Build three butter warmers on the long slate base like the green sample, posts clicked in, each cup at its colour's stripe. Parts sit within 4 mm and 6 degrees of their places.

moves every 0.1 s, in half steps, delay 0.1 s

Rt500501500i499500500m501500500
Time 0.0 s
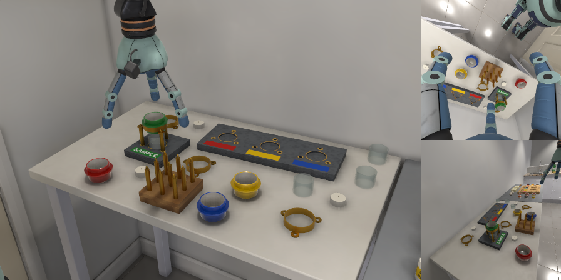C529 R467589435500600501415500553142t500418647i571541647m429541647e389521398

R498506508t500505501i494497502m506497502
R495516520500498500500t500516505i480488506m520488506
R489524530498496499500t500506502i492495503m508495503
R489528535500496500500t500520503i473484503m527484503
R488530537500496500500t500495497i507504496m493504496
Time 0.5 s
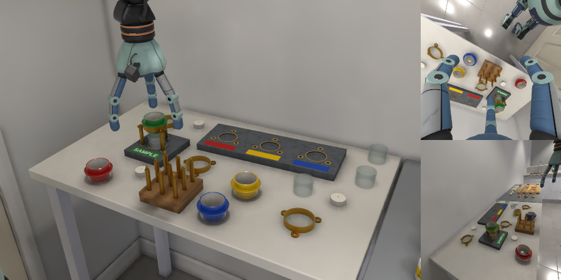C529 R466593440501600500414501552120t500429650i558533651m442533651e390521398

R488530537500496500500t500494497i511506496m489506496
R488530537500496500500t500504499i497498499m503498499
R488530537502496501500t500500499i505503498m495503498
R488530537502496501500t500514500i487492501m513493501
R487530536500496500500t500498498i505503497m495503497
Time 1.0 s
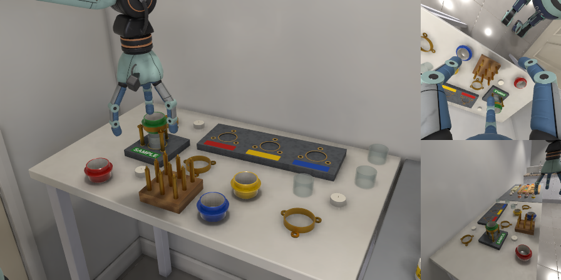C529 R463601450500600500413500548116t500433649i556532650m444532650e394521400

R488530537500496500500t500499498
R488530537500496500500t500499499i502502498m498501498
R489530535502496501500t500516500i482490500m518490500
R488530537502496501500t500503500i498499499m502499499
R488530537500496500500t500500499i501501499m499501499
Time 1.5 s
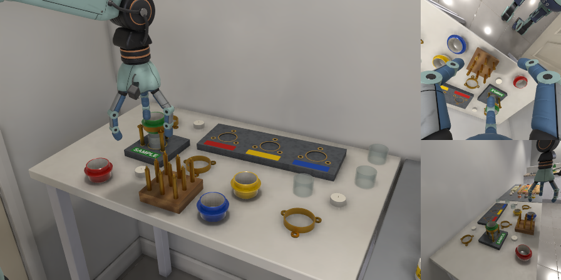C529 R459609460500600500411500545097t500443647i549528648m451528648e398522404

R488530537500496500500t500494499i504502498m496502498
R488530537503496499500t500501500i494496500m506496500
R489530535503496499500t500518500i473484497m527484497
R487530536500496500500t500510500i491495500m509495500
R488530537500496500500t500498500i503502500m497502500
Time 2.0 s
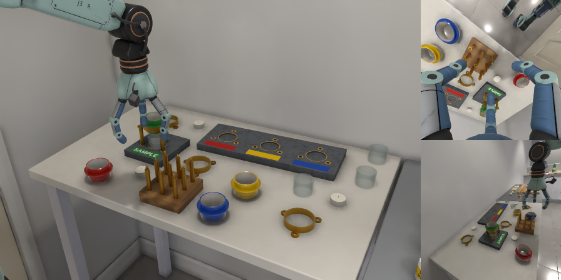C529 R456617470500600500409500542076t500449647i538522646m462522646e402524409

R488530537500496500500t500495500
R488530537502496501500t500500499i505503500m495503500
R488530537502496501500
R489530535500496500500t500501500
R489530535500496500500t500505500i494496499m506496499
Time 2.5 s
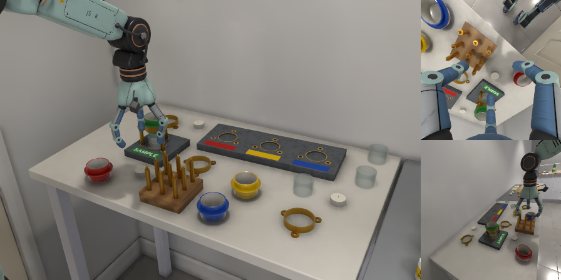C529 R453626480500600500408500538088t500448646i545526647m455526647e406527416

R488530537500496500500t500520498i476486495m524486495
R488530537503496499500t500505500i496498500m504498500
R488528537503496499500t500508499i491495499m509495499
R487530536500496500500t500496501i507504502m493504502
R488532537500496500500t500501501i502501501m498501501
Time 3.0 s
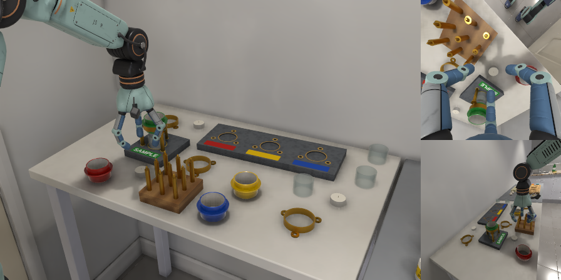C529 R450634490500600500406500535061t500459646i532519646m468519646e409531424

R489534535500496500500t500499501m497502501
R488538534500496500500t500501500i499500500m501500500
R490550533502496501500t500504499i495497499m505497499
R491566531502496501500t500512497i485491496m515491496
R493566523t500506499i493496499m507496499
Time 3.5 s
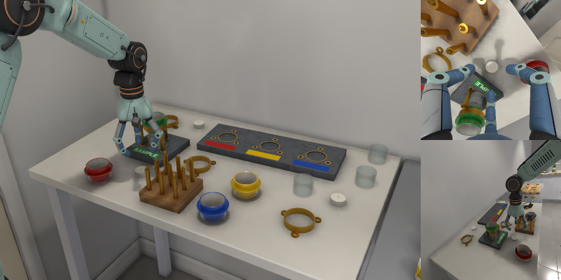C529 R447645499500600500405500531060t500461646i532519646m468519646e412536433

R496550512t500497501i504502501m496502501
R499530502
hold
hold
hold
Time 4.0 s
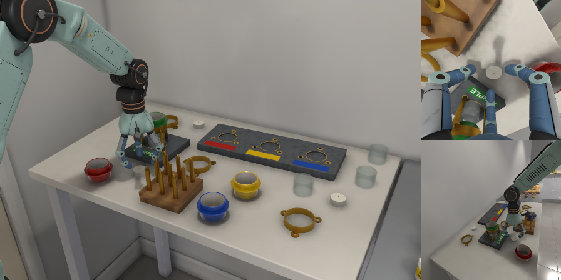C529 R446655502500600500405500531061t500461647i533519646m467519646e415541440

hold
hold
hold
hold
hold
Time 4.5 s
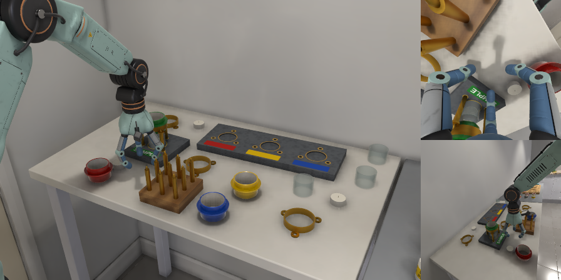C529 R446655502500600500405500531062t500461647i533519646m467519646e415541440

R494494504500490500500t500501500i499500500m501500500
R487488507500478500500
R482490509500470500500t500504499i495497499m505497499
R479494512500466500500t500501500i500500501m500500501
R479498512500464500500t500504499i496498499m504498499
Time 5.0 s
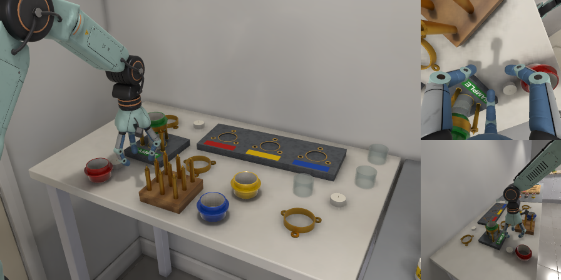C529 R443653503500600500401500514057t500463646i531518646m469518646e414541439

R480498513500464500500t500499500i500500501m500500501
R480498513500464500500t500500501i501500500
R480498513500466500500i500500501
R479498512500466500500t500501500i501500500
R479498512500464500500i499499500m501499500
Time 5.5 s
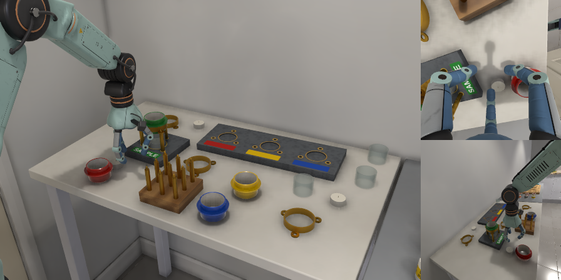C529 R438652506500600500402500480056t500463647i531518647m469518647e411541440

R481500511500464500500t500501500i499500500
R481502511499466502500i499500500
R480506513499466502500t500504499i494497498m506497498
R480514513500466500500t500501500i499499500m502499500
R484530510500470500500t500501500m499500500
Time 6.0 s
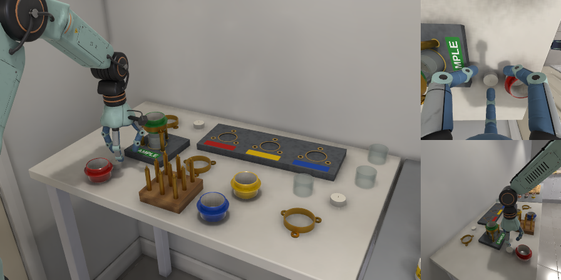C529 R432653510500600500414500449049t500466646i528516646m472516646e410541442

R486542506502478501500i502501501m498501501
R492542503502488501500
R497534501
R501522498
Rt500505500i495497500m502499502
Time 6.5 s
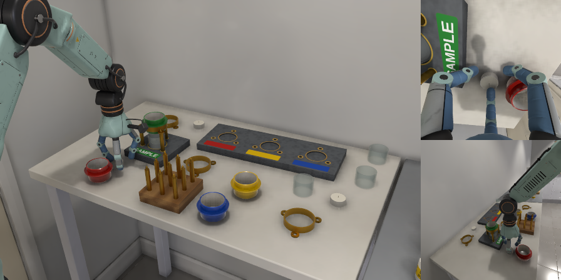C529 R429661511499600501422500437049t500466646i529517647m474515644e410545446

Rm501500503
Rt500505500m500500503
Rt500505500i495497500m499500503
Rt500505500i495497500m499500503
Rt500505500
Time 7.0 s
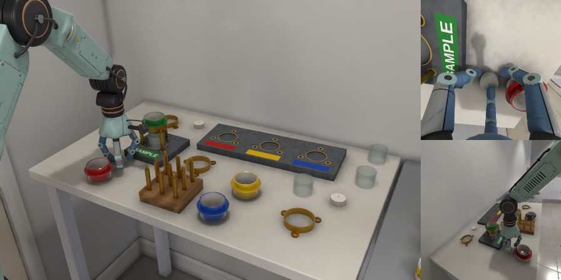C529 R430661511499600502422500437037t500473646i523513647m478513643e410545446

Rt500505500i495497500m499501503
Rt500505500i495497500m498501504
Rt500505500i495497500m498501504
Rt500505500i495497500m494504504
Rt500505500i495497500
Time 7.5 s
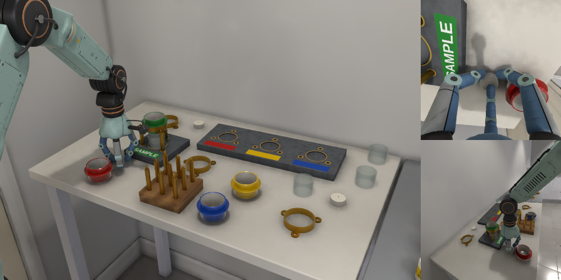C529 R430661511499600501422500437023t500481646i516509647m482510642e410545446

Rt500505500i495497500
Rt500505500i495497499
Rt500505500i495497499
Rt500505500i495497500
Rt500499500
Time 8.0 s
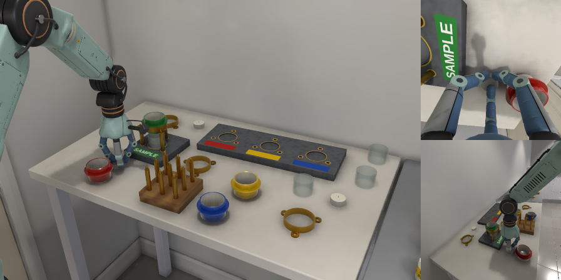C529 R430661511499600501422500437013t500488647i509505646m482511642e410545446

Ri496498500
Rt500504498i497499498m495502503
Rt500508497i493496495m500500502
hold
hold
hold
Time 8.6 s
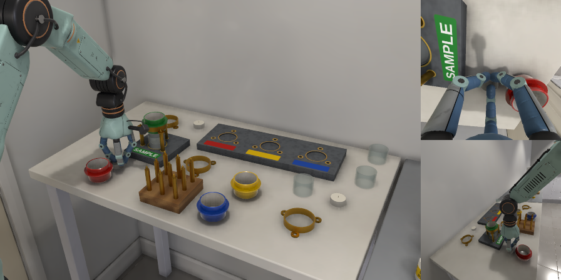C529 R430662511499600501422500437007t500491646i505503645m483510641e410545446

R500496500500500500500
R498482499504500502500t500501499i499499499m497501504
R497476501504498500500t500494501i507503501m499500504
R497480501503496499500t500488501i512506501
R496486503500496500500t500488501i513506501m500500501
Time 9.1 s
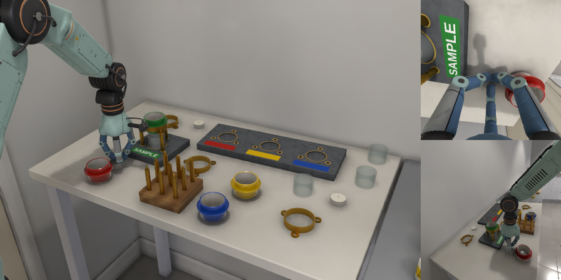C529 R430659511499600503423501437009t500490646i506504645m482510645e410543444

R496492504500494500500i509505501
R496494503500494500500t500494500i507504500m497502500
R496496503500494500500t500494500i506504500m495503500
R496496503500494500500
R496496503500494500500t500495500i505503500m495503500
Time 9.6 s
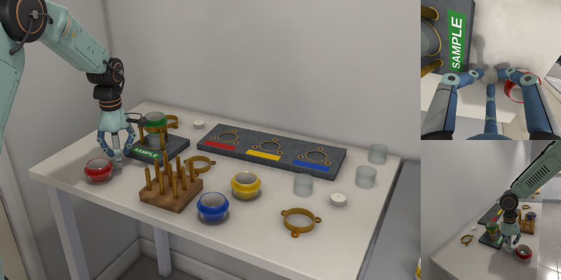C529 R429656512499600503426501433031t500476646i520512646m480511646e409542444

R496496504500494500500
R496496504500494500500t500495500i505502500m496503500
R496496503500494500500
R496496503500494500500t500495500i504503500m496503500
R496496503500494500500
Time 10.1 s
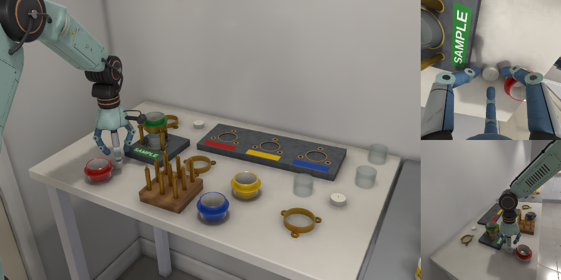C529 R428655513499600503430502428045t500469646i527515646m474515646e408542444

R496496503500494500500
R496498503
hold
hold
hold
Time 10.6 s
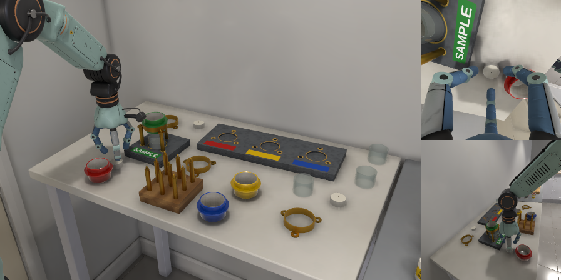C529 R427654513499600503433502426052t500466646i529517646m471517646e408542444

R499510502502498501500
R498522504504498500500
R498530504
R499530502
R500528500
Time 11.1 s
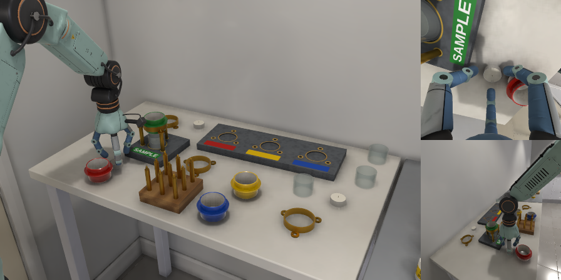C529 R427659514499600505434503425052t500466646i529517646m471517646e408543445

R500526500
R500514500
R500504500
hold
Rt500505500i497497500m504497500
hold
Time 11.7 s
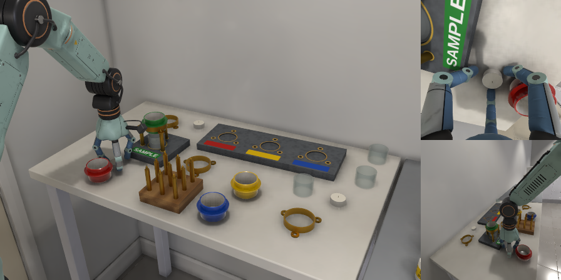C529 R427663514499600505434503425052t500466646i529517646m471517646e409545447

Rt500505500i497498500
Rt500505500i496498500m504498500
Rt500505500m504498500
Rt500505500i496498500m504498500
Rt500505500i496498500m504498500
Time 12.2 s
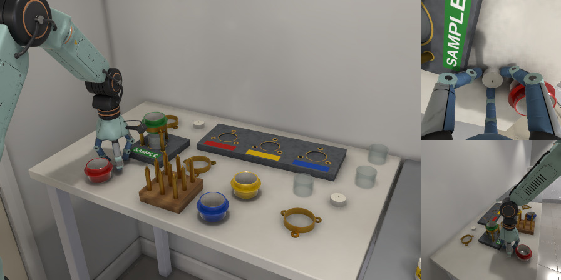C529 R427663514499600505434503425039t500474646i524514646m476514646e409545447

Rt500505500i501501500m499500500
Rt500502499i497498499m503498499
Rt500504498i492496497m508495497
Rt500507496i488493495m513493494
Rm512494495
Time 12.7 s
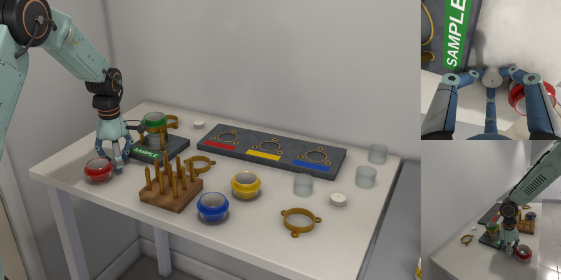C529 R427663514499600505434503425034t500477646i523513646m477513647e409545447

hold
hold
R500484500
R500466500i489495496
R500444500
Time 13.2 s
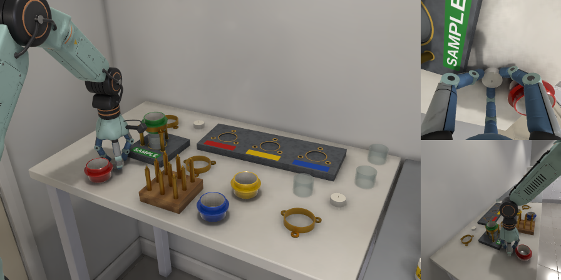C529 R427662514499600505434503425033t500478646i523513646m478513646e409545447

R497430496
R489428481
R478440462
R466458443496500500500
R457474429492500498500
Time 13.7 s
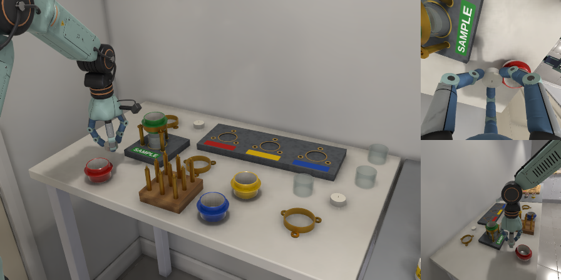C529 R424645510499600506434503425033t500478646i523513646m478513646e405536437

R455484429492500498500
R460486433494500499500
R471490450
R482494469
R491498487
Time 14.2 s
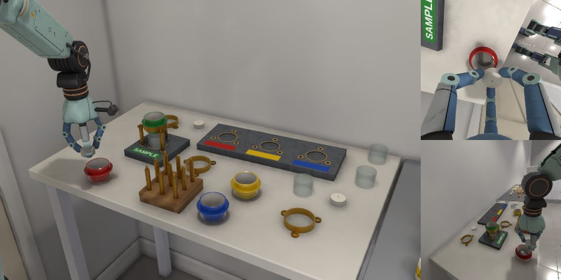C529 R414640492500600501434501425033t500478646i523513646m478513646e400528423

hold
R500500500
hold
hold
B503497500
B509493500
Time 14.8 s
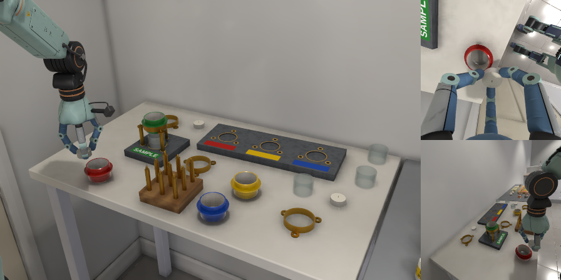C529 R412640490500600500434500425033t500478646i523513646m478513646e399527421

Rt500506498i488496496 B517487500
B523482500
B529477500
B534473500
B538470500
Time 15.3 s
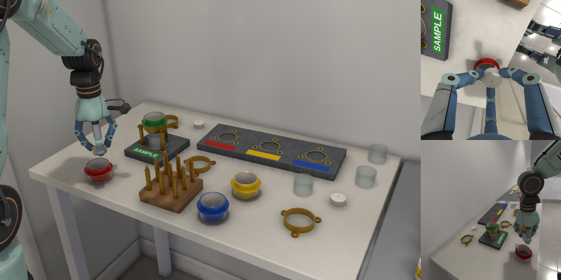C529 R424640494500600500434500425033t500478646i522513646m478512646e411527425

B541468499
B545465499
B546464500
B546463500
B545464500
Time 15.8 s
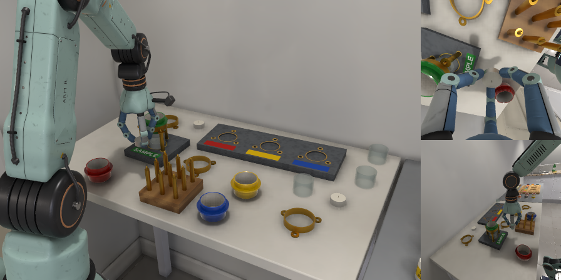C529 R452640505500600500433500425033t500478646i522513646m478512646e439527435

B544465500
B542468500
Ri489495496m512496496 B538470500
B535473500
B529477499
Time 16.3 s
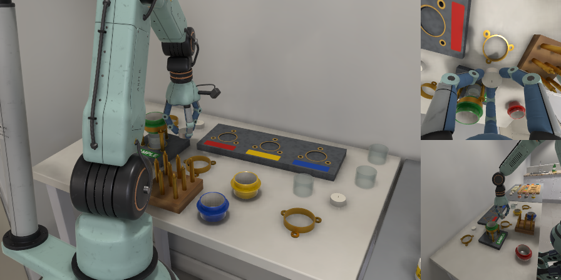C529 R480640515500600500433500425033t500478646i522513646m478512646e467527445

B523482499
B517486500
B511491500
hold
hold
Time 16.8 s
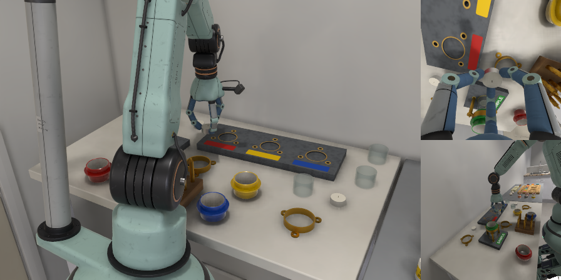C529 R495640520500600500433500425033t500478646i522513646m478513646e481527450

hold
hold
hold
E502501
E519504
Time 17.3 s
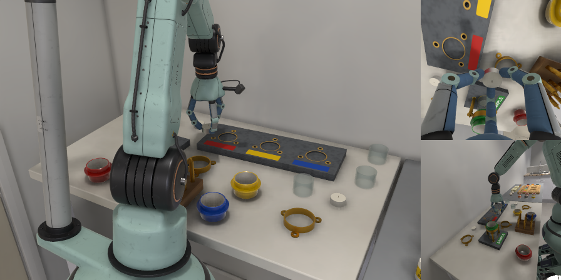C529 R494640519500600500433500425033t500478646i522513646m478513646e481527450

E549511
E580518
E599523
E598523
E576518
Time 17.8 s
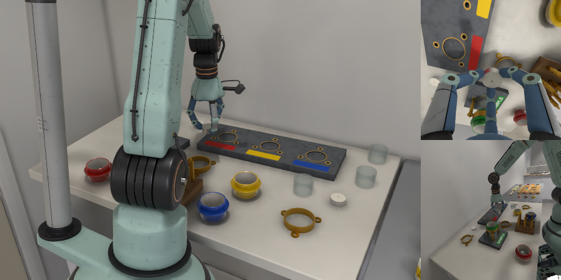C529 R494640519500600500433500425033t500478646i522513646m478513646e481527450

hold
hold
Ri488496496m512495495
hold
hold
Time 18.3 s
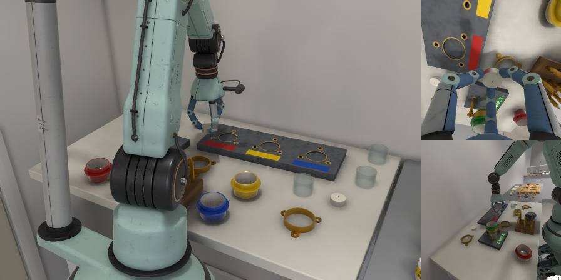C529 R494640519500600500433500425033t500478646i522513646m478513646e481527450

hold
hold
R510502515500508500500
R520504532500518500500
R529506550500528500500
R535508558500534500500
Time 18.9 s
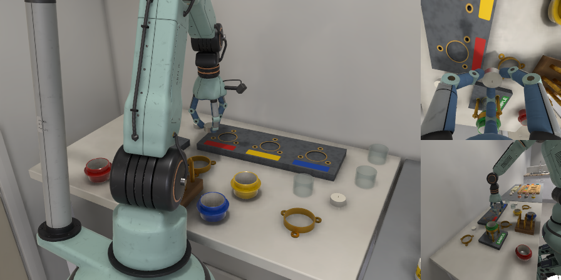C529 R496640523500600500429500430033t500478646i522513646m478513646e482529453

R537512562500536500500
R537518562502536499500
R532536553502530499500
R525552543502524499500
R516552525500516500500
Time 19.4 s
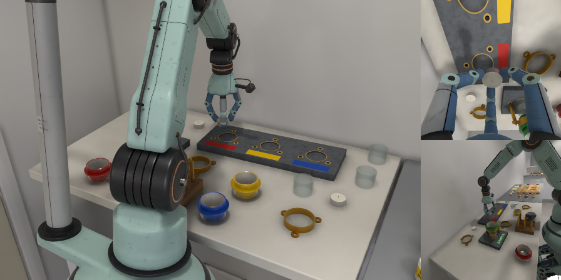C529 R506645539500600500411500455033t500478646i522513646m478513646e487538468

R506538510
R501520502502502499500
hold
hold
hold
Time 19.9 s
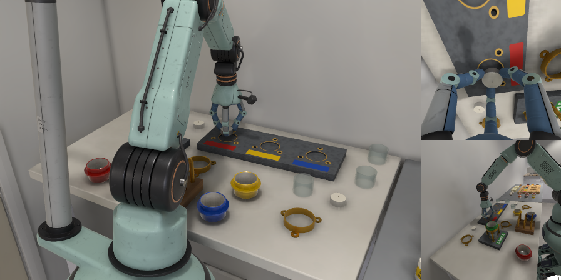C529 R508654542500600500407500462033t500478646i522513646m478513646e489542474

R504510502
R505522504
R504524502
R500520500
R500512500
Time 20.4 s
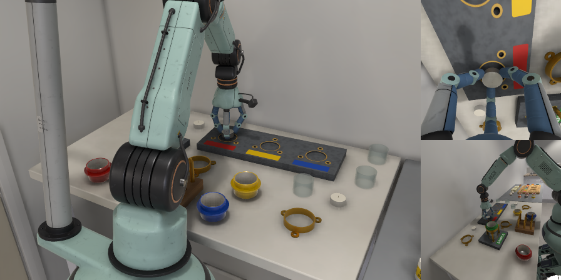C529 R509657543500600500407500462033t500478646i522513646m478513646e490544475

hold
hold
Rt500504499i491496497m509497497
Rt500501500i497499499m503499499
Rt500499500i501501500m499500500
Rt500497500i503502500m497501500
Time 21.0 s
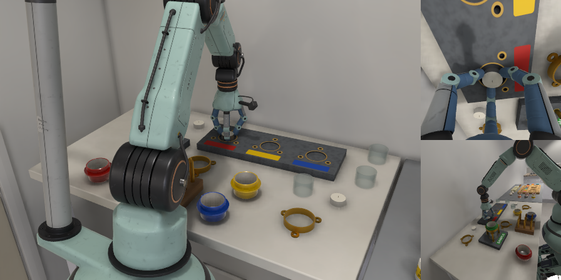C529 R509659543500600500407500462034t500478646i523513646m478513646e490545476

Rt500494500i504502500m496502500
Rt500491501i505502500m495503500
Rt500489501i505502500m494503500
Rt500491501i505502500m494503501
R500500500t500494501
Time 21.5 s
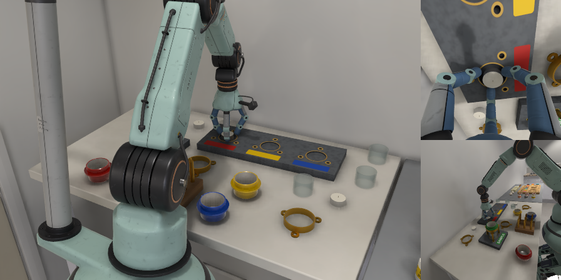C529 R509659543500600500407500462044t500470646i526516646m474515646e490545476

R500486500
R498468501t500504499i495497499m504498499
R494450509500502500500t500509498i490494498m510495498
R486442519500504500500t500508498i491495498m508495498
R470454538500510500500t500499501i502502501m498501501
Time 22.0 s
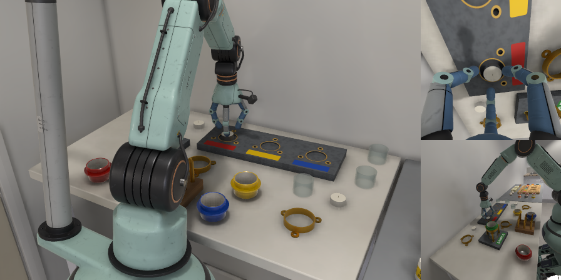C529 R508652543500600500407500463044t500469646i526515645m474515646e489542474

R455474560500516500500t500495502i506504502m494503502
R445488573500518500500t500495501
R441494578500520500500t500497500i504502500m496502500
R441498575500520500500i502501500m498501500
R444506572500518500500
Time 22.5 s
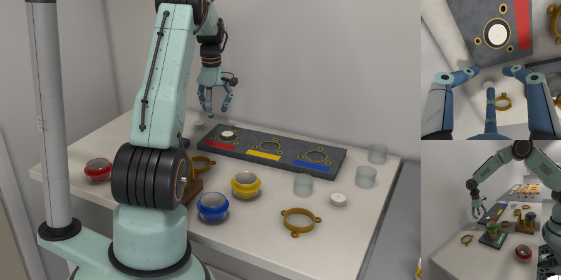C529 R496645559500600500403500476049t500467647i528516646m472516647e484548481

R454526558501516502500
R470546538503510501500
R485546521503506501500
R494534509
R498518501
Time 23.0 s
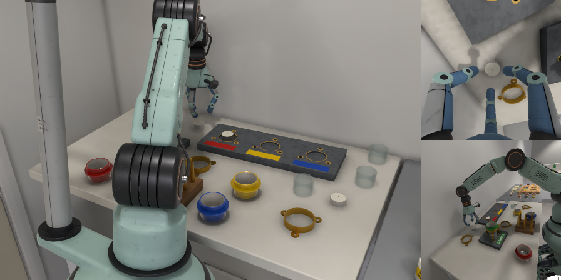C529 R486652573500600500401500489051t500466647i529517646m471517647e480559492

hold
hold
hold
R499518498
R496536498m501500500
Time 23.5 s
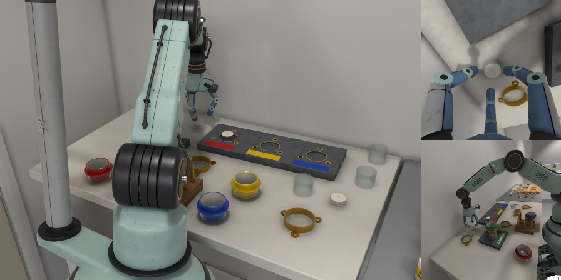C529 R485655573500600501401500489051t500466647i529517646m471517647e480560493

R496540498t500504499i495497499m506497499
R497532499t500501500i500500501m501500500
R500518500t500503499i496498499m504497499
Rt500500501i501500500m499501500
hold
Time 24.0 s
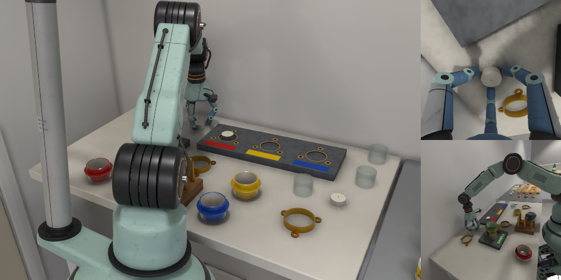C529 R485663573500600501401500489045t500469646i526515646m474515646e480563495

Rt500504501i497498501m503498501
Rt500505500
Rt500506499
Rt500506500i495497500m505497500
Rt500505500i495497500m505497500
Rt500501500i498499499m502499499
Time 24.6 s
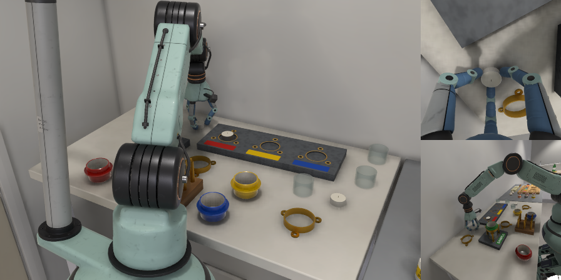C529 R485663572500600501401500489036t500475647i523513647m477513647e480563495

Rt500503498i494497497m506497497
Rt500507497i490495495m510494495
Rt500509496i488493495m512493495
hold
hold
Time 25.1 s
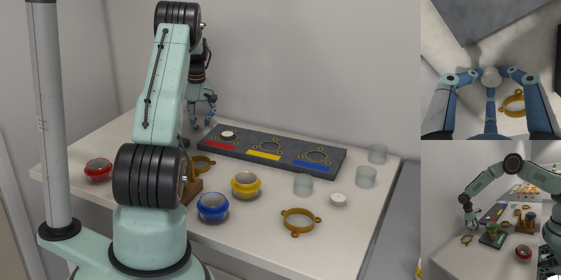C529 R485663572500600501401500489033t500476646i522512646m479512647e480563495

R500482500
R502460496
R516444485500502500500
R534438471500506500500
R554454454500510500500
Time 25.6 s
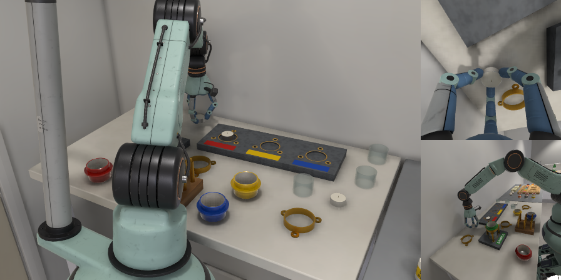C529 R486656571500600501401500489033t500476646i522512646m479512647e480559492

R571476440498514501500
R580488432497516499500
R580494432499516498500
R582494431500516500500
R582494431500516500500
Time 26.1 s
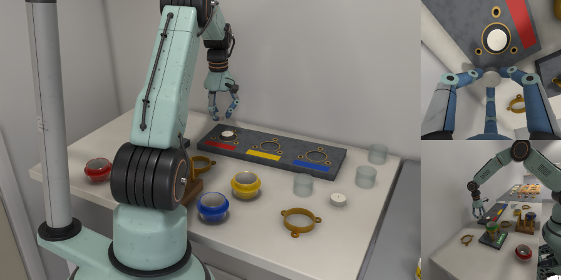C529 R505649555500600501400500502033t500476646i522512646m479512647e488547480

R582494431499514498500
R580496432497514499500
R579496431498516501500
R577498432500516500500
R569508442499512498500
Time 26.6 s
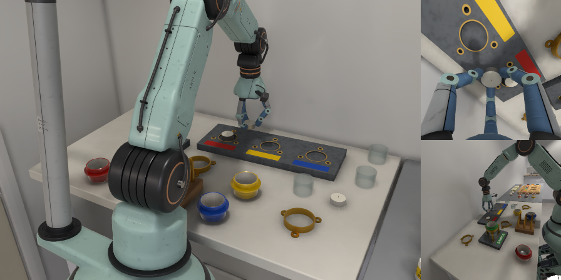C529 R527647536499600501401499517033t500476646i522512646m479512647e495541469

R554522454499510498500
R532534472
R514534489
R503520498
R500506500500502500500
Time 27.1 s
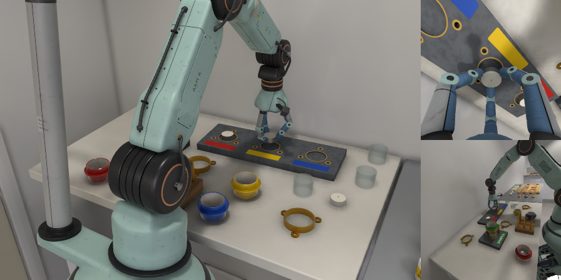C529 R539653526500600501403500524033t500476646i522512646m479512647e500541467

hold
hold
R500510500
R501520502
R501522502
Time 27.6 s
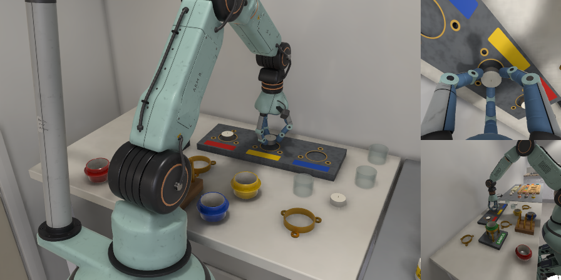C529 R539655526500600501403500525033t500476646i522512646m479512647e501542467

R500518500i490493496m511495495
R499510498
R500504500
hold
hold
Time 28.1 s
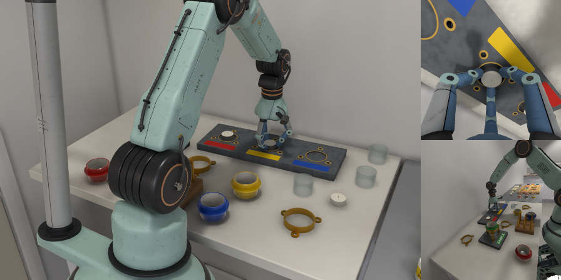C529 R539659526500600501403500525033t500476646i522512647m480512646e502544469

Rt500506498i492495497m508495497
Rt500502499i497498499m503498499
Rt500499500i501501500m499501500
Rt500497500i503502500m497502500
Rt500495500i504502500m496503500
Rt500493500i505503500m494503500
Rt500492501i505503500m494503500
Rt500493501i505504500m493503500
R500500500t500495501i505503501m493503501
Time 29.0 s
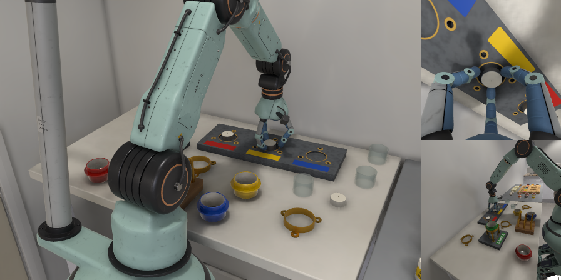C529 R539659526500600501403500525044t500469646i526515646m475515646e502543469

R500484500i504503501m496502501
R501466497t500501500i499499500m502499500
R507448488500502500500t500506498i493496498m508496498
R514440477500504500500t500503500i498499500m502499500
R527452452500510500500t500503499i497498499m503498499
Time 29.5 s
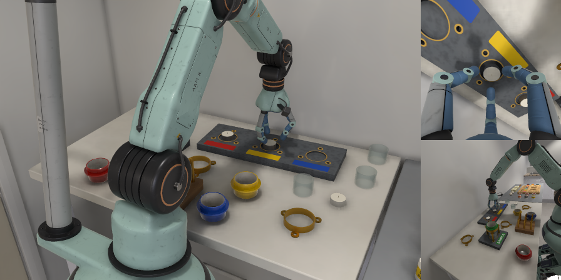C529 R540650524500600501403500526045t500469646i526515646m474515646e500541466

R538472429500514500500t500498501i502501501m497502501
R544484417498516501500i502501501
R547488413498516501500
R548490412499518498500
R547488411499518498500t500499500i501501500
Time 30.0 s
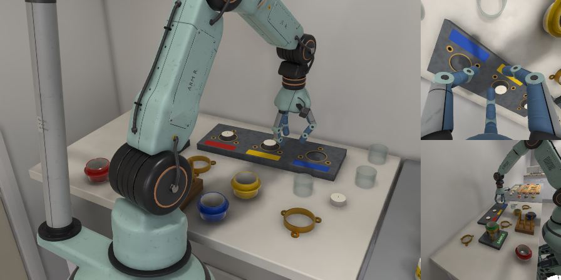C529 R551644504500600501408499539048t500468647i528516647m472516646e500534454

R546488412498516501500m499500500
R547490411498516501500i501501500
R548490412497518499500
R548492412499518498500
R547504413499516498500
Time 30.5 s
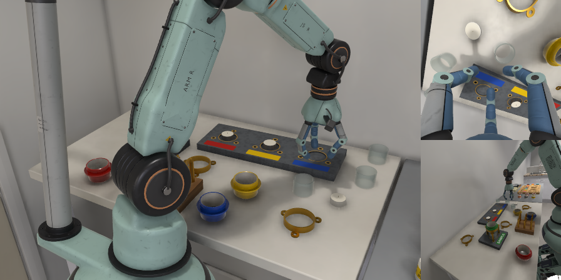C529 R564641480500600501416499554050t500467647i529517647m471516646e501531445

R542520421497514499500t500499500i501500500m499501500
R533546441498512501500
R523564462500508500500
R511556481499504498500
R503538493
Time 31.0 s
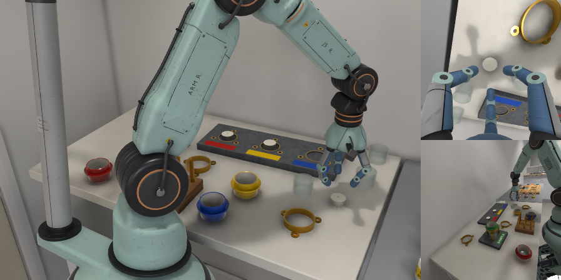C529 R573651463500600501422499562052t500466647i529517647m471517647e509534442

R499520498
hold
hold
hold
R498520501
R500538500i499500500
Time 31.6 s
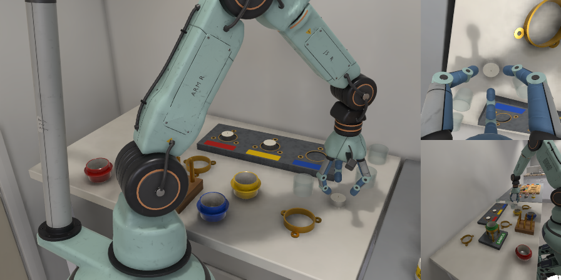C529 R574655463500600500422500562052t500466647i529517647m470517647e512535443

R500542500t500504499i495497499m505497499
R500534500t500503500i498499500m502499500
R500520500t500503499i496498499m504498499
R500506500t500499500i501500500m499500500
Rt500499500m499500500
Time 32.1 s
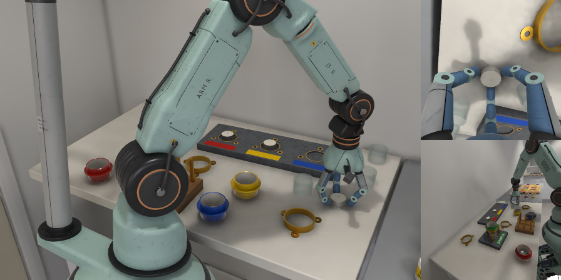C529 R574664463500600500422500562046t500469646i526515646m473516646e516539445

Rt500503501i497498501m503498501
hold
Rt500504500i496498500
Rt500505500i495497500m505498500
Rt500505500i495497500m505497500
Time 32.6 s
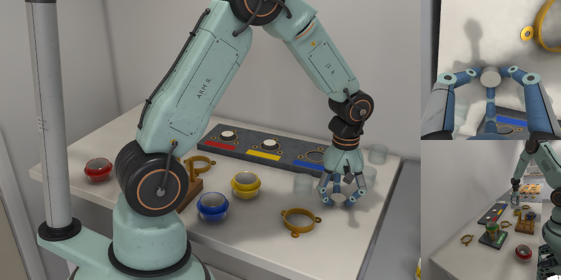C529 R573664463500600500422500562039t500472647i523513647m476513647e516539445

Rt500505500i495497500m505497500
Rt500502499i496498498m503498498
Rt500505497i492496496m507496496
Rt500509496i488493494m511493494
hold
hold
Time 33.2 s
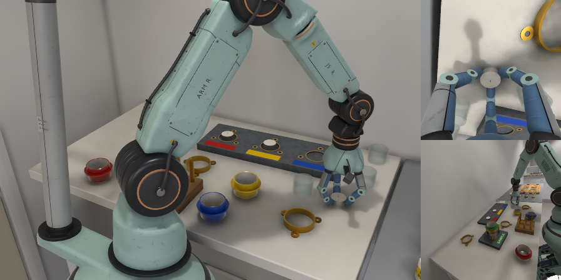C529 R573664463500600500422500562033t500475646i521512647m479512646e516539445

Rm511494496
hold
hold
R500482500
R500462504
R498444520500504500500
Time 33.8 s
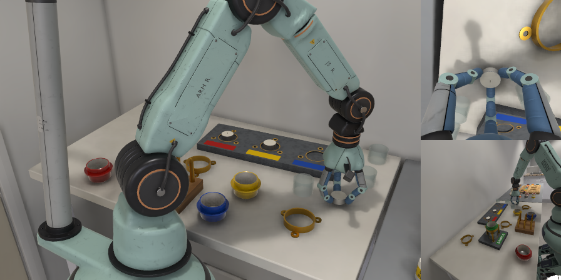C529 R573661463500600500422500562033t500475646i521512647m479512646e515538445

R496436543500506500500
R495452570500508500500
R493472593500510500500
R492486602500512500500
R493492604501512502500
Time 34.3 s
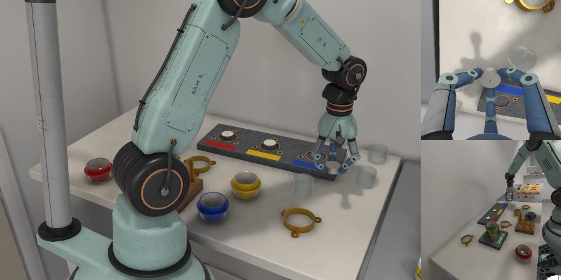C529 R572649480501600500427501568033t500475646i521512647m479512646e509535447

R492494607501512502500
R493494601502512499500
R494506587502510499500
R495522570503508501500
R497532540
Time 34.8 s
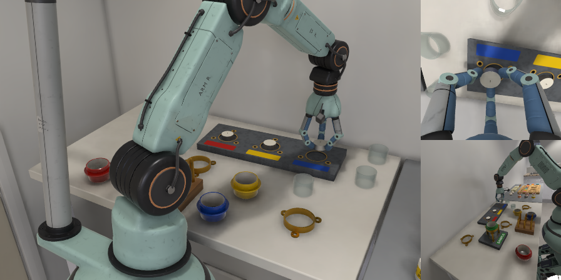C529 R570649506500600500434500575033t500475646i521512647m479512646e512542458

R500532514500502500500
R500520504
hold
R500500500502500499500
hold
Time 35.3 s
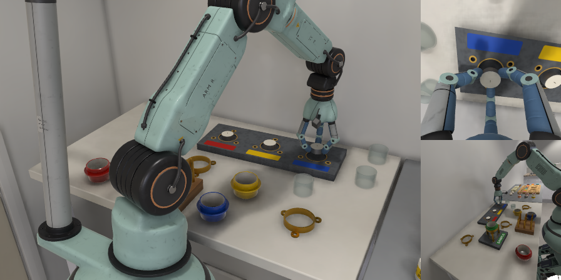C529 R570654510500600500436500576033t500475646i521512647m479512646e514546462

hold
R499512498i490493495
R499522498
R500524500
R500520500
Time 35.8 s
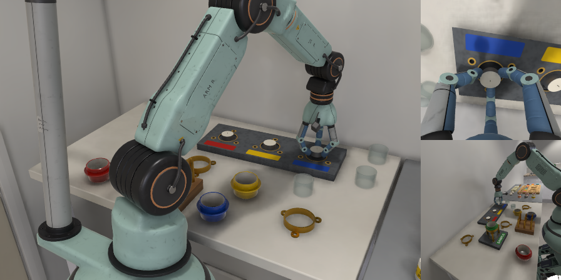C529 R570657510501600501436500576033t500475646i521511646m479512646e514547463

R500512500
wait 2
Rt500504499i495497498m505497498
Rt500501500i500500501m501500500
Rt500498500i502501500m498501500
Rt500496500i504502500m496502500
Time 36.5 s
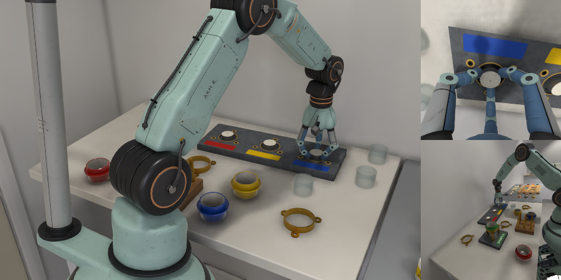C529 R570659510501600501436500576034t500474646i521511647m479512646e515548463

Rt500493500i506504500m494503500
Rt500492500i507504500m494504500
Rt500492501i507505501m493504501
Rt500492501i507505501m493504501
R499496498t500495501i507505501m494503501
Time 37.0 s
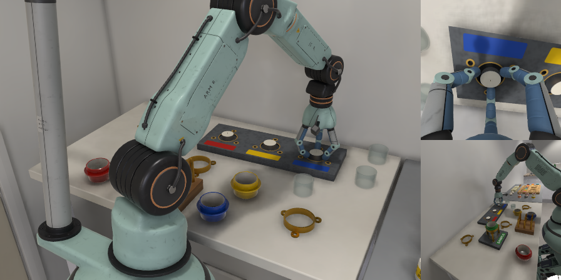C529 R570659510501600501436500576044t500468646i525514645m475515646e515548463

R500482500t500500501i500500501m501500500
R503458498t500506499i492495498m508496498
R508436490500502500500t500511497i487492496m513493496
R519436478500506500500t500499500i503501501m497501501
R537454462500510500500i507504502
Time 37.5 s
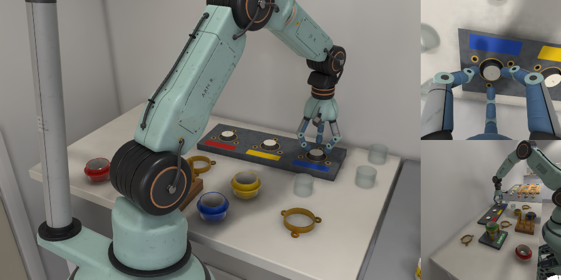C529 R571651509501600501436500577038t500471645i522513645m478513645e513544461

R551478446498512501500t500492501i510506502m490506502
R559496436498512501500t500496501
R561506435500514500500t500495500i505503500m495503500
R561508432500516500500t500497500
R557508437500514500500t500496500i504502500m496502500
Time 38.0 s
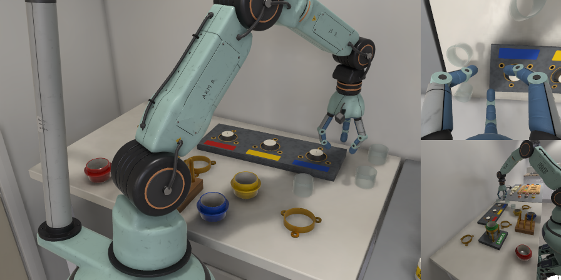C529 R584645494500600501445499584056t500464647i531518646m469518646e518544455

R552510443500512500500
R538516459499508498500
R521524477499506498500
R507522493
R502510499
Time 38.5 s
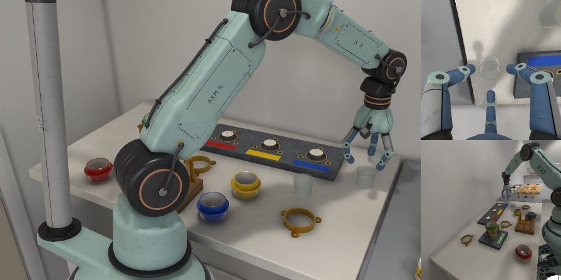C529 R596649482500600501454499589064t500460647i535520646m465520646e525547451

hold
hold
hold
R502518503
R503536505t500501500i499500500m501500500
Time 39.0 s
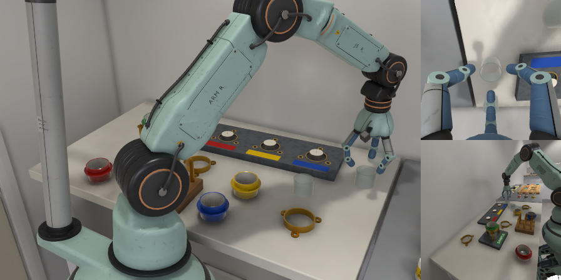C529 R596650482500600501454500589064t500460647i535520646m465520646e525548451

R502542503t500505499i494497499m505497499
R500536500t500501500i499500500m501500500
R499522498t500505499i493496499m507496499
Rt500499501i501501501m499500501
hold
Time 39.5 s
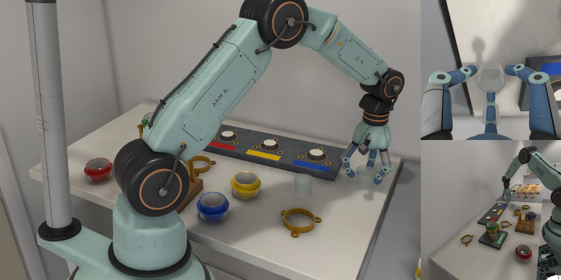C529 R596659482500600500454500589055t500464646i530518646m470518646e528552453

Rt500504501i497498501m503498501
hold
Rt500506500i495497500
Rt500506500i495497500m505497500
Rt500504499i496498499m504498499
Rt500508497i490494496m510494496
Rt500513495i484490493m516490493
Rt500514494i482490492m518489492
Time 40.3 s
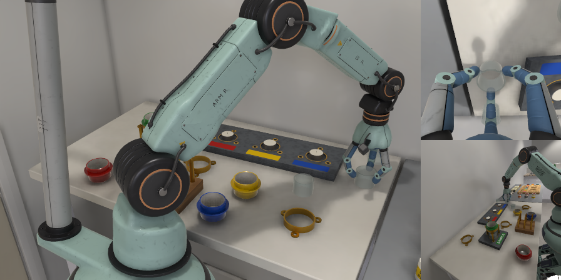C529 R596659482500600501454500589047t500469647i527516647m473516647e528552453

Rt500514495i483490493m517490493
hold
hold
R501480502
R496458505
R483440518500502500500
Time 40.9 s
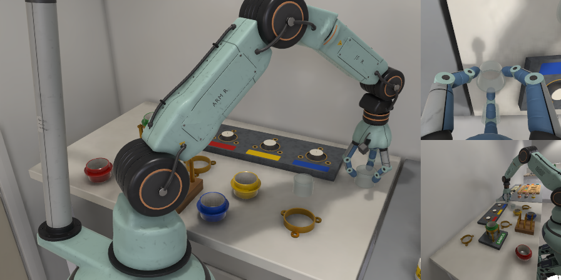C529 R596657482500600501454500589046t500469646i526515646m473516647e528551452

R467434533
R447446555500504500500
R434468571500508500500
R426480578500508500500
R427486575499508503500
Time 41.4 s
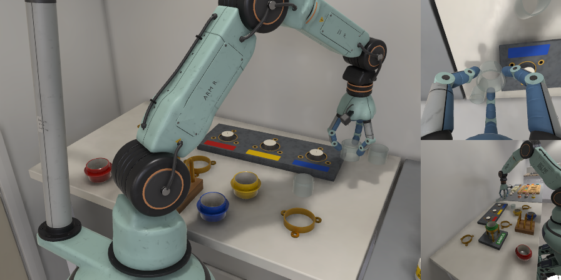C529 R585643494501600501457500590046t500469646i526515646m473516647e518544454

R434498568501506502500
R449512554501506502500
R468526532
R488532515
R498522504
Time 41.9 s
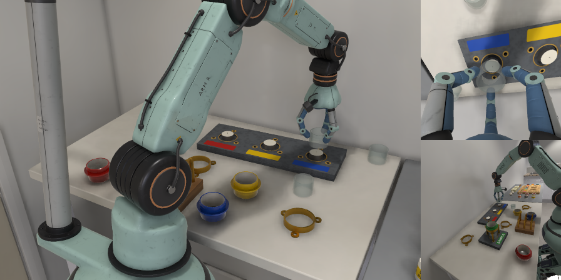C529 R570645509500600500462500593046t500469646i526515646m473516647e511543460

hold
hold
hold
R502510499
R503520498
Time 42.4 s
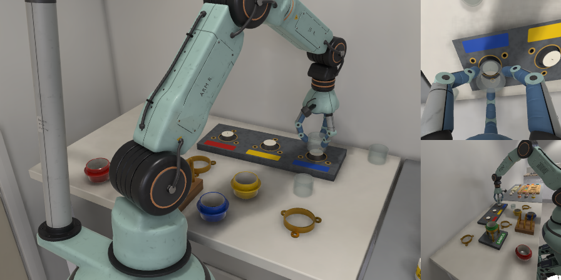C529 R570647510500600501462499593046t500469646i526515646m473516647e512544460

R502524499
R500522500
R500520500
R500518500
R500512500
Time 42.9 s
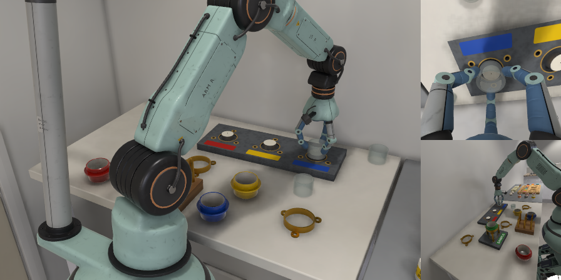C529 R570653510500600501462499593046t500469646i526515646m473516647e514546462

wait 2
Rt500510497i487493495m513492495
Rt500503499i495498499m505497499
Rt500499500i501500500m499501500
Rt500497500i503501500m497502500
Rt500495500i504502500m496502500
Rt500494500i506503500m495503500
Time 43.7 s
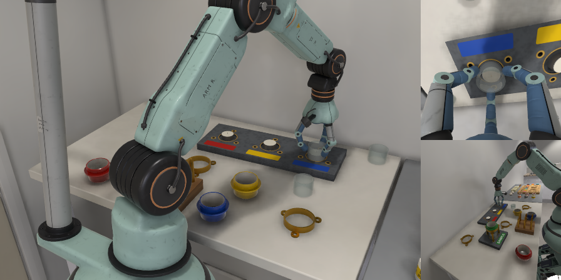C529 R570655510500600501462499593050t500467647i528516647m471517647e514546462

Rt500496500i504502500m497502500
hold
R500496500
R500482500
R503464501
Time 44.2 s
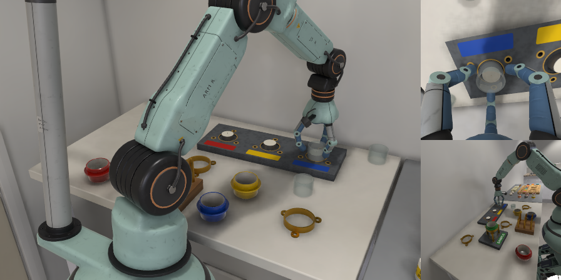C529 R570654510500600501462499593060t500462647i533519647m467519647e514546462

R512448500500506500500
R523444499500516500500
R540462500500526500500
R555488501500532500500t500499500i501501500m499500500
R562502501500534500500
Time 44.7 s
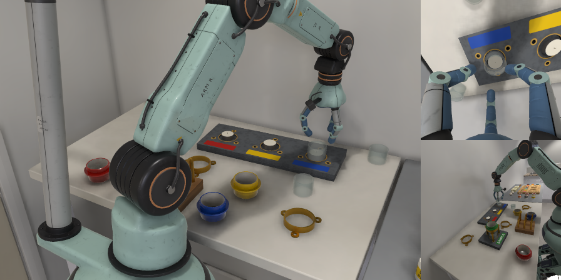C529 R575643510500600501473499596060t500462647i533519647m467519647e514545460

R560506502500536500500
R560506502499536498500
R562506501501536497500
R561506499503536498500
R559506500505534497500t500499500m499501500
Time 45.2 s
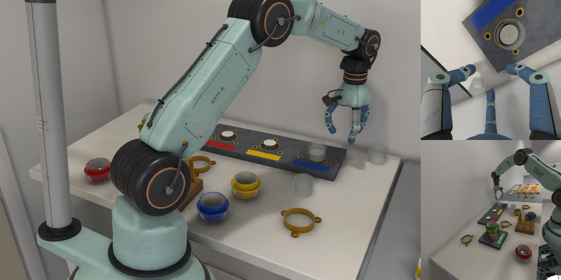C529 R592644510500600501506499600062t500461647i534520647m466519647e524555463

R559508500507534496500
R559508500510536496500t500499500i501501500m499501500
R559508500506536498500
R555510501504532500500
R542520502502522499500
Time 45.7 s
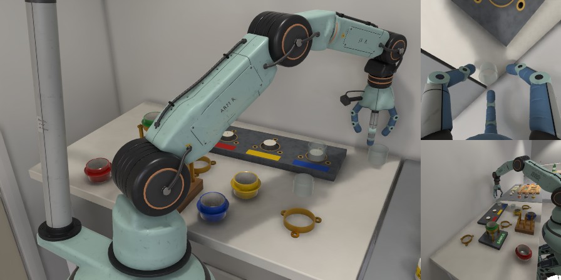C529 R608645510503600506539494592064t500460647i534520647m466520647e534566463

R522526500500512500500
R507518500500506500500
hold
hold
R500518500
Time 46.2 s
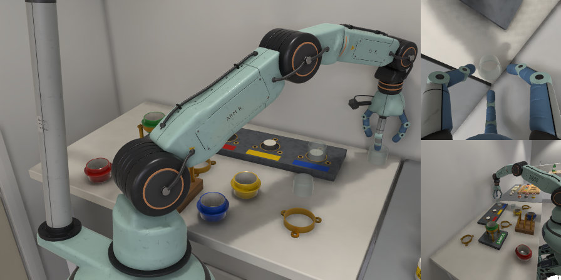C529 R614650510503600506550493587064t500460647i535520647m465520647e539573463

R500538500t500501500i499499500m501499500
R498544501t500505499i494496499m506496499
R500538500t500501500i499499500m501499500
R500522500t500506499i493496498m507496498
Rt500499500i502501500m498501500
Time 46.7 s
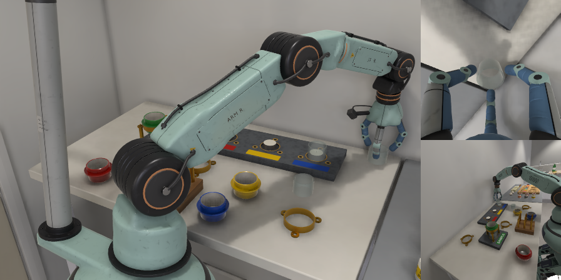C529 R614658510503600506549493587057t500463646i532518646m469518646e540575464

hold
Rt500503501i497498501m503498501
Rt500504501i497498501m503498501
Ri496498500m504498500
Rt500505500i495497500m504498500
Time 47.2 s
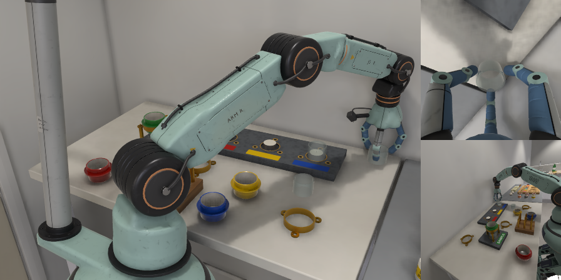C529 R614659510503600506549493587052t500466647i529517647m471517647e540576464

Rt500501500m505497500
Rt500502500i499499500m501499500
Rt500506498i493496497m507496497
Rt500512496i486492495m513493495
Rt500515495i482490493m517491493
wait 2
R499482498
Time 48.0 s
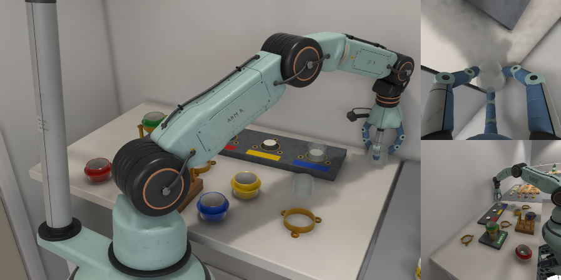C529 R614659510503600506549493587046t500469646i527516647m473515646e540576464

R496460500
R485438502500498500500
R469422508500496500500
R444430512497494502500
R421450517492492503500
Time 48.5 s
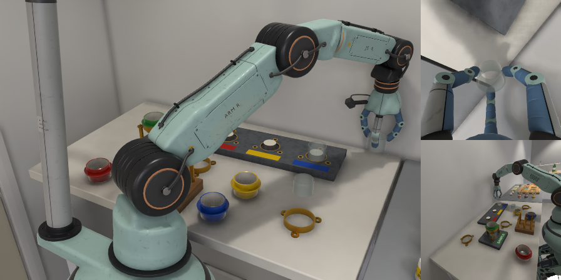C529 R611646511503600506548493587046t500469646i527516647m473515646e536568463

R405472522490490504500
R399484524493490504500
R400492521496490505500
R399494520499490503500
R400494521500490500500
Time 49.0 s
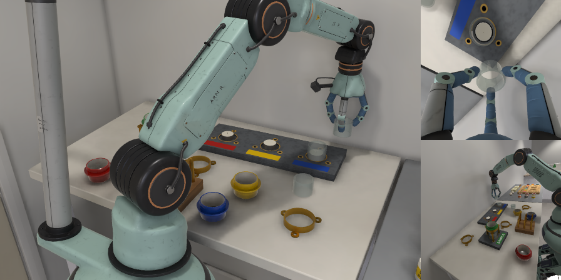C529 R585639516500600501540499591046t500469646i527516647m473515646e520552464

R398492522498490501500
R400492521499488503500
R398494522501488502500
R401496520500490500500
R402502522498490501500
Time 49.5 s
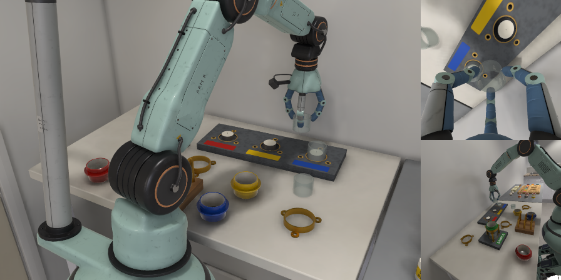C529 R558637522501600501531499595046t500469646i527516647m473515646e505541462

R421524517499492503500
R444546512501494502500
R471546507
R488538503
R498520501
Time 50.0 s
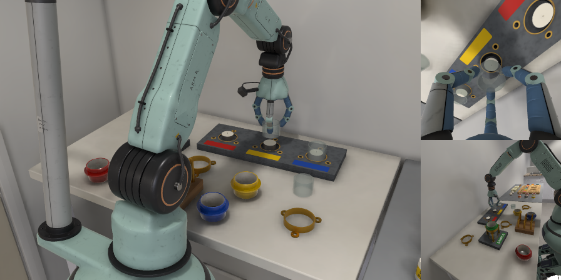C529 R539645526500600501525499597046t500469646i527516647m473515646e498538463

hold
R502500499
hold
R500502500
R501510497506500498500
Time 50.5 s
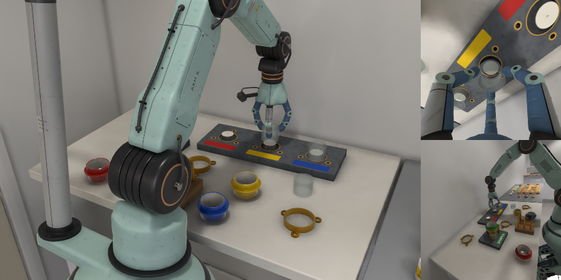C529 R539647526500600501525499597046t500469646i527516647m473515646e499539464

R501518497512500497500
R502522496
R502522499
R500522500
R498518501
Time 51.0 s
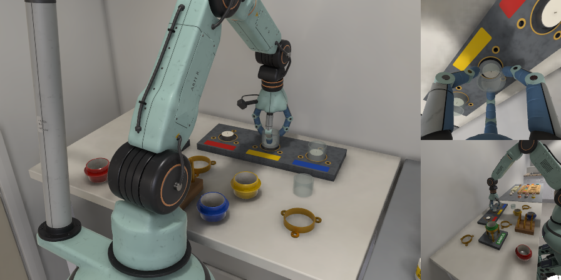C529 R539652526501600506525494597046t500469646i527516647m473515646e499539464

R500510500
R500504500
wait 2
Rt500506498i491495497m509496497
Rt500501500i499500500m501500500
Rt500498500i502501500m498501500
Rt500496500i503502500m497502500
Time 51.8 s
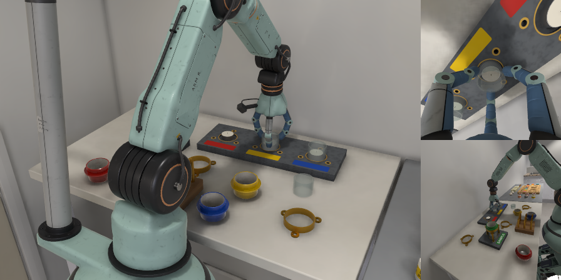C529 R539655526501600506525494597048t500468647i528517647m472516647e500540465

Rt500494500i505503500m495503500
Rt500495500
Ri503501500
hold
R500490500
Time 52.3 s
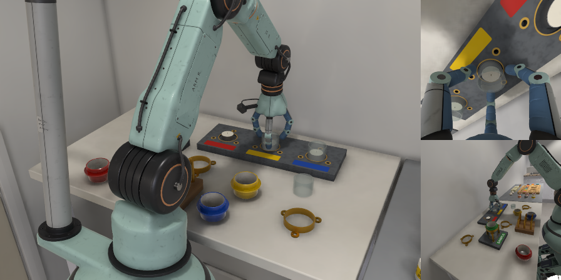C529 R539655526501600506525494597060t500462647i533519647m467519647e500540465

R500474500
R494456499t500501500i499500500
R483444496500498500500m501500500
R465452494500494500500t500502499i497498499m503498499
R439476489498488501500t500507499i491495498m509495498
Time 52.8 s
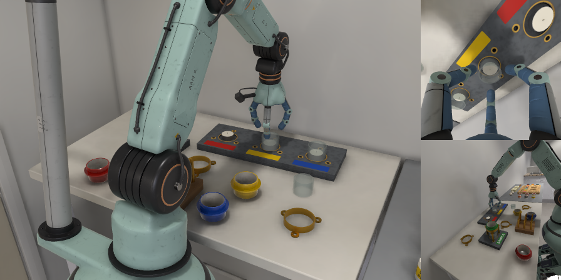C529 R537645525502600506524493597059t500462647i532519647m467519647e497537461

R419498488494486502500t500501500i499499500m501499500
R410510486489486502500t500505499i495497499m505497499
R408514485491484501500t500503501i499499501m501499501
R413512487496484500500t500503499i496497499m504498499
R428510487499488503500t500502501i499499501m501499501
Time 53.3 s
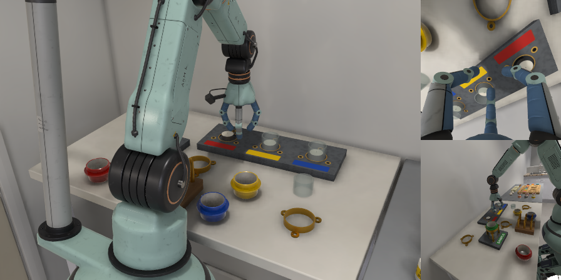C529 R514645521501600501510499599046t500469646i527515646m473515646e488532457

R449506490499492503500t500503499i495498499m504498499
R471504495500494500500t500501501i500500501m500500501
R487502499t500504499i494497499m505497499
Rt500500501i502501501m499501501
R500500500
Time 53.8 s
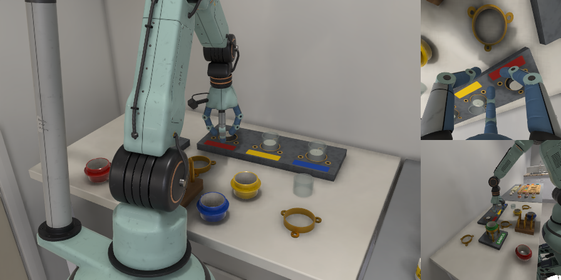C529 R504647519501600501504499600038t500472646i522513646m477513646e484530455

Rt500498501
Rt500499500 B496499500
Rm499500500 B484494500
B470487500
B460483501
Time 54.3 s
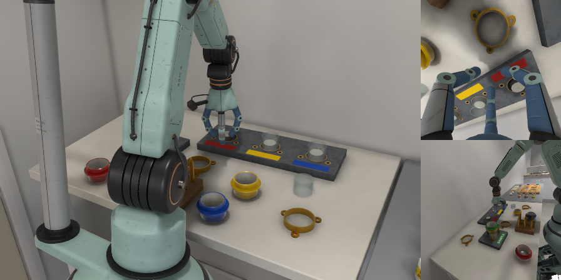C529 R503647516500600500504500600043t500471647i525515647m475515647e484530452

B456481501
B461483501
B475489500
B490496500
hold
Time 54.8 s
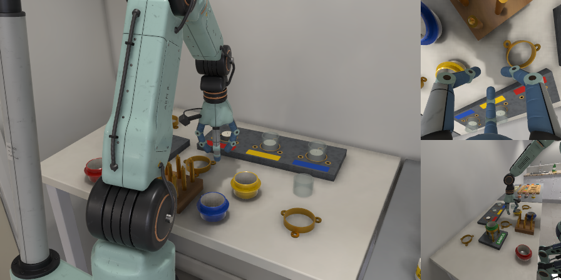C529 R500646494500600501504499600043t500470647i525515647m475515646e480530431

R500504507498500501500
hold
hold
hold
hold
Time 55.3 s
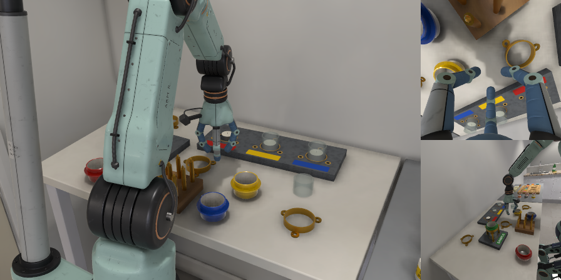C529 R500647495500600500504500600043t500470647i525515647m475515646e481530431

R498484501
R493466497t500501500i499499500m501500500
R478452495500496500500t500505499i494496498m505497498
R457446492500492500500t500504500i497498500m503498500
R431458489500488500500t500503499i495497499m504497499
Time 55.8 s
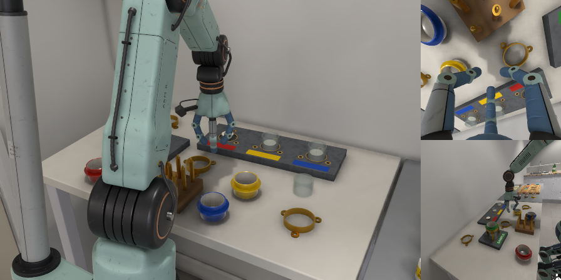C529 R496639495500600501502499600037t500473646i522513646m477513646e479528427

R412476485500486500500t500503501i499499501m502499501
R407488483498484501500t500502499i497499499m502499499
R407492483499484503500t500506498i492496497m507496497
R417498484499486503500t500501500i498499500m501499500
R433502488500490500500t500505499i494497498m506497499
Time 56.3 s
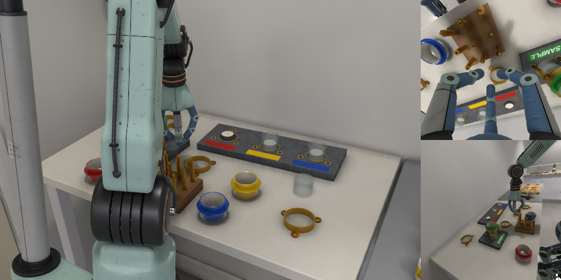C529 R473634490500600501488499599025t500479645i517510645m482510644e473524418

R458514493500494500500t500499501i503502502m498501502
R479522497499496503500t500502499i497498499m503498499
R492516498t500498502i504502502m497502502
hold
Rt500498501
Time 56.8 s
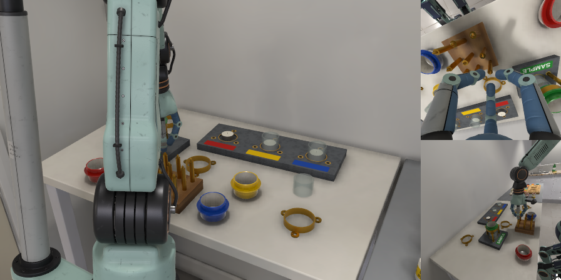C529 R465637489500600500484500599024t500479646i517510646m483510646e472524419

hold
R503502501t500501500i500499500m501500500
R504518500t500501500i499500500
R504536500
R503542501
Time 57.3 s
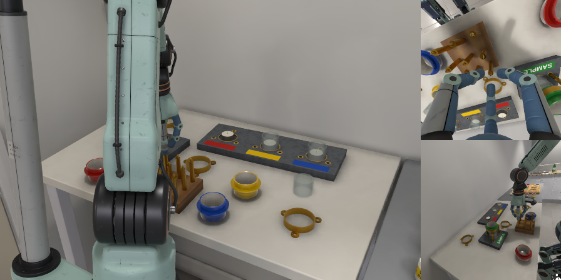C529 R465639489499600500484500599027t500479647i518511647m482511647e472525420

R502538499
R499522498
R500506500
hold
Rt500505500i496497500m504497500
R500500500
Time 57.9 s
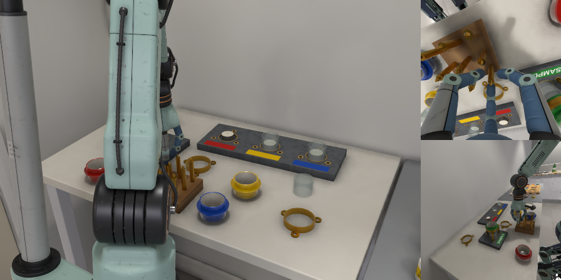C529 R465646489499600500484500599026t500479647i518511647m482511647e472526424

Rt500505500i496497500m504497500
Rt500505500i495497500m505497500
Rt500505500m505497500
Rt500505500i495497500m505497500
Rt500505500i495497500m505497500
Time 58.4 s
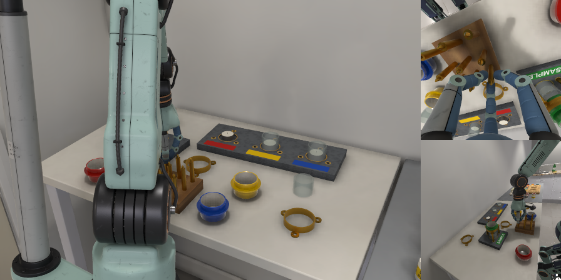C529 R465646489499600500484500599011t500487647i512507647m488507647e472526424

Rt500503499i496498498m504498498
Rt500506496i491495494m509495494
Rt500510493i486492490m514492490
Rt500511494
hold
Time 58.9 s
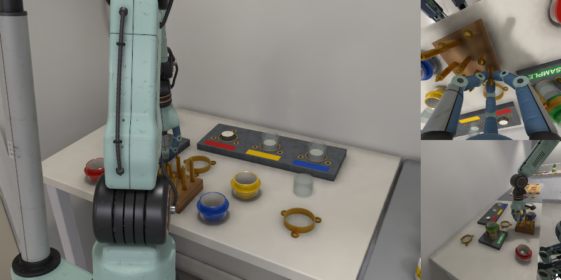C529 R465646489499600500484500599007t500489646i510506646m490505646e472526424

Rt500510495m513493492
hold
Ri488492492
R500498500t500512493i485491490m516492490
R500486500t500516491i481489487m520489486
R503470501i480488486
R511452502m520489486
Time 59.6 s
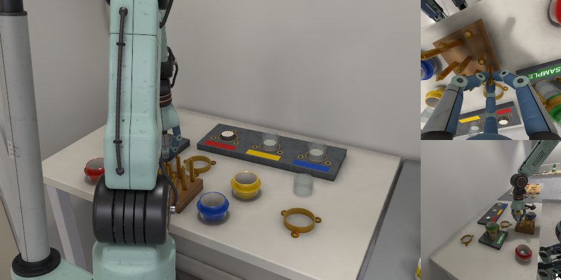C529 R465645489499600500484500599006t500489646i510506646m490505646e472526424

R526446507500498500500
R555458515500494500500
R580476522500492500500
R595488527500490500500
R602494530499490498500
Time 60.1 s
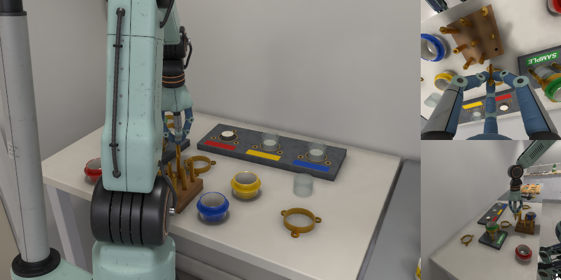C529 R476634492499600501480499598006t500489646i510506646m490505646e474525419

R605494528499490498500
R604494529501490497500
R605494528501490497500
R603494527502490499500
R601494528500488500500
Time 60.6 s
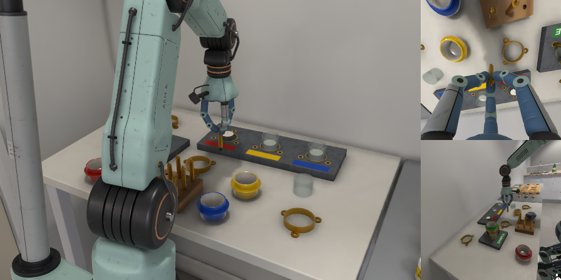C529 R505632500499600500471500596006t500489646i510506646m490505646e480529428

R604494529499488498500
R604494529501490497500
R602492530501490497500
R604492529502490499500
R601494528502490499500
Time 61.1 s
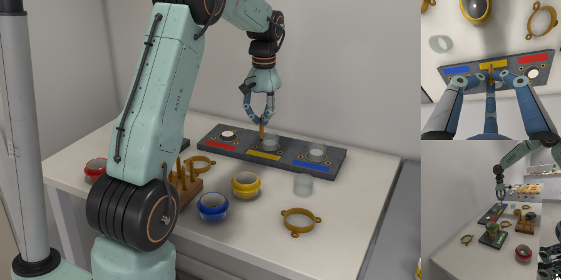C529 R533630508499600500461500592006t500489646i510506646m490505646e492537438

R603494527501490497500
R603496527501490497500
R601498528500490500500
R599502529500490500500
R582522524501492497500
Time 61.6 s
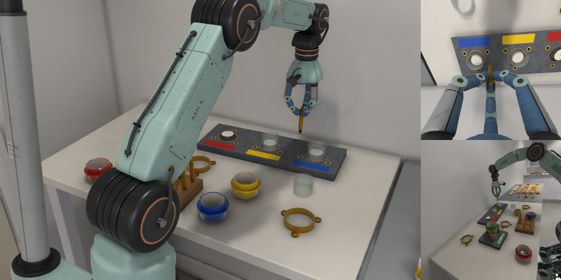C529 R561628515499600500452499588006t500489646i510506646m490505646e508553449

R560542516501494497500
R534546509
R513538506
R501520502502500499500
hold
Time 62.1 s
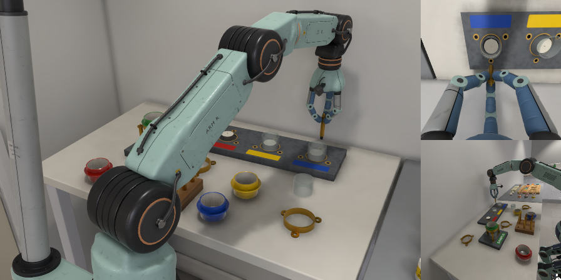C529 R575637519500600500448500585006t500489646i510506646m490505646e518569455

R500500500
hold
hold
hold
R500512500
R500524500
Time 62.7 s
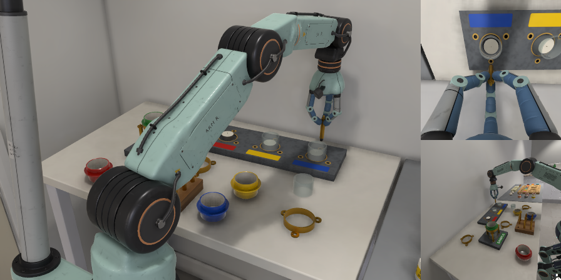C529 R575638519500600500448500585006t500489646i510506646m490505646e518569455

R500530500
R500530500
R500526500
R500520500
R500510500
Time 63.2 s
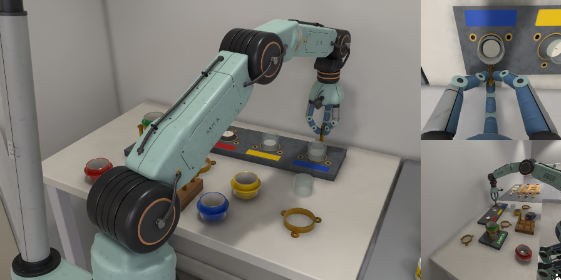C529 R575646519500600500448500585006t500489646i510506646m490505646e518570456

hold
hold
R500508500t500519488i477485482m524487482
R500516500t500529480i466479468m535481468
R500522500t500531477i464478464m537480464
R500530500i464478463m537479463
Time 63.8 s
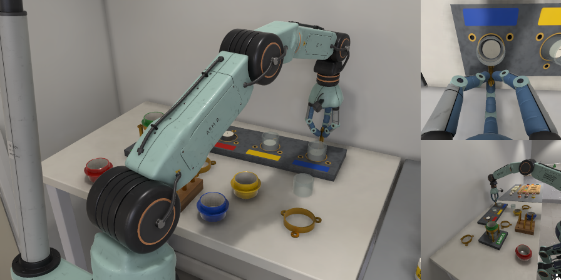C529 R575648520500600501448499585005t500490645i509505646m491505646e519571456

R500536500i463479463
R498540501
R498540501
hold
hold
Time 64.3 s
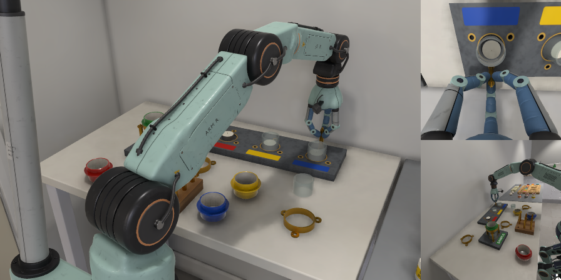C529 R575648519501600502448499585004t500491645i509506645m491505645e519571456

R500526500
R501512502
R499500503
R498492501
R500490500
hold
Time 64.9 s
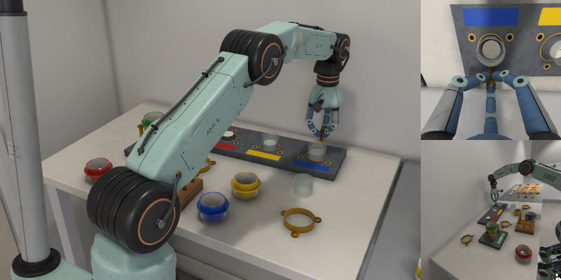C529 R575648519500600500448500585004t500490645i509506645m491505645e519571456

hold
Rt500517490i479487485m521488485
Rt500500499i499500500m501500500
Rt500498500i501501500m498501500
Rt500497499i503502499m497502499
Rt500495500i504502499m495503499
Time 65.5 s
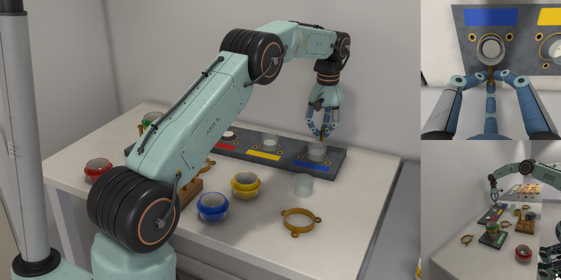C529 R575647520500600500448500585010t500487646i511507647m489506646e519571456

Rt500494501i505503500m495503500
Ri504502501m496502501
hold
R500492500
R500472500
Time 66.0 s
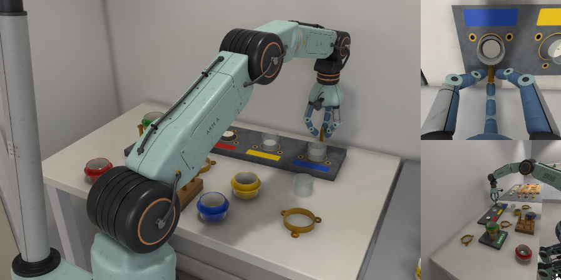C529 R575647519500600500448500585021t500481646i516509646m484509646e518570456

R494454499
R485448495
R464458488
R434476478500502500500
R411492471t500499500
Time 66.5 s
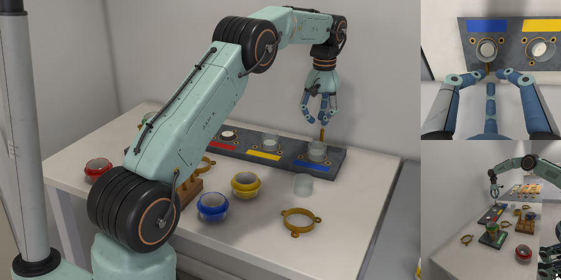C529 R570636518500600501448499585021t500481646i516509646m484509646e515564453

R400496466500504500500
R397496464
R394496463498504501500
R397498464m499501500
R395498465499504503500
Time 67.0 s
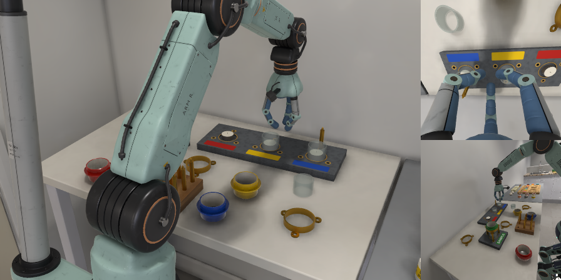C529 R542635508501600501451500587022t500480646i516509646m484509646e498542443

R395496465
R395496465498504501500
R395498465i501501500
R395498465498502501500
R397496464499504503500
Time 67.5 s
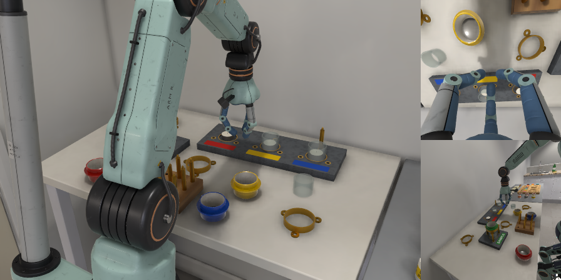C529 R513634498501600501454500589023t500480646i517510646m483510646e484530430

R397496464
R397496464499504503500t500499500i501500500m499500500
R395496465
R396496467498504501500
R396498467
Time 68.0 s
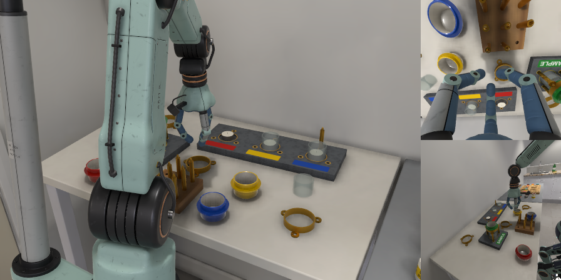C529 R485633488500600501457500590025t500480646i518510646m482510646e475524417

R399498467501502502500
R408498471501502502500
R431506477499502503500
R459520488
R483522496
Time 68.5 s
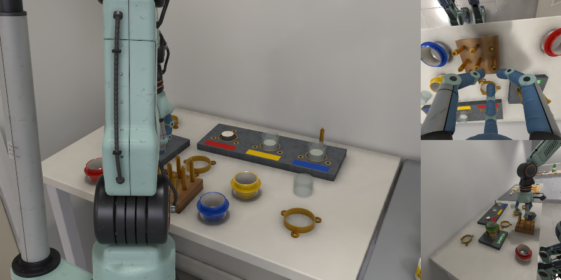C529 R462634480500600501459499591025t500480646i518510646m482510646e472522410

hold
R498502501
hold
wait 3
R501500502
hold
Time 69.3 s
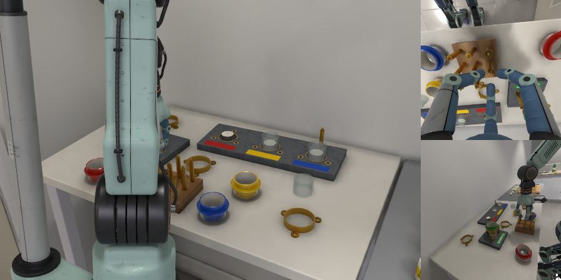C529 R460637480499600501459499591025t500480646i518510646m482510646e472523411

hold
hold
R500520500
R502538499
R502544499
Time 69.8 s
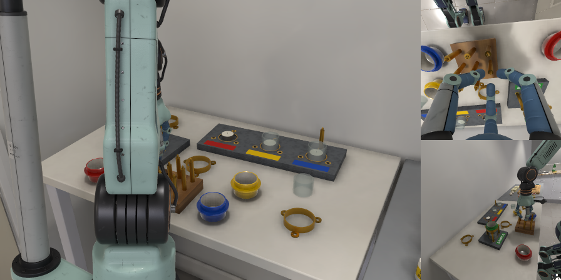C529 R461639480499600500459499591025t500480646i518510646m482510646e472523413

R500538500
R499522498
R499508498
hold
Rt500505500i496498500m504498500
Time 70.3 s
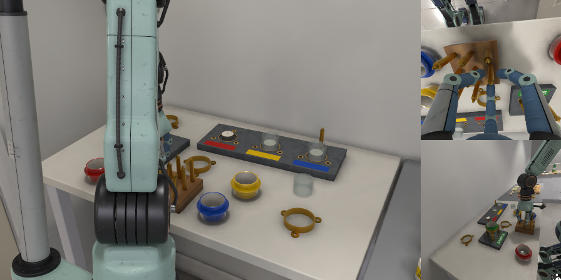C529 R461646480499600500459499591025t500479646i518510646m482510646e471524418

hold
Rt500505500i496498500
Rt500505500i496498500m504498500
Rt500505500i496498500m504498500
Rt500505500i496497500m504498500
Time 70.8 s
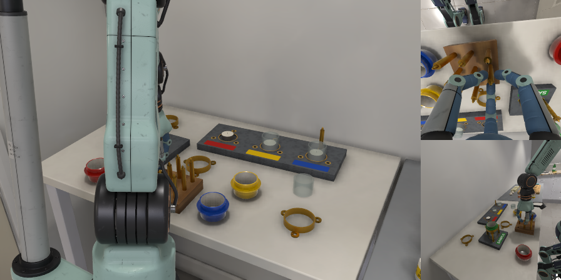C529 R461646480499600501459499591013t500486647i513508647m487508646e471524418

Rt500505500i496497500m504498500
Rt500501499i498499499m502499499
Rt500505497i492496496m507496496
Rt500509494i487493492m512493492
Rt500510494i486492491m513492492
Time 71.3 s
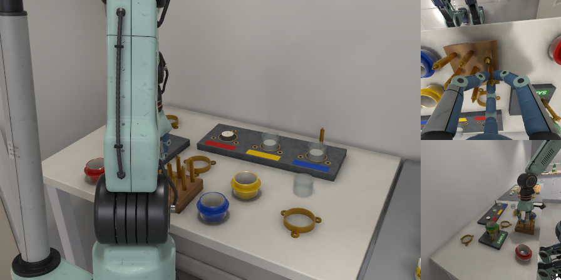C529 R461646480499600501459499591008t500489646i511506647m489507646e471524418

hold
Ri487493492
hold
hold
R500484500t500514493i482490488m518490488
R500466500t500515492i480489487m519489487
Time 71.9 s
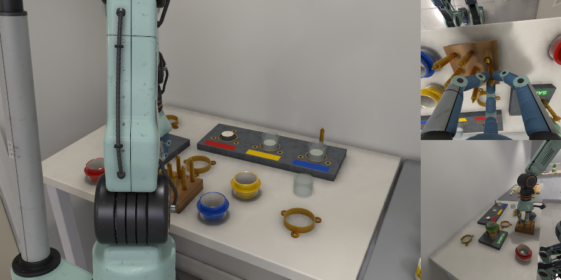C529 R461646480499600501459499591007t500490646i510506646m490506646e471524418

R502444499i480489486
R503424501m519488487
R511406502
R527400504
R556418510
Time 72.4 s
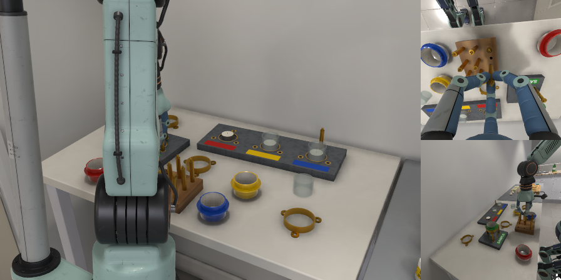C529 R462629480499600501459499591006t500490646i510506646m490506646e472522407

R582438514499498498500
R599470518499496498500
R604496519499496498500
R609510519499496498500
R612514519500496500500
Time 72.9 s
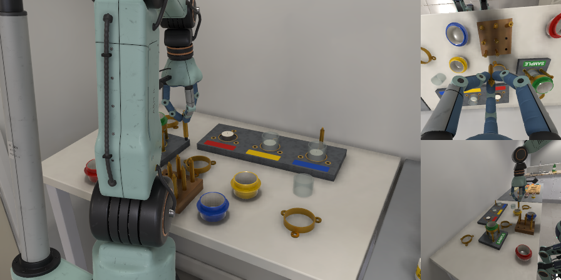C529 R483615484499600501457499590006t500490646i510506646m490506646e472521404

R612516519500496500500
R612518519501496497500
R609518519501496497500
R612518519501496497500
R610518520499496498500
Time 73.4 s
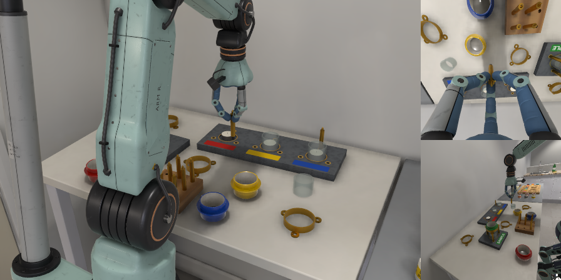C529 R513619489499600501453499588006t500490646i510506646m490506646e478525417

R609518519499496498500
R612518519501496497500
R611518518501496497500
R609518519501496497500
R610518520501496497500
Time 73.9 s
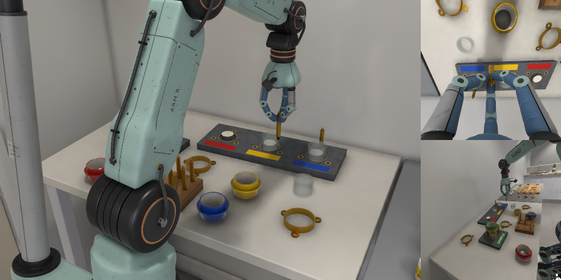C529 R543623494499600500450499586006t500490646i510506646m490506646e492533430

R610518520
R606524518502496499500
R590542514
R569560511499498498500
R538558507499498498500
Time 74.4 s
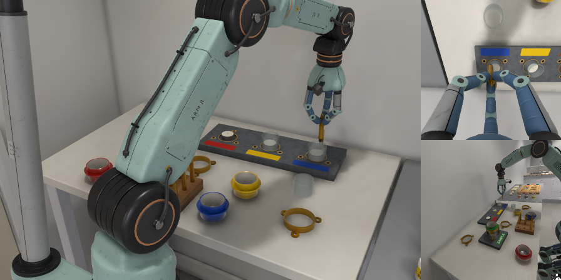C529 R571629499499600501447499585006t500490646i510506646m490506646e510548441

R515544505
R503524501
hold
hold
hold
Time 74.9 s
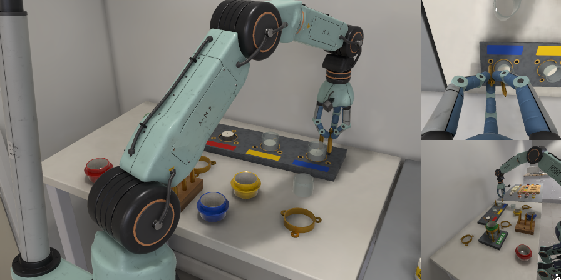C529 R576638500500600500446500584006t500490646i510506646m490506646e515554444

R500512500
R498526501
R497530499
R499530498
R501526497
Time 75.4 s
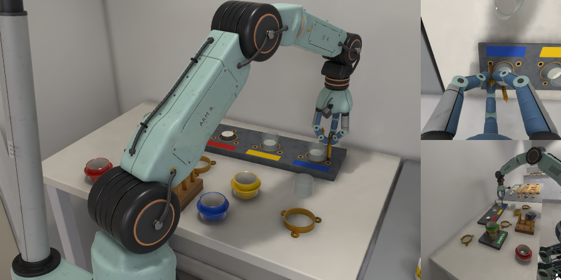C529 R576644500500600500446500584006t500490646i510506646m490506646e515555444

R502520499
R502510499
hold
hold
R500510500t500518489i476487482m523486482
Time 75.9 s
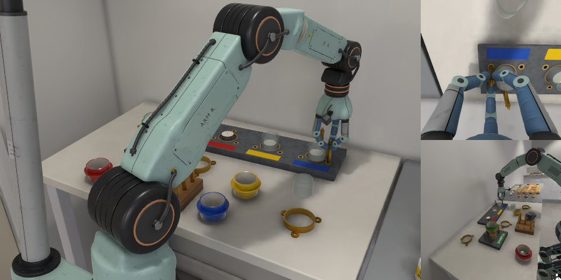C529 R576647500500600500446500584006t500490646i510506646m490506646e516556445

R500522500t500528480i466481468m534480468
R500530500t500530477i464480464m536479464
R500536500i464479464
R500534500
Ri464479465m536479466
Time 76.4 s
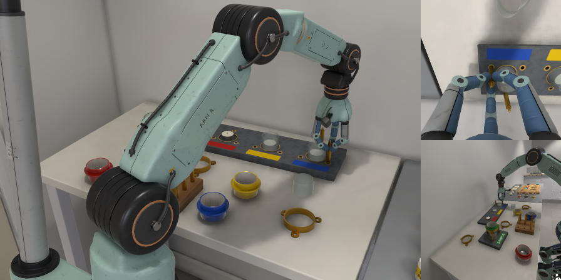C529 R576649500501600501446499584004t500492644i509505644m491506644e516556445

hold
hold
R498522501
R498508501
R498498501
R498490501
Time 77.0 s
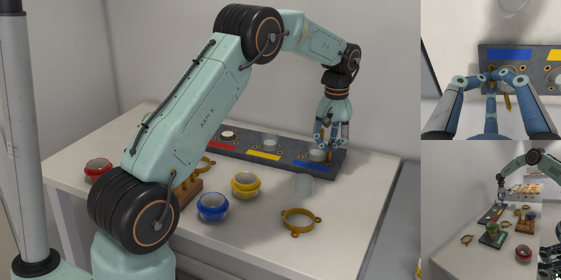C529 R576649500500600501446500584004t500492644i510503645m491506644e516556445

R498488501500500500500
hold
hold
Rt500516491i478490485m521487485
Rt500501500i499500500m501500500
Rt500498500i502501500m499501500
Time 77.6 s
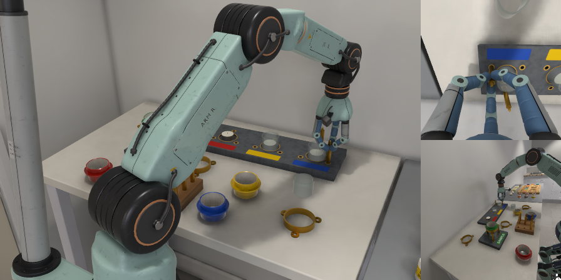C529 R576648500500600500446500584005t500491644i511502645m491506645e516556445

Rt500497499i503502499m497502499
Rt500497499i503502499m497502499
hold
R500502500m499501500
Rt500498501i501503501m499500501
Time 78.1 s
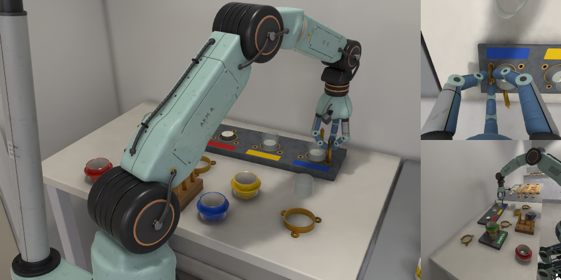C529 R576647500500600501446500584014t500487645i515504645m487509645e516555445

R500492500t500496501i501504501m498500501
R500474500t500496501
R497458499t500497501m498501501
R491448496t500498501i501502501
R470456493
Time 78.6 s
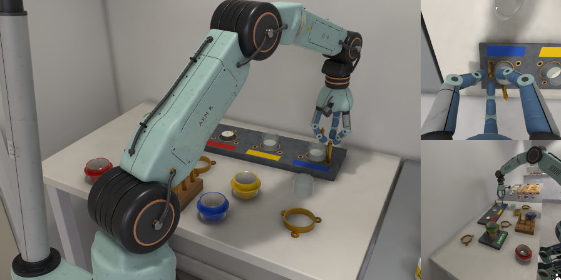C529 R576640500500600501446500584020t500482646i516508646m484509646e515554444

R442476487500502500500
R420490482500504500500t500499500
R406496479500506500500
R398496477
R397496475499504503500
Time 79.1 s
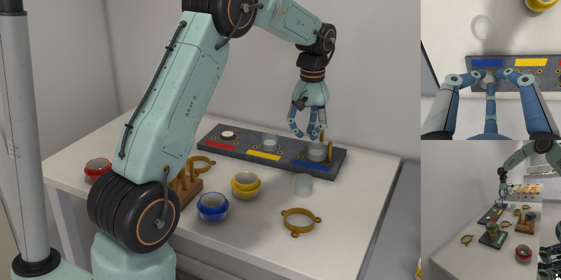C529 R556635495501600501449500586022t500481646i516509647m484510647e503542438

R398496474499504503500i501500500m499500500
R398498477498506501500
R399498479
R400496476499504503500
R400496476501504502500t500499500i500501500
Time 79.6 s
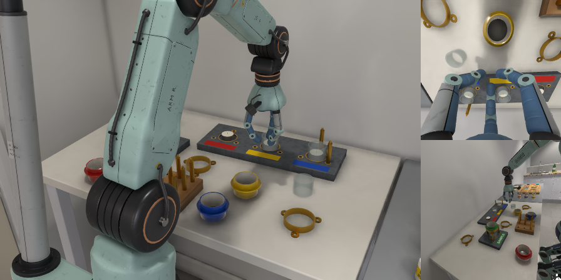C529 R528635489501600501452500588023t500481646i517509647m483510647e488530428

R400498476500504500500
R398498477498504501500
R398496477499506503500
R401496478
R398496477499504503500
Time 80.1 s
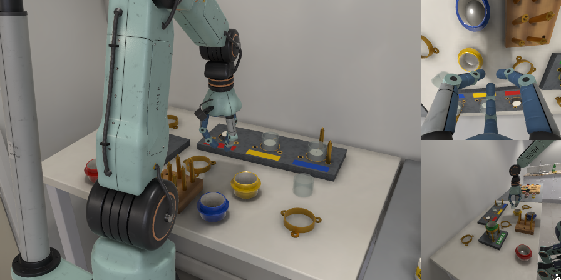C529 R500634482501600501456499590024t500480646i517510647m483510647e476524415

R399498479499504503500i501500500m499501500
R401498478499504503500
R400496476498504501500
R398496477498506501500
R404498480
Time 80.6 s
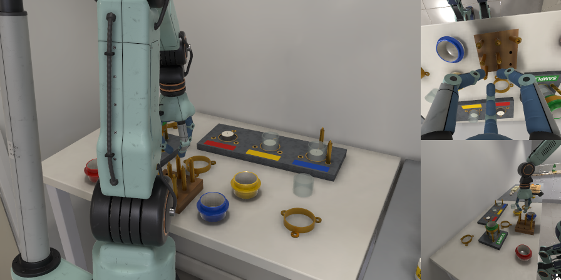C529 R473633475501600500460500592025t500480646i518510647m482510647e472522405

R413500482501504502500
R438508487
R465520494499502503500
R486520500
R494510502
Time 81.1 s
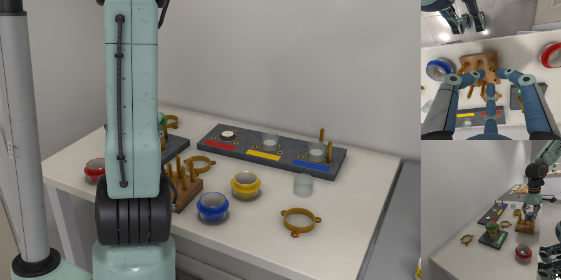C529 R456636471500600500463500593025t500480646i518510647m482510647e473521404

hold
hold
hold
R502520499
R501538497
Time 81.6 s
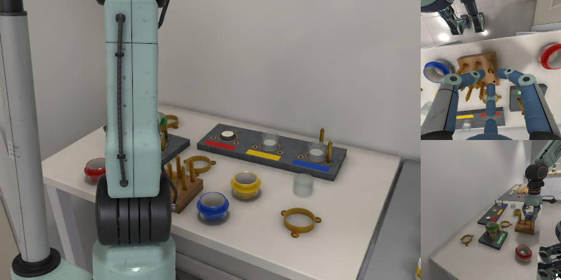C529 R456637472500600500463500593025t500480646i518510647m482510647e473522405

R501544497
R500538500
R500522500
hold
R500500500
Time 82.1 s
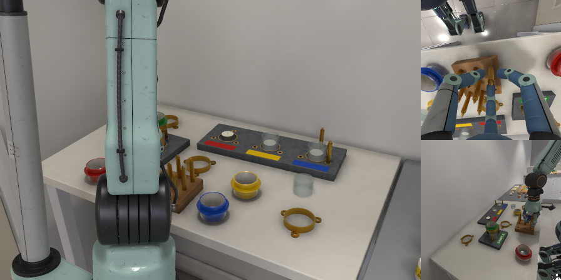C529 R456646471500600500463500593025t500480646i518510647m482510647e471523412

Rt500505500i495497500m505497500
hold
Rt500505500i495497500m505497500
Rt500505500i495497500m505497500
Rt500505500i495497500m505497500
Rt500505500i495497499m505497499
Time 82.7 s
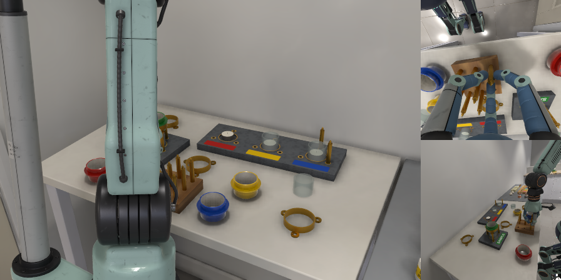C529 R456646471500600500463500593011t500487647i512507647m488507647e471523412

Rt500501500i497498499m502499499
Rt500504497i493496495m507496495
Rt500508495i488493492m512493492
Rt500511494i485492491m514492491
Ri486493492
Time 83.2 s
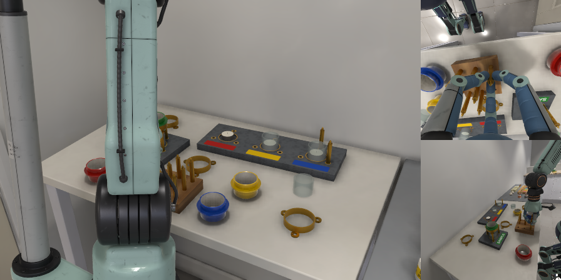C529 R456646471500600500463500593007t500488646i510505646m490506646e471523412

hold
hold
R500486500t500514492i481489487m518489488
R500468500t500516491i479489486m520488487
R500446500m520488486
R502430499
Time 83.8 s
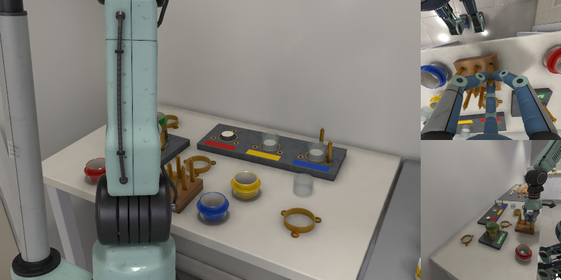C529 R456641471500600500463500593006t500489646i509505646m490505646e472522409

R509414504i479488486
R521404508
R544414517500498500500
R565434525500496500500
R584462532498496501500
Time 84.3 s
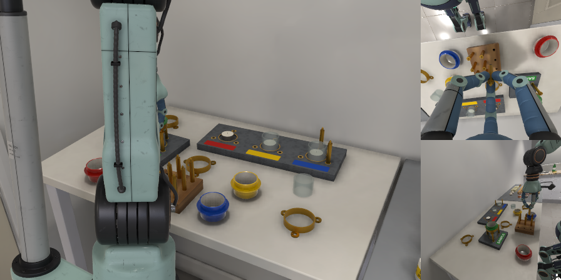C529 R463619474499600501462499592006t500489646i509505646m490505646e474521396

R596488536499496498500
R600506538499496498500
R599514537501496497500
R601516536501496497500
R602518537501496497500
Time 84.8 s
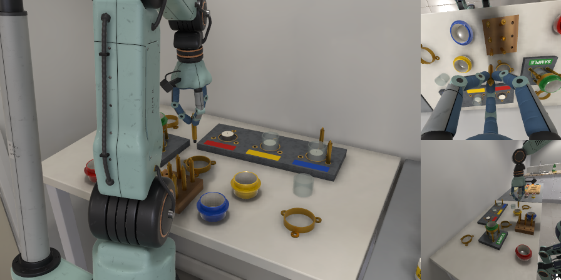C529 R489617483499600500458499591006t500489646i509505646m490505646e472521404

R599518537502496499500
R602518537502496499500
R599518537501496497500
R599518537501496497500
R599518537501496497500
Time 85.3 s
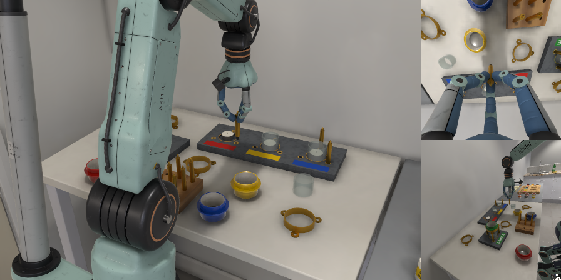C529 R516621493499600501455499589006t500489646i509505646m490505646e479526420

R600518538499496498500
R600518538499496498500
R600518538502496499500
R599520537502496499500
R594524533501496497500
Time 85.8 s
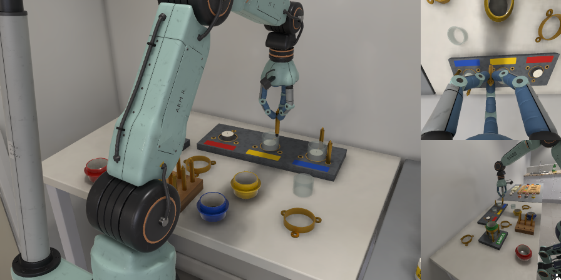C529 R543625503499600500451499587006t500489646i509505646m490505646e493536435

R579542528501496497500
R557558523
R532556513
R510542505
R500522500
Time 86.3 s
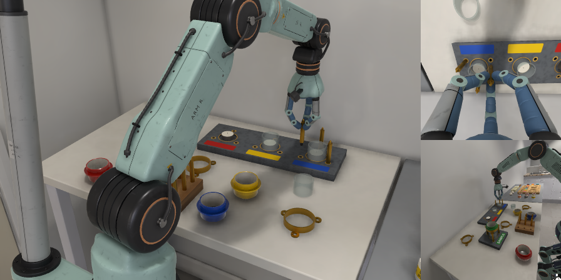C529 R559637509499600500449500586006t500489646i509505646m490505646e506549445

hold
hold
hold
R498512501
R497526499
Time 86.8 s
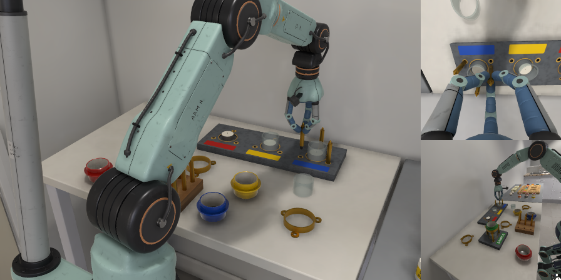C529 R559639509500600501449500586006t500489646i509505646m490505646e506549446

R499532498
R499530498
R500526500
R501520502
hold
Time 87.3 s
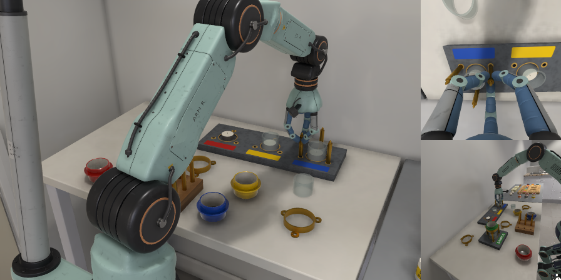C529 R558647509500600500449500586006t500489646i509505646m490505646e507551447

R500502500
hold
Rt500516491m519488487
R500502500t500520488i476486482m523486483
R500510500t500529479i465480467m534480469
R500520500t500531476i463479462m536478464
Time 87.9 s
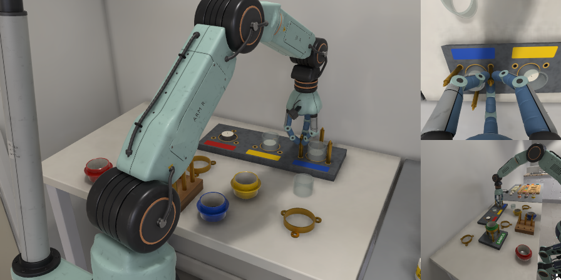C529 R559648509500600501449500586005t500489646i509505646m490505646e508552448

R499528498m536478464
R499534498
R500532500t500529478m537479463
R500532500
hold
hold
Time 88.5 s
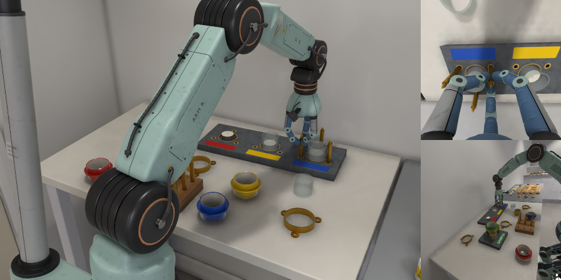C529 R559649509501600501449499586004t500490644i509505645m491505645e508552448

R500520500
R500508500
R500500500
R500492500
R500492500
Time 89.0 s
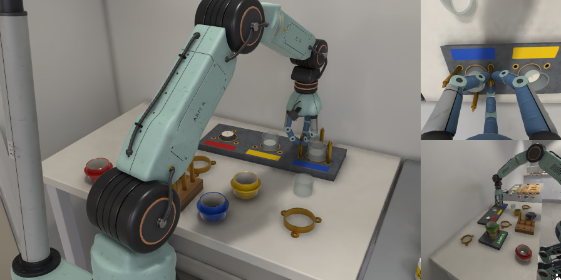C529 R559648509500600501449500586004t500490644i509505645m491505645e508552448

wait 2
Rt500517491i478488485m522488485
Rt500500499i499500500m501500500
Rt500498500i501501500m498501500
Rt500496499i503502499m497502499
Ri503502499m497502499
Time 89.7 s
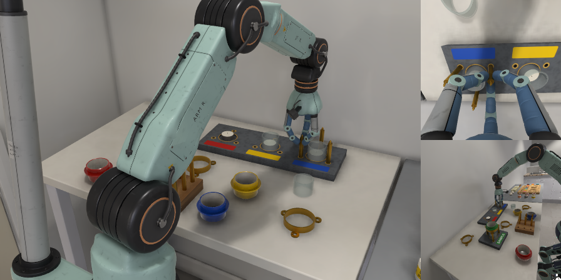C529 R559647509500600501449499586010t500487645i511506647m489506646e508552448

hold
Rt500499500i503502500m497501500
Rt500498502i503502501m498501501
R499490498t500497502m498501501
R500472500m498501501
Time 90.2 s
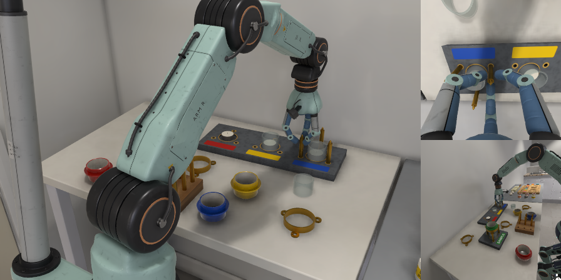C529 R559647509500600500449500586018t500484646i515509646m485508646e508552448

R501456497t500497500i502501500m498502500
R498450489t500498500
R497460481t500496500i504502500m496502500
R495480470500502500500
R495496465500504500500t500495500i505502500m496502500
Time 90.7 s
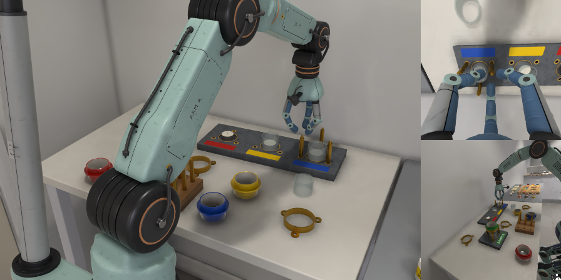C529 R558637506500600501449499586026t500479646i518510646m482510646e505547444

R495502463i503502500m497502500
R495504463500502500500t500495500i504503500m496503500
R495504463498504501500
R495502463t500495500i505503500m495503500
R495502463500504500500
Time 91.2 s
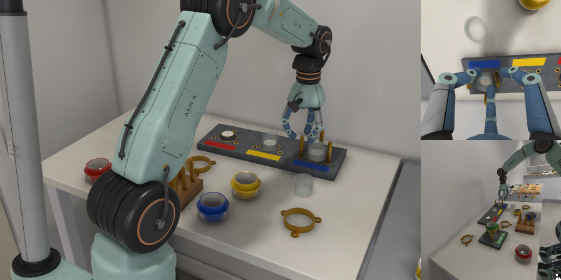C529 R557637496500600501452500588038t500473646i523514646m477514646e503542438

R494502464t500495500i505502500m495503500
R494504464500502500500
R495504463498502501500t500495500i504502500m496502500
R495504463498504501500
R495506463t500495500i504503500m496502500
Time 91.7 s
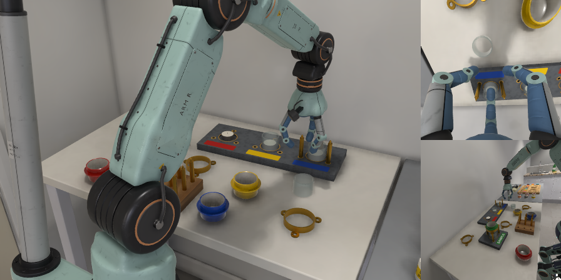C529 R555638486500600501455499589052t500466646i529517647m471517646e500537433

R495512463500502500500
R496524464500504500500t500496500i504503500m496503500
R496540467m497502500
R496546474i502501500
R498544485
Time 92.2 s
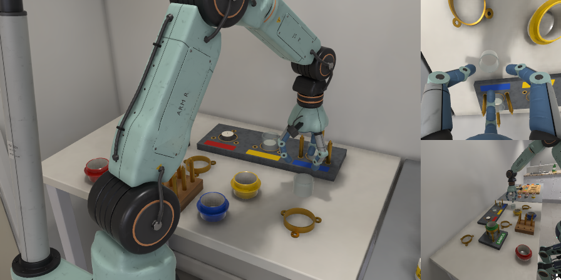C529 R554645476500600501457499590063t500460646i534520647m466520646e499535429

R500530496
hold
R500502500
hold
hold
R499520498
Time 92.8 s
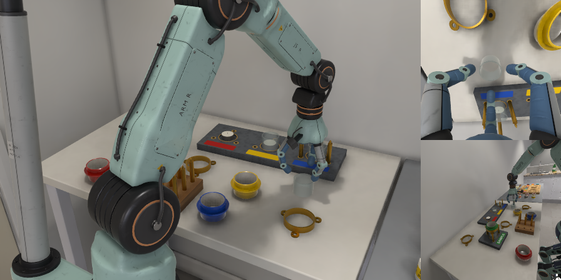C529 R554650475500600501457499590064t500460646i534520647m466520646e501536430

R499538498i499499500m501499500
R500542500t500504499i494496499m505497499
R501536502t500500501i499500500m500499500
R500522500t500505500i494496499m506496499
Rt500500501i502501501m499501501
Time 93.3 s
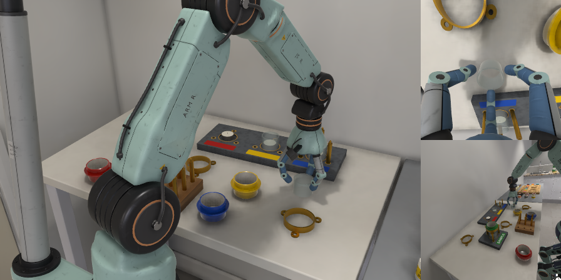C529 R554658475500600500457499590058t500462646i531518646m468518646e504539433

R499500498
Rt500505500i496498501m503498501
Ri495497500
Rt500506500m505497500
Rt500506500i495497500m505497500
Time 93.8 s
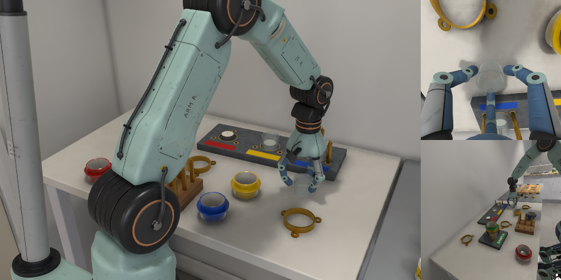C529 R554659475500600501457499590051t500467647i529516647m471517647e504539433

Rt500503499i496498499m504498499
Rt500507497i490494496m510494496
Rt500512495i484491493m516490493
Rt500514495i482490492m518489492
Ri483491493
Rm517490493
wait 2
R500482500
R498460504
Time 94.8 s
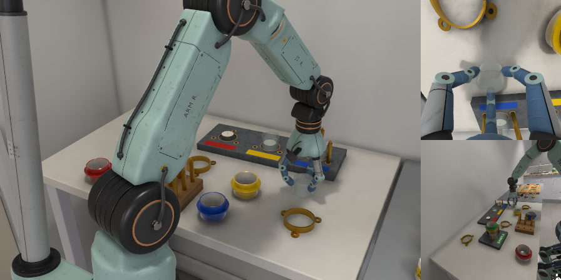C529 R554659475500600501457499590046t500469646i526515646m473516647e504539433

R488442519
R476436537
R459448559
R446468579500498500500
R441482587500496500500
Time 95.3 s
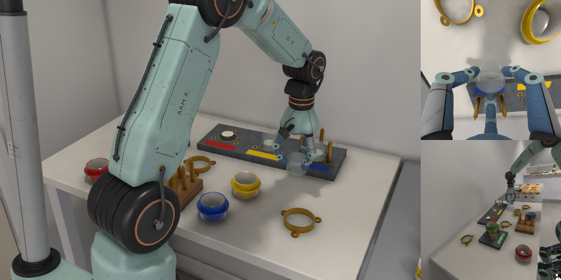C529 R549645483500600501457499590046t500469646i526515646m473516647e498535431

R441486590
R441488587501498502500
R440490585501496502500
R440488588
R438488589500498500500m516489493
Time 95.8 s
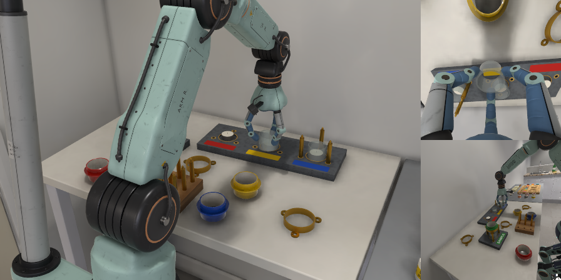C529 R533641506500600500454500589046t500469646i526515646m473516647e493539440

R441488587500498500500
R441490587501496502500
R441490587
R442496584503498501500
R451520569502498499500
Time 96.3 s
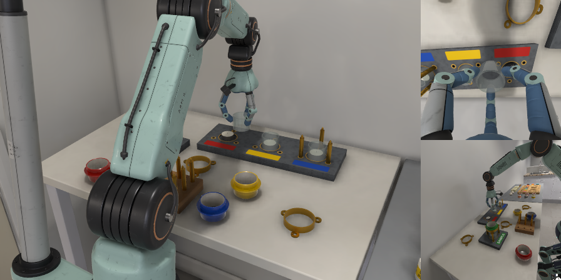C529 R516638530500600500452500588046t500469646i526515646m472516647e489547454

R466542550500498500500
R480546529
R491538513
R498520501
hold
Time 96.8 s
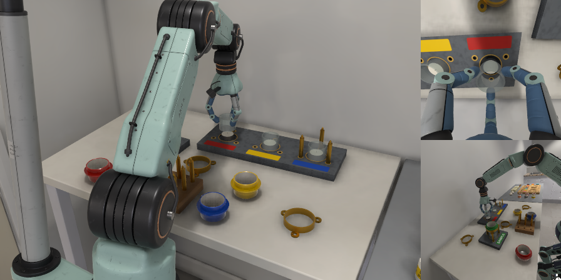C529 R508646542500600500451500587046t500469646i526515646m472515647e487556463

hold
hold
R502510499
R503520501
R501524502
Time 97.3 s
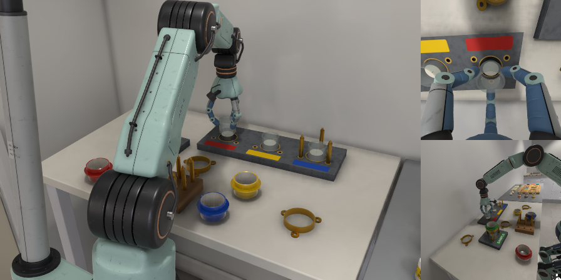C529 R508649542500600500451500587046t500469646i526515646m472515647e487557463

R500524500
R500520500
R500518500
R500510500
hold
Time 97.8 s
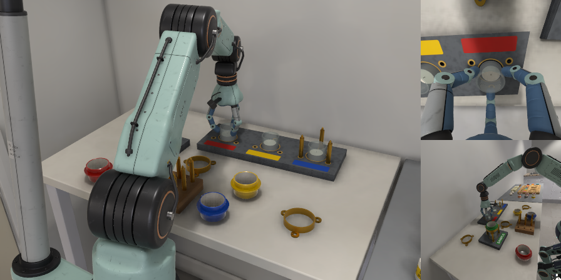C529 R508654542500600500451500587046t500469646i526515646m472515646e488559465

hold
Rt500507498i492495497m509494497
Rt500501500i499500500m501500500
Rt500498500i502501500m498501500
R500502500t500496500i503502500m497502500
Rt500494500i506503500m495502500
Rt500495500i505503500m496502500
Rt500498500m498501500
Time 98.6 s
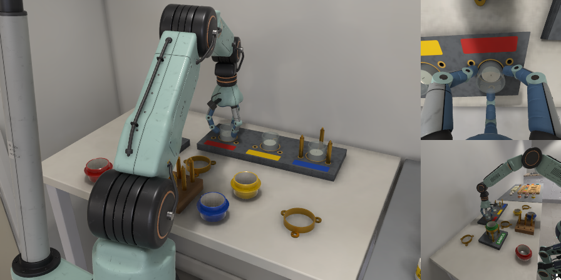C529 R508655542500600500451500587054t500464647i530517647m469518647e488559465

hold
R500490500
R500472500
R497454495i499500500m501500500
R490440485
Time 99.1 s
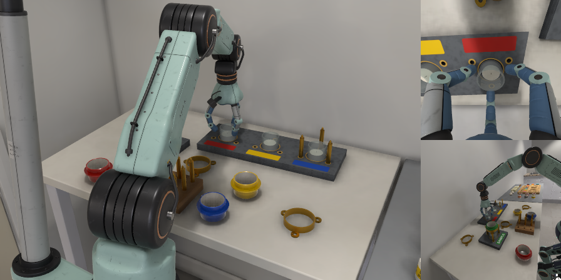C529 R508652542500600500451500587060t500462647i533519647m467519647e488558464

R480442465t500502499i497498499m503499499
R465460441500502500500t500507499i492495498m508495498
R453476423500504500500t500501500i499499500m501499500
R449482416t500504499i495497499m506497499
R450486413498504501500t500503501i498499501m502499501
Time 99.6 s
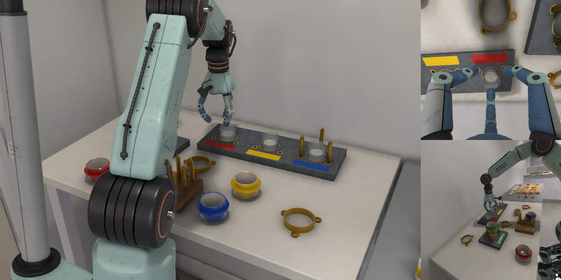C529 R501640530500600501453499588049t500466646i528516645m472516646e483544452

R449488412498504501500t500502500i497498500m503498500
R447486413498504501500t500506499i493496498m507496498
R446486411t500501500i499500500m501500500
R449486412498504501500t500504499i496498499m504498499
R449486412t500502501i499499502m501500502
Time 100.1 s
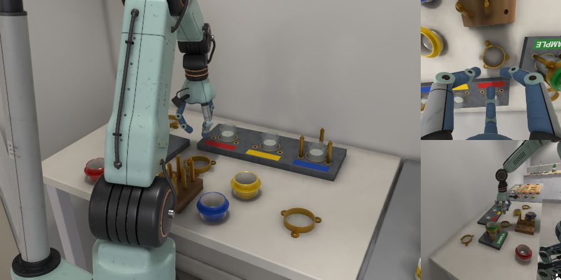C529 R487636506500600501455499589038t500471646i523513645m477513645e477530432

R452488421498502501500t500503501m502499501
R458492430498504501500t500503501i498499501m502499501
R470502448t500501500
R482516471t500505498i493496497m507496497
R494520490t500501500i499500500m500499500
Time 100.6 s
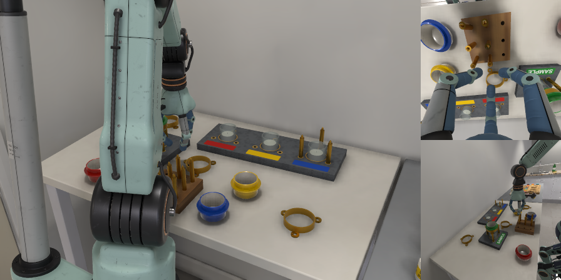C529 R475635486500600501458499591033t500475647i521512647m479512646e473523414

Rt500505499i495497498m505497498
R500502500t500508497i490494496m509494496
Rt500499501i502501501m498501501
hold
R500510500t500497502i503502502m497502502
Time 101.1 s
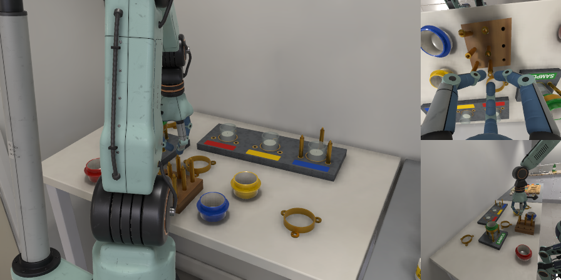C529 R474637484499600500458499591016t500482644i513508644m487507643e473523415

R501526497t500504498i495497498m505497498
R501538497t500502500i499499500m501499500
R500540500t500505498i495497498m505497498
R500530500t500499501i501500501m500501501
Ri503502502m497502502
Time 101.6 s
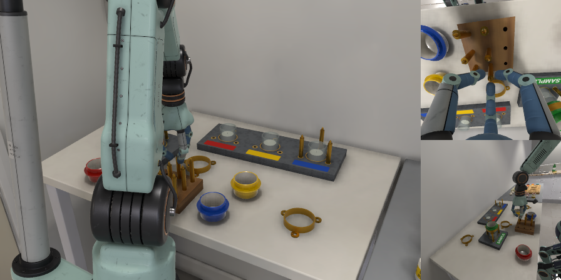C529 R474644484499600500458500591020t500481646i515509645m485508645e473525419

hold
Ri503502501
R500500500t500504500i496498500m504498500
hold
Rt500504500
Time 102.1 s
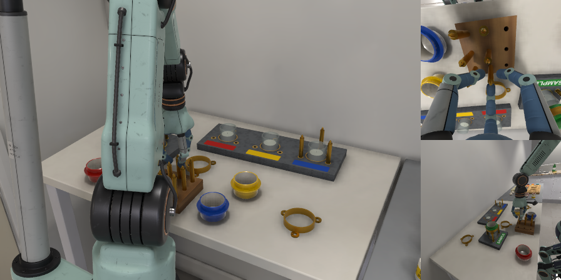C529 R474646484499600500458499591023t500480646i517510647m483510647e473525420

Rt500504500i496497500m504497500
Rt500504500i496497500m504498500
Rt500504500i496497500m504498500
Rt500504501i495498500m505497500
Rt500501499i497498498m503498498
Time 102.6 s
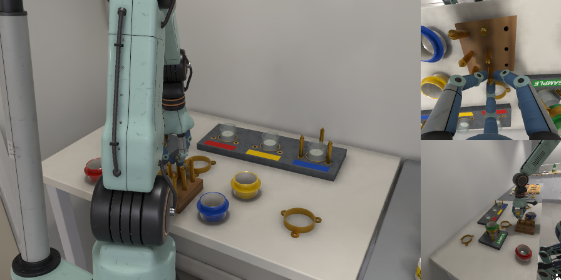C529 R474646484499600500458499591010t500487646i511506647m489507647e473525420

Rt500505497i492495495m508495495
Rt500509494i487493491m513492491
Rt500510495i486493492
hold
hold
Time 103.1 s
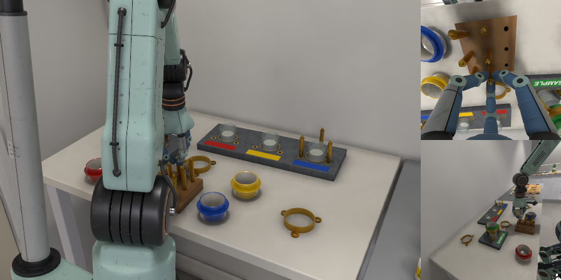C529 R474646484499600500458499591007t500488646i510505646m491505646e473525420

R500486500t500514493i482490488m518490488
R501470502t500515491i480490486m519489486
R509454506m520489486
R520448513i480489486
R544458532500498500500t500514492
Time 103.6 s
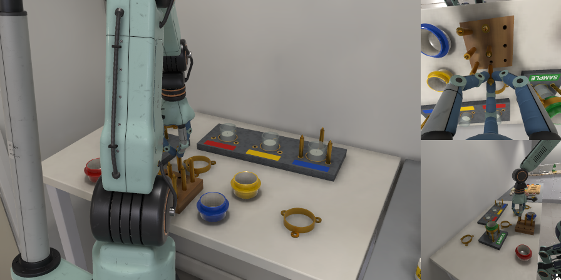C529 R475638485499600501458499591006t500489645i509505646m491506646e473524417

R563474548500496500500m519488486
R577486558500496500500
R582490562499496498500
R585492562499496498500
R583492561502496499500
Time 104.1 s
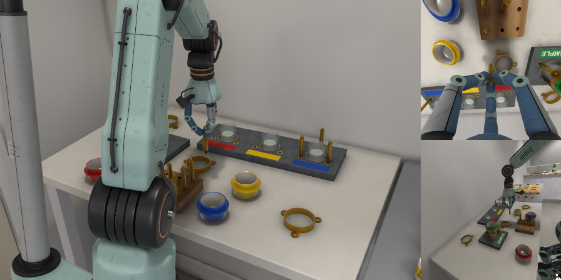C529 R494632499499600500455500589006t500489645i509505646m491505646e477527424

R583492561502496499500
R583492561502496499500
R585492562502496499500
R585492562501496497500
R582494562501496497500
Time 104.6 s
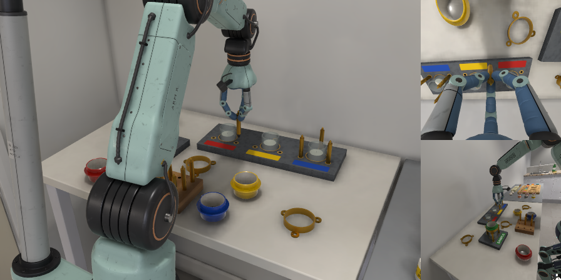C529 R517630516499600500452499587006t500489645i509505646m491505646e486536440

R585494562502496499500
R583494561502496499500
R580500558502496499500
R564522549
R549544536502498499500
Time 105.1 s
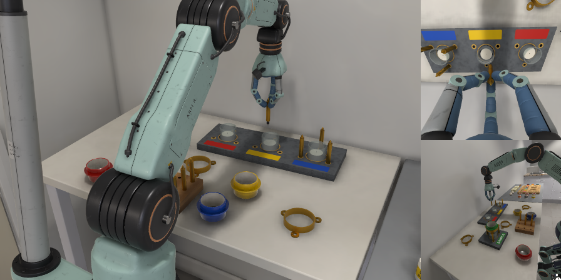C529 R539629532499600500448499586006t500489645i509505646m491505646e498553455

R527546521
R510538508
R501520502
hold
hold
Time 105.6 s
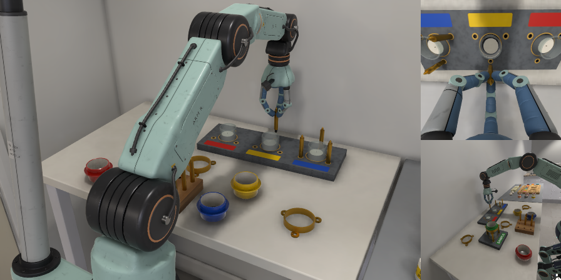C529 R544638536499600501448499585006t500489645i509505646m491505646e503563461

R498512501
R497524499
R497530499
R500528500
R500524500
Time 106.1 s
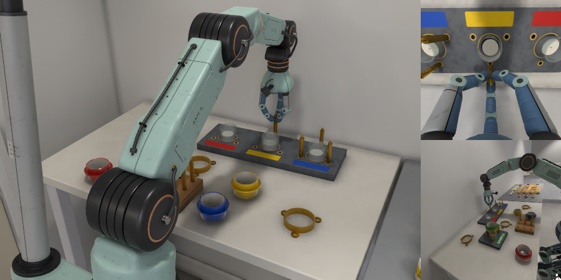C529 R544644536500600501448499585006t500489645i509505646m491505646e503563461

R502520499i479490486m519488487
R502512499
hold
R500500500
hold
R500502500t500518490i476487482m523485483
R500512500t500527481i465481467m533480468
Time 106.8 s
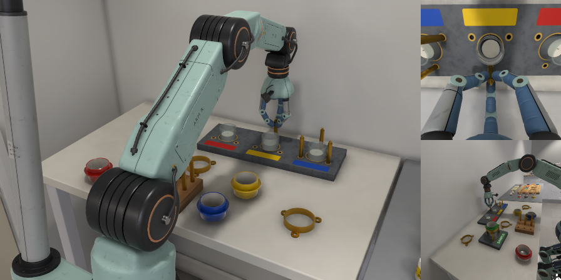C529 R544647536500600501448499585006t500489645i509505646m491505646e503564462

R500522500t500530478i463480463m536478464
R500532500
R500540500
R498540501i464479464m536479464
hold
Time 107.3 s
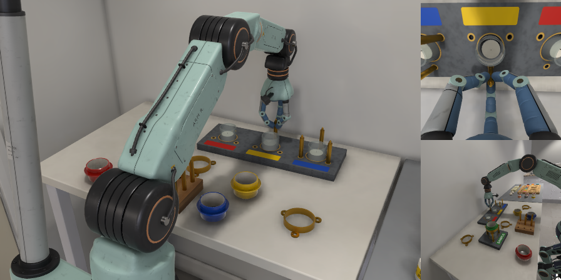C529 R544648536500600502448498585004t500490644i508505644m491505645e504565462

hold
R500524500
R500512500
R500500500
R500490500
R500490500
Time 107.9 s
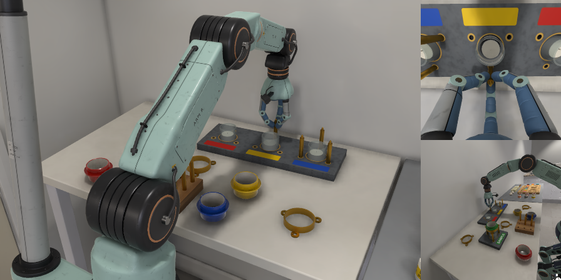C529 R544648536500600501448499585004t500489644i509505645m491505645e504565462

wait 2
Rt500516491i479488485m521488485
Rt500500499i499500500m501500500
Rt500498500i501501500m498501500
Rt500496499i503502499m497502499
Rt500497500i502501499
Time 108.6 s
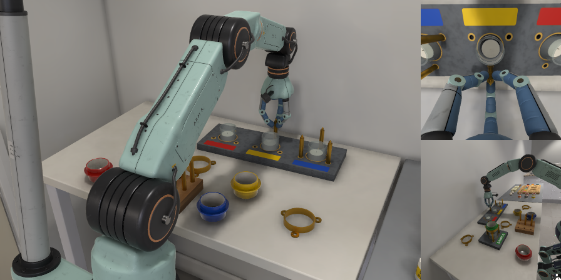C529 R544647536500600501448499585009t500487645i511506646m489506646e503564462

Rt500498500
Rt500500501i503502500m497501500
Rt500499501i503502501m497502501
R500490500t500498501i503502501m497502501
R500472500
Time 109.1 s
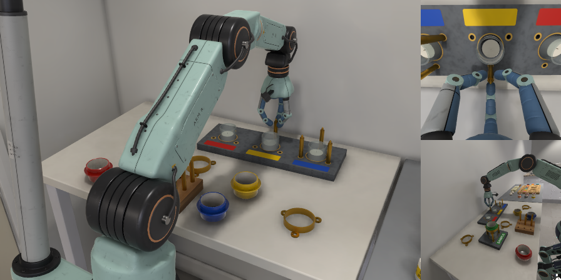C529 R544646536500600501448499585017t500484646i514508646m486508645e503564462

R496456498t500498501i502501501m498501501
R490448492
R473454477500502500500
R451476456500504500500
R433490439500506500500t500499500i501501500
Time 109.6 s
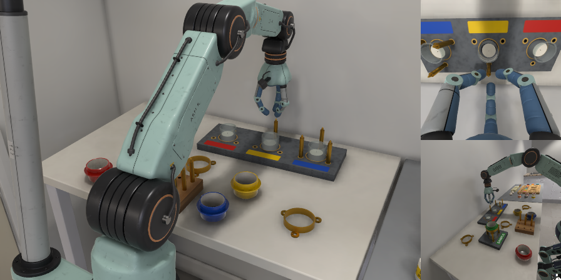C529 R540636532500600501449499586021t500481647i516509647m484509646e501558458

R422494429498506501500
R420496425498506501500
R418496427498506501500
R420496425498506501500t500499500m499501500
R420496425498506501500
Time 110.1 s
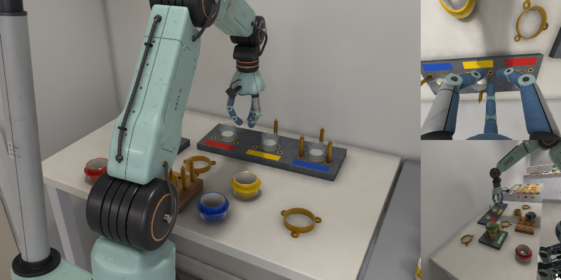C529 R519634513500600501454499589023t500481647i517510647m484509646e489538442

R421496427498508501500
R419496428498508501500
R418496427498506501500i501500500m499500500
R420496425498506501500
R423496431498506501500
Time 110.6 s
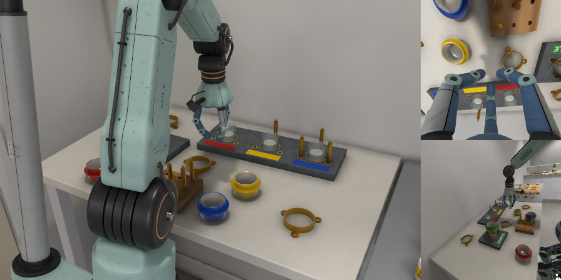C529 R497634492500600501459499591024t500480647i518510647m483510646e478526423

R430498438498506501500
R448508452
R471520473
R487520491
R494510499
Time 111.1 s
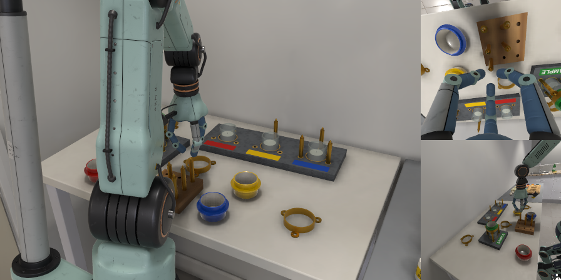C529 R483636480500600501462500593025t500480647i518510647m482510647e473522410

hold
R500500500
hold
R502510499500502500500
R503528498
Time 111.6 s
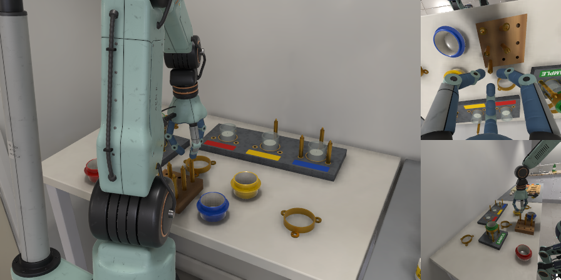C529 R482637480500600500463500593025t500480647i518510647m482510647e473523411

R502540499
R500542500
R500532500
hold
hold
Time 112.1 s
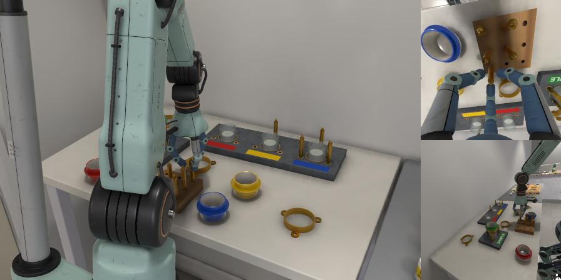C529 R483646479500600500463500593025t500480647i518510647m482510647e474524417

Rt500505500i495498500m504498500
hold
Rt500505500i495497500m504498500
Rt500505500i495497500m504498500
Rt500505500i495497500m504498500
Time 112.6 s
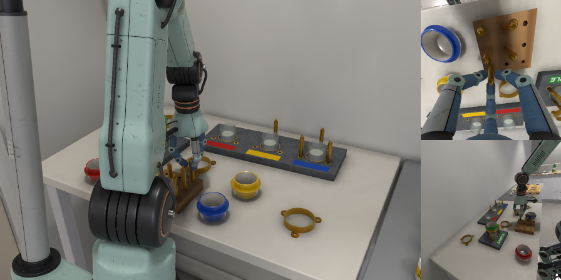C529 R483646479500600500463500593015t500485647i513508647m486508647e474524417

Rt500505500i495497500m504497500
Rm505497500
Rt500503498i496497497m503498498
Rt500507496i490494494m508496495
Rt500510494i486492491m512493492
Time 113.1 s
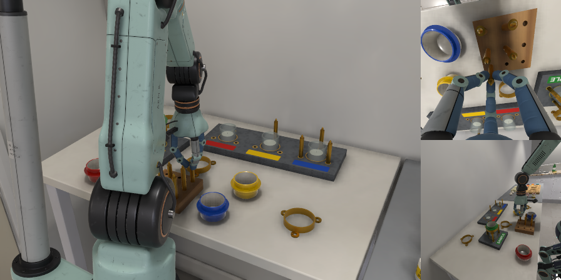C529 R483646479500600500463500593008t500488647i510506647m489506647e474524417

Rt500508496i489494494m509495495
Rm509495495
hold
Ri490494494
hold
R500498500t500509496i488493493m511494494
R500486500t500511494i485491490m514492491
R501470502t500512494i484491490
R510454505
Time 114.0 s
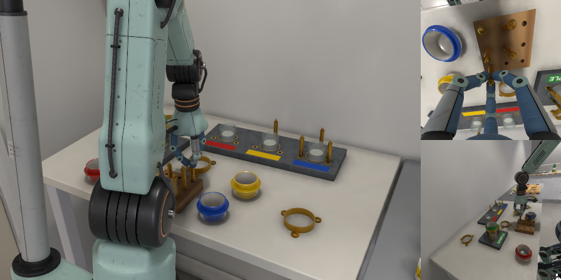C529 R483644479500600500463500593006t500490646i509505647m490506646e474524416

R525448513500498500500t500512493i484490489m515491490
R550462530500496500500t500514492i482489488m517490489
R573482544500494500500t500516491i480488486m519489487
R588496553500494500500i479488485m520488487
R595500556500494500500
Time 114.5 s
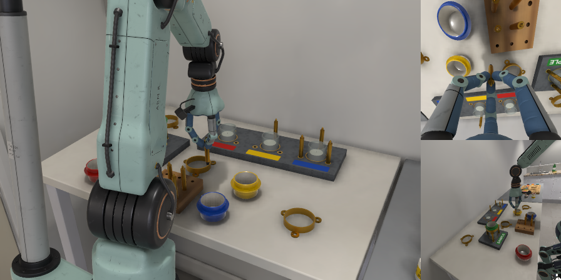C529 R495634487499600501460499592006t500490646i509505647m490506646e475524416

R595502556500494500500
R594502554502494499500
R594502554501492497500
R594502554501492497500
R593502557501494497500
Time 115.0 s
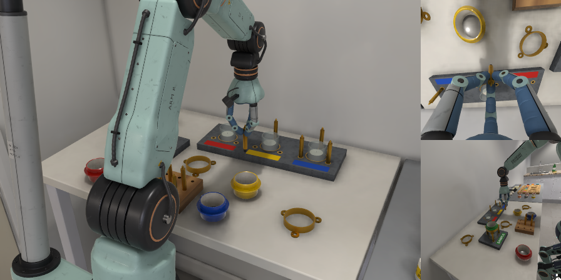C529 R521635502499600500454500589006t500490646i509505646m490506646e485532432

R592502555502494499500
R584502551502494499500
R572506542502496499500
R549516528499496498500
R523524514
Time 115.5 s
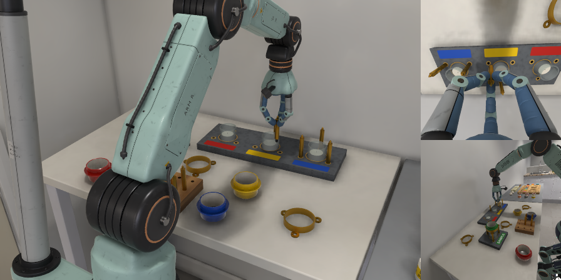C529 R543636515499600500450499586006t500490646i509505646m490506646e498545446

R508516505502500499500
hold
R499500498
hold
R498502501
R497512499
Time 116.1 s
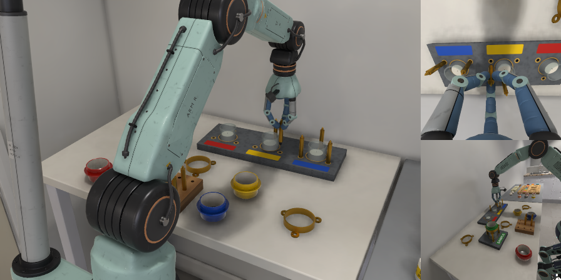C529 R545639516500600501449499586006t500490646i509505646m490506646e500548448

R498524497
R499530498
R499530498
R500524500
R500518500t500511494i485491490m514492491
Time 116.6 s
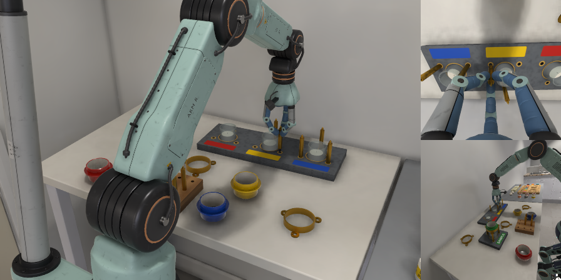C529 R545645516500600501449499586006t500490646i509505646m490506646e501549449

R500510500
hold
R500500500
hold
R500502500t500514493i482489488m517490489
R500510500t500521487i473484479m526485480
R500520500t500523485i471483476m528484477
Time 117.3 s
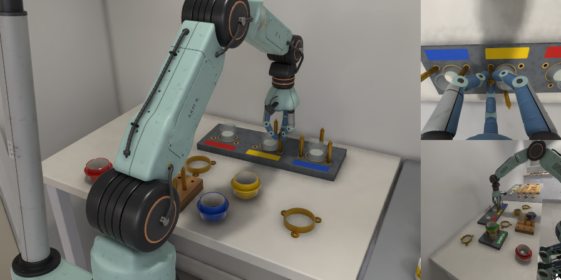C529 R545647516500600501449499586006t500490646i509505647m490506646e502550450

R500528500t500526482i468481471m531482473
R500534500t500528480i465480467m534480469
R500532500t500531477i462478462m536479464
Rt500531477
hold
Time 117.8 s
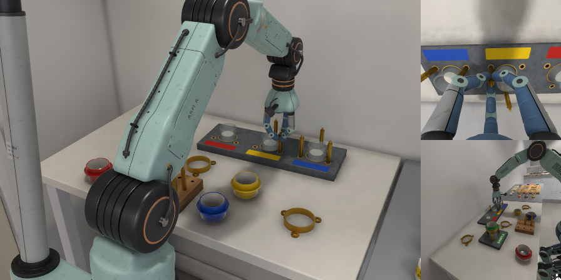C529 R545648516500600502449499586004t500491645i509505645m491506645e502550450

hold
R498520501
R498510501
R500500500
R500494500
R498494501
R498494501t500528480i465480466m534480469
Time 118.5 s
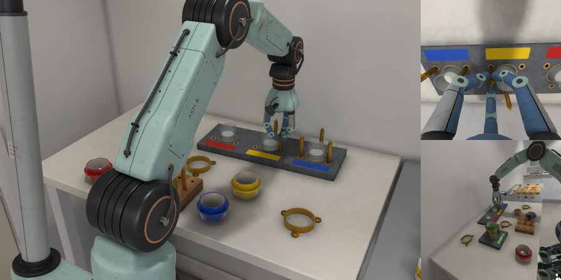C529 R545648516500600501449499586004t500491645i509505646m491506645e502550450

Rt500531476i462478461m536479464
hold
Rt500525484i469482474m530483475
Rt500509495i488493493m511493493
Rt500499500i501500500m499500500
Rt500497500i502502500m498502500
Rt500496499i504503499m496503499
Rt500494500i506504500m495504500
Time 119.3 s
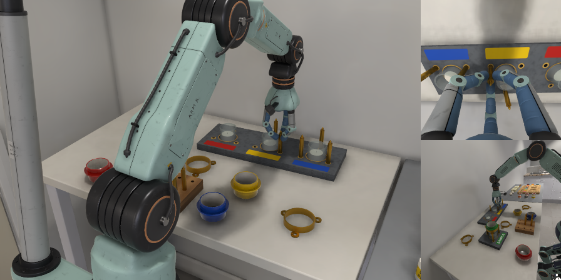C529 R545647516500600501449499586011t500487646i511506647m488507646e502550450

Rt500494500m495503501
Rt500496501m498501501
R502498499
R502480499
R499460498
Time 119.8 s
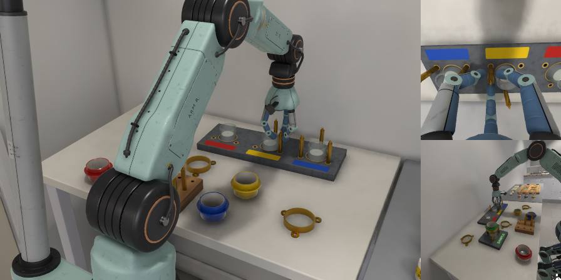C529 R545647516500600501449499586022t500481647i517510647m484510646e502550450

R490450495
R476450489
R451466474500502500500
R425484460500504500500m499500500
R410494451
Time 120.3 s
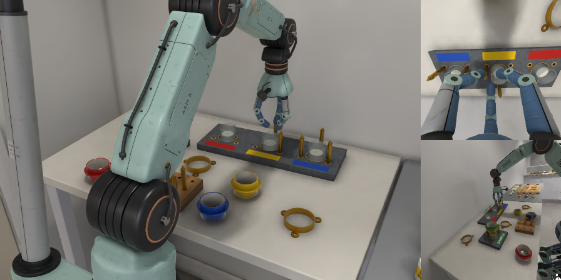C529 R537636512500600501450499587022t500481647i517510647m484510646e496543444

R403496448498504501500
R401496449498504501500
R401496449498504501500t500499500i501500500
R400494447498504501500
R403494448498504501500
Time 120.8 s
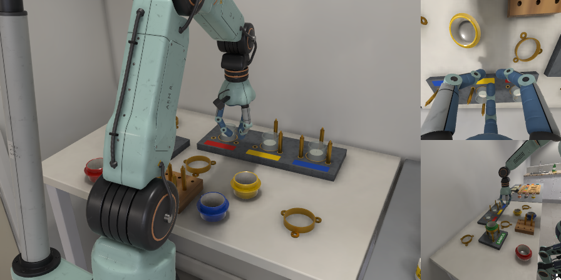C529 R511635498500600501453500588023t500480647i517510647m483510646e483530430

R403496448499504503500
R400496447499504503500i501501500m499501500
R401496449498504501500
R402496451498504501500
R409496454499504503500
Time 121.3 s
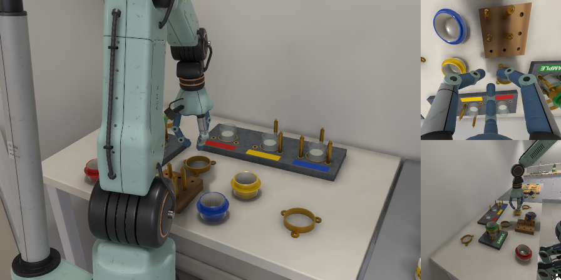C529 R484634483501600501457500590025t500480647i518510647m482510646e474523414

R422500459
R450512473498502501500
R474522488
R489518498
hold
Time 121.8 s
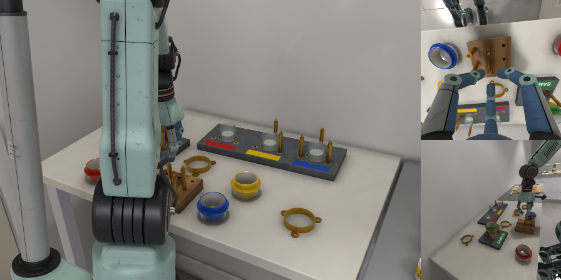C529 R469637475500600500459500591026t500480647i518511647m482510646e472522406

R500500500501500502500
hold
hold
R503518501
R504536500
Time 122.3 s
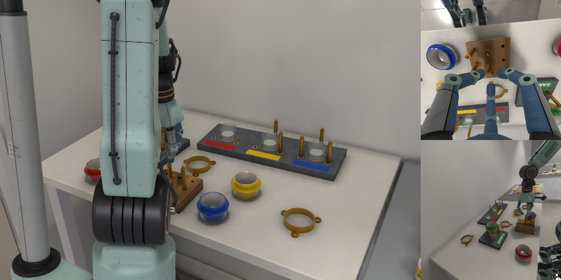C529 R469637476499600501459499591026t500480647i518511647m482510646e472522407

R504542500
R502538499
R500522500
hold
hold
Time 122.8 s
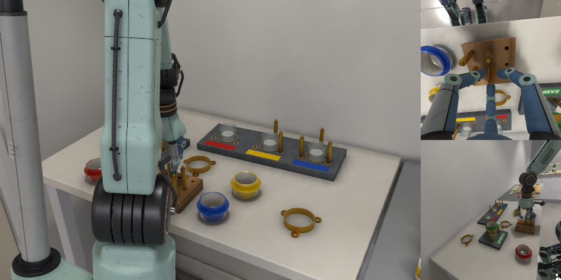C529 R469646475500600500459499591026t500480647i518511647m482510646e473523413

R499500498t500505500i495497500m504498500
hold
Rt500505500i495497500m504498500
Rt500505500i495497500m504497500
Rt500505500i495497500m504497500
Rt500505500i495497500m504497500
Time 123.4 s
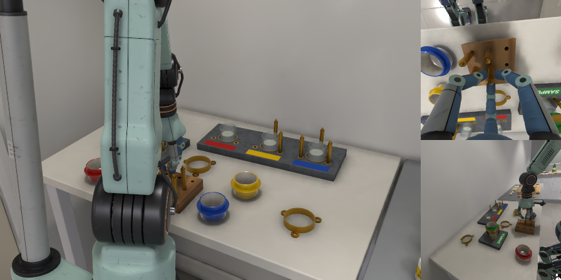C529 R469646475500600500459499591014t500486647i513507647m486508646e473523413

Rt500505500m504498500
Rt500503498i495497497m503498498
Rt500506496i490494494m509495495
Rt500510493i485491490m513492491
Rt500511494m514492492
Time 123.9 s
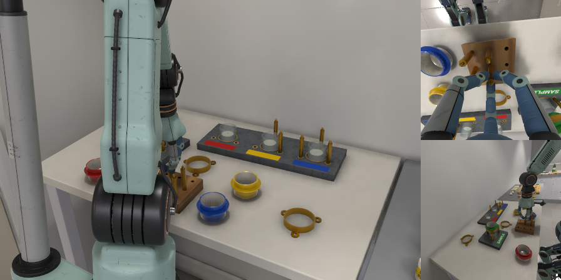C529 R469646475500600500459499591008t500489647i510506647m489506647e473523413

Ri486492491m513493492
hold
hold
R500486500t500515492i481489487m518490488
R501470502t500516491i479488485m520489486
R506456506
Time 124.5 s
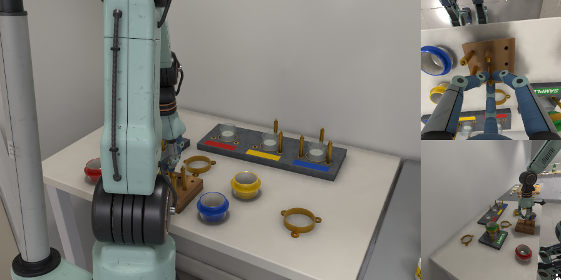C529 R469644475500600500459499591006t500490646i509505646m490506646e473523412

R516452514
R538462533500498500500
R557480549500496500500
R570492562500494500500
R575498566
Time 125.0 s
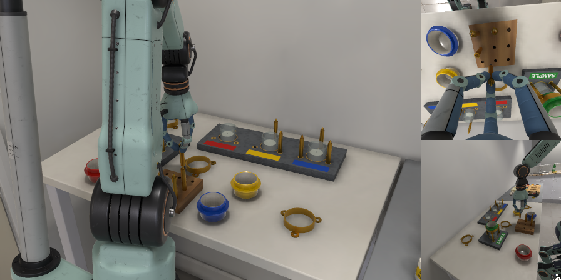C529 R479635483499600500457499590006t500490646i509505646m490506646e473523411

R578500567499496498500
R578502567501494497500
R578502567502494499500
R578500567502496499500
R579500566502494499500
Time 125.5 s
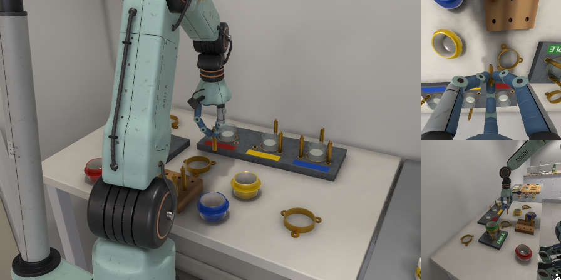C529 R500635502499600500452499588006t500490646i509505646m490506646e479528428

R578502567502494499500
R578502567501496497500
R577502565501496497500
R568504559502496499500
R556506547502496499500
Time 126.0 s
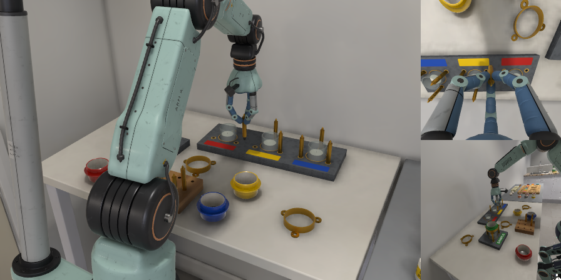C529 R521635520499600500448500586006t500490646i509505646m490506646e489540444

R535514530
R517522515
R504516507
hold
hold
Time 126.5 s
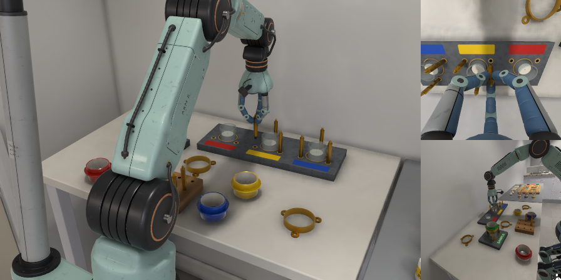C529 R528638526500600500447499585006t500490646i509505646m490506646e494547452

hold
R500500500
R499508498
R500520496
R500528496m519488487
R499528498
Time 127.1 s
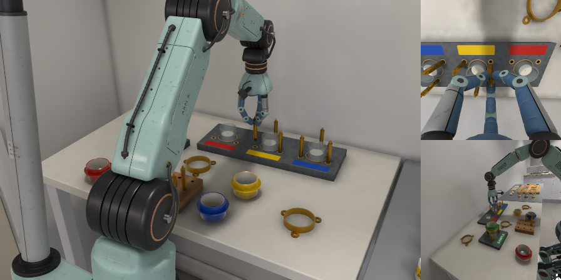C529 R528640525500600501447499585006t500490646i509505646m490506646e494547452

R500528500
R500524500
R500516500t500511495i485492491m513492492
hold
Rt500511494
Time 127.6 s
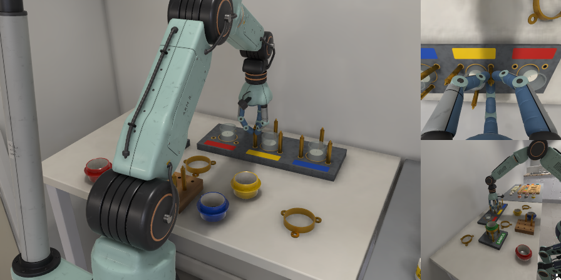C529 R528647525500600501447499585006t500490646i509505646m490506646e494549453

hold
hold
R500510500t500517489i477488483m521487485
R500520500t500523485i471484476m527484478
R502526499t500524484i469483473m529483475
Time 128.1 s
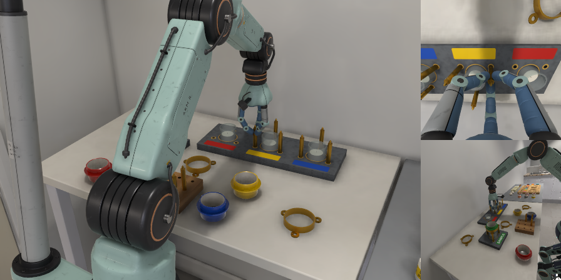C529 R528648525500600501447499585006t500490646i509505646m490506646e495549453

R500534500t500527481i467481469m532481471
R500532500t500529479i464479465m535480467
Rt500530477i463478463m536479465
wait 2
R500520500t500530478
R500508500
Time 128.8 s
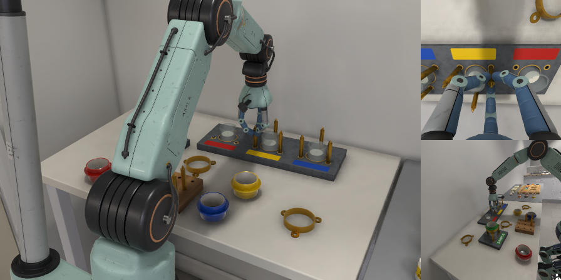C529 R528649525500600502447499585004t500491644i508505645m490505644e495550454

R500500500
R500494500
R500492500
Rt500528480i466480467m534481469
Rt500531477i463478462m536479464
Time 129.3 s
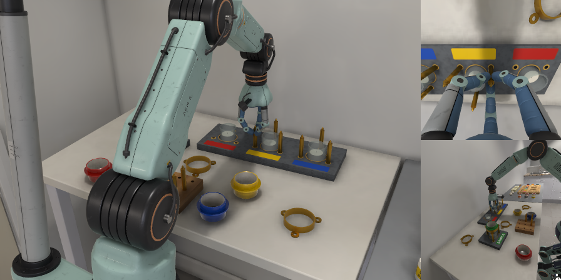C529 R528648525500600501447499585005t500491645i508505645m490505645e495550454

hold
Rt500524484i470482474m530483475
Rt500509495i488493493m511494493
Rt500499500i501500500m499500500
Rt500497500i502502500m498501500
Rt500496499i504502499m496502499
Rt500494500i506503499m495503500
Ri505503500m495503501
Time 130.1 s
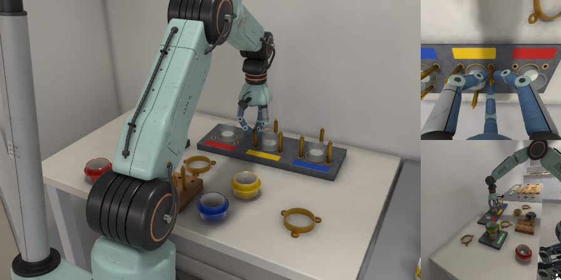C529 R528647525500600501447499585013t500486645i512507646m487507645e494549453

Rt500496501m498502501
R500498500i501501501m500501501
R500480500t500499501
R499462498
R493450493
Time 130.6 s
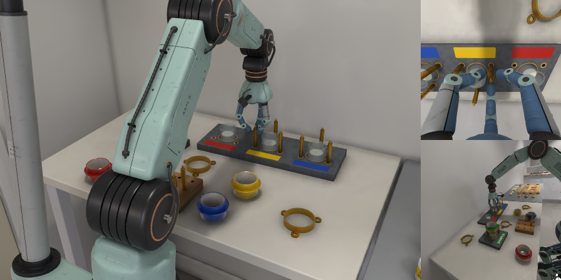C529 R528644525500600501447499585022t500481646i516510646m484510646e494549453

R484450482i501500500m499500500
R463466460500502500500
R442486438498504501500
R431494425498506501500
R428494420500508500500t500499500
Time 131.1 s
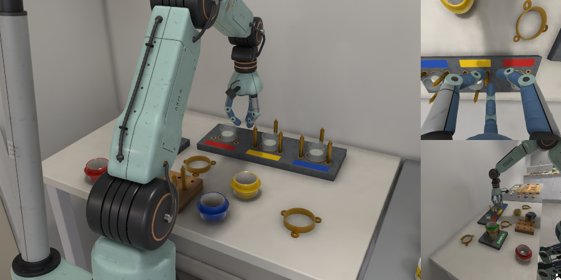C529 R518635515500600501449499586023t500481647i517510647m483510647e489539443

R424494418500506500500
R423494416498506501500
R424496418498506501500
R424496418498506501500
R424494418498506501500
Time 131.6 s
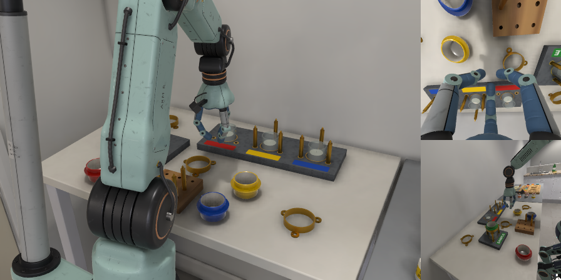C529 R497634492501600501454499589024t500480647i517510647m483510647e478527423

R425494419499506503500t500499500i501501500m499501500
R431496425499506503500
R440500436498506501500
R461512456
R480522480
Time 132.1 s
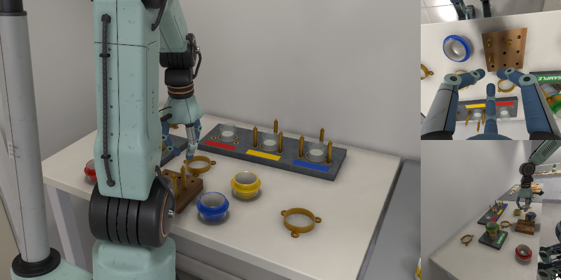C529 R479634472500600501459499591026t500479647i518511647m482510647e472521403

R492516495
hold
hold
hold
R503520501
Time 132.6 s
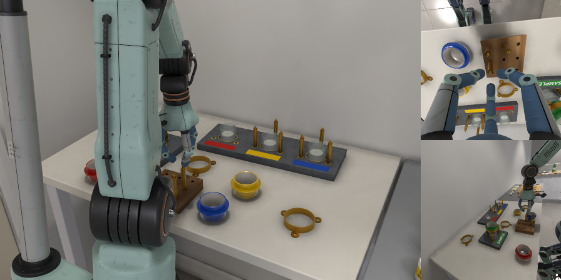C529 R478637471500600501459499591026t500479647i518511647m482510647e472521402

R503540501
R502544499
R500538500
R499522498
hold
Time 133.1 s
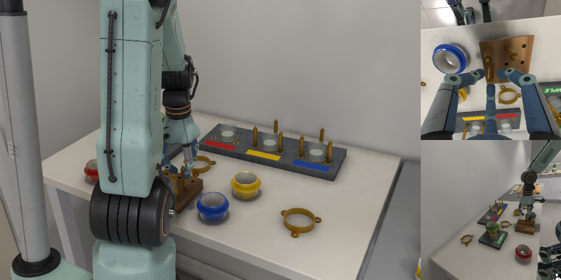C529 R478646470500600500459500591026t500479647i518511647m482511647e473522409

hold
Rt500505500i496497500m504497500
hold
Rt500505500i496497500m504497500
Rt500505500i495497500m505498500
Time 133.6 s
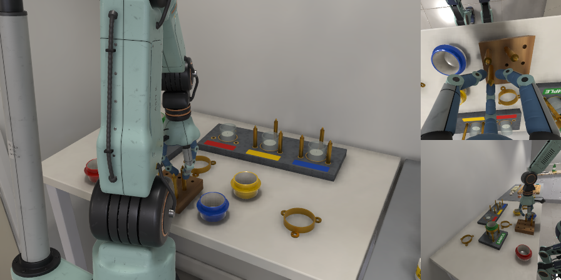C529 R478646470500600501459499591018t500483647i515509647m485508647e473522409

Rt500505500i495498500m505498500
Rt500505500i495498500m505498500
Rt500505500i495497500m505497500
Rt500503499i496498498m504497498
Rt500507496i491495494m509494494
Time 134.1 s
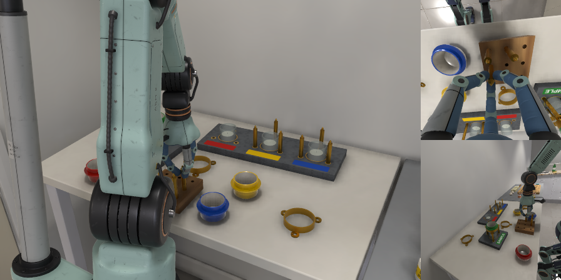C529 R478646470500600501459499591009t500489648i511506648m489507648e473522409

Rt500510493i486492490m514492490
Rt500511494m514492491
Rm513492492
Ri487493492
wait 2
R501486502t500515492i481490488m518489488
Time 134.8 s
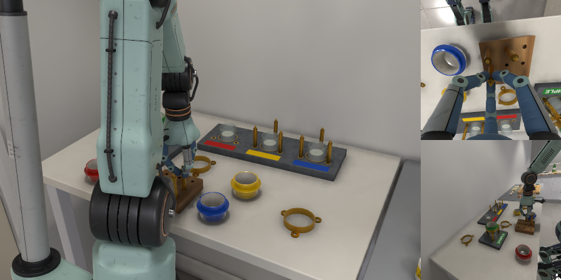C529 R478646470500600501459499591006t500489646i510505646m490506646e473522409

R501470502t500516490i480489486m520488486
R504454510
R509446522
R522458550498498501500
R534474576t500515491
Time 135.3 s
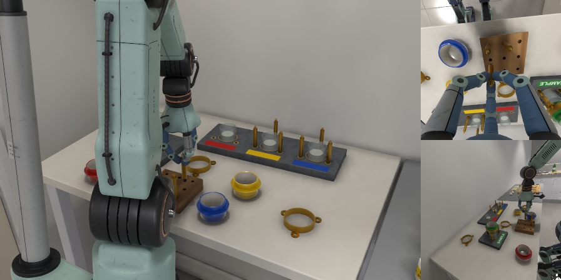C529 R479637473500600501459499591006t500490646i510506646m490506646e472521405

R539488591500496500500
R542492596502494499500
R542492596502494499500
R542492596
R542492596502496499500
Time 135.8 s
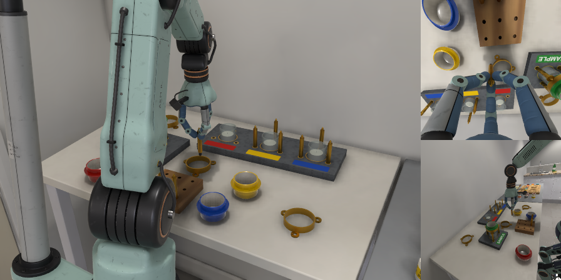C529 R489632497499600500455500590006t500490646i510506646m490506646e476526423

R542492599502494499500
R542492596
R542492596500496500500
R542492596502494499500
R542494596
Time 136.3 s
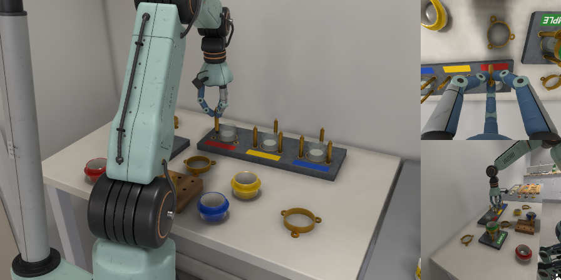C529 R501630523499600499452500588006t500490646i510506646m490506646e482538445

R543494598502496499500
R541500595502494499500
R533522578
R524542556502498499500
R513544532
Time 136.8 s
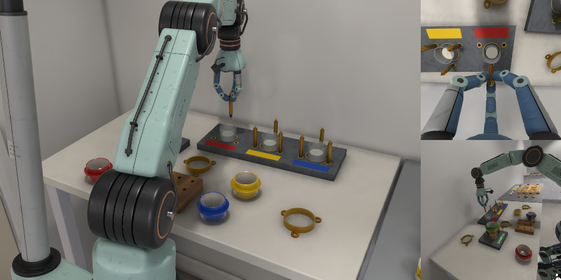C529 R512631548499600500448500585006t500490646i510506646m490506646e488560465

R506536513
R501520502
R500506500
hold
hold
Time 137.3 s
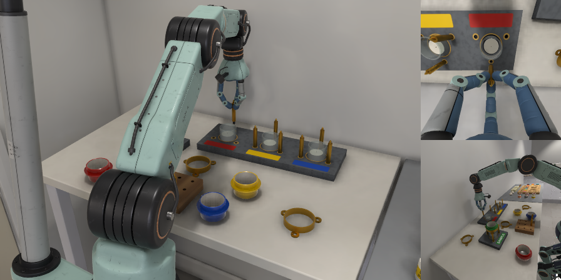C529 R514638552500600500448500585006t500490646i510506646m490506646e489566470

R498512501
R498526501
R498532501
R500528500
R500524500
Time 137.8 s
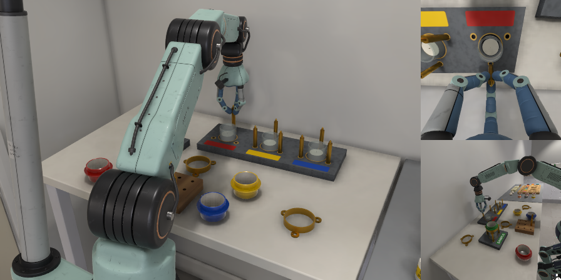C529 R513644552500600500448500585006t500490646i510506646m490506646e489567470

R502518499
R501510497
hold
R500500500
hold
R500502500t500518489i476486482m524485481
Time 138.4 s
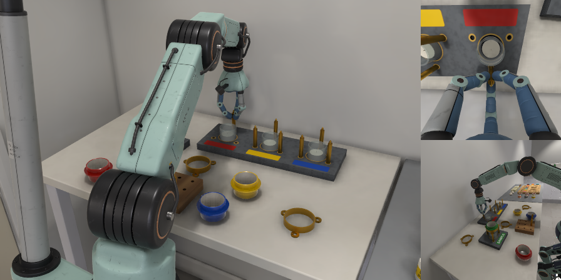C529 R513647552500600500448500585006t500490646i510506646m490506646e490568470

R500508500t500528480i465481467m534479466
R500514500t500530477i463479463m537478462
R500522500t500530477
R500530500t500530478
R500536500t500530478
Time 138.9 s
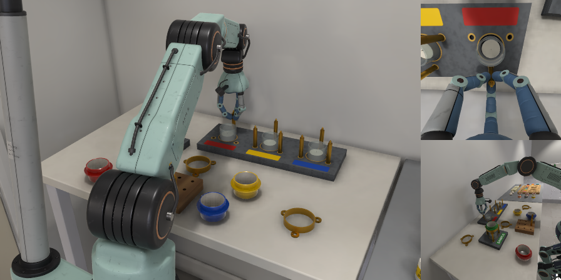C529 R513648552500600501448499585004t500491645i509506645m491506645e490568471

R500540500
R498540501
hold
hold
R498526501
R499514503
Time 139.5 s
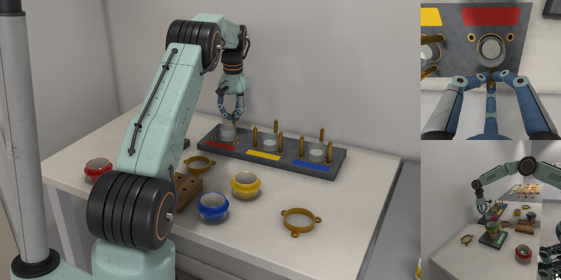C529 R513648552500600502448499585004t500491645i509505645m491506645e490568471

R499502503
R498492501
R498492501
hold
hold
Rt500517490i479488485m521488485
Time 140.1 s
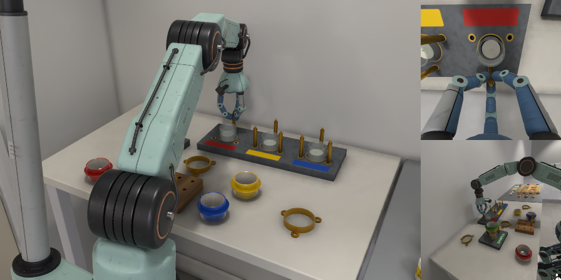C529 R513648552500600500448500585004t500490645i509505645m491505645e490568471

Rt500501500i499500500m501500500
R500494500t500498500i502501500m498501500
Rt500496499i503502499m497502499
Rt500495499i504503499m496502499
Rt500494500i505503500m495503500
Rt500496501m496502501
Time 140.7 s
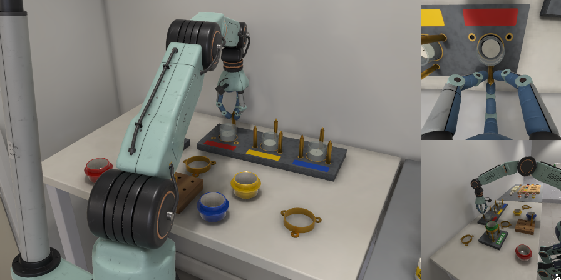C529 R513647552500600500448500585013t500485645i513507645m488507645e490568470

Ri502501501
R500490500i501501501
R500470500
R497454495
R493448485500498500500
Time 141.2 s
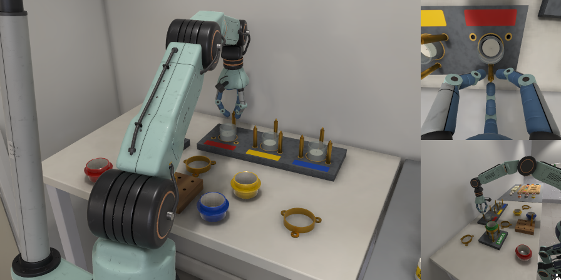C529 R513644552500600500448500585022t500481646i517510646m484509646e490567470

R485458465
R471476436500496500500
R461490413500494500500t500499500
R456494400
R454496397498496501500
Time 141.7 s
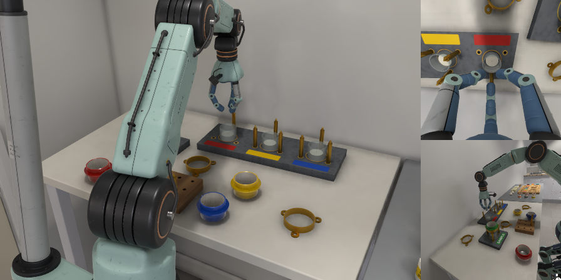C529 R508635539500600501445499584022t500481646i517510646m484509646e486550458

R454496397498494501500
R454496397498494501500i501500500m499501500
R454496397498494501500
R454496397498494501500
R455496399498494501500
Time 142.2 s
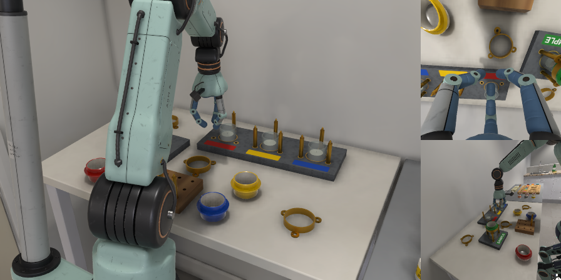C529 R495634511500600502441499581023t500480646i517510647m483510646e479532435

R454496397497494502500t500499500m499500500
R455496399497494502500
R455496399498496501500
R454496397497496499500
R456498400497494499500i501501500
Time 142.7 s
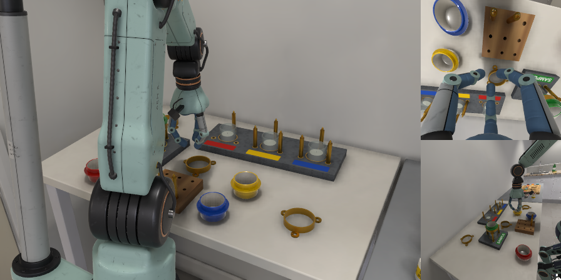C529 R482634483500600501437499578025t500479646i518510647m482510646e473523411

R458498411498494501500
R470506434
R483520461498498501500
R493522485
hold
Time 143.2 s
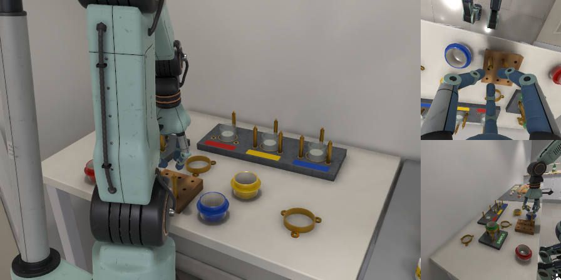C529 R473635463500600501434499575026t500479646i518510647m482510646e471521393

hold
hold
hold
R500520500
R501538497
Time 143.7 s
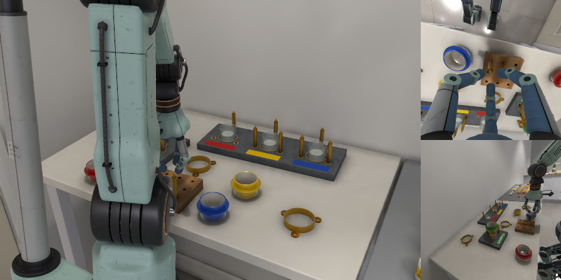C529 R473637462500600501434499575026t500479646i519511647m482510646e471521394

R501542497
R499536498
R500522500
hold
hold
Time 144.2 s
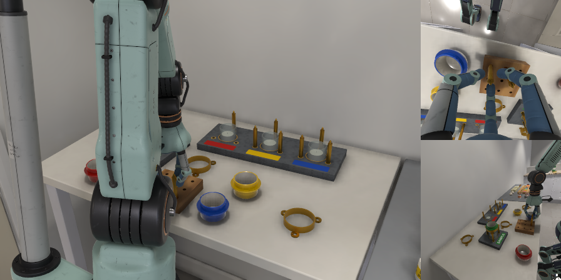C529 R473646462500600501434499575026t500479646i519511647m482510646e472521401

Rt500505500i496498500m503498500
hold
Rt500505500i496498500m503498500
Rt500505500i495497500m504498500
Rt500505500
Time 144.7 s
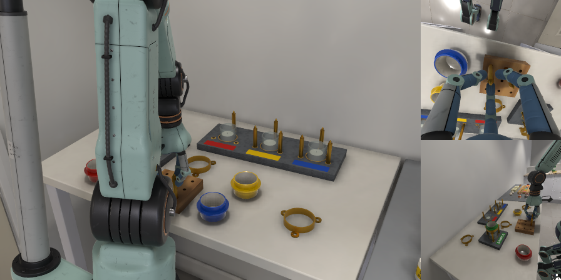C529 R473646462500600501434499575018t500484646i515509647m485508646e472521401

Rt500505500i495497500m504498500
Rt500505500i495497500m504498500
Rt500500499i499500500m502499500
Rt500504497i495497496m505498497
Rt500508496i489494493m510495494
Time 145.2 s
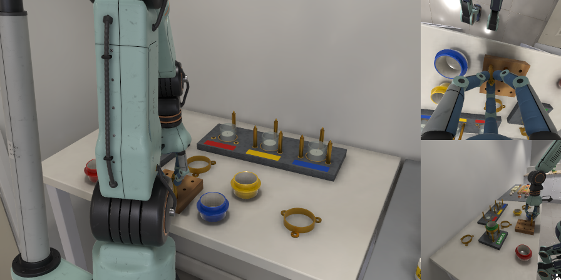C529 R473646462500600501434499575009t500489647i511506648m488507647e472521401

Rt500511495i486492491m513493492
hold
hold
R500486500t500514492i481489487m518490488
R501470502t500515491i480488486m519489487
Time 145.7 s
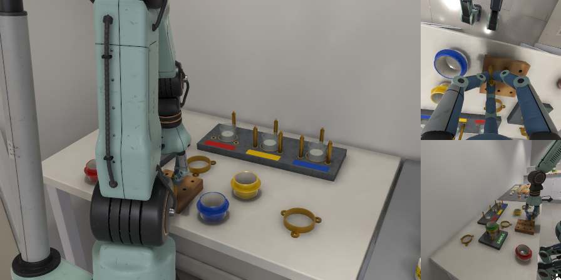C529 R473646462500600501434499575007t500490646i510506646m489506646e472521401

R505454508
R512450523
R527462549500504500500m519489487
R541482571498506501500
R549494585498506501500
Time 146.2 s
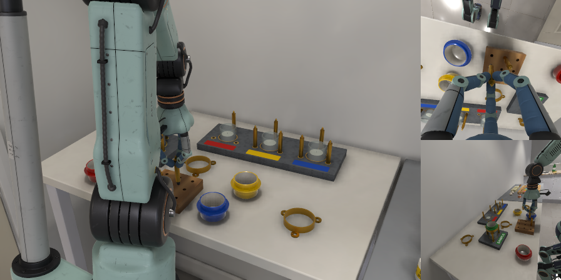C529 R476635467500600501435499576006t500491645i510506646m489506646e472521398

R553500592500506500500
R553502592502506499500
R554500593502506499500
R554500593501506497500
R553502592501506497500
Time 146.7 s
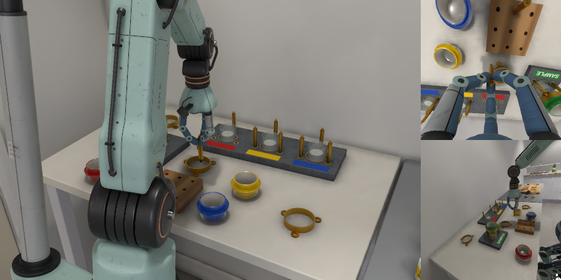C529 R490635492499600500439499579006t500491645i510506646m489506645e476525421

R552502593502506499500
R553500594502506499500
R553500592502506499500
R552502590502506499500
R547504582502506499500
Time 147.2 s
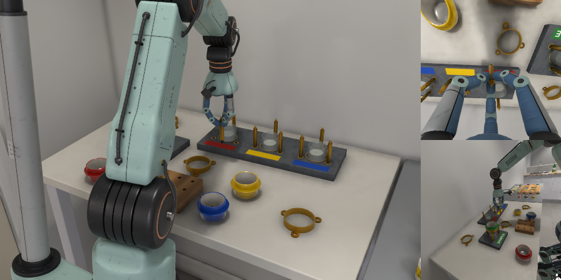C529 R505635517499600500444500583006t500491645i510506646m489506645e483536442

R539506570
R526514545502502499500
R512522523
R504516507
R501506502
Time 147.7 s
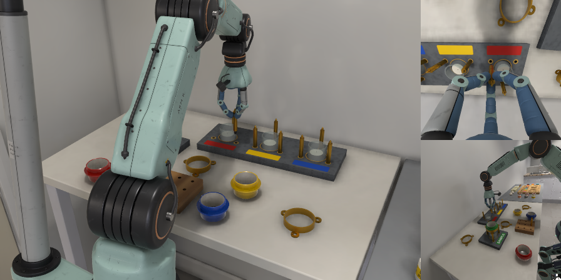C529 R514638533499600500447500584006t500491645i510506646m490506645e488548455

hold
hold
R499512498
R501526497
R501530497
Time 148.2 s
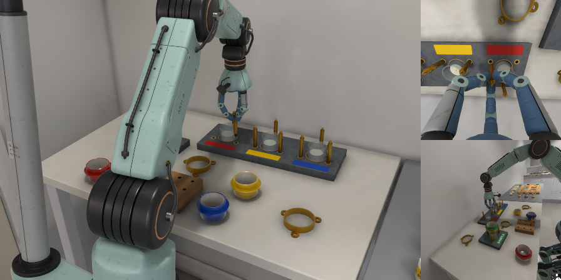C529 R514640533500600500447500584006t500491645i510506646m490506645e488548455

R502528499
R502524499
R502520499
R502512499
hold
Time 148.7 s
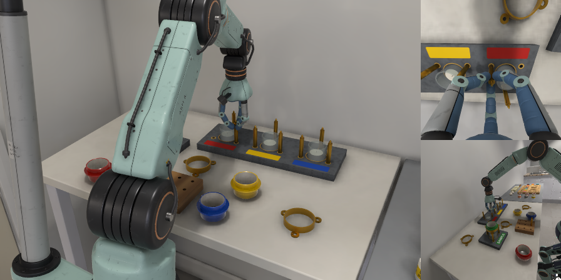C529 R514647532500600500447500585006t500491645i510506646m490506645e489550457

hold
hold
R500510500t500522485i471482475m529483476
R500520500t500529478i464478464m536479465
R500526500t500529478i464478463m536479464
R500534500
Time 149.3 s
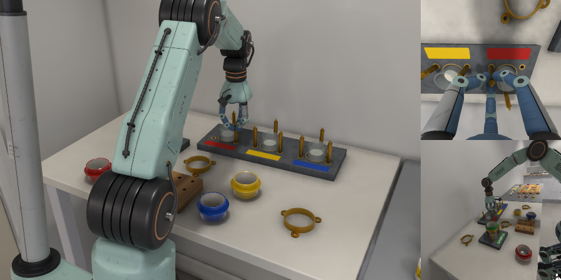C529 R514648532500600501447499585005t500492645i509506645m490506645e489551457

R498534501t500529478i464478464m536479466
hold
hold
R500520500
R500508500
R500500500
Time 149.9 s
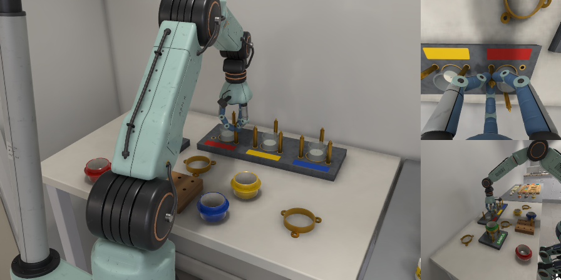C529 R514648532500600501447499585004t500492644i509506645m490505644e489551457

R500492500
R500492500
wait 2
Rt500516490i479487485m521488485
Rt500500499i499500500m501500500
Rt500498500i501501500m498501500
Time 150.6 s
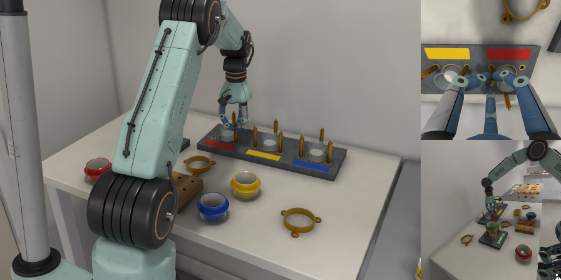C529 R514648532500600500447500584005t500491645i509506645m490505645e489551457

Rt500497500i503502500m497502500
Rt500497499i503502499m497502499
R500500500
Rt500497500
Rt500496501i502501500m499501501
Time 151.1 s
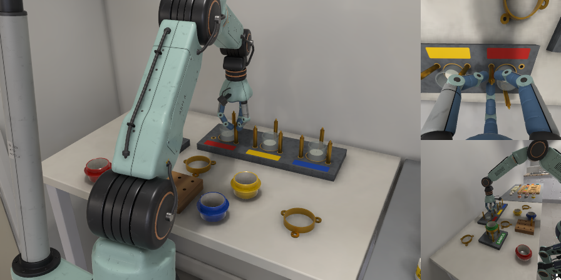C529 R514647532500600500447500585014t500487645i513508645m486508645e489550457

R500490500t500496502i502501501
R500472500m499501501
R497456495t500498501m499501501
R491450489
R478456473i501500500
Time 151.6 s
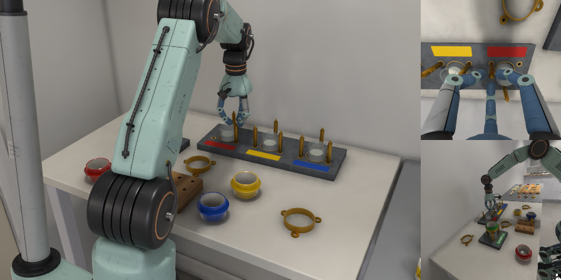C529 R514641532500600500447500584020t500482646i515509646m484509646e489548455

R461476449500498500500
R445490428500496500500t500499500m499500500
R438494416500494500500
R435496413498494501500
R434496414498496501500
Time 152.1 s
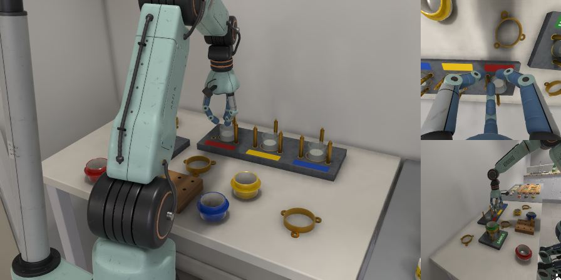C529 R503635517500600501444499583022t500481646i516509646m483509647e482536441

R434496414498496501500t500499500i501501500m499501500
R433496412498494501500
R435496416498494501500
R434494414498496501500
R434494414498496501500i501500500
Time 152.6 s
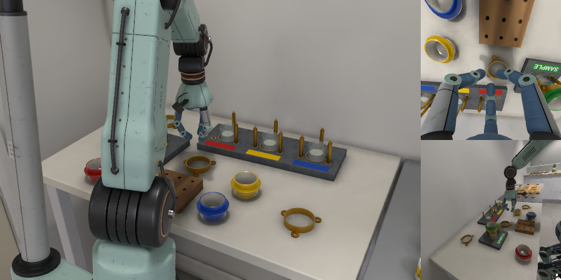C529 R485634493500600501440499580024t500480646i517510646m482510647e475525421

R434496414498494501500
R437498419
R445498428498496501500
R459506446
R475518468499498503500
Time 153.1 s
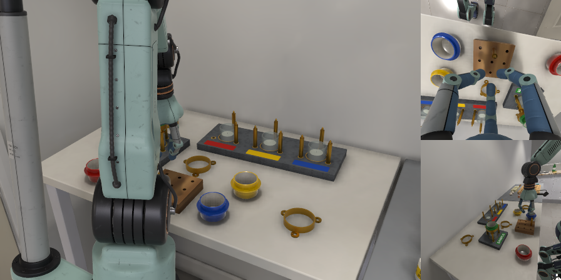C529 R468634471501600501437500578025t500480646i518510646m482510647e473521400

R490520488
R496510498
hold
hold
hold
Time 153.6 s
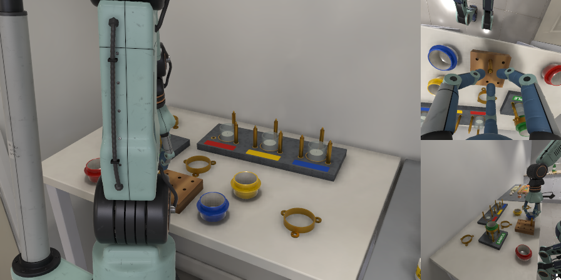C529 R464637467499600501436499577025t500480646i518510646m482510647e473521399

R500520500
R502538499
R502544499
R500538500
R500522500
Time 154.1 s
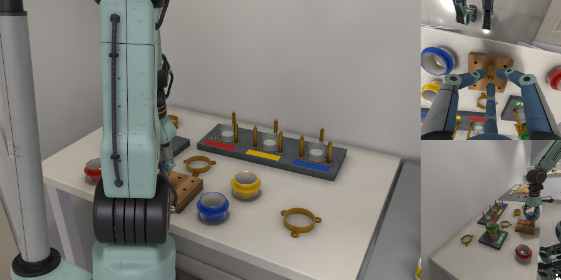C529 R464644467499600500437499577025t500480646i518510646m482510647e473521404

hold
R500500500
Rt500505500i496498500m504498500
hold
Rt500505500i496498500m504497500
Rt500505500i496498500m504497500
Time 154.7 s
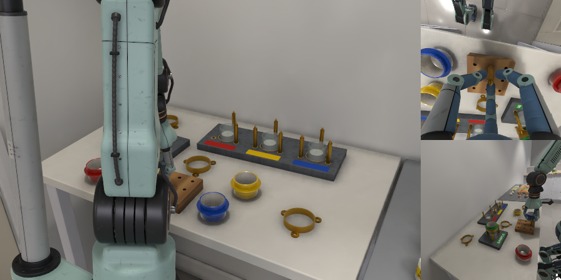C529 R464646467499600501437499577018t500484647i515509646m485509647e472522406

Rt500505500i496498500m504497500
Rt500505500i496498500m505498500
Rt500505500i496497500m505498500
Rt500502499i498499499m503499498
Rt500505497i493496496m508495495
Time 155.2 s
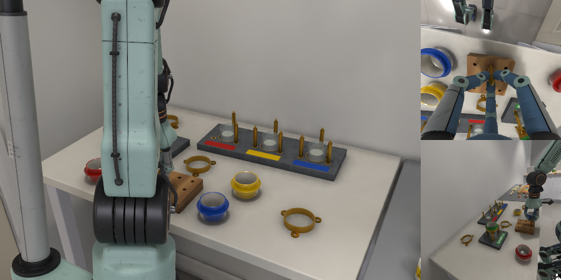C529 R464646467499600501437499577009t500489647i512507647m489506648e472522406

Rt500509494i488493492m513492491
Rt500511494i486492491m514492491
hold
Rt500510495
Rt500508496i489494494m511494494
Rt500506497i491495495m509495495
R500498500t500508496i490494494m511494494
R500486500t500510494i486492491m514492491
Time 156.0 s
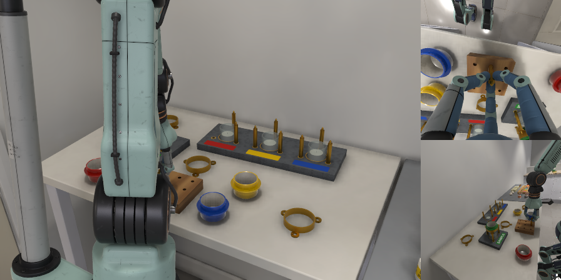C529 R464646467499600501437499577007t500490646i511506646m490506646e472522406

R501470502t500511494m515492491
R505456508
R509450522t500512494i485491491m516491490
R520462551500502500500t500513493i483490489m518490489
R532480577499504498500t500515492i481489488m520489487
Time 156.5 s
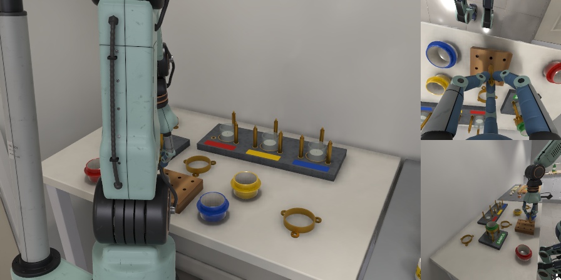C529 R466636470499600501437499577006t500490646i510506646m490505646e473521401

R541496590497504499500t500516491i480488486m520488486
R543500598500504500500
R543502598502504499500t500515491
R542502596502504499500
R542500599502504499500
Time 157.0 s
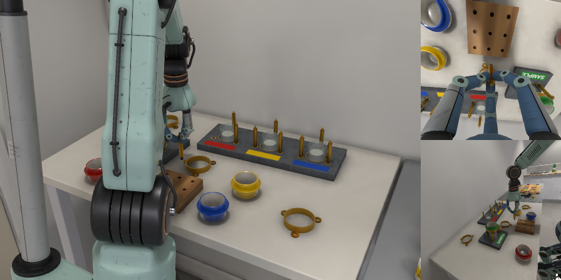C529 R477635495499600500440500580006t500490646i510506646m490505646e473525421

R542500599502504499500
R543502598502504499500
R542502596502504499500
R540500597502504499500
R539500596502504499500
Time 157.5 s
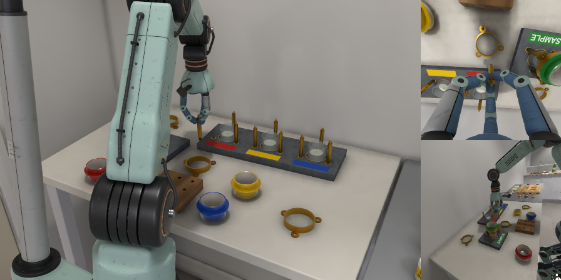C529 R489635522499600500443500582006t500490646i510506646m490505646e478536442

R538504590502504499500
R534508576
R521516548503502501500
R509522522
R503514508
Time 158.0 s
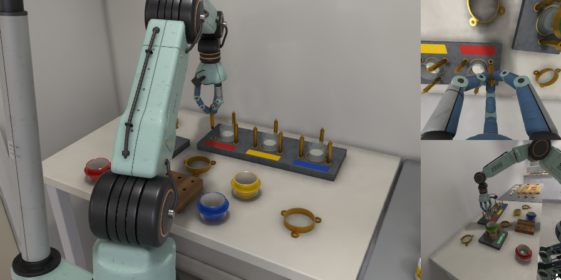C529 R497637541499600500445500583006t500490646i510506646m490505646e482550459

hold
R500500500
hold
R500502500
R502512499
R501524497
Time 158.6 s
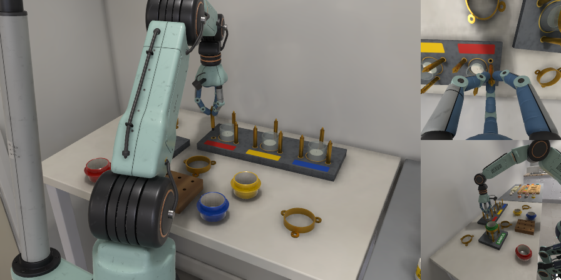C529 R497639542499600501445499583006t500490646i510506646m490505646e482551460

R501530497
R500530500
R502526499
R502520499m521489486
hold
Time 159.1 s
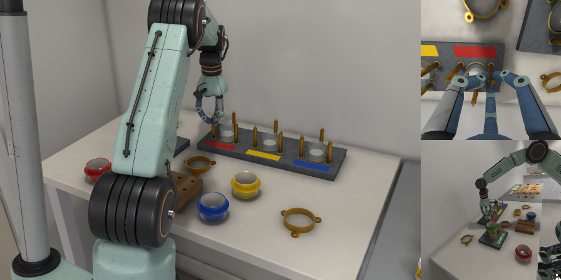C529 R497646542499600501445499583006t500490646i510506646m490505646e482553462

R499502498t500510494i486492491m515493491
hold
hold
R500512500t500513493i483490489m518491489
R500522500t500521487i474485480m526486480
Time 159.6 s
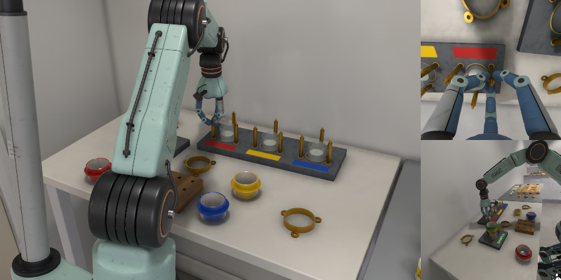C529 R497647542499600501445499583006t500490646i510506646m490505646e483553462

R500528500t500524484i470483475m530483475
R500536500t500527481i467481471m533482470
R500534500t500529479i465480467m536480466
Rt500530478i464479465m537479464
hold
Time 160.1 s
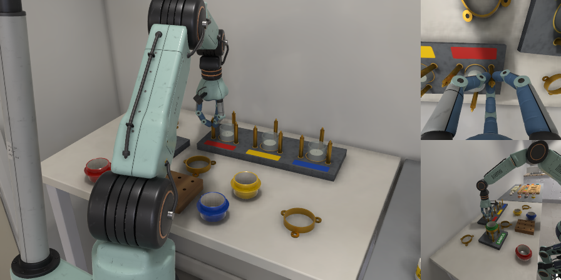C529 R497649541500600502445498583004t500491644i510506644m491504645e483554462

hold
R500520500
R499508503
R499498503
R500492500
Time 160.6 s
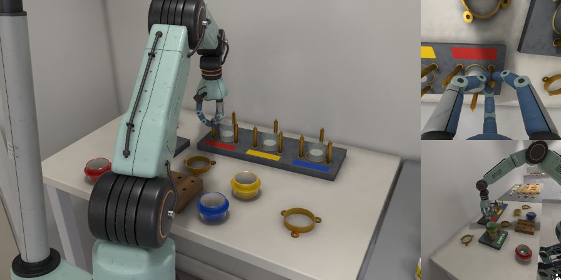C529 R497649541499600501445499583004t500492644i509506644m490502645e483554462

R500492500
R500492500
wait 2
Rt500516490i479487485m522489484
Rt500500499i499500500m501500500
Rt500498500i501501500m498501500
R500494500t500497500i503502500m497502500
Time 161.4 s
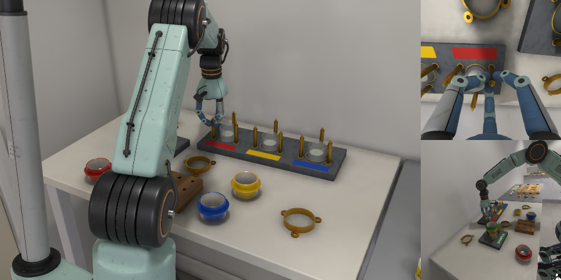C529 R497648541499600501445499583006t500490645i510507646m489502646e483554462

Rt500495500i504502499m496504499
Rt500493501i505502500m496506500
Ri503501501
hold
R500492500
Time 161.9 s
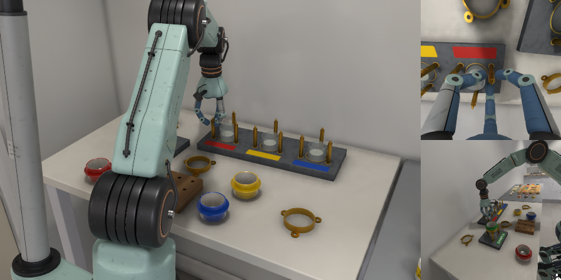C529 R497647542499600501445499583020t500483646i516509646m484508646e483553462

R500474500
R498462501500502500500t500498500i501501500m499501500
R498460504500504500500
R493470507500508500500t500496500i504502500m497502500
R490486511500512500500
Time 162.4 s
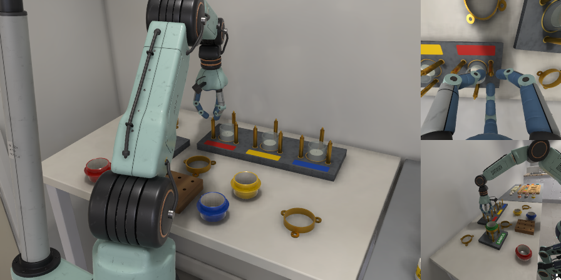C529 R497640542499600501446499584023t500480646i516510646m483509646e482552460

R487496513500514500500t500495500i505502500m496503500
R487500513500514500500
R487498513500514500500t500495500i504502500m496503500
R487498513500514500500i503502500
R487500513500514500500t500496500i504503500m496503500
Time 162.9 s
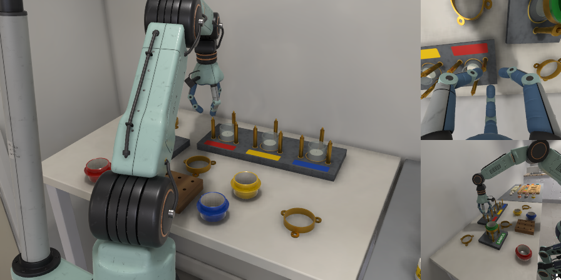C529 R494638545500600501457499590035t500474646i522512646m478512646e481553462

R488500515500514500500
R487500513500514500500t500495500i505503500m495503500
R487498513500514500500
R487500513500514500500t500495500i505502500m495502500
R489500512500514500500
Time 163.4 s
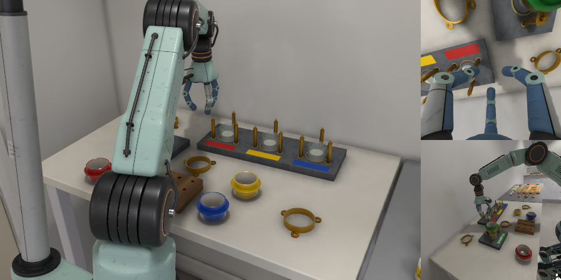C529 R490638549500600501469499595048t500468646i528516646m473516646e479556465

R489500512500514500500t500495500i504502500m496502500
R488498515500514500500i503502500
R487500513500514500500t500495500i504503500m496503500
R487500513500514500500
R487498513500514500500t500496500i504503500m495503500
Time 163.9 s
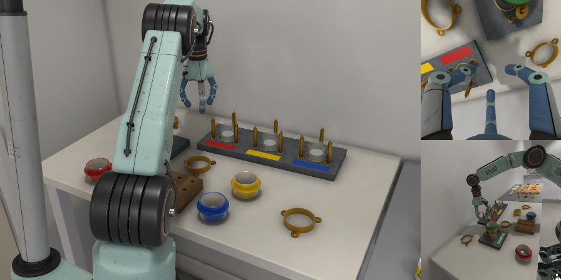C529 R487638552500600500482499598060t500461646i533519647m467519646e478559468

R489498512500514500500i503502500
R492500510500512500500
hold
hold
hold
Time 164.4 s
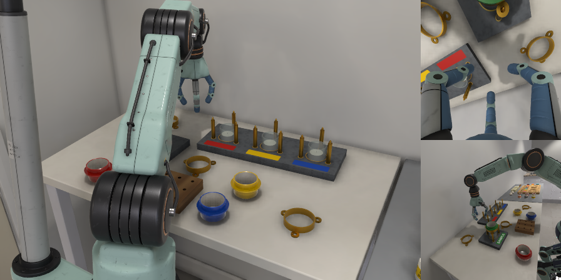C529 R484637555500600500493500600069t500458646i537521647m463522646e476562470

R500500500 B500502500
B500507500
B500514500
B500521500
B500526499
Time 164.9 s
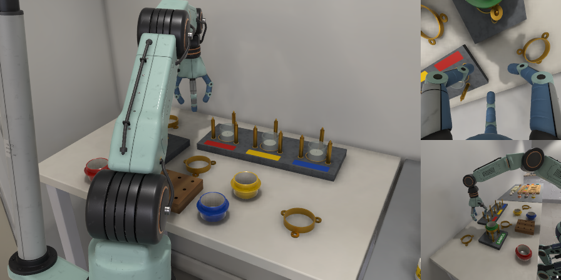C529 R481637557499600501493499600069t500458646i537522647m463522646e474562471

B500530499
B500532500
B500533500
B500532499
B500529499
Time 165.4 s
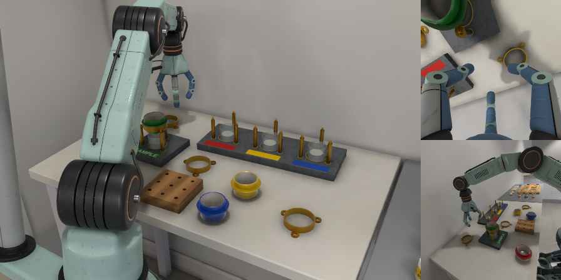C529 R467637566500600500493500600069t500458646i537522647m463522646e460562480

B500525500
B500519500
B500512500
hold
hold
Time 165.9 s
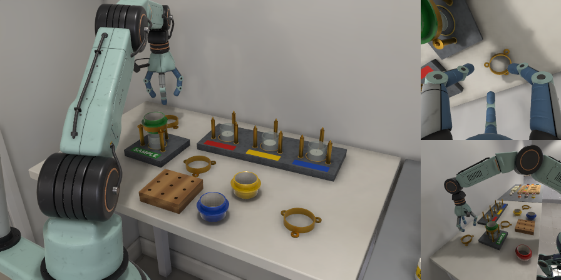C529 R458637572500600500493500600069t500458646i537522647m463522646e450562486

hold
hold
hold
hold
hold
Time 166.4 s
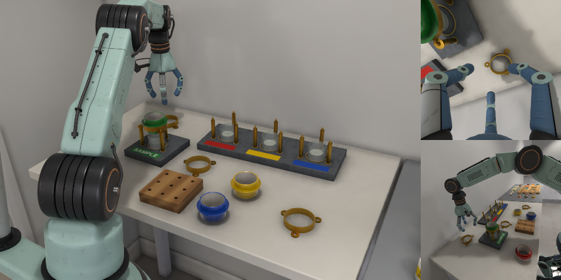C529 R458637572500600500493500600069t500458646i537522647m463522646e450562486

R499514510500508500500t500497500i502501500m498501500
R498528520500516500500t500495500i505502500m496502500
R498536527500522500500
R498536527500524500500t500495500i505503500m495503500
R498540527500524500500
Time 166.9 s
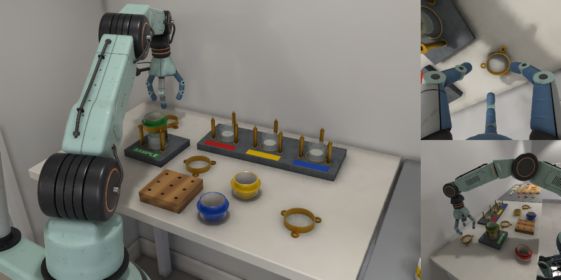C529 R458643576500600500506500600078t500453646i541523647m460523646e450567490

R498542527502522499500t500496500i503502500
R498542520502516499500
R500536512
R500522504501502502500
hold
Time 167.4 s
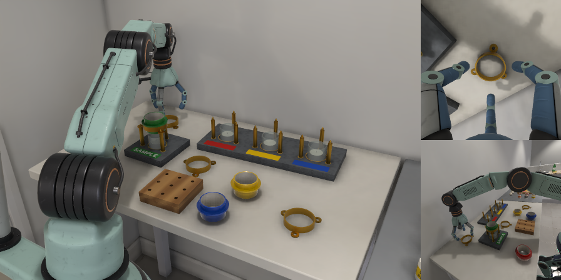C529 R458653581500600500520500598085t500449646i544525647m457525646e449579496

hold
hold
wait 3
R501500497
hold
hold
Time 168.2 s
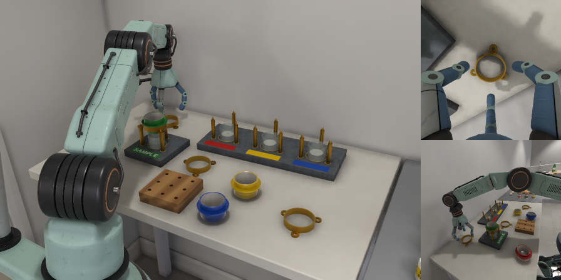C529 R458654581499600501520499598086t500449646i544525647m457525646e450578495

hold
R500514500
R500526500t500501500i499499500m501499500
R500534500t500506500i493496500m507496500
R499534498t500503500i497499500m502499500
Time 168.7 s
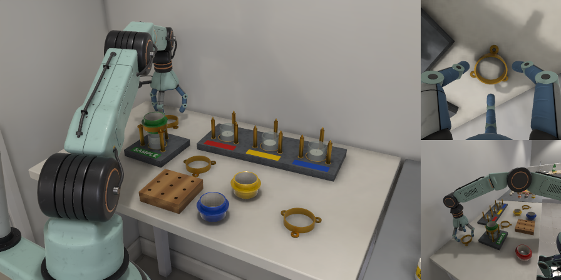C529 R458657581499600501520499598085t500449646i544525647m457525646e450579496

R499530498t500506500i493496500m507496500
R500522500t500500501i501501500m498501500
Rt500499500
R500504500t500498500
Rt500505500i496497500m504498500
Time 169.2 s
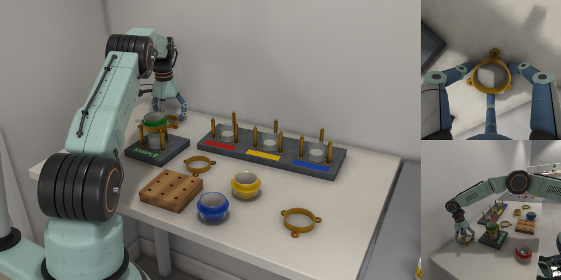C529 R458663581499600501520499598077t500453647i540523647m460523646e450581497

Rt500505500i496497500m504498500
Rt500505500i496497500m504498500
Rt500505500i499500500m504498500
Rt500501500i499499500m501500500
Rt500506499i491495498m508495499
Rt500512497i483490495m515490496
Rt500516496i478487494m520488494
Rt500516496i480488494
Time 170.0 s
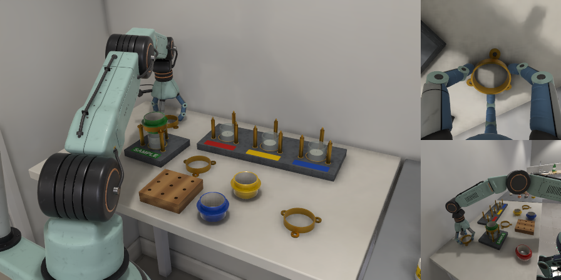C529 R458663581499600501520499598068t500458646i536521646m464521646e450581497

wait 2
R500480500
R503460498
R514438489500502500500
R530422476
R551430461500504500500
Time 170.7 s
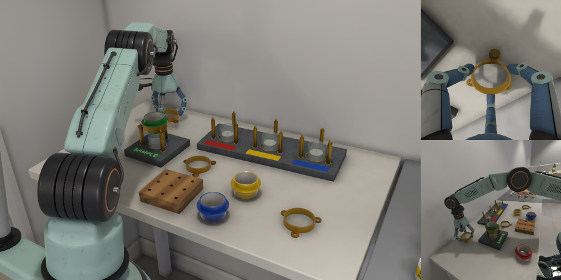C529 R459656580499600501521499598067t500459646i536521646m464521646e450577495

R568446450500506500500
R578456443500506500500
R578460441499506498500
R577462439499506498500
R578462441498506501500
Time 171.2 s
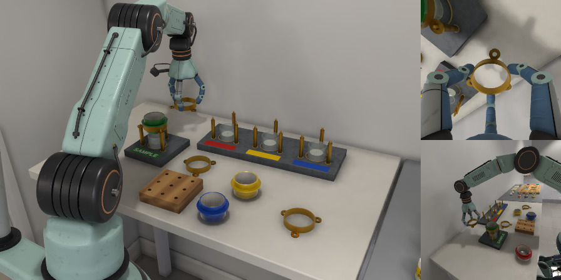C529 R477641566500600501526499597067t500459646i536521646m464521646e458560483

R578462441498506501500
R578462441499506498500
R577464442499506498500
R573472444
R561498454498504501500
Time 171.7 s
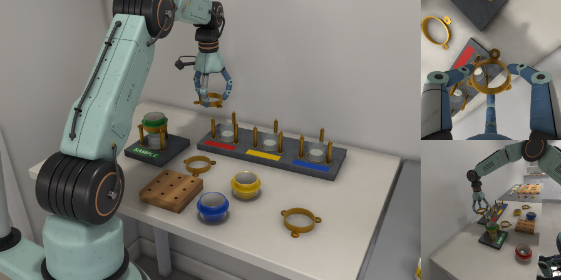C529 R498631550500600501531499595067t500459646i536521646m464521646e466550471

R543524468500504500500
R524538482
R510536494
R502522499
R500506500
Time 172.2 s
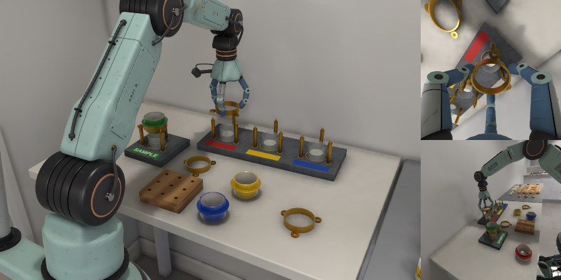C529 R508636542500600501533499594067t500459646i536521646m464521646e470549468

hold
hold
R499510498500502500500
R499522498
R500526500500502500500
R500522500
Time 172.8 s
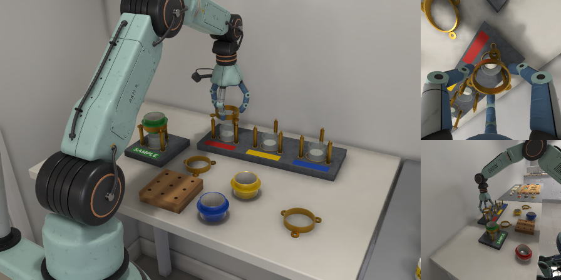C529 R508639542500600501534499594067t500459646i536521646m464521646e470549469

R500514500
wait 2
Rt500512498i485491497m515492497
Rt500504499i495497499m505497499
Rt500499500i501500500m499500500
Rt500497500i502501500m497501500
Rt500495500i504502500m496502500
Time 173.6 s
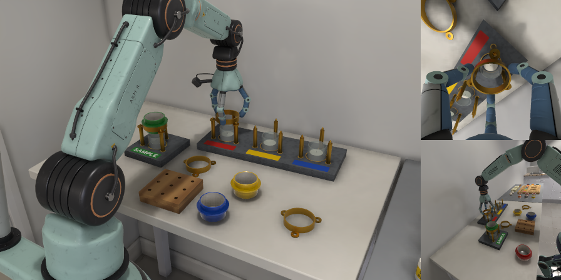C529 R508643542500600501534499594070t500457646i537522646m463522646e470550470

Ri503502500
hold
hold
R500496500
R500482500
R499464498500498500500
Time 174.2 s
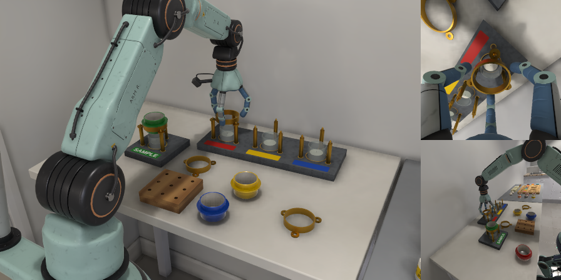C529 R508642542500600501534499594078t500453646i540523646m459523646e470550470

R492450488500490500500
R486448478500482500500t500499500i501501500m499501500
R480468468500474500500
R472492461498466501500t500498500i502501500m498501500
R471504459498464501500t500499500
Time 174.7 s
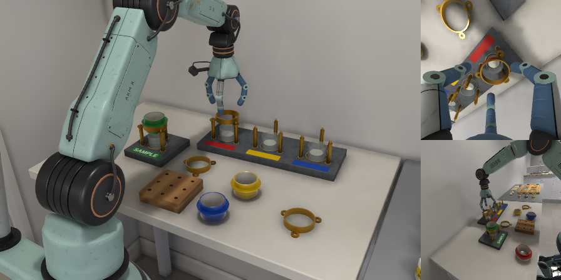C529 R505632538500600501522499598079t500452646i541524646m459524646e467544464

R472508461500464500500t500499500
R471510459500464500500
R471510459500464500500t500499500
R471508459500464500500
R471510459497464499500t500499500i501501500m499501500
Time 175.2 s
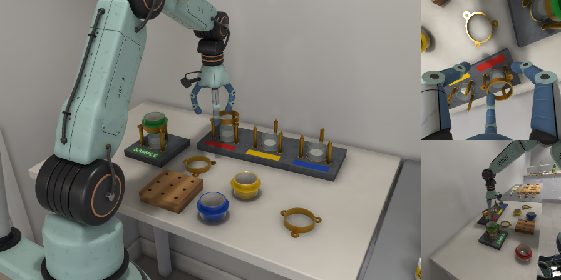C529 R498634526500600501488499599082t500451646i542524646m458524646e462536455

R471512459497464499500
R472516461500464500500t500499500i501501500
R474526460500464500500
R474538460498464501500i501500500
R475556464498468501500
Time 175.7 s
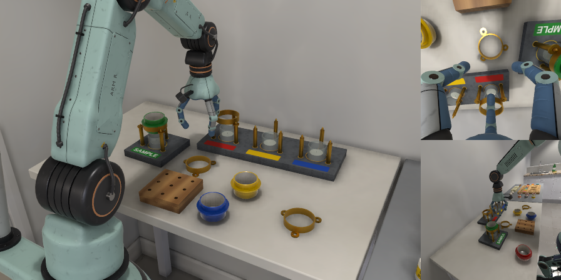C529 R490638515500600501455499589084t500450646i543525646m457525646e458531448

R480568472500476500500
R488562484500486500500
R496542493500494500500
R499522498
R500506500
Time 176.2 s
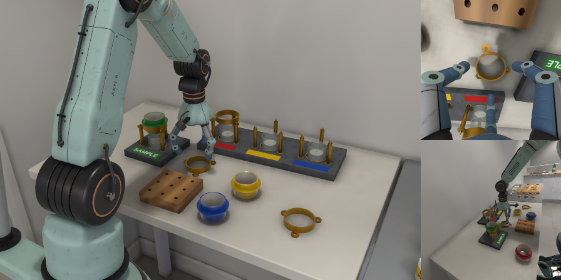C529 R486653509500600501439500579084t500450646i544525646m457525646e459533451

hold
hold
R500512500
R499526498t500501500i498499500m501499500
R499534498i499500500
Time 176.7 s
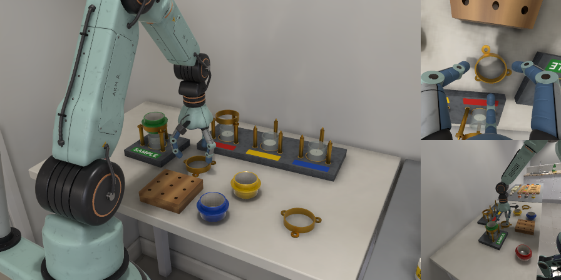C529 R486656509500600501439500579084t500450646i544525646m457525646e459533452

R500534500
R500528500t500505500i494496500m507496500
R500520500t500501500i499499500m501500500
R500512500t500507499i491495499m509495499
Rt500499500i501501500m498501500
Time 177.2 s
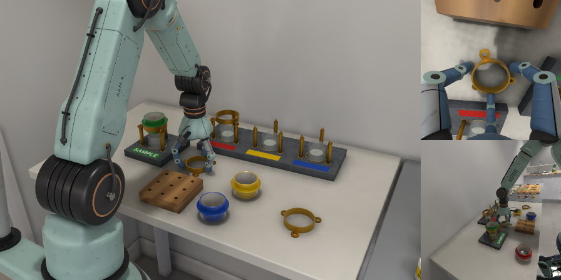C529 R485663509500600501439500579077t500453646i540523646m461523646e461536456

hold
Rt500504501i501500501m499500501
Rt500505500i500500501m500500501
Rt500505500
Ri496498499m504498499
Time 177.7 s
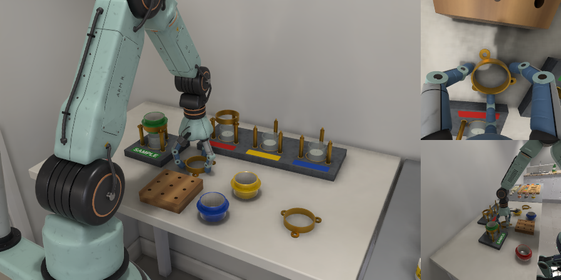C529 R485664509500600501439500579073t500457647i539523647m461523647e462536456

Rt500509498i488493497m512493497
Rt500515497i480489495m520489495
Rt500516496i479488494m520489494
hold
Rm519489495
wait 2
R500480500
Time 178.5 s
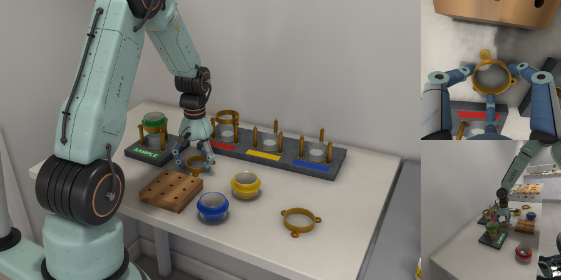C529 R485664509500600501439500579067t500460646i536521646m464521646e462537456

R503460501
R508436502500496500500
R518418505500492500500
R535412511500486500500
R554416518500480500500
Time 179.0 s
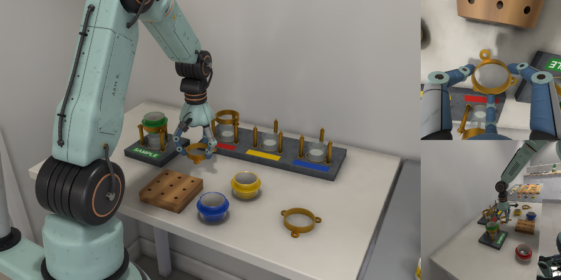C529 R487651509500600501436500577067t500460646i536521646m464521646e459532450

R569434522498474501500
R584448527498470501500
R589462528500466500500
R592472529502466499500
R592478529502466499500
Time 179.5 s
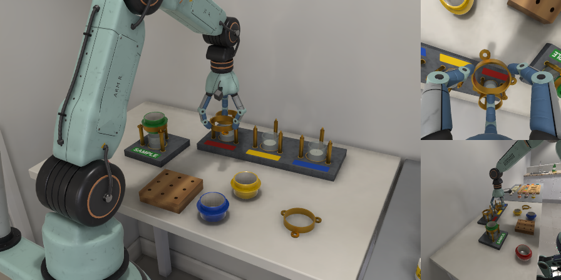C529 R507634516499600501419499559067t500460646i536521646m464521646e464534450

R590480530499466498500
R592482529499464498500
R589488528502466499500
R572512523502474499500
R551534517502480499500
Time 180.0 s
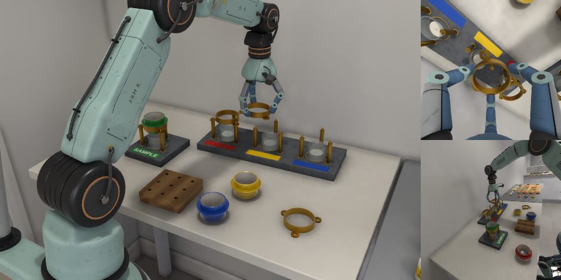C529 R532628524499600501404499529067t500460646i536521646m464521646e477545459

R528540511501488497500
R509534504
R500520500
R500506500500500500500
R500500500
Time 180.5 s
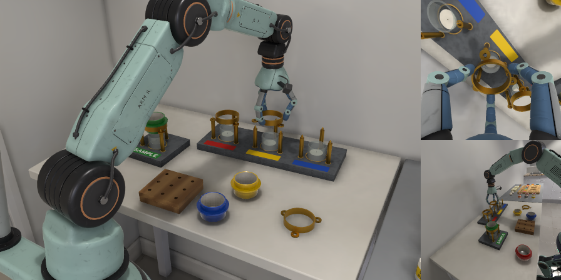C529 R539637526500600501402500520067t500460646i536521646m464521646e483552463

hold
R500502500
R502512499500502500500
R502522499500504500500
R502526499
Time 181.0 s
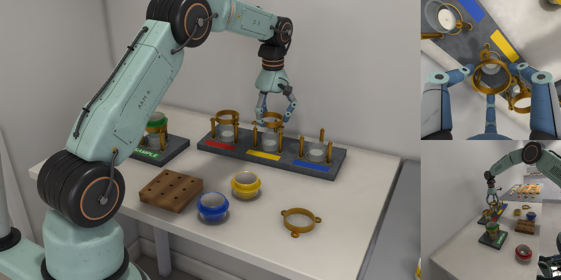C529 R539639526500600501402500521067t500460646i536521646m464521646e483553464

R500522500
R500512500
hold
R500500500
hold
Rt500511498i485492497m514491497
Rt500504499i495497499m505497499
Rt500499500i501500500m499501500
Rt500497500i503501500m497502500
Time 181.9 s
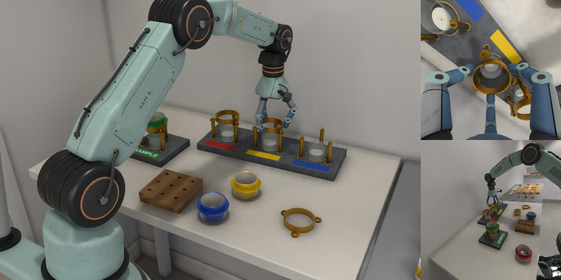C529 R539642526500600501402500521068t500459646i537521646m463521646e484554464

Rt500495500i504502500m496502500
Rt500494500i504503500m496502500
Ri502502500m498501500
hold
R500498500
R500482500
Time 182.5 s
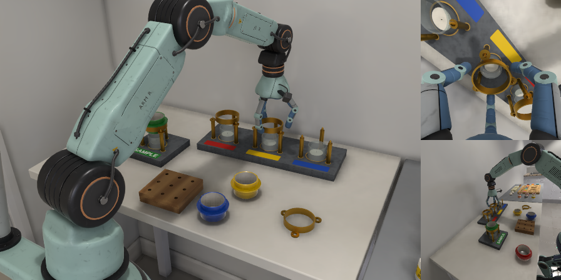C529 R539643526500600501402500521079t500452646i541524646m459523646e484554464

R501462497500502500500
R502448485500504500500
R503448467500508500500i501500500m499501500
R506472435500514500500
R508498409500518500500t500499500
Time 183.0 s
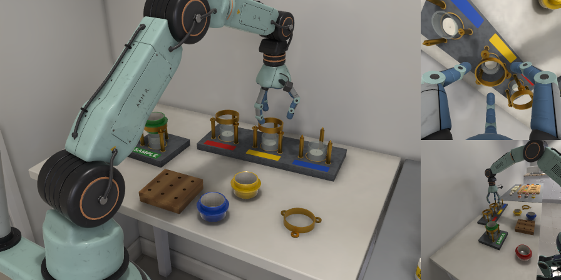C529 R540633522500600501403500525080t500452646i541524646m459524646e482549461

R509512395500522500500
R508516393498524501500i501501500
R509516392498524501500
R511516391500522500500t500499500m499501500
R508516390500522500500
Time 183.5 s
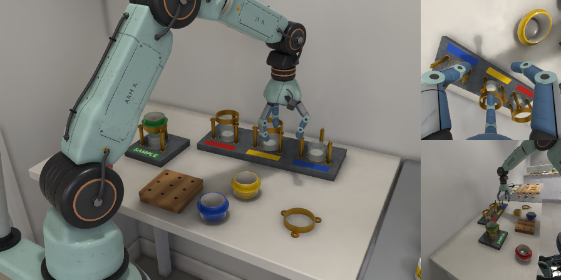C529 R542635495500600501410500544081t500451646i542524646m458524646e478538447

R508516393498524501500t500499500i501501500
R509518392498524501500
R509518392497522499500t500499500m499501500
R509518392497522499500i501500500
R508522398498522501500
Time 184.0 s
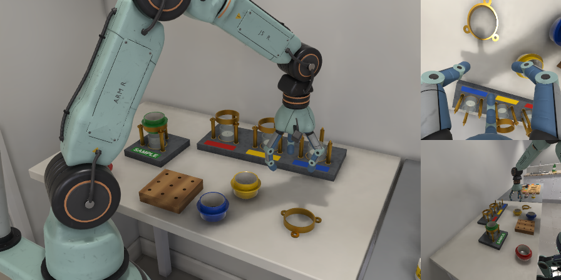C529 R544640465500600501422499562084t500450646i543525646m457525646e476533436

R507542415500520500500
R506558435499514498500
R504556462497508499500
R502542485
R499522498
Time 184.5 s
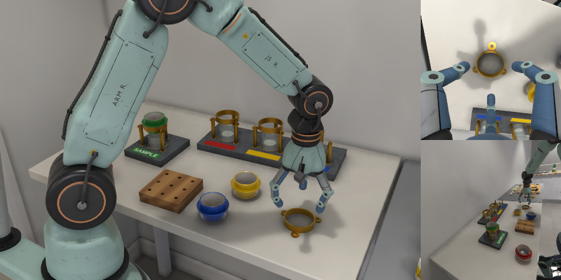C529 R546651445500600501432499574085t500450646i544525646m457526646e481534431

R498508501
hold
R500500500
R500502500
R500512500
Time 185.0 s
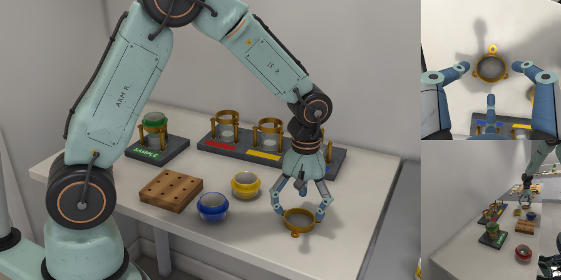C529 R546654444501600500432500574085t500450646i544525646m457526646e482535432

R500524500t500501500i498499500m501499500
R500532500i499500500
R500532500
R500528500t500505500i494496500m506496500
R500522500t500501500i499499500m501499500
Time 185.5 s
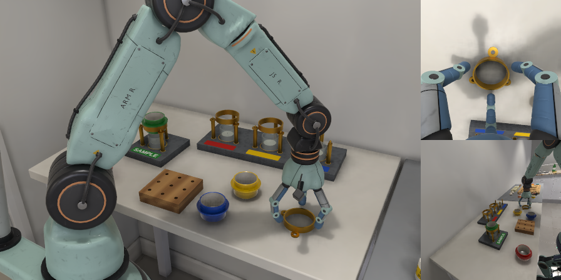C529 R546662444500600500432500574083t500451646i543525646m458525646e486537433

Rt500507499i491495499m509495499
Rt500499500i502501500m498501500
Rt500505501i496498501m504498501
Rt500504501i500500501m500500501
Ri500500501m500500501
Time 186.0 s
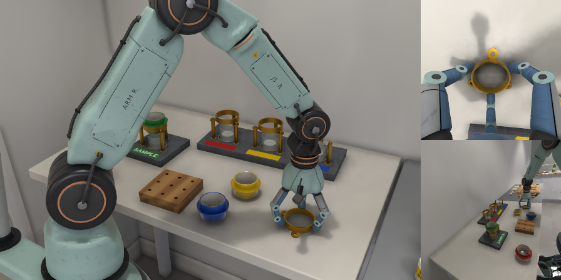C529 R546663444501600500432500574072t500456647i538522647m462522646e487538433

R500502500t500501500i498499500m501499500
Rt500506499i490494498m509494498
Rt500512497i483490495m517490495
Rt500516496i479488494m521488494
Rt500516496i480489494
hold
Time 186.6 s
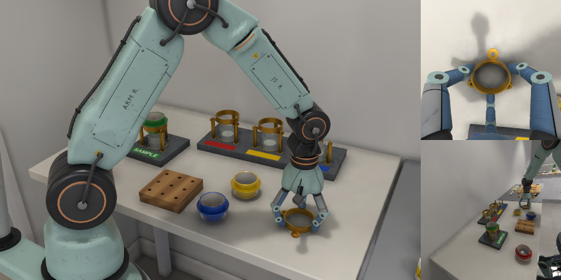C529 R546664444501600500432500574067t500459646i536520646m464520646e488539433

hold
R500480500
R500460504500502500500
R507440519500510500500
R514428536500518500500
R520438554500528500500
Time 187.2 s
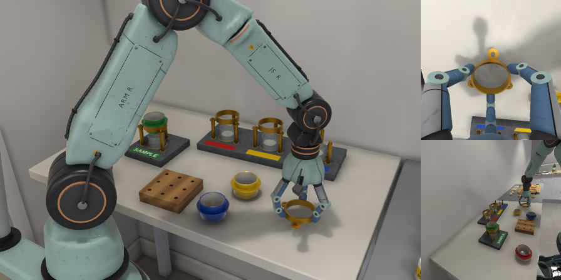C529 R547656446501600500435500576066t500459646i536521646m464520646e484536433

R523458566500534500500
R525472569501534502500
R525478569501534502500
R525478569500536500500
R526476571502536499500
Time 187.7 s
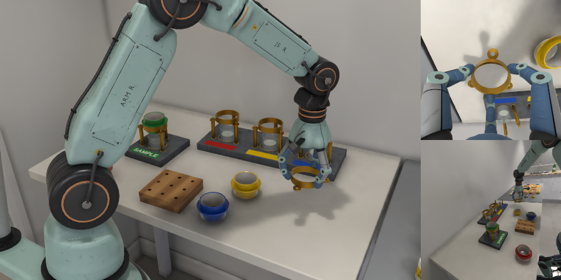C529 R553644463500600500460500591066t500459646i536521646m464520646e483537437

R526478571502536499500
R526478571500536500500
R525478569500534500500
R525478569502536499500
R526478571502536499500
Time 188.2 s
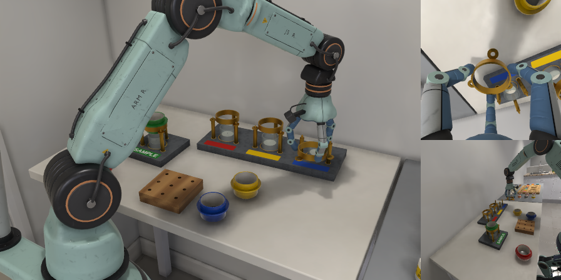C529 R560638482500600500493500600066t500459646i536521646m464520646e489544445

R525478569502536499500
R526478571500536500500
R525480569500534500500
R522494564502532499500
R520508554502528499500
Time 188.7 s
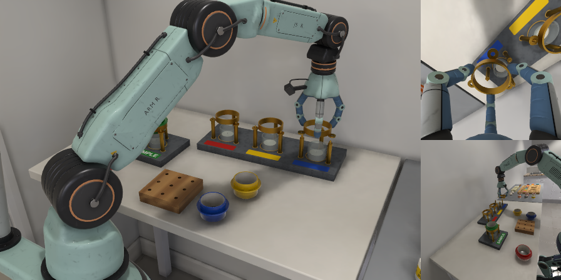C529 R567632502500600500526500596066t500459646i536521646m464520646e496556454

R513522535502516499500
R507528515502506499500i481488494m519489495
R500520504
hold
hold
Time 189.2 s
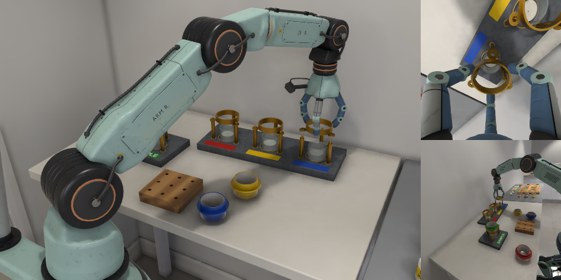C529 R570637510500600501540499592066t500459646i536520646m464520646e500565459

hold
R502512499500502500500
R501524497500504500500
R501526497
R500522500
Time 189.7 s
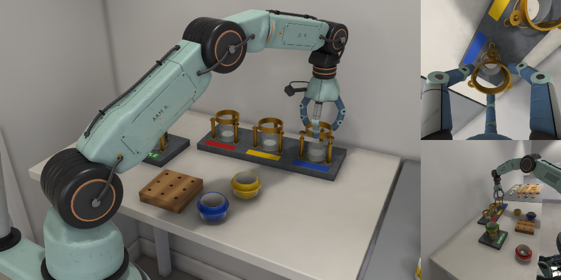C529 R570639510500600501541499591066t500459646i536520646m464520646e500565459

R500514500
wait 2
Rt500508498i490494498m509494498
Rt500500499i499500500m501500500
Rt500498500i502501500m498501500
Rt500496500i503502500m497502500
Rt500495500i504503500m496503500
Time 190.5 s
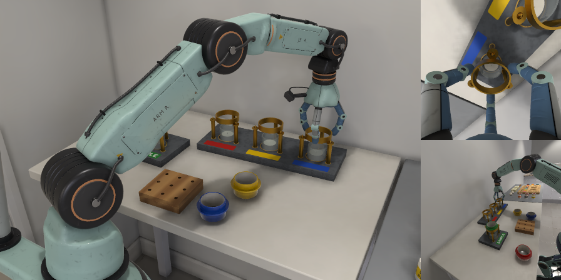C529 R570642510500600501541499591070t500457646i538521647m463521646e500566459

Ri504503500m496503500
Ri502502500m498502500
hold
R500492500
R500474500
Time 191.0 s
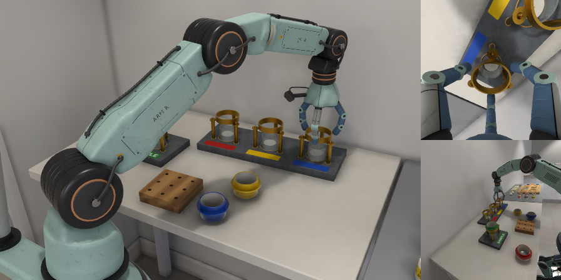C529 R570642510500600501541499591079t500453646i541524647m459524646e500565459

R495456496
R485446491
R467456478500498500500m500499500
R444476464500494500500
R427496452499492503500
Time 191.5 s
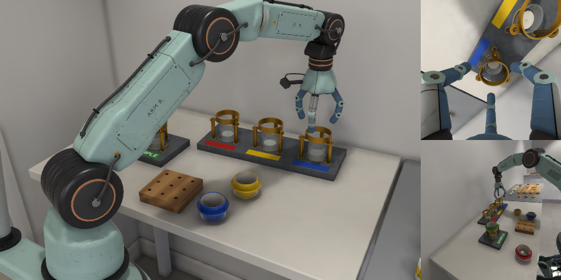C529 R565632506501600501540499592079t500452646i541524647m459524646e496558457

R418504446499492503500
R415508445500492500500t500501500i499499500m501500500
R414510443500490500500
R414510443498490501500
R414510443498492501500
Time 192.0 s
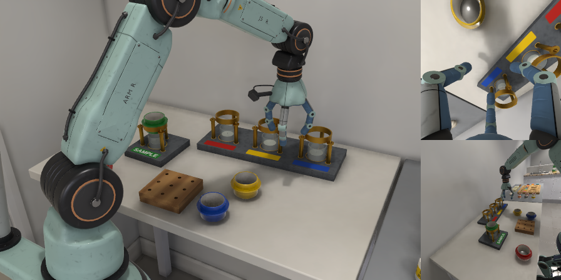C529 R542634491501600502532498595078t500453646i541523647m459524646e479538446

R415510445498492501500
R417514444498492501500
R426528450499492503500
R443548463499494503500
R464554478
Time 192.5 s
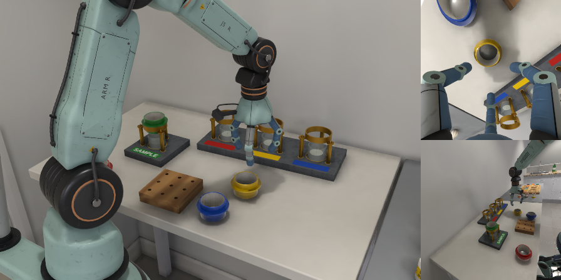C529 R521639477501600502525498597078t500453646i541523647m459524646e463528435

R484546489498498501500
R496530498
hold
R500502500
hold
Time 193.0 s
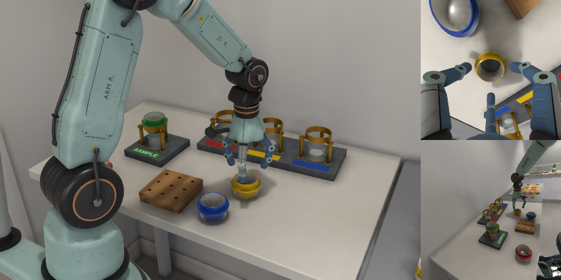C529 R517648475500600501524499597078t500453646i541523647m459524646e464528437

hold
R500518500t500502500i497498500m503498500
R499534498t500507500i491495499m509495499
R500536500t500502500i497498500m503498500
R500530500t500508499i490495498m510494498
R499516498t500499500i502502500m498501500
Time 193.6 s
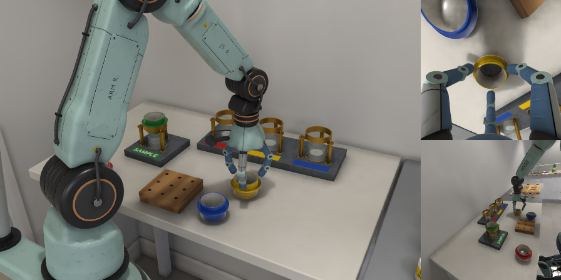C529 R517654475500600501524499597067t500457646i535520646m465520646e467530439

R499506498m497502501
Ri505503501m495503501
Rt500504501i497498501m503498501
Rt500504500i496497500
Rt500505500
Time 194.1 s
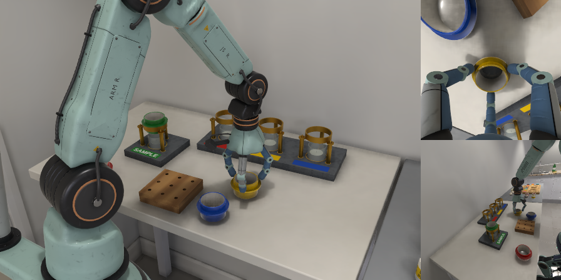C529 R517655475500600501524499597065t500459647i535521647m465520647e468531440

Rt500505500i496497500m505497500
Ri496498500m501500499
Rt500502500m504498499
Rt500507498i490494497m512493496
Rt500513496i483490494m519489494
Rt500515495i480488492m521488492
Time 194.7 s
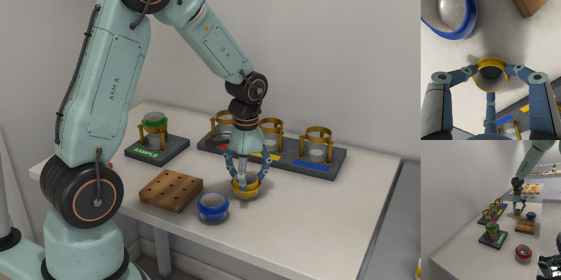C529 R517655475500600501524499597057t500463647i532518647m468518646e468531440

Ri480489493
Rm520488493
Ri481490493
hold
R501496502
R501480502
R500458504
R507434519500498500500
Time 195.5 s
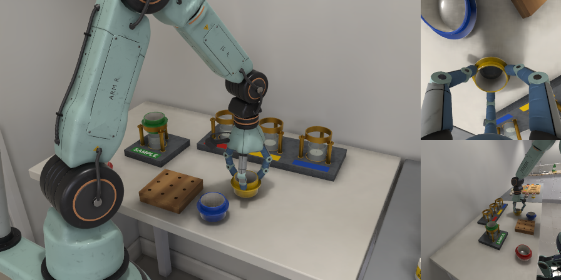C529 R517654475500600501524499597056t500464646i532518646m469518646e467530439

R516418540500496500500
R526426564500494500500
R536442582500492500500
R539450591500492500500
R540454593500492500500
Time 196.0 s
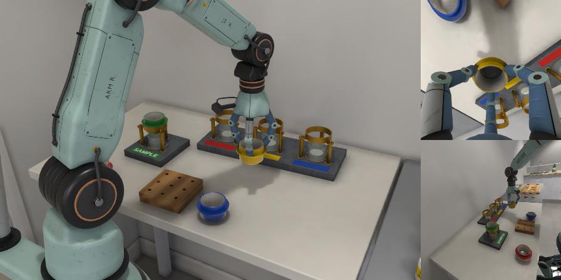C529 R523635488500600501520499598056t500464646i531518646m469518646e465530439

R540454593500492500500
R540456593502492499500
R540456593502490499500
R537462588502490499500
R532488577502494499500
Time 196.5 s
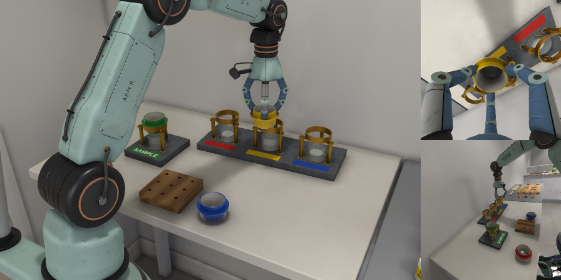C529 R533623513500600500512500599056t500464646i531518646m469518646e475540453

R524518556502496499500
R515534531
R506534513502498499500
R502520503
R500506500
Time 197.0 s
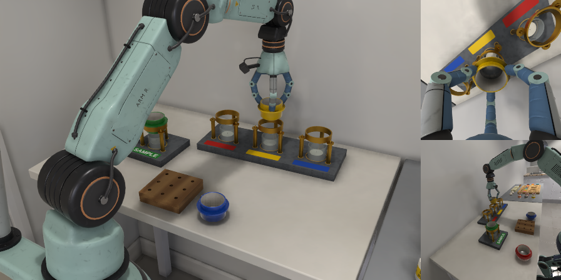C529 R539626526500600500508500600056t500464646i531518646m469518646e482550462

Ri480491493
hold
R500502500
R500514500
R502526499
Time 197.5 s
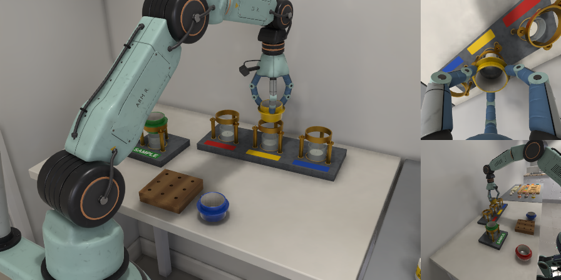C529 R539627526500600501507499600056t500464646i531518646m468518646e482550462

R502534499
R500534500
R497532499
R500526500
R500516500
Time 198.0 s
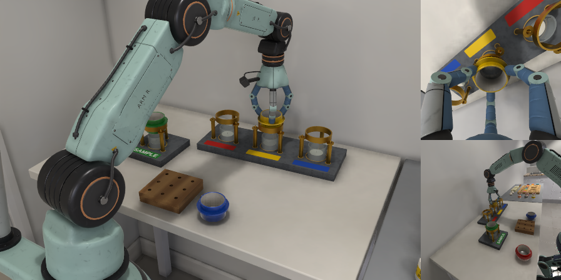C529 R539636526500600501507499600056t500464646i531518646m468518646e483552463

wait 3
R500502500t500507498i490495497m511494497
Rt500501500i499500500m501500500
Rt500498500i502501500m498501500
Rt500496500i503502500m497502500
Rt500494500i505503500m495503500
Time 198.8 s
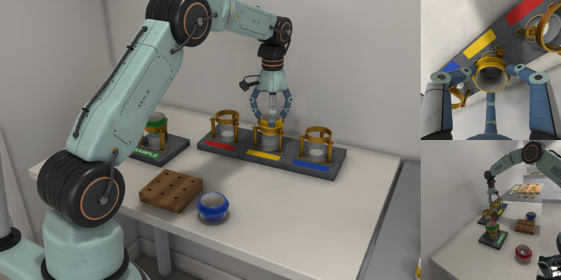C529 R539638526500600501507499600060t500463646i533519646m466519647e483552464

Rt500495500
Ri503501500
Rm499501500
R500490500
R500472500
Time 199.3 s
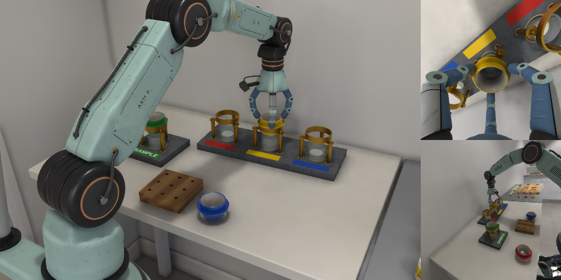C529 R539638526500600501507499600070t500457646i537521646m462522647e483552464

R494454499
R481444496500498500500
R459456491500496500500
R431482485500494500500
R411500479498492501500t500499501
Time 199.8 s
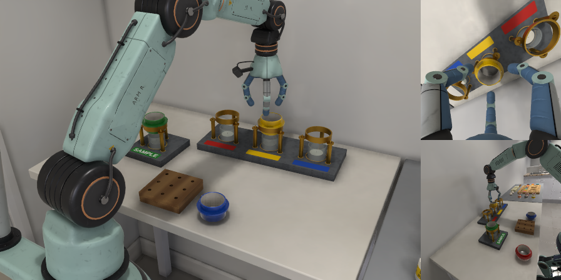C529 R532627524501600501505499600070t500457646i537521646m462522647e479547460

R399508476499492503500
R399510476501492502500
R399510476500490500500
R396512479498490501500i501501501m499500500
R399512479498492501500
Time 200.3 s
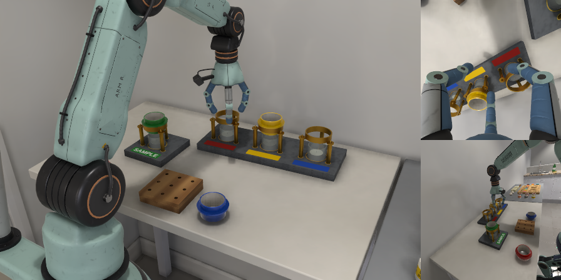C529 R505630518501600501497499600071t500456647i537521646m462522647e464534451

R398512477498492501500
R399510476501492502500
R398510477501490502500t500499500i501500500
R398512477499490503500
R398512477498492501500
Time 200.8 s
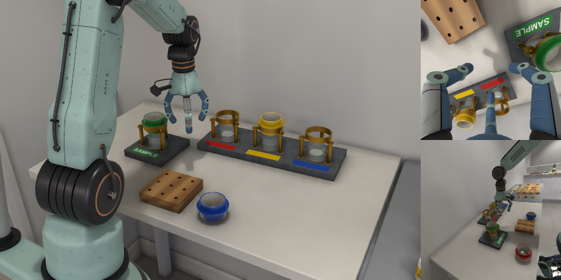C529 R477633512501600501489499599073t500456647i538522647m462522647e453527442

R399512476498492501500
R398512477499490503500m499501500
R398512477501490502500
R398512477501492502500
R398510477499492503500
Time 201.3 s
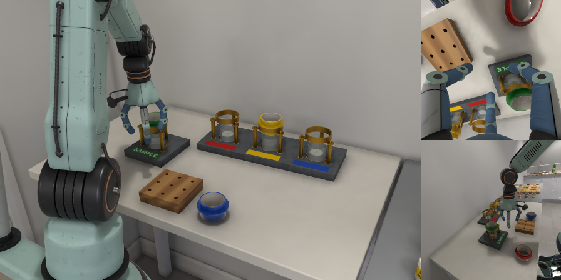C529 R449636505501600501480499598074t500455647i539522647m461522647e447524435

R398512477499492503500t500499500
R399512479499490503500
R404518480498490501500
R418530483498494501500
R442540487499496503500
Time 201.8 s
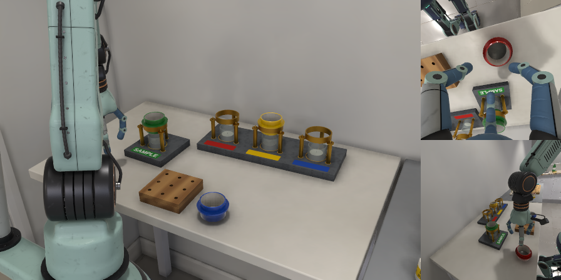C529 R423641499501600500473500596074t500455647i539522647m461523647e443524434

R472540494
R492528498
hold
R500502500
hold
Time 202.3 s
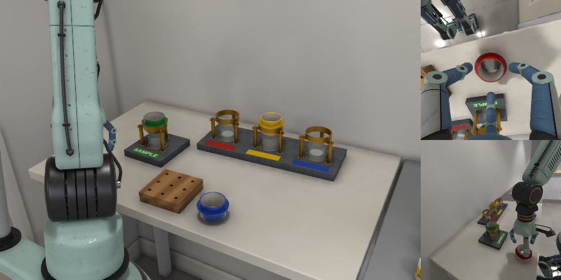C529 R417648498500600500471500596074t500455647i539522647m461523647e441525440

hold
R500518500
R500536500t500501500i499499500m501499500
R501538502t500506499i493496499m506496499
R501530502t500501500i499500500m501500500
R500516500t500501500m501500500
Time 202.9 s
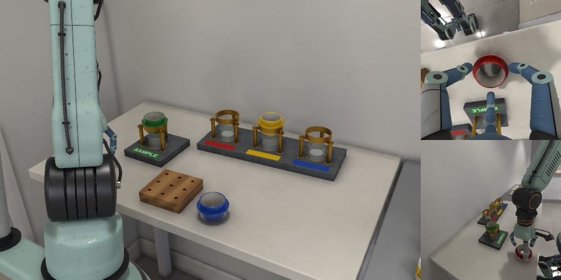C529 R417653498499600500472500596071t500456647i537521647m462522646e440527444

Rt500499500i502501500m498501500
hold
Rt500505500i495497500m504498500
Rm504498500
Rt500505500m504498500
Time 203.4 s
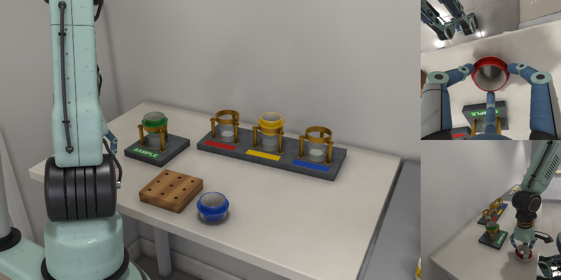C529 R417655498499600500471500596066t500459647i535520647m464521646e439528446

Rt500505500i495497500m504498500
Rt500501500i495497500m504498500
R500502500t500501499i498499499m500499500
Rt500507498i492495497m508495498
Rt500514496i485491494m515492495
Rt500517495i480488492m520489493
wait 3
R500480500
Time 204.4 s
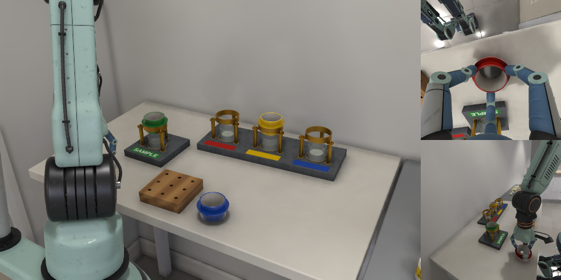C529 R417656498499600500471500596056t500464646i531518646m468518646e439528446

R500458500
R502432499
R506412501
R518404510
R532406517500498500500
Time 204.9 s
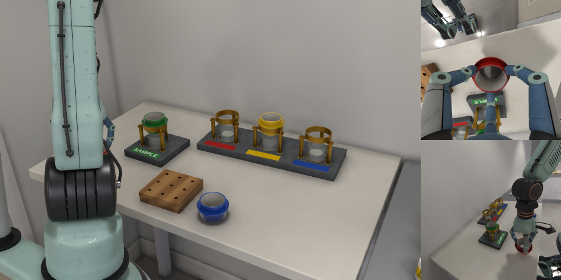C529 R417642498499600501471499596056t500464646i531518646m468518646e442524436

R555422527
R572438535
R585460543499498498500
R590478545
R594490547
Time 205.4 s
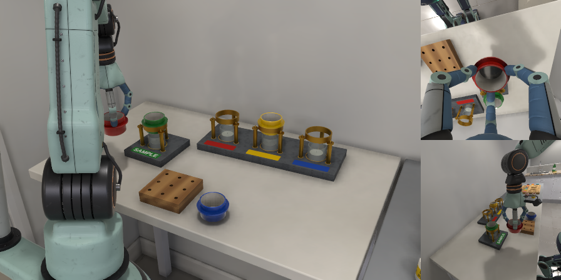C529 R433623506499600501470499595056t500464646i531518646m468518646e445523429

R597494547502498499500
R594494547502496499500
R597494547
R596494546
R594494547501498497500
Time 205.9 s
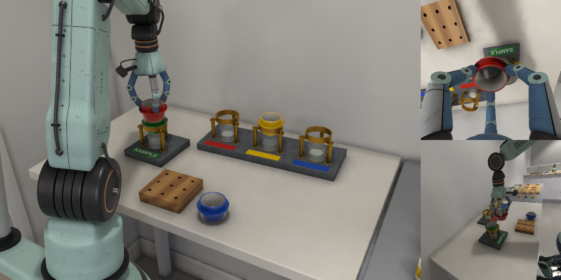C529 R459620518499600501468499595056t500464646i531518646m468518646e448526439

R597494547
R596494546501498497500
R594494547
R594494547500498500500
R594498547500498500500
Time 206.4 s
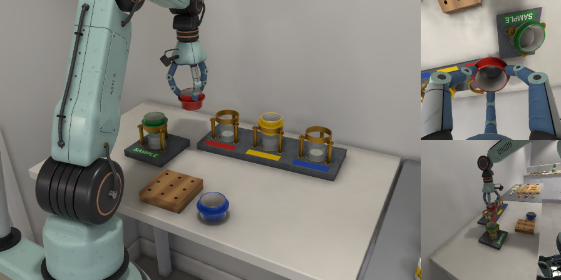C529 R485618531500600501466499594056t500464646i531518646m468518646e457533452

R591504546502498499500
R573524536
R552544526501498497500
R529546515
R510536505
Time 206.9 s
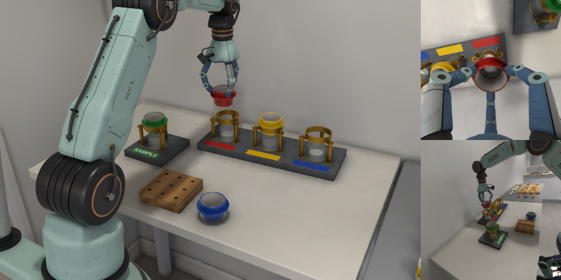C529 R506622542499600500464499593056t500464646i531518646m468518646e468546466

R502520499
hold
R500500500
hold
R500502500
R499512498
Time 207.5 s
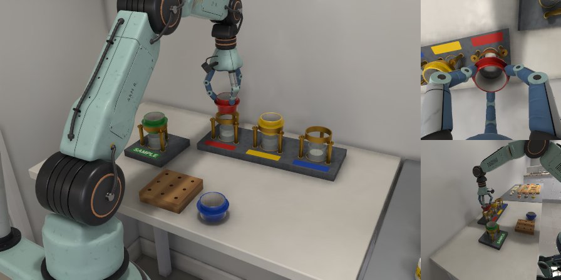C529 R508627543500600501464499593056t500464646i531518646m468518646e469547467

R501524497i481487493m520490493
R501532497
R502534499
R500534500
R500528500
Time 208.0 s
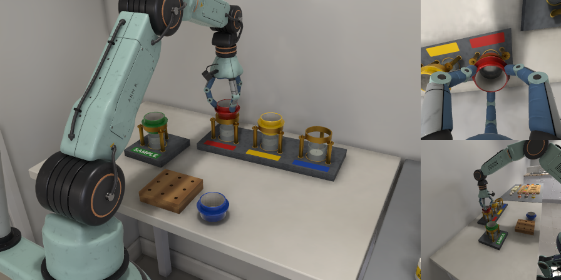C529 R508634542500600501464499593056t500464646i531517646m469519646e469548468

R500514500
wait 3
Rt500508498i490494497m509494497
Rt500501500i499500500m501500500
Rt500498500i502501500m498501500
R500502500t500496500i503502500m497502500
Rt500494500i505503500m496502500
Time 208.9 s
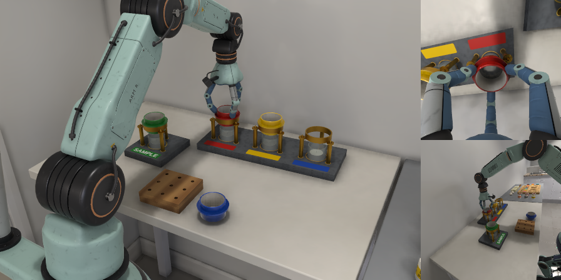C529 R508638542500600501464499593060t500462646i533518646m468519646e470549469

Rm496502500
hold
Ri501501500
R500490500
R500472500
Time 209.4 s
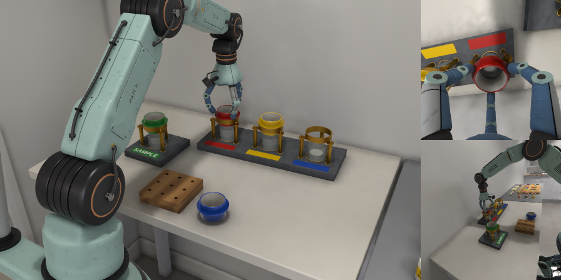C529 R508638542500600501464499593070t500457646i537521646m463522646e470549469

R499454491
R497444481
R494456457500502500500
R490482428
R487502406500502500500i501501500m499500500
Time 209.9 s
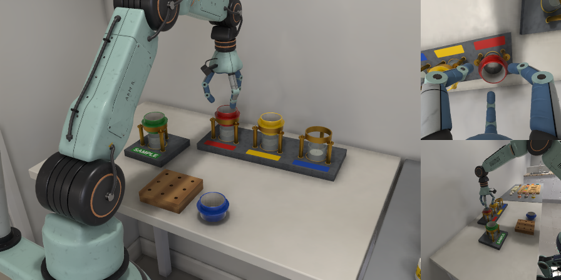C529 R507627537500600501465499594070t500457646i537521646m463522646e467543463

R485510398498502501500
R485512395498502501500t500499500
R485512398498502501500
R485510395498504501500m499501500
R485512395
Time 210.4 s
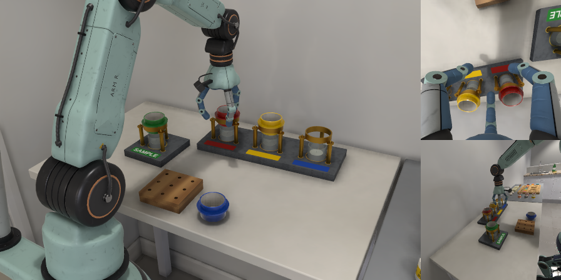C529 R504630510500600501467499594072t500456646i538522646m462522646e460530444

R485512395
R487512397498502501500
R485512395t500499500i501501500m499500500
R484512396499502498500
R485514395499504498500t500498500
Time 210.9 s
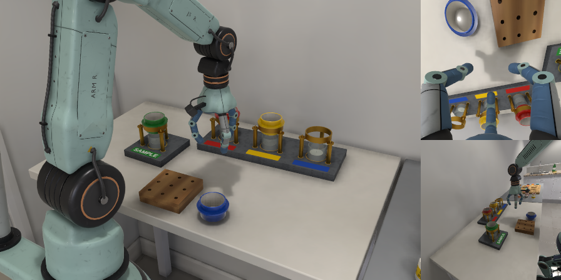C529 R500633482500600501469499595073t500456646i538522646m462522646e451523428

R485516398
R487528409498502501500i501500500
R491548427
R495554456
R498548478
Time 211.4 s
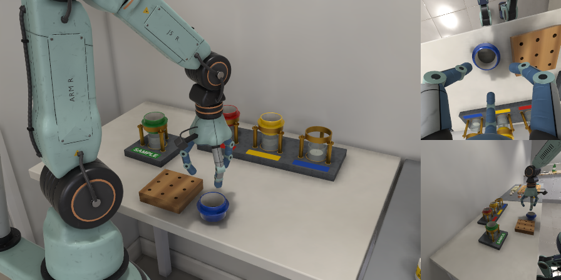C529 R496641456500600502471498596075t500454646i539523646m461522646e442521420

R498532494
R500514500
R500502500
hold
hold
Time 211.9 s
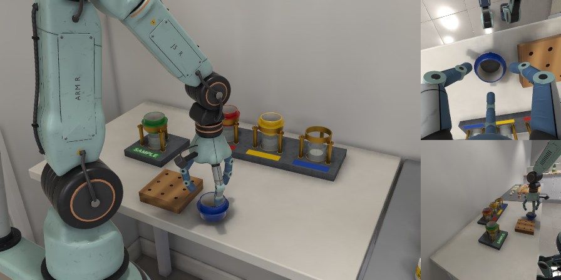C529 R496648453500600501471499596075t500454646i539522646m461522646e446522422

R502518499t500501500
R502534499t500500501i499500500
R502536499t500505500i494497500m506497500
R500528500t500502500i498499500m501499500
R500516500t500506499i493496499m508496499
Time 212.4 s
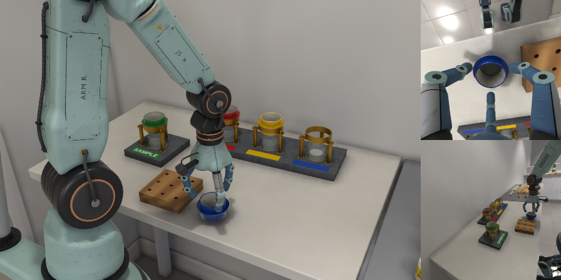C529 R496653453500600501471499596073t500455647i538522646m462522646e450523426

R500506500t500499500i501501500m499501500
Rt500499500
Rt500504501i497498501m503498501
Rt500505500i496498500m503498500
Rt500505500i496497500m504498500
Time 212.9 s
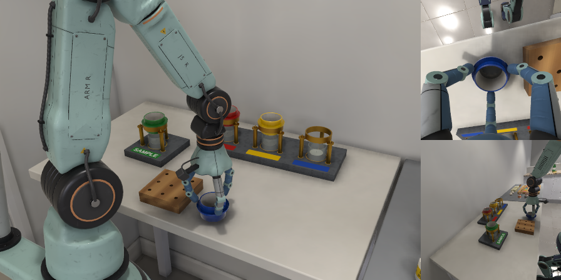C529 R496655453500600501471499596067t500458647i536521646m465521646e452523427

Rt500505500i496497500m499500500
Rt500501500i499499500m501500500
Rt500506498i492496498m508495498
Rt500512496i485491495m516490495
Rt500516495i480488492m520488493
hold
Ri481489493
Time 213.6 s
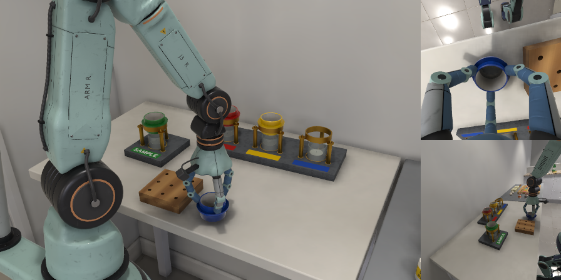C529 R496656453500600501471499596056t500464646i531518646m468518646e452523427

Rm519490494
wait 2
R500480500
R504460502
R518440513500502500500
R536428527
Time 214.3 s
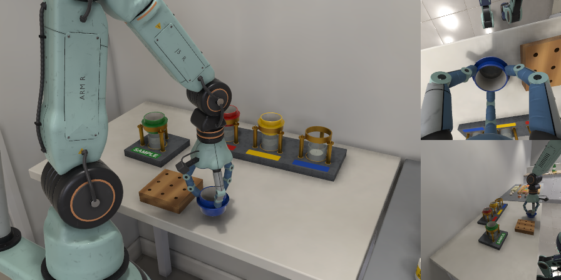C529 R497650453500600501471499596056t500464646i531518646m469518646e449522425

R557440544
R574458557
R583472563500502500500
R583476563
R583476563
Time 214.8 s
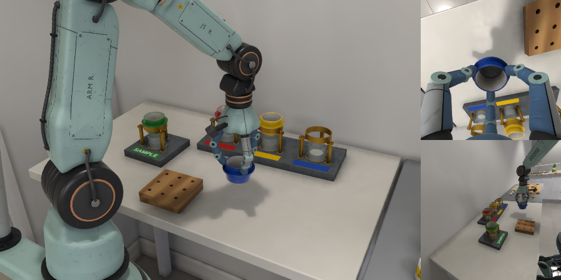C529 R514637467500600501472499596056t500464646i531518646m469518646e453524428

R584474565502502499500
R581476564
R581476564499502498500
R583476563
R582476562502502499500
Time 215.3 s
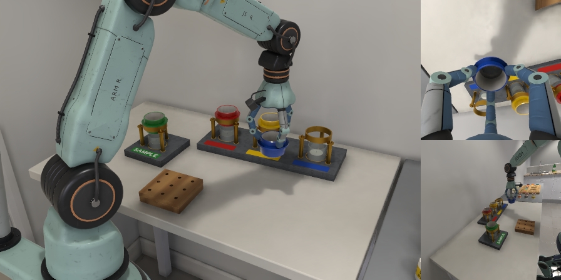C529 R537630485500600500474500597056t500464646i531518646m469518646e470531439

R583476563
R584474565
R583476563501502497500
R582478562
R569490553
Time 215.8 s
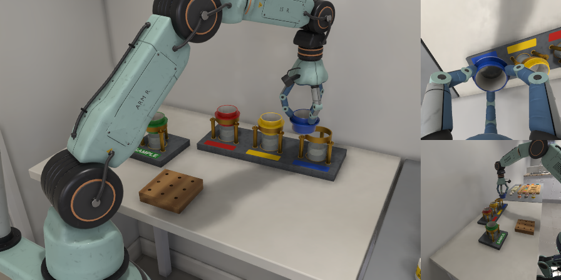C529 R560623502500600500475500597056t500464646i531518646m469518646e488547451

R556508543
R533522526502502499500m520491494
R515530512
R505518504502500499500
hold
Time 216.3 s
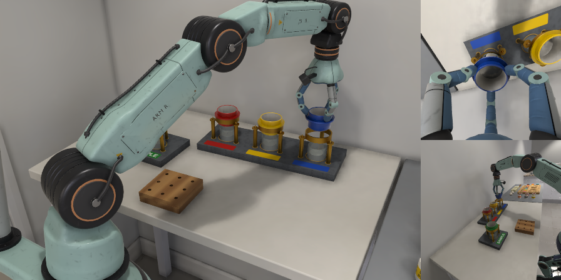C529 R570627510500600500476500597056t500464646i531518646m469518646e500564459

R500498500
hold
R500502500
R500512500
R502524499
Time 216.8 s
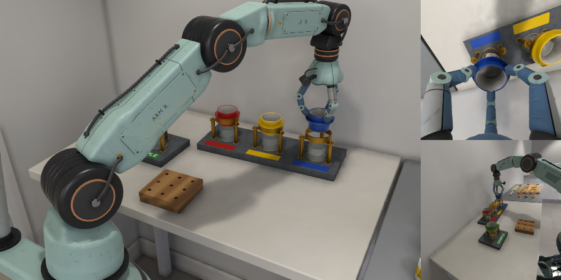C529 R570628510500600501476499597056t500464646i531518646m469518646e500564459

R500532500
R500534500
R500532500
R500526500
R500516500
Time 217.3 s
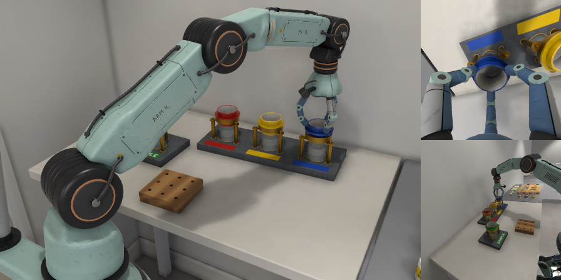C529 R570636510500600501476499597056t500464646i531518646m469518646e500565459

hold
hold
Rt500511497i485492495m515492495
Rt500504499i495497499m505497499
Rt500499500i501500500m499501500
Rt500497500i502501500m497502500
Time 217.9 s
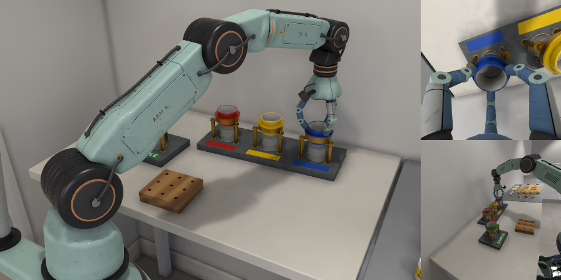C529 R570637510500600501476499597058t500463646i532518646m468519646e500565459

Rt500495500i504502500m496502500
Rt500494500i504503500m495503500
Rt500496500m496502500
Rm498501500
R500498500
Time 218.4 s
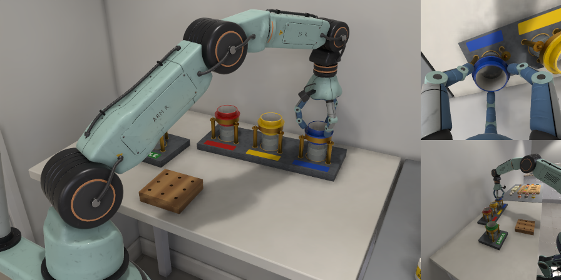C529 R570637510500600501476499597070t500457646i537521646m463522646e500565459

R500484500
R499464498t500499500i501501500m499500500
R492440495
R484426489t500497500i503502500m497502500
R474434481
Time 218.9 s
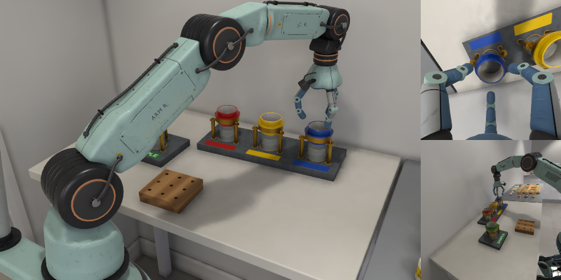C529 R569628509500600501476499597072t500456646i538522646m462522646e499563458

R467448474t500495500i505502500m496503500
R462466470
R461476468t500495500i505502500m495502500
R462482470
R460482471t500495500i504503500m495502500
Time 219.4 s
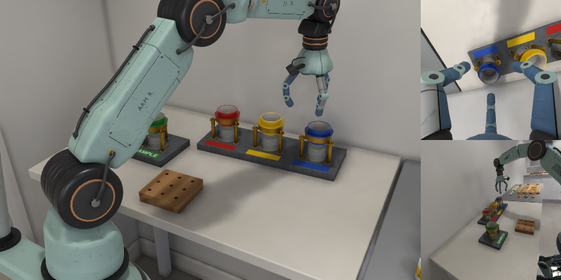C529 R559617502500600501476499597084t500450646i543525646m457525646e490549452

R460484471
R460482471t500495500i504503500m496503500
R462482470
R463484472t500497500i504502500m497502500
R468486475
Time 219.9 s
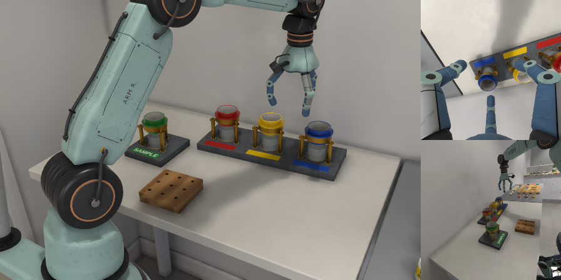C529 R549612493500600501476499597096t500444646i548528646m452528646e479538445

R474488481
R486492490
R495498496
hold
hold
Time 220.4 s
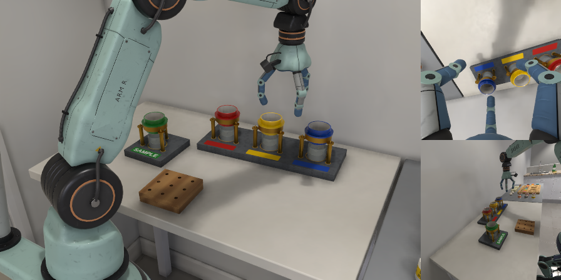C529 R544610490500600501476499597099t500443646i550529646m451529646e474534441

hold
hold
hold
hold
hold
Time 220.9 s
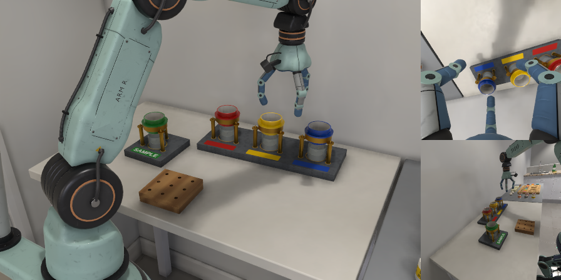C529 R544610490500600501476499597099t500443646i550529646m451529646e474534441

hold
hold
hold
hold
hold
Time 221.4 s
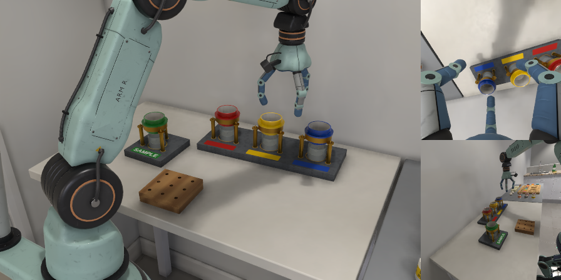C529 R544610490500600501476499597099t500443646i550529646m451529646e474534441

done
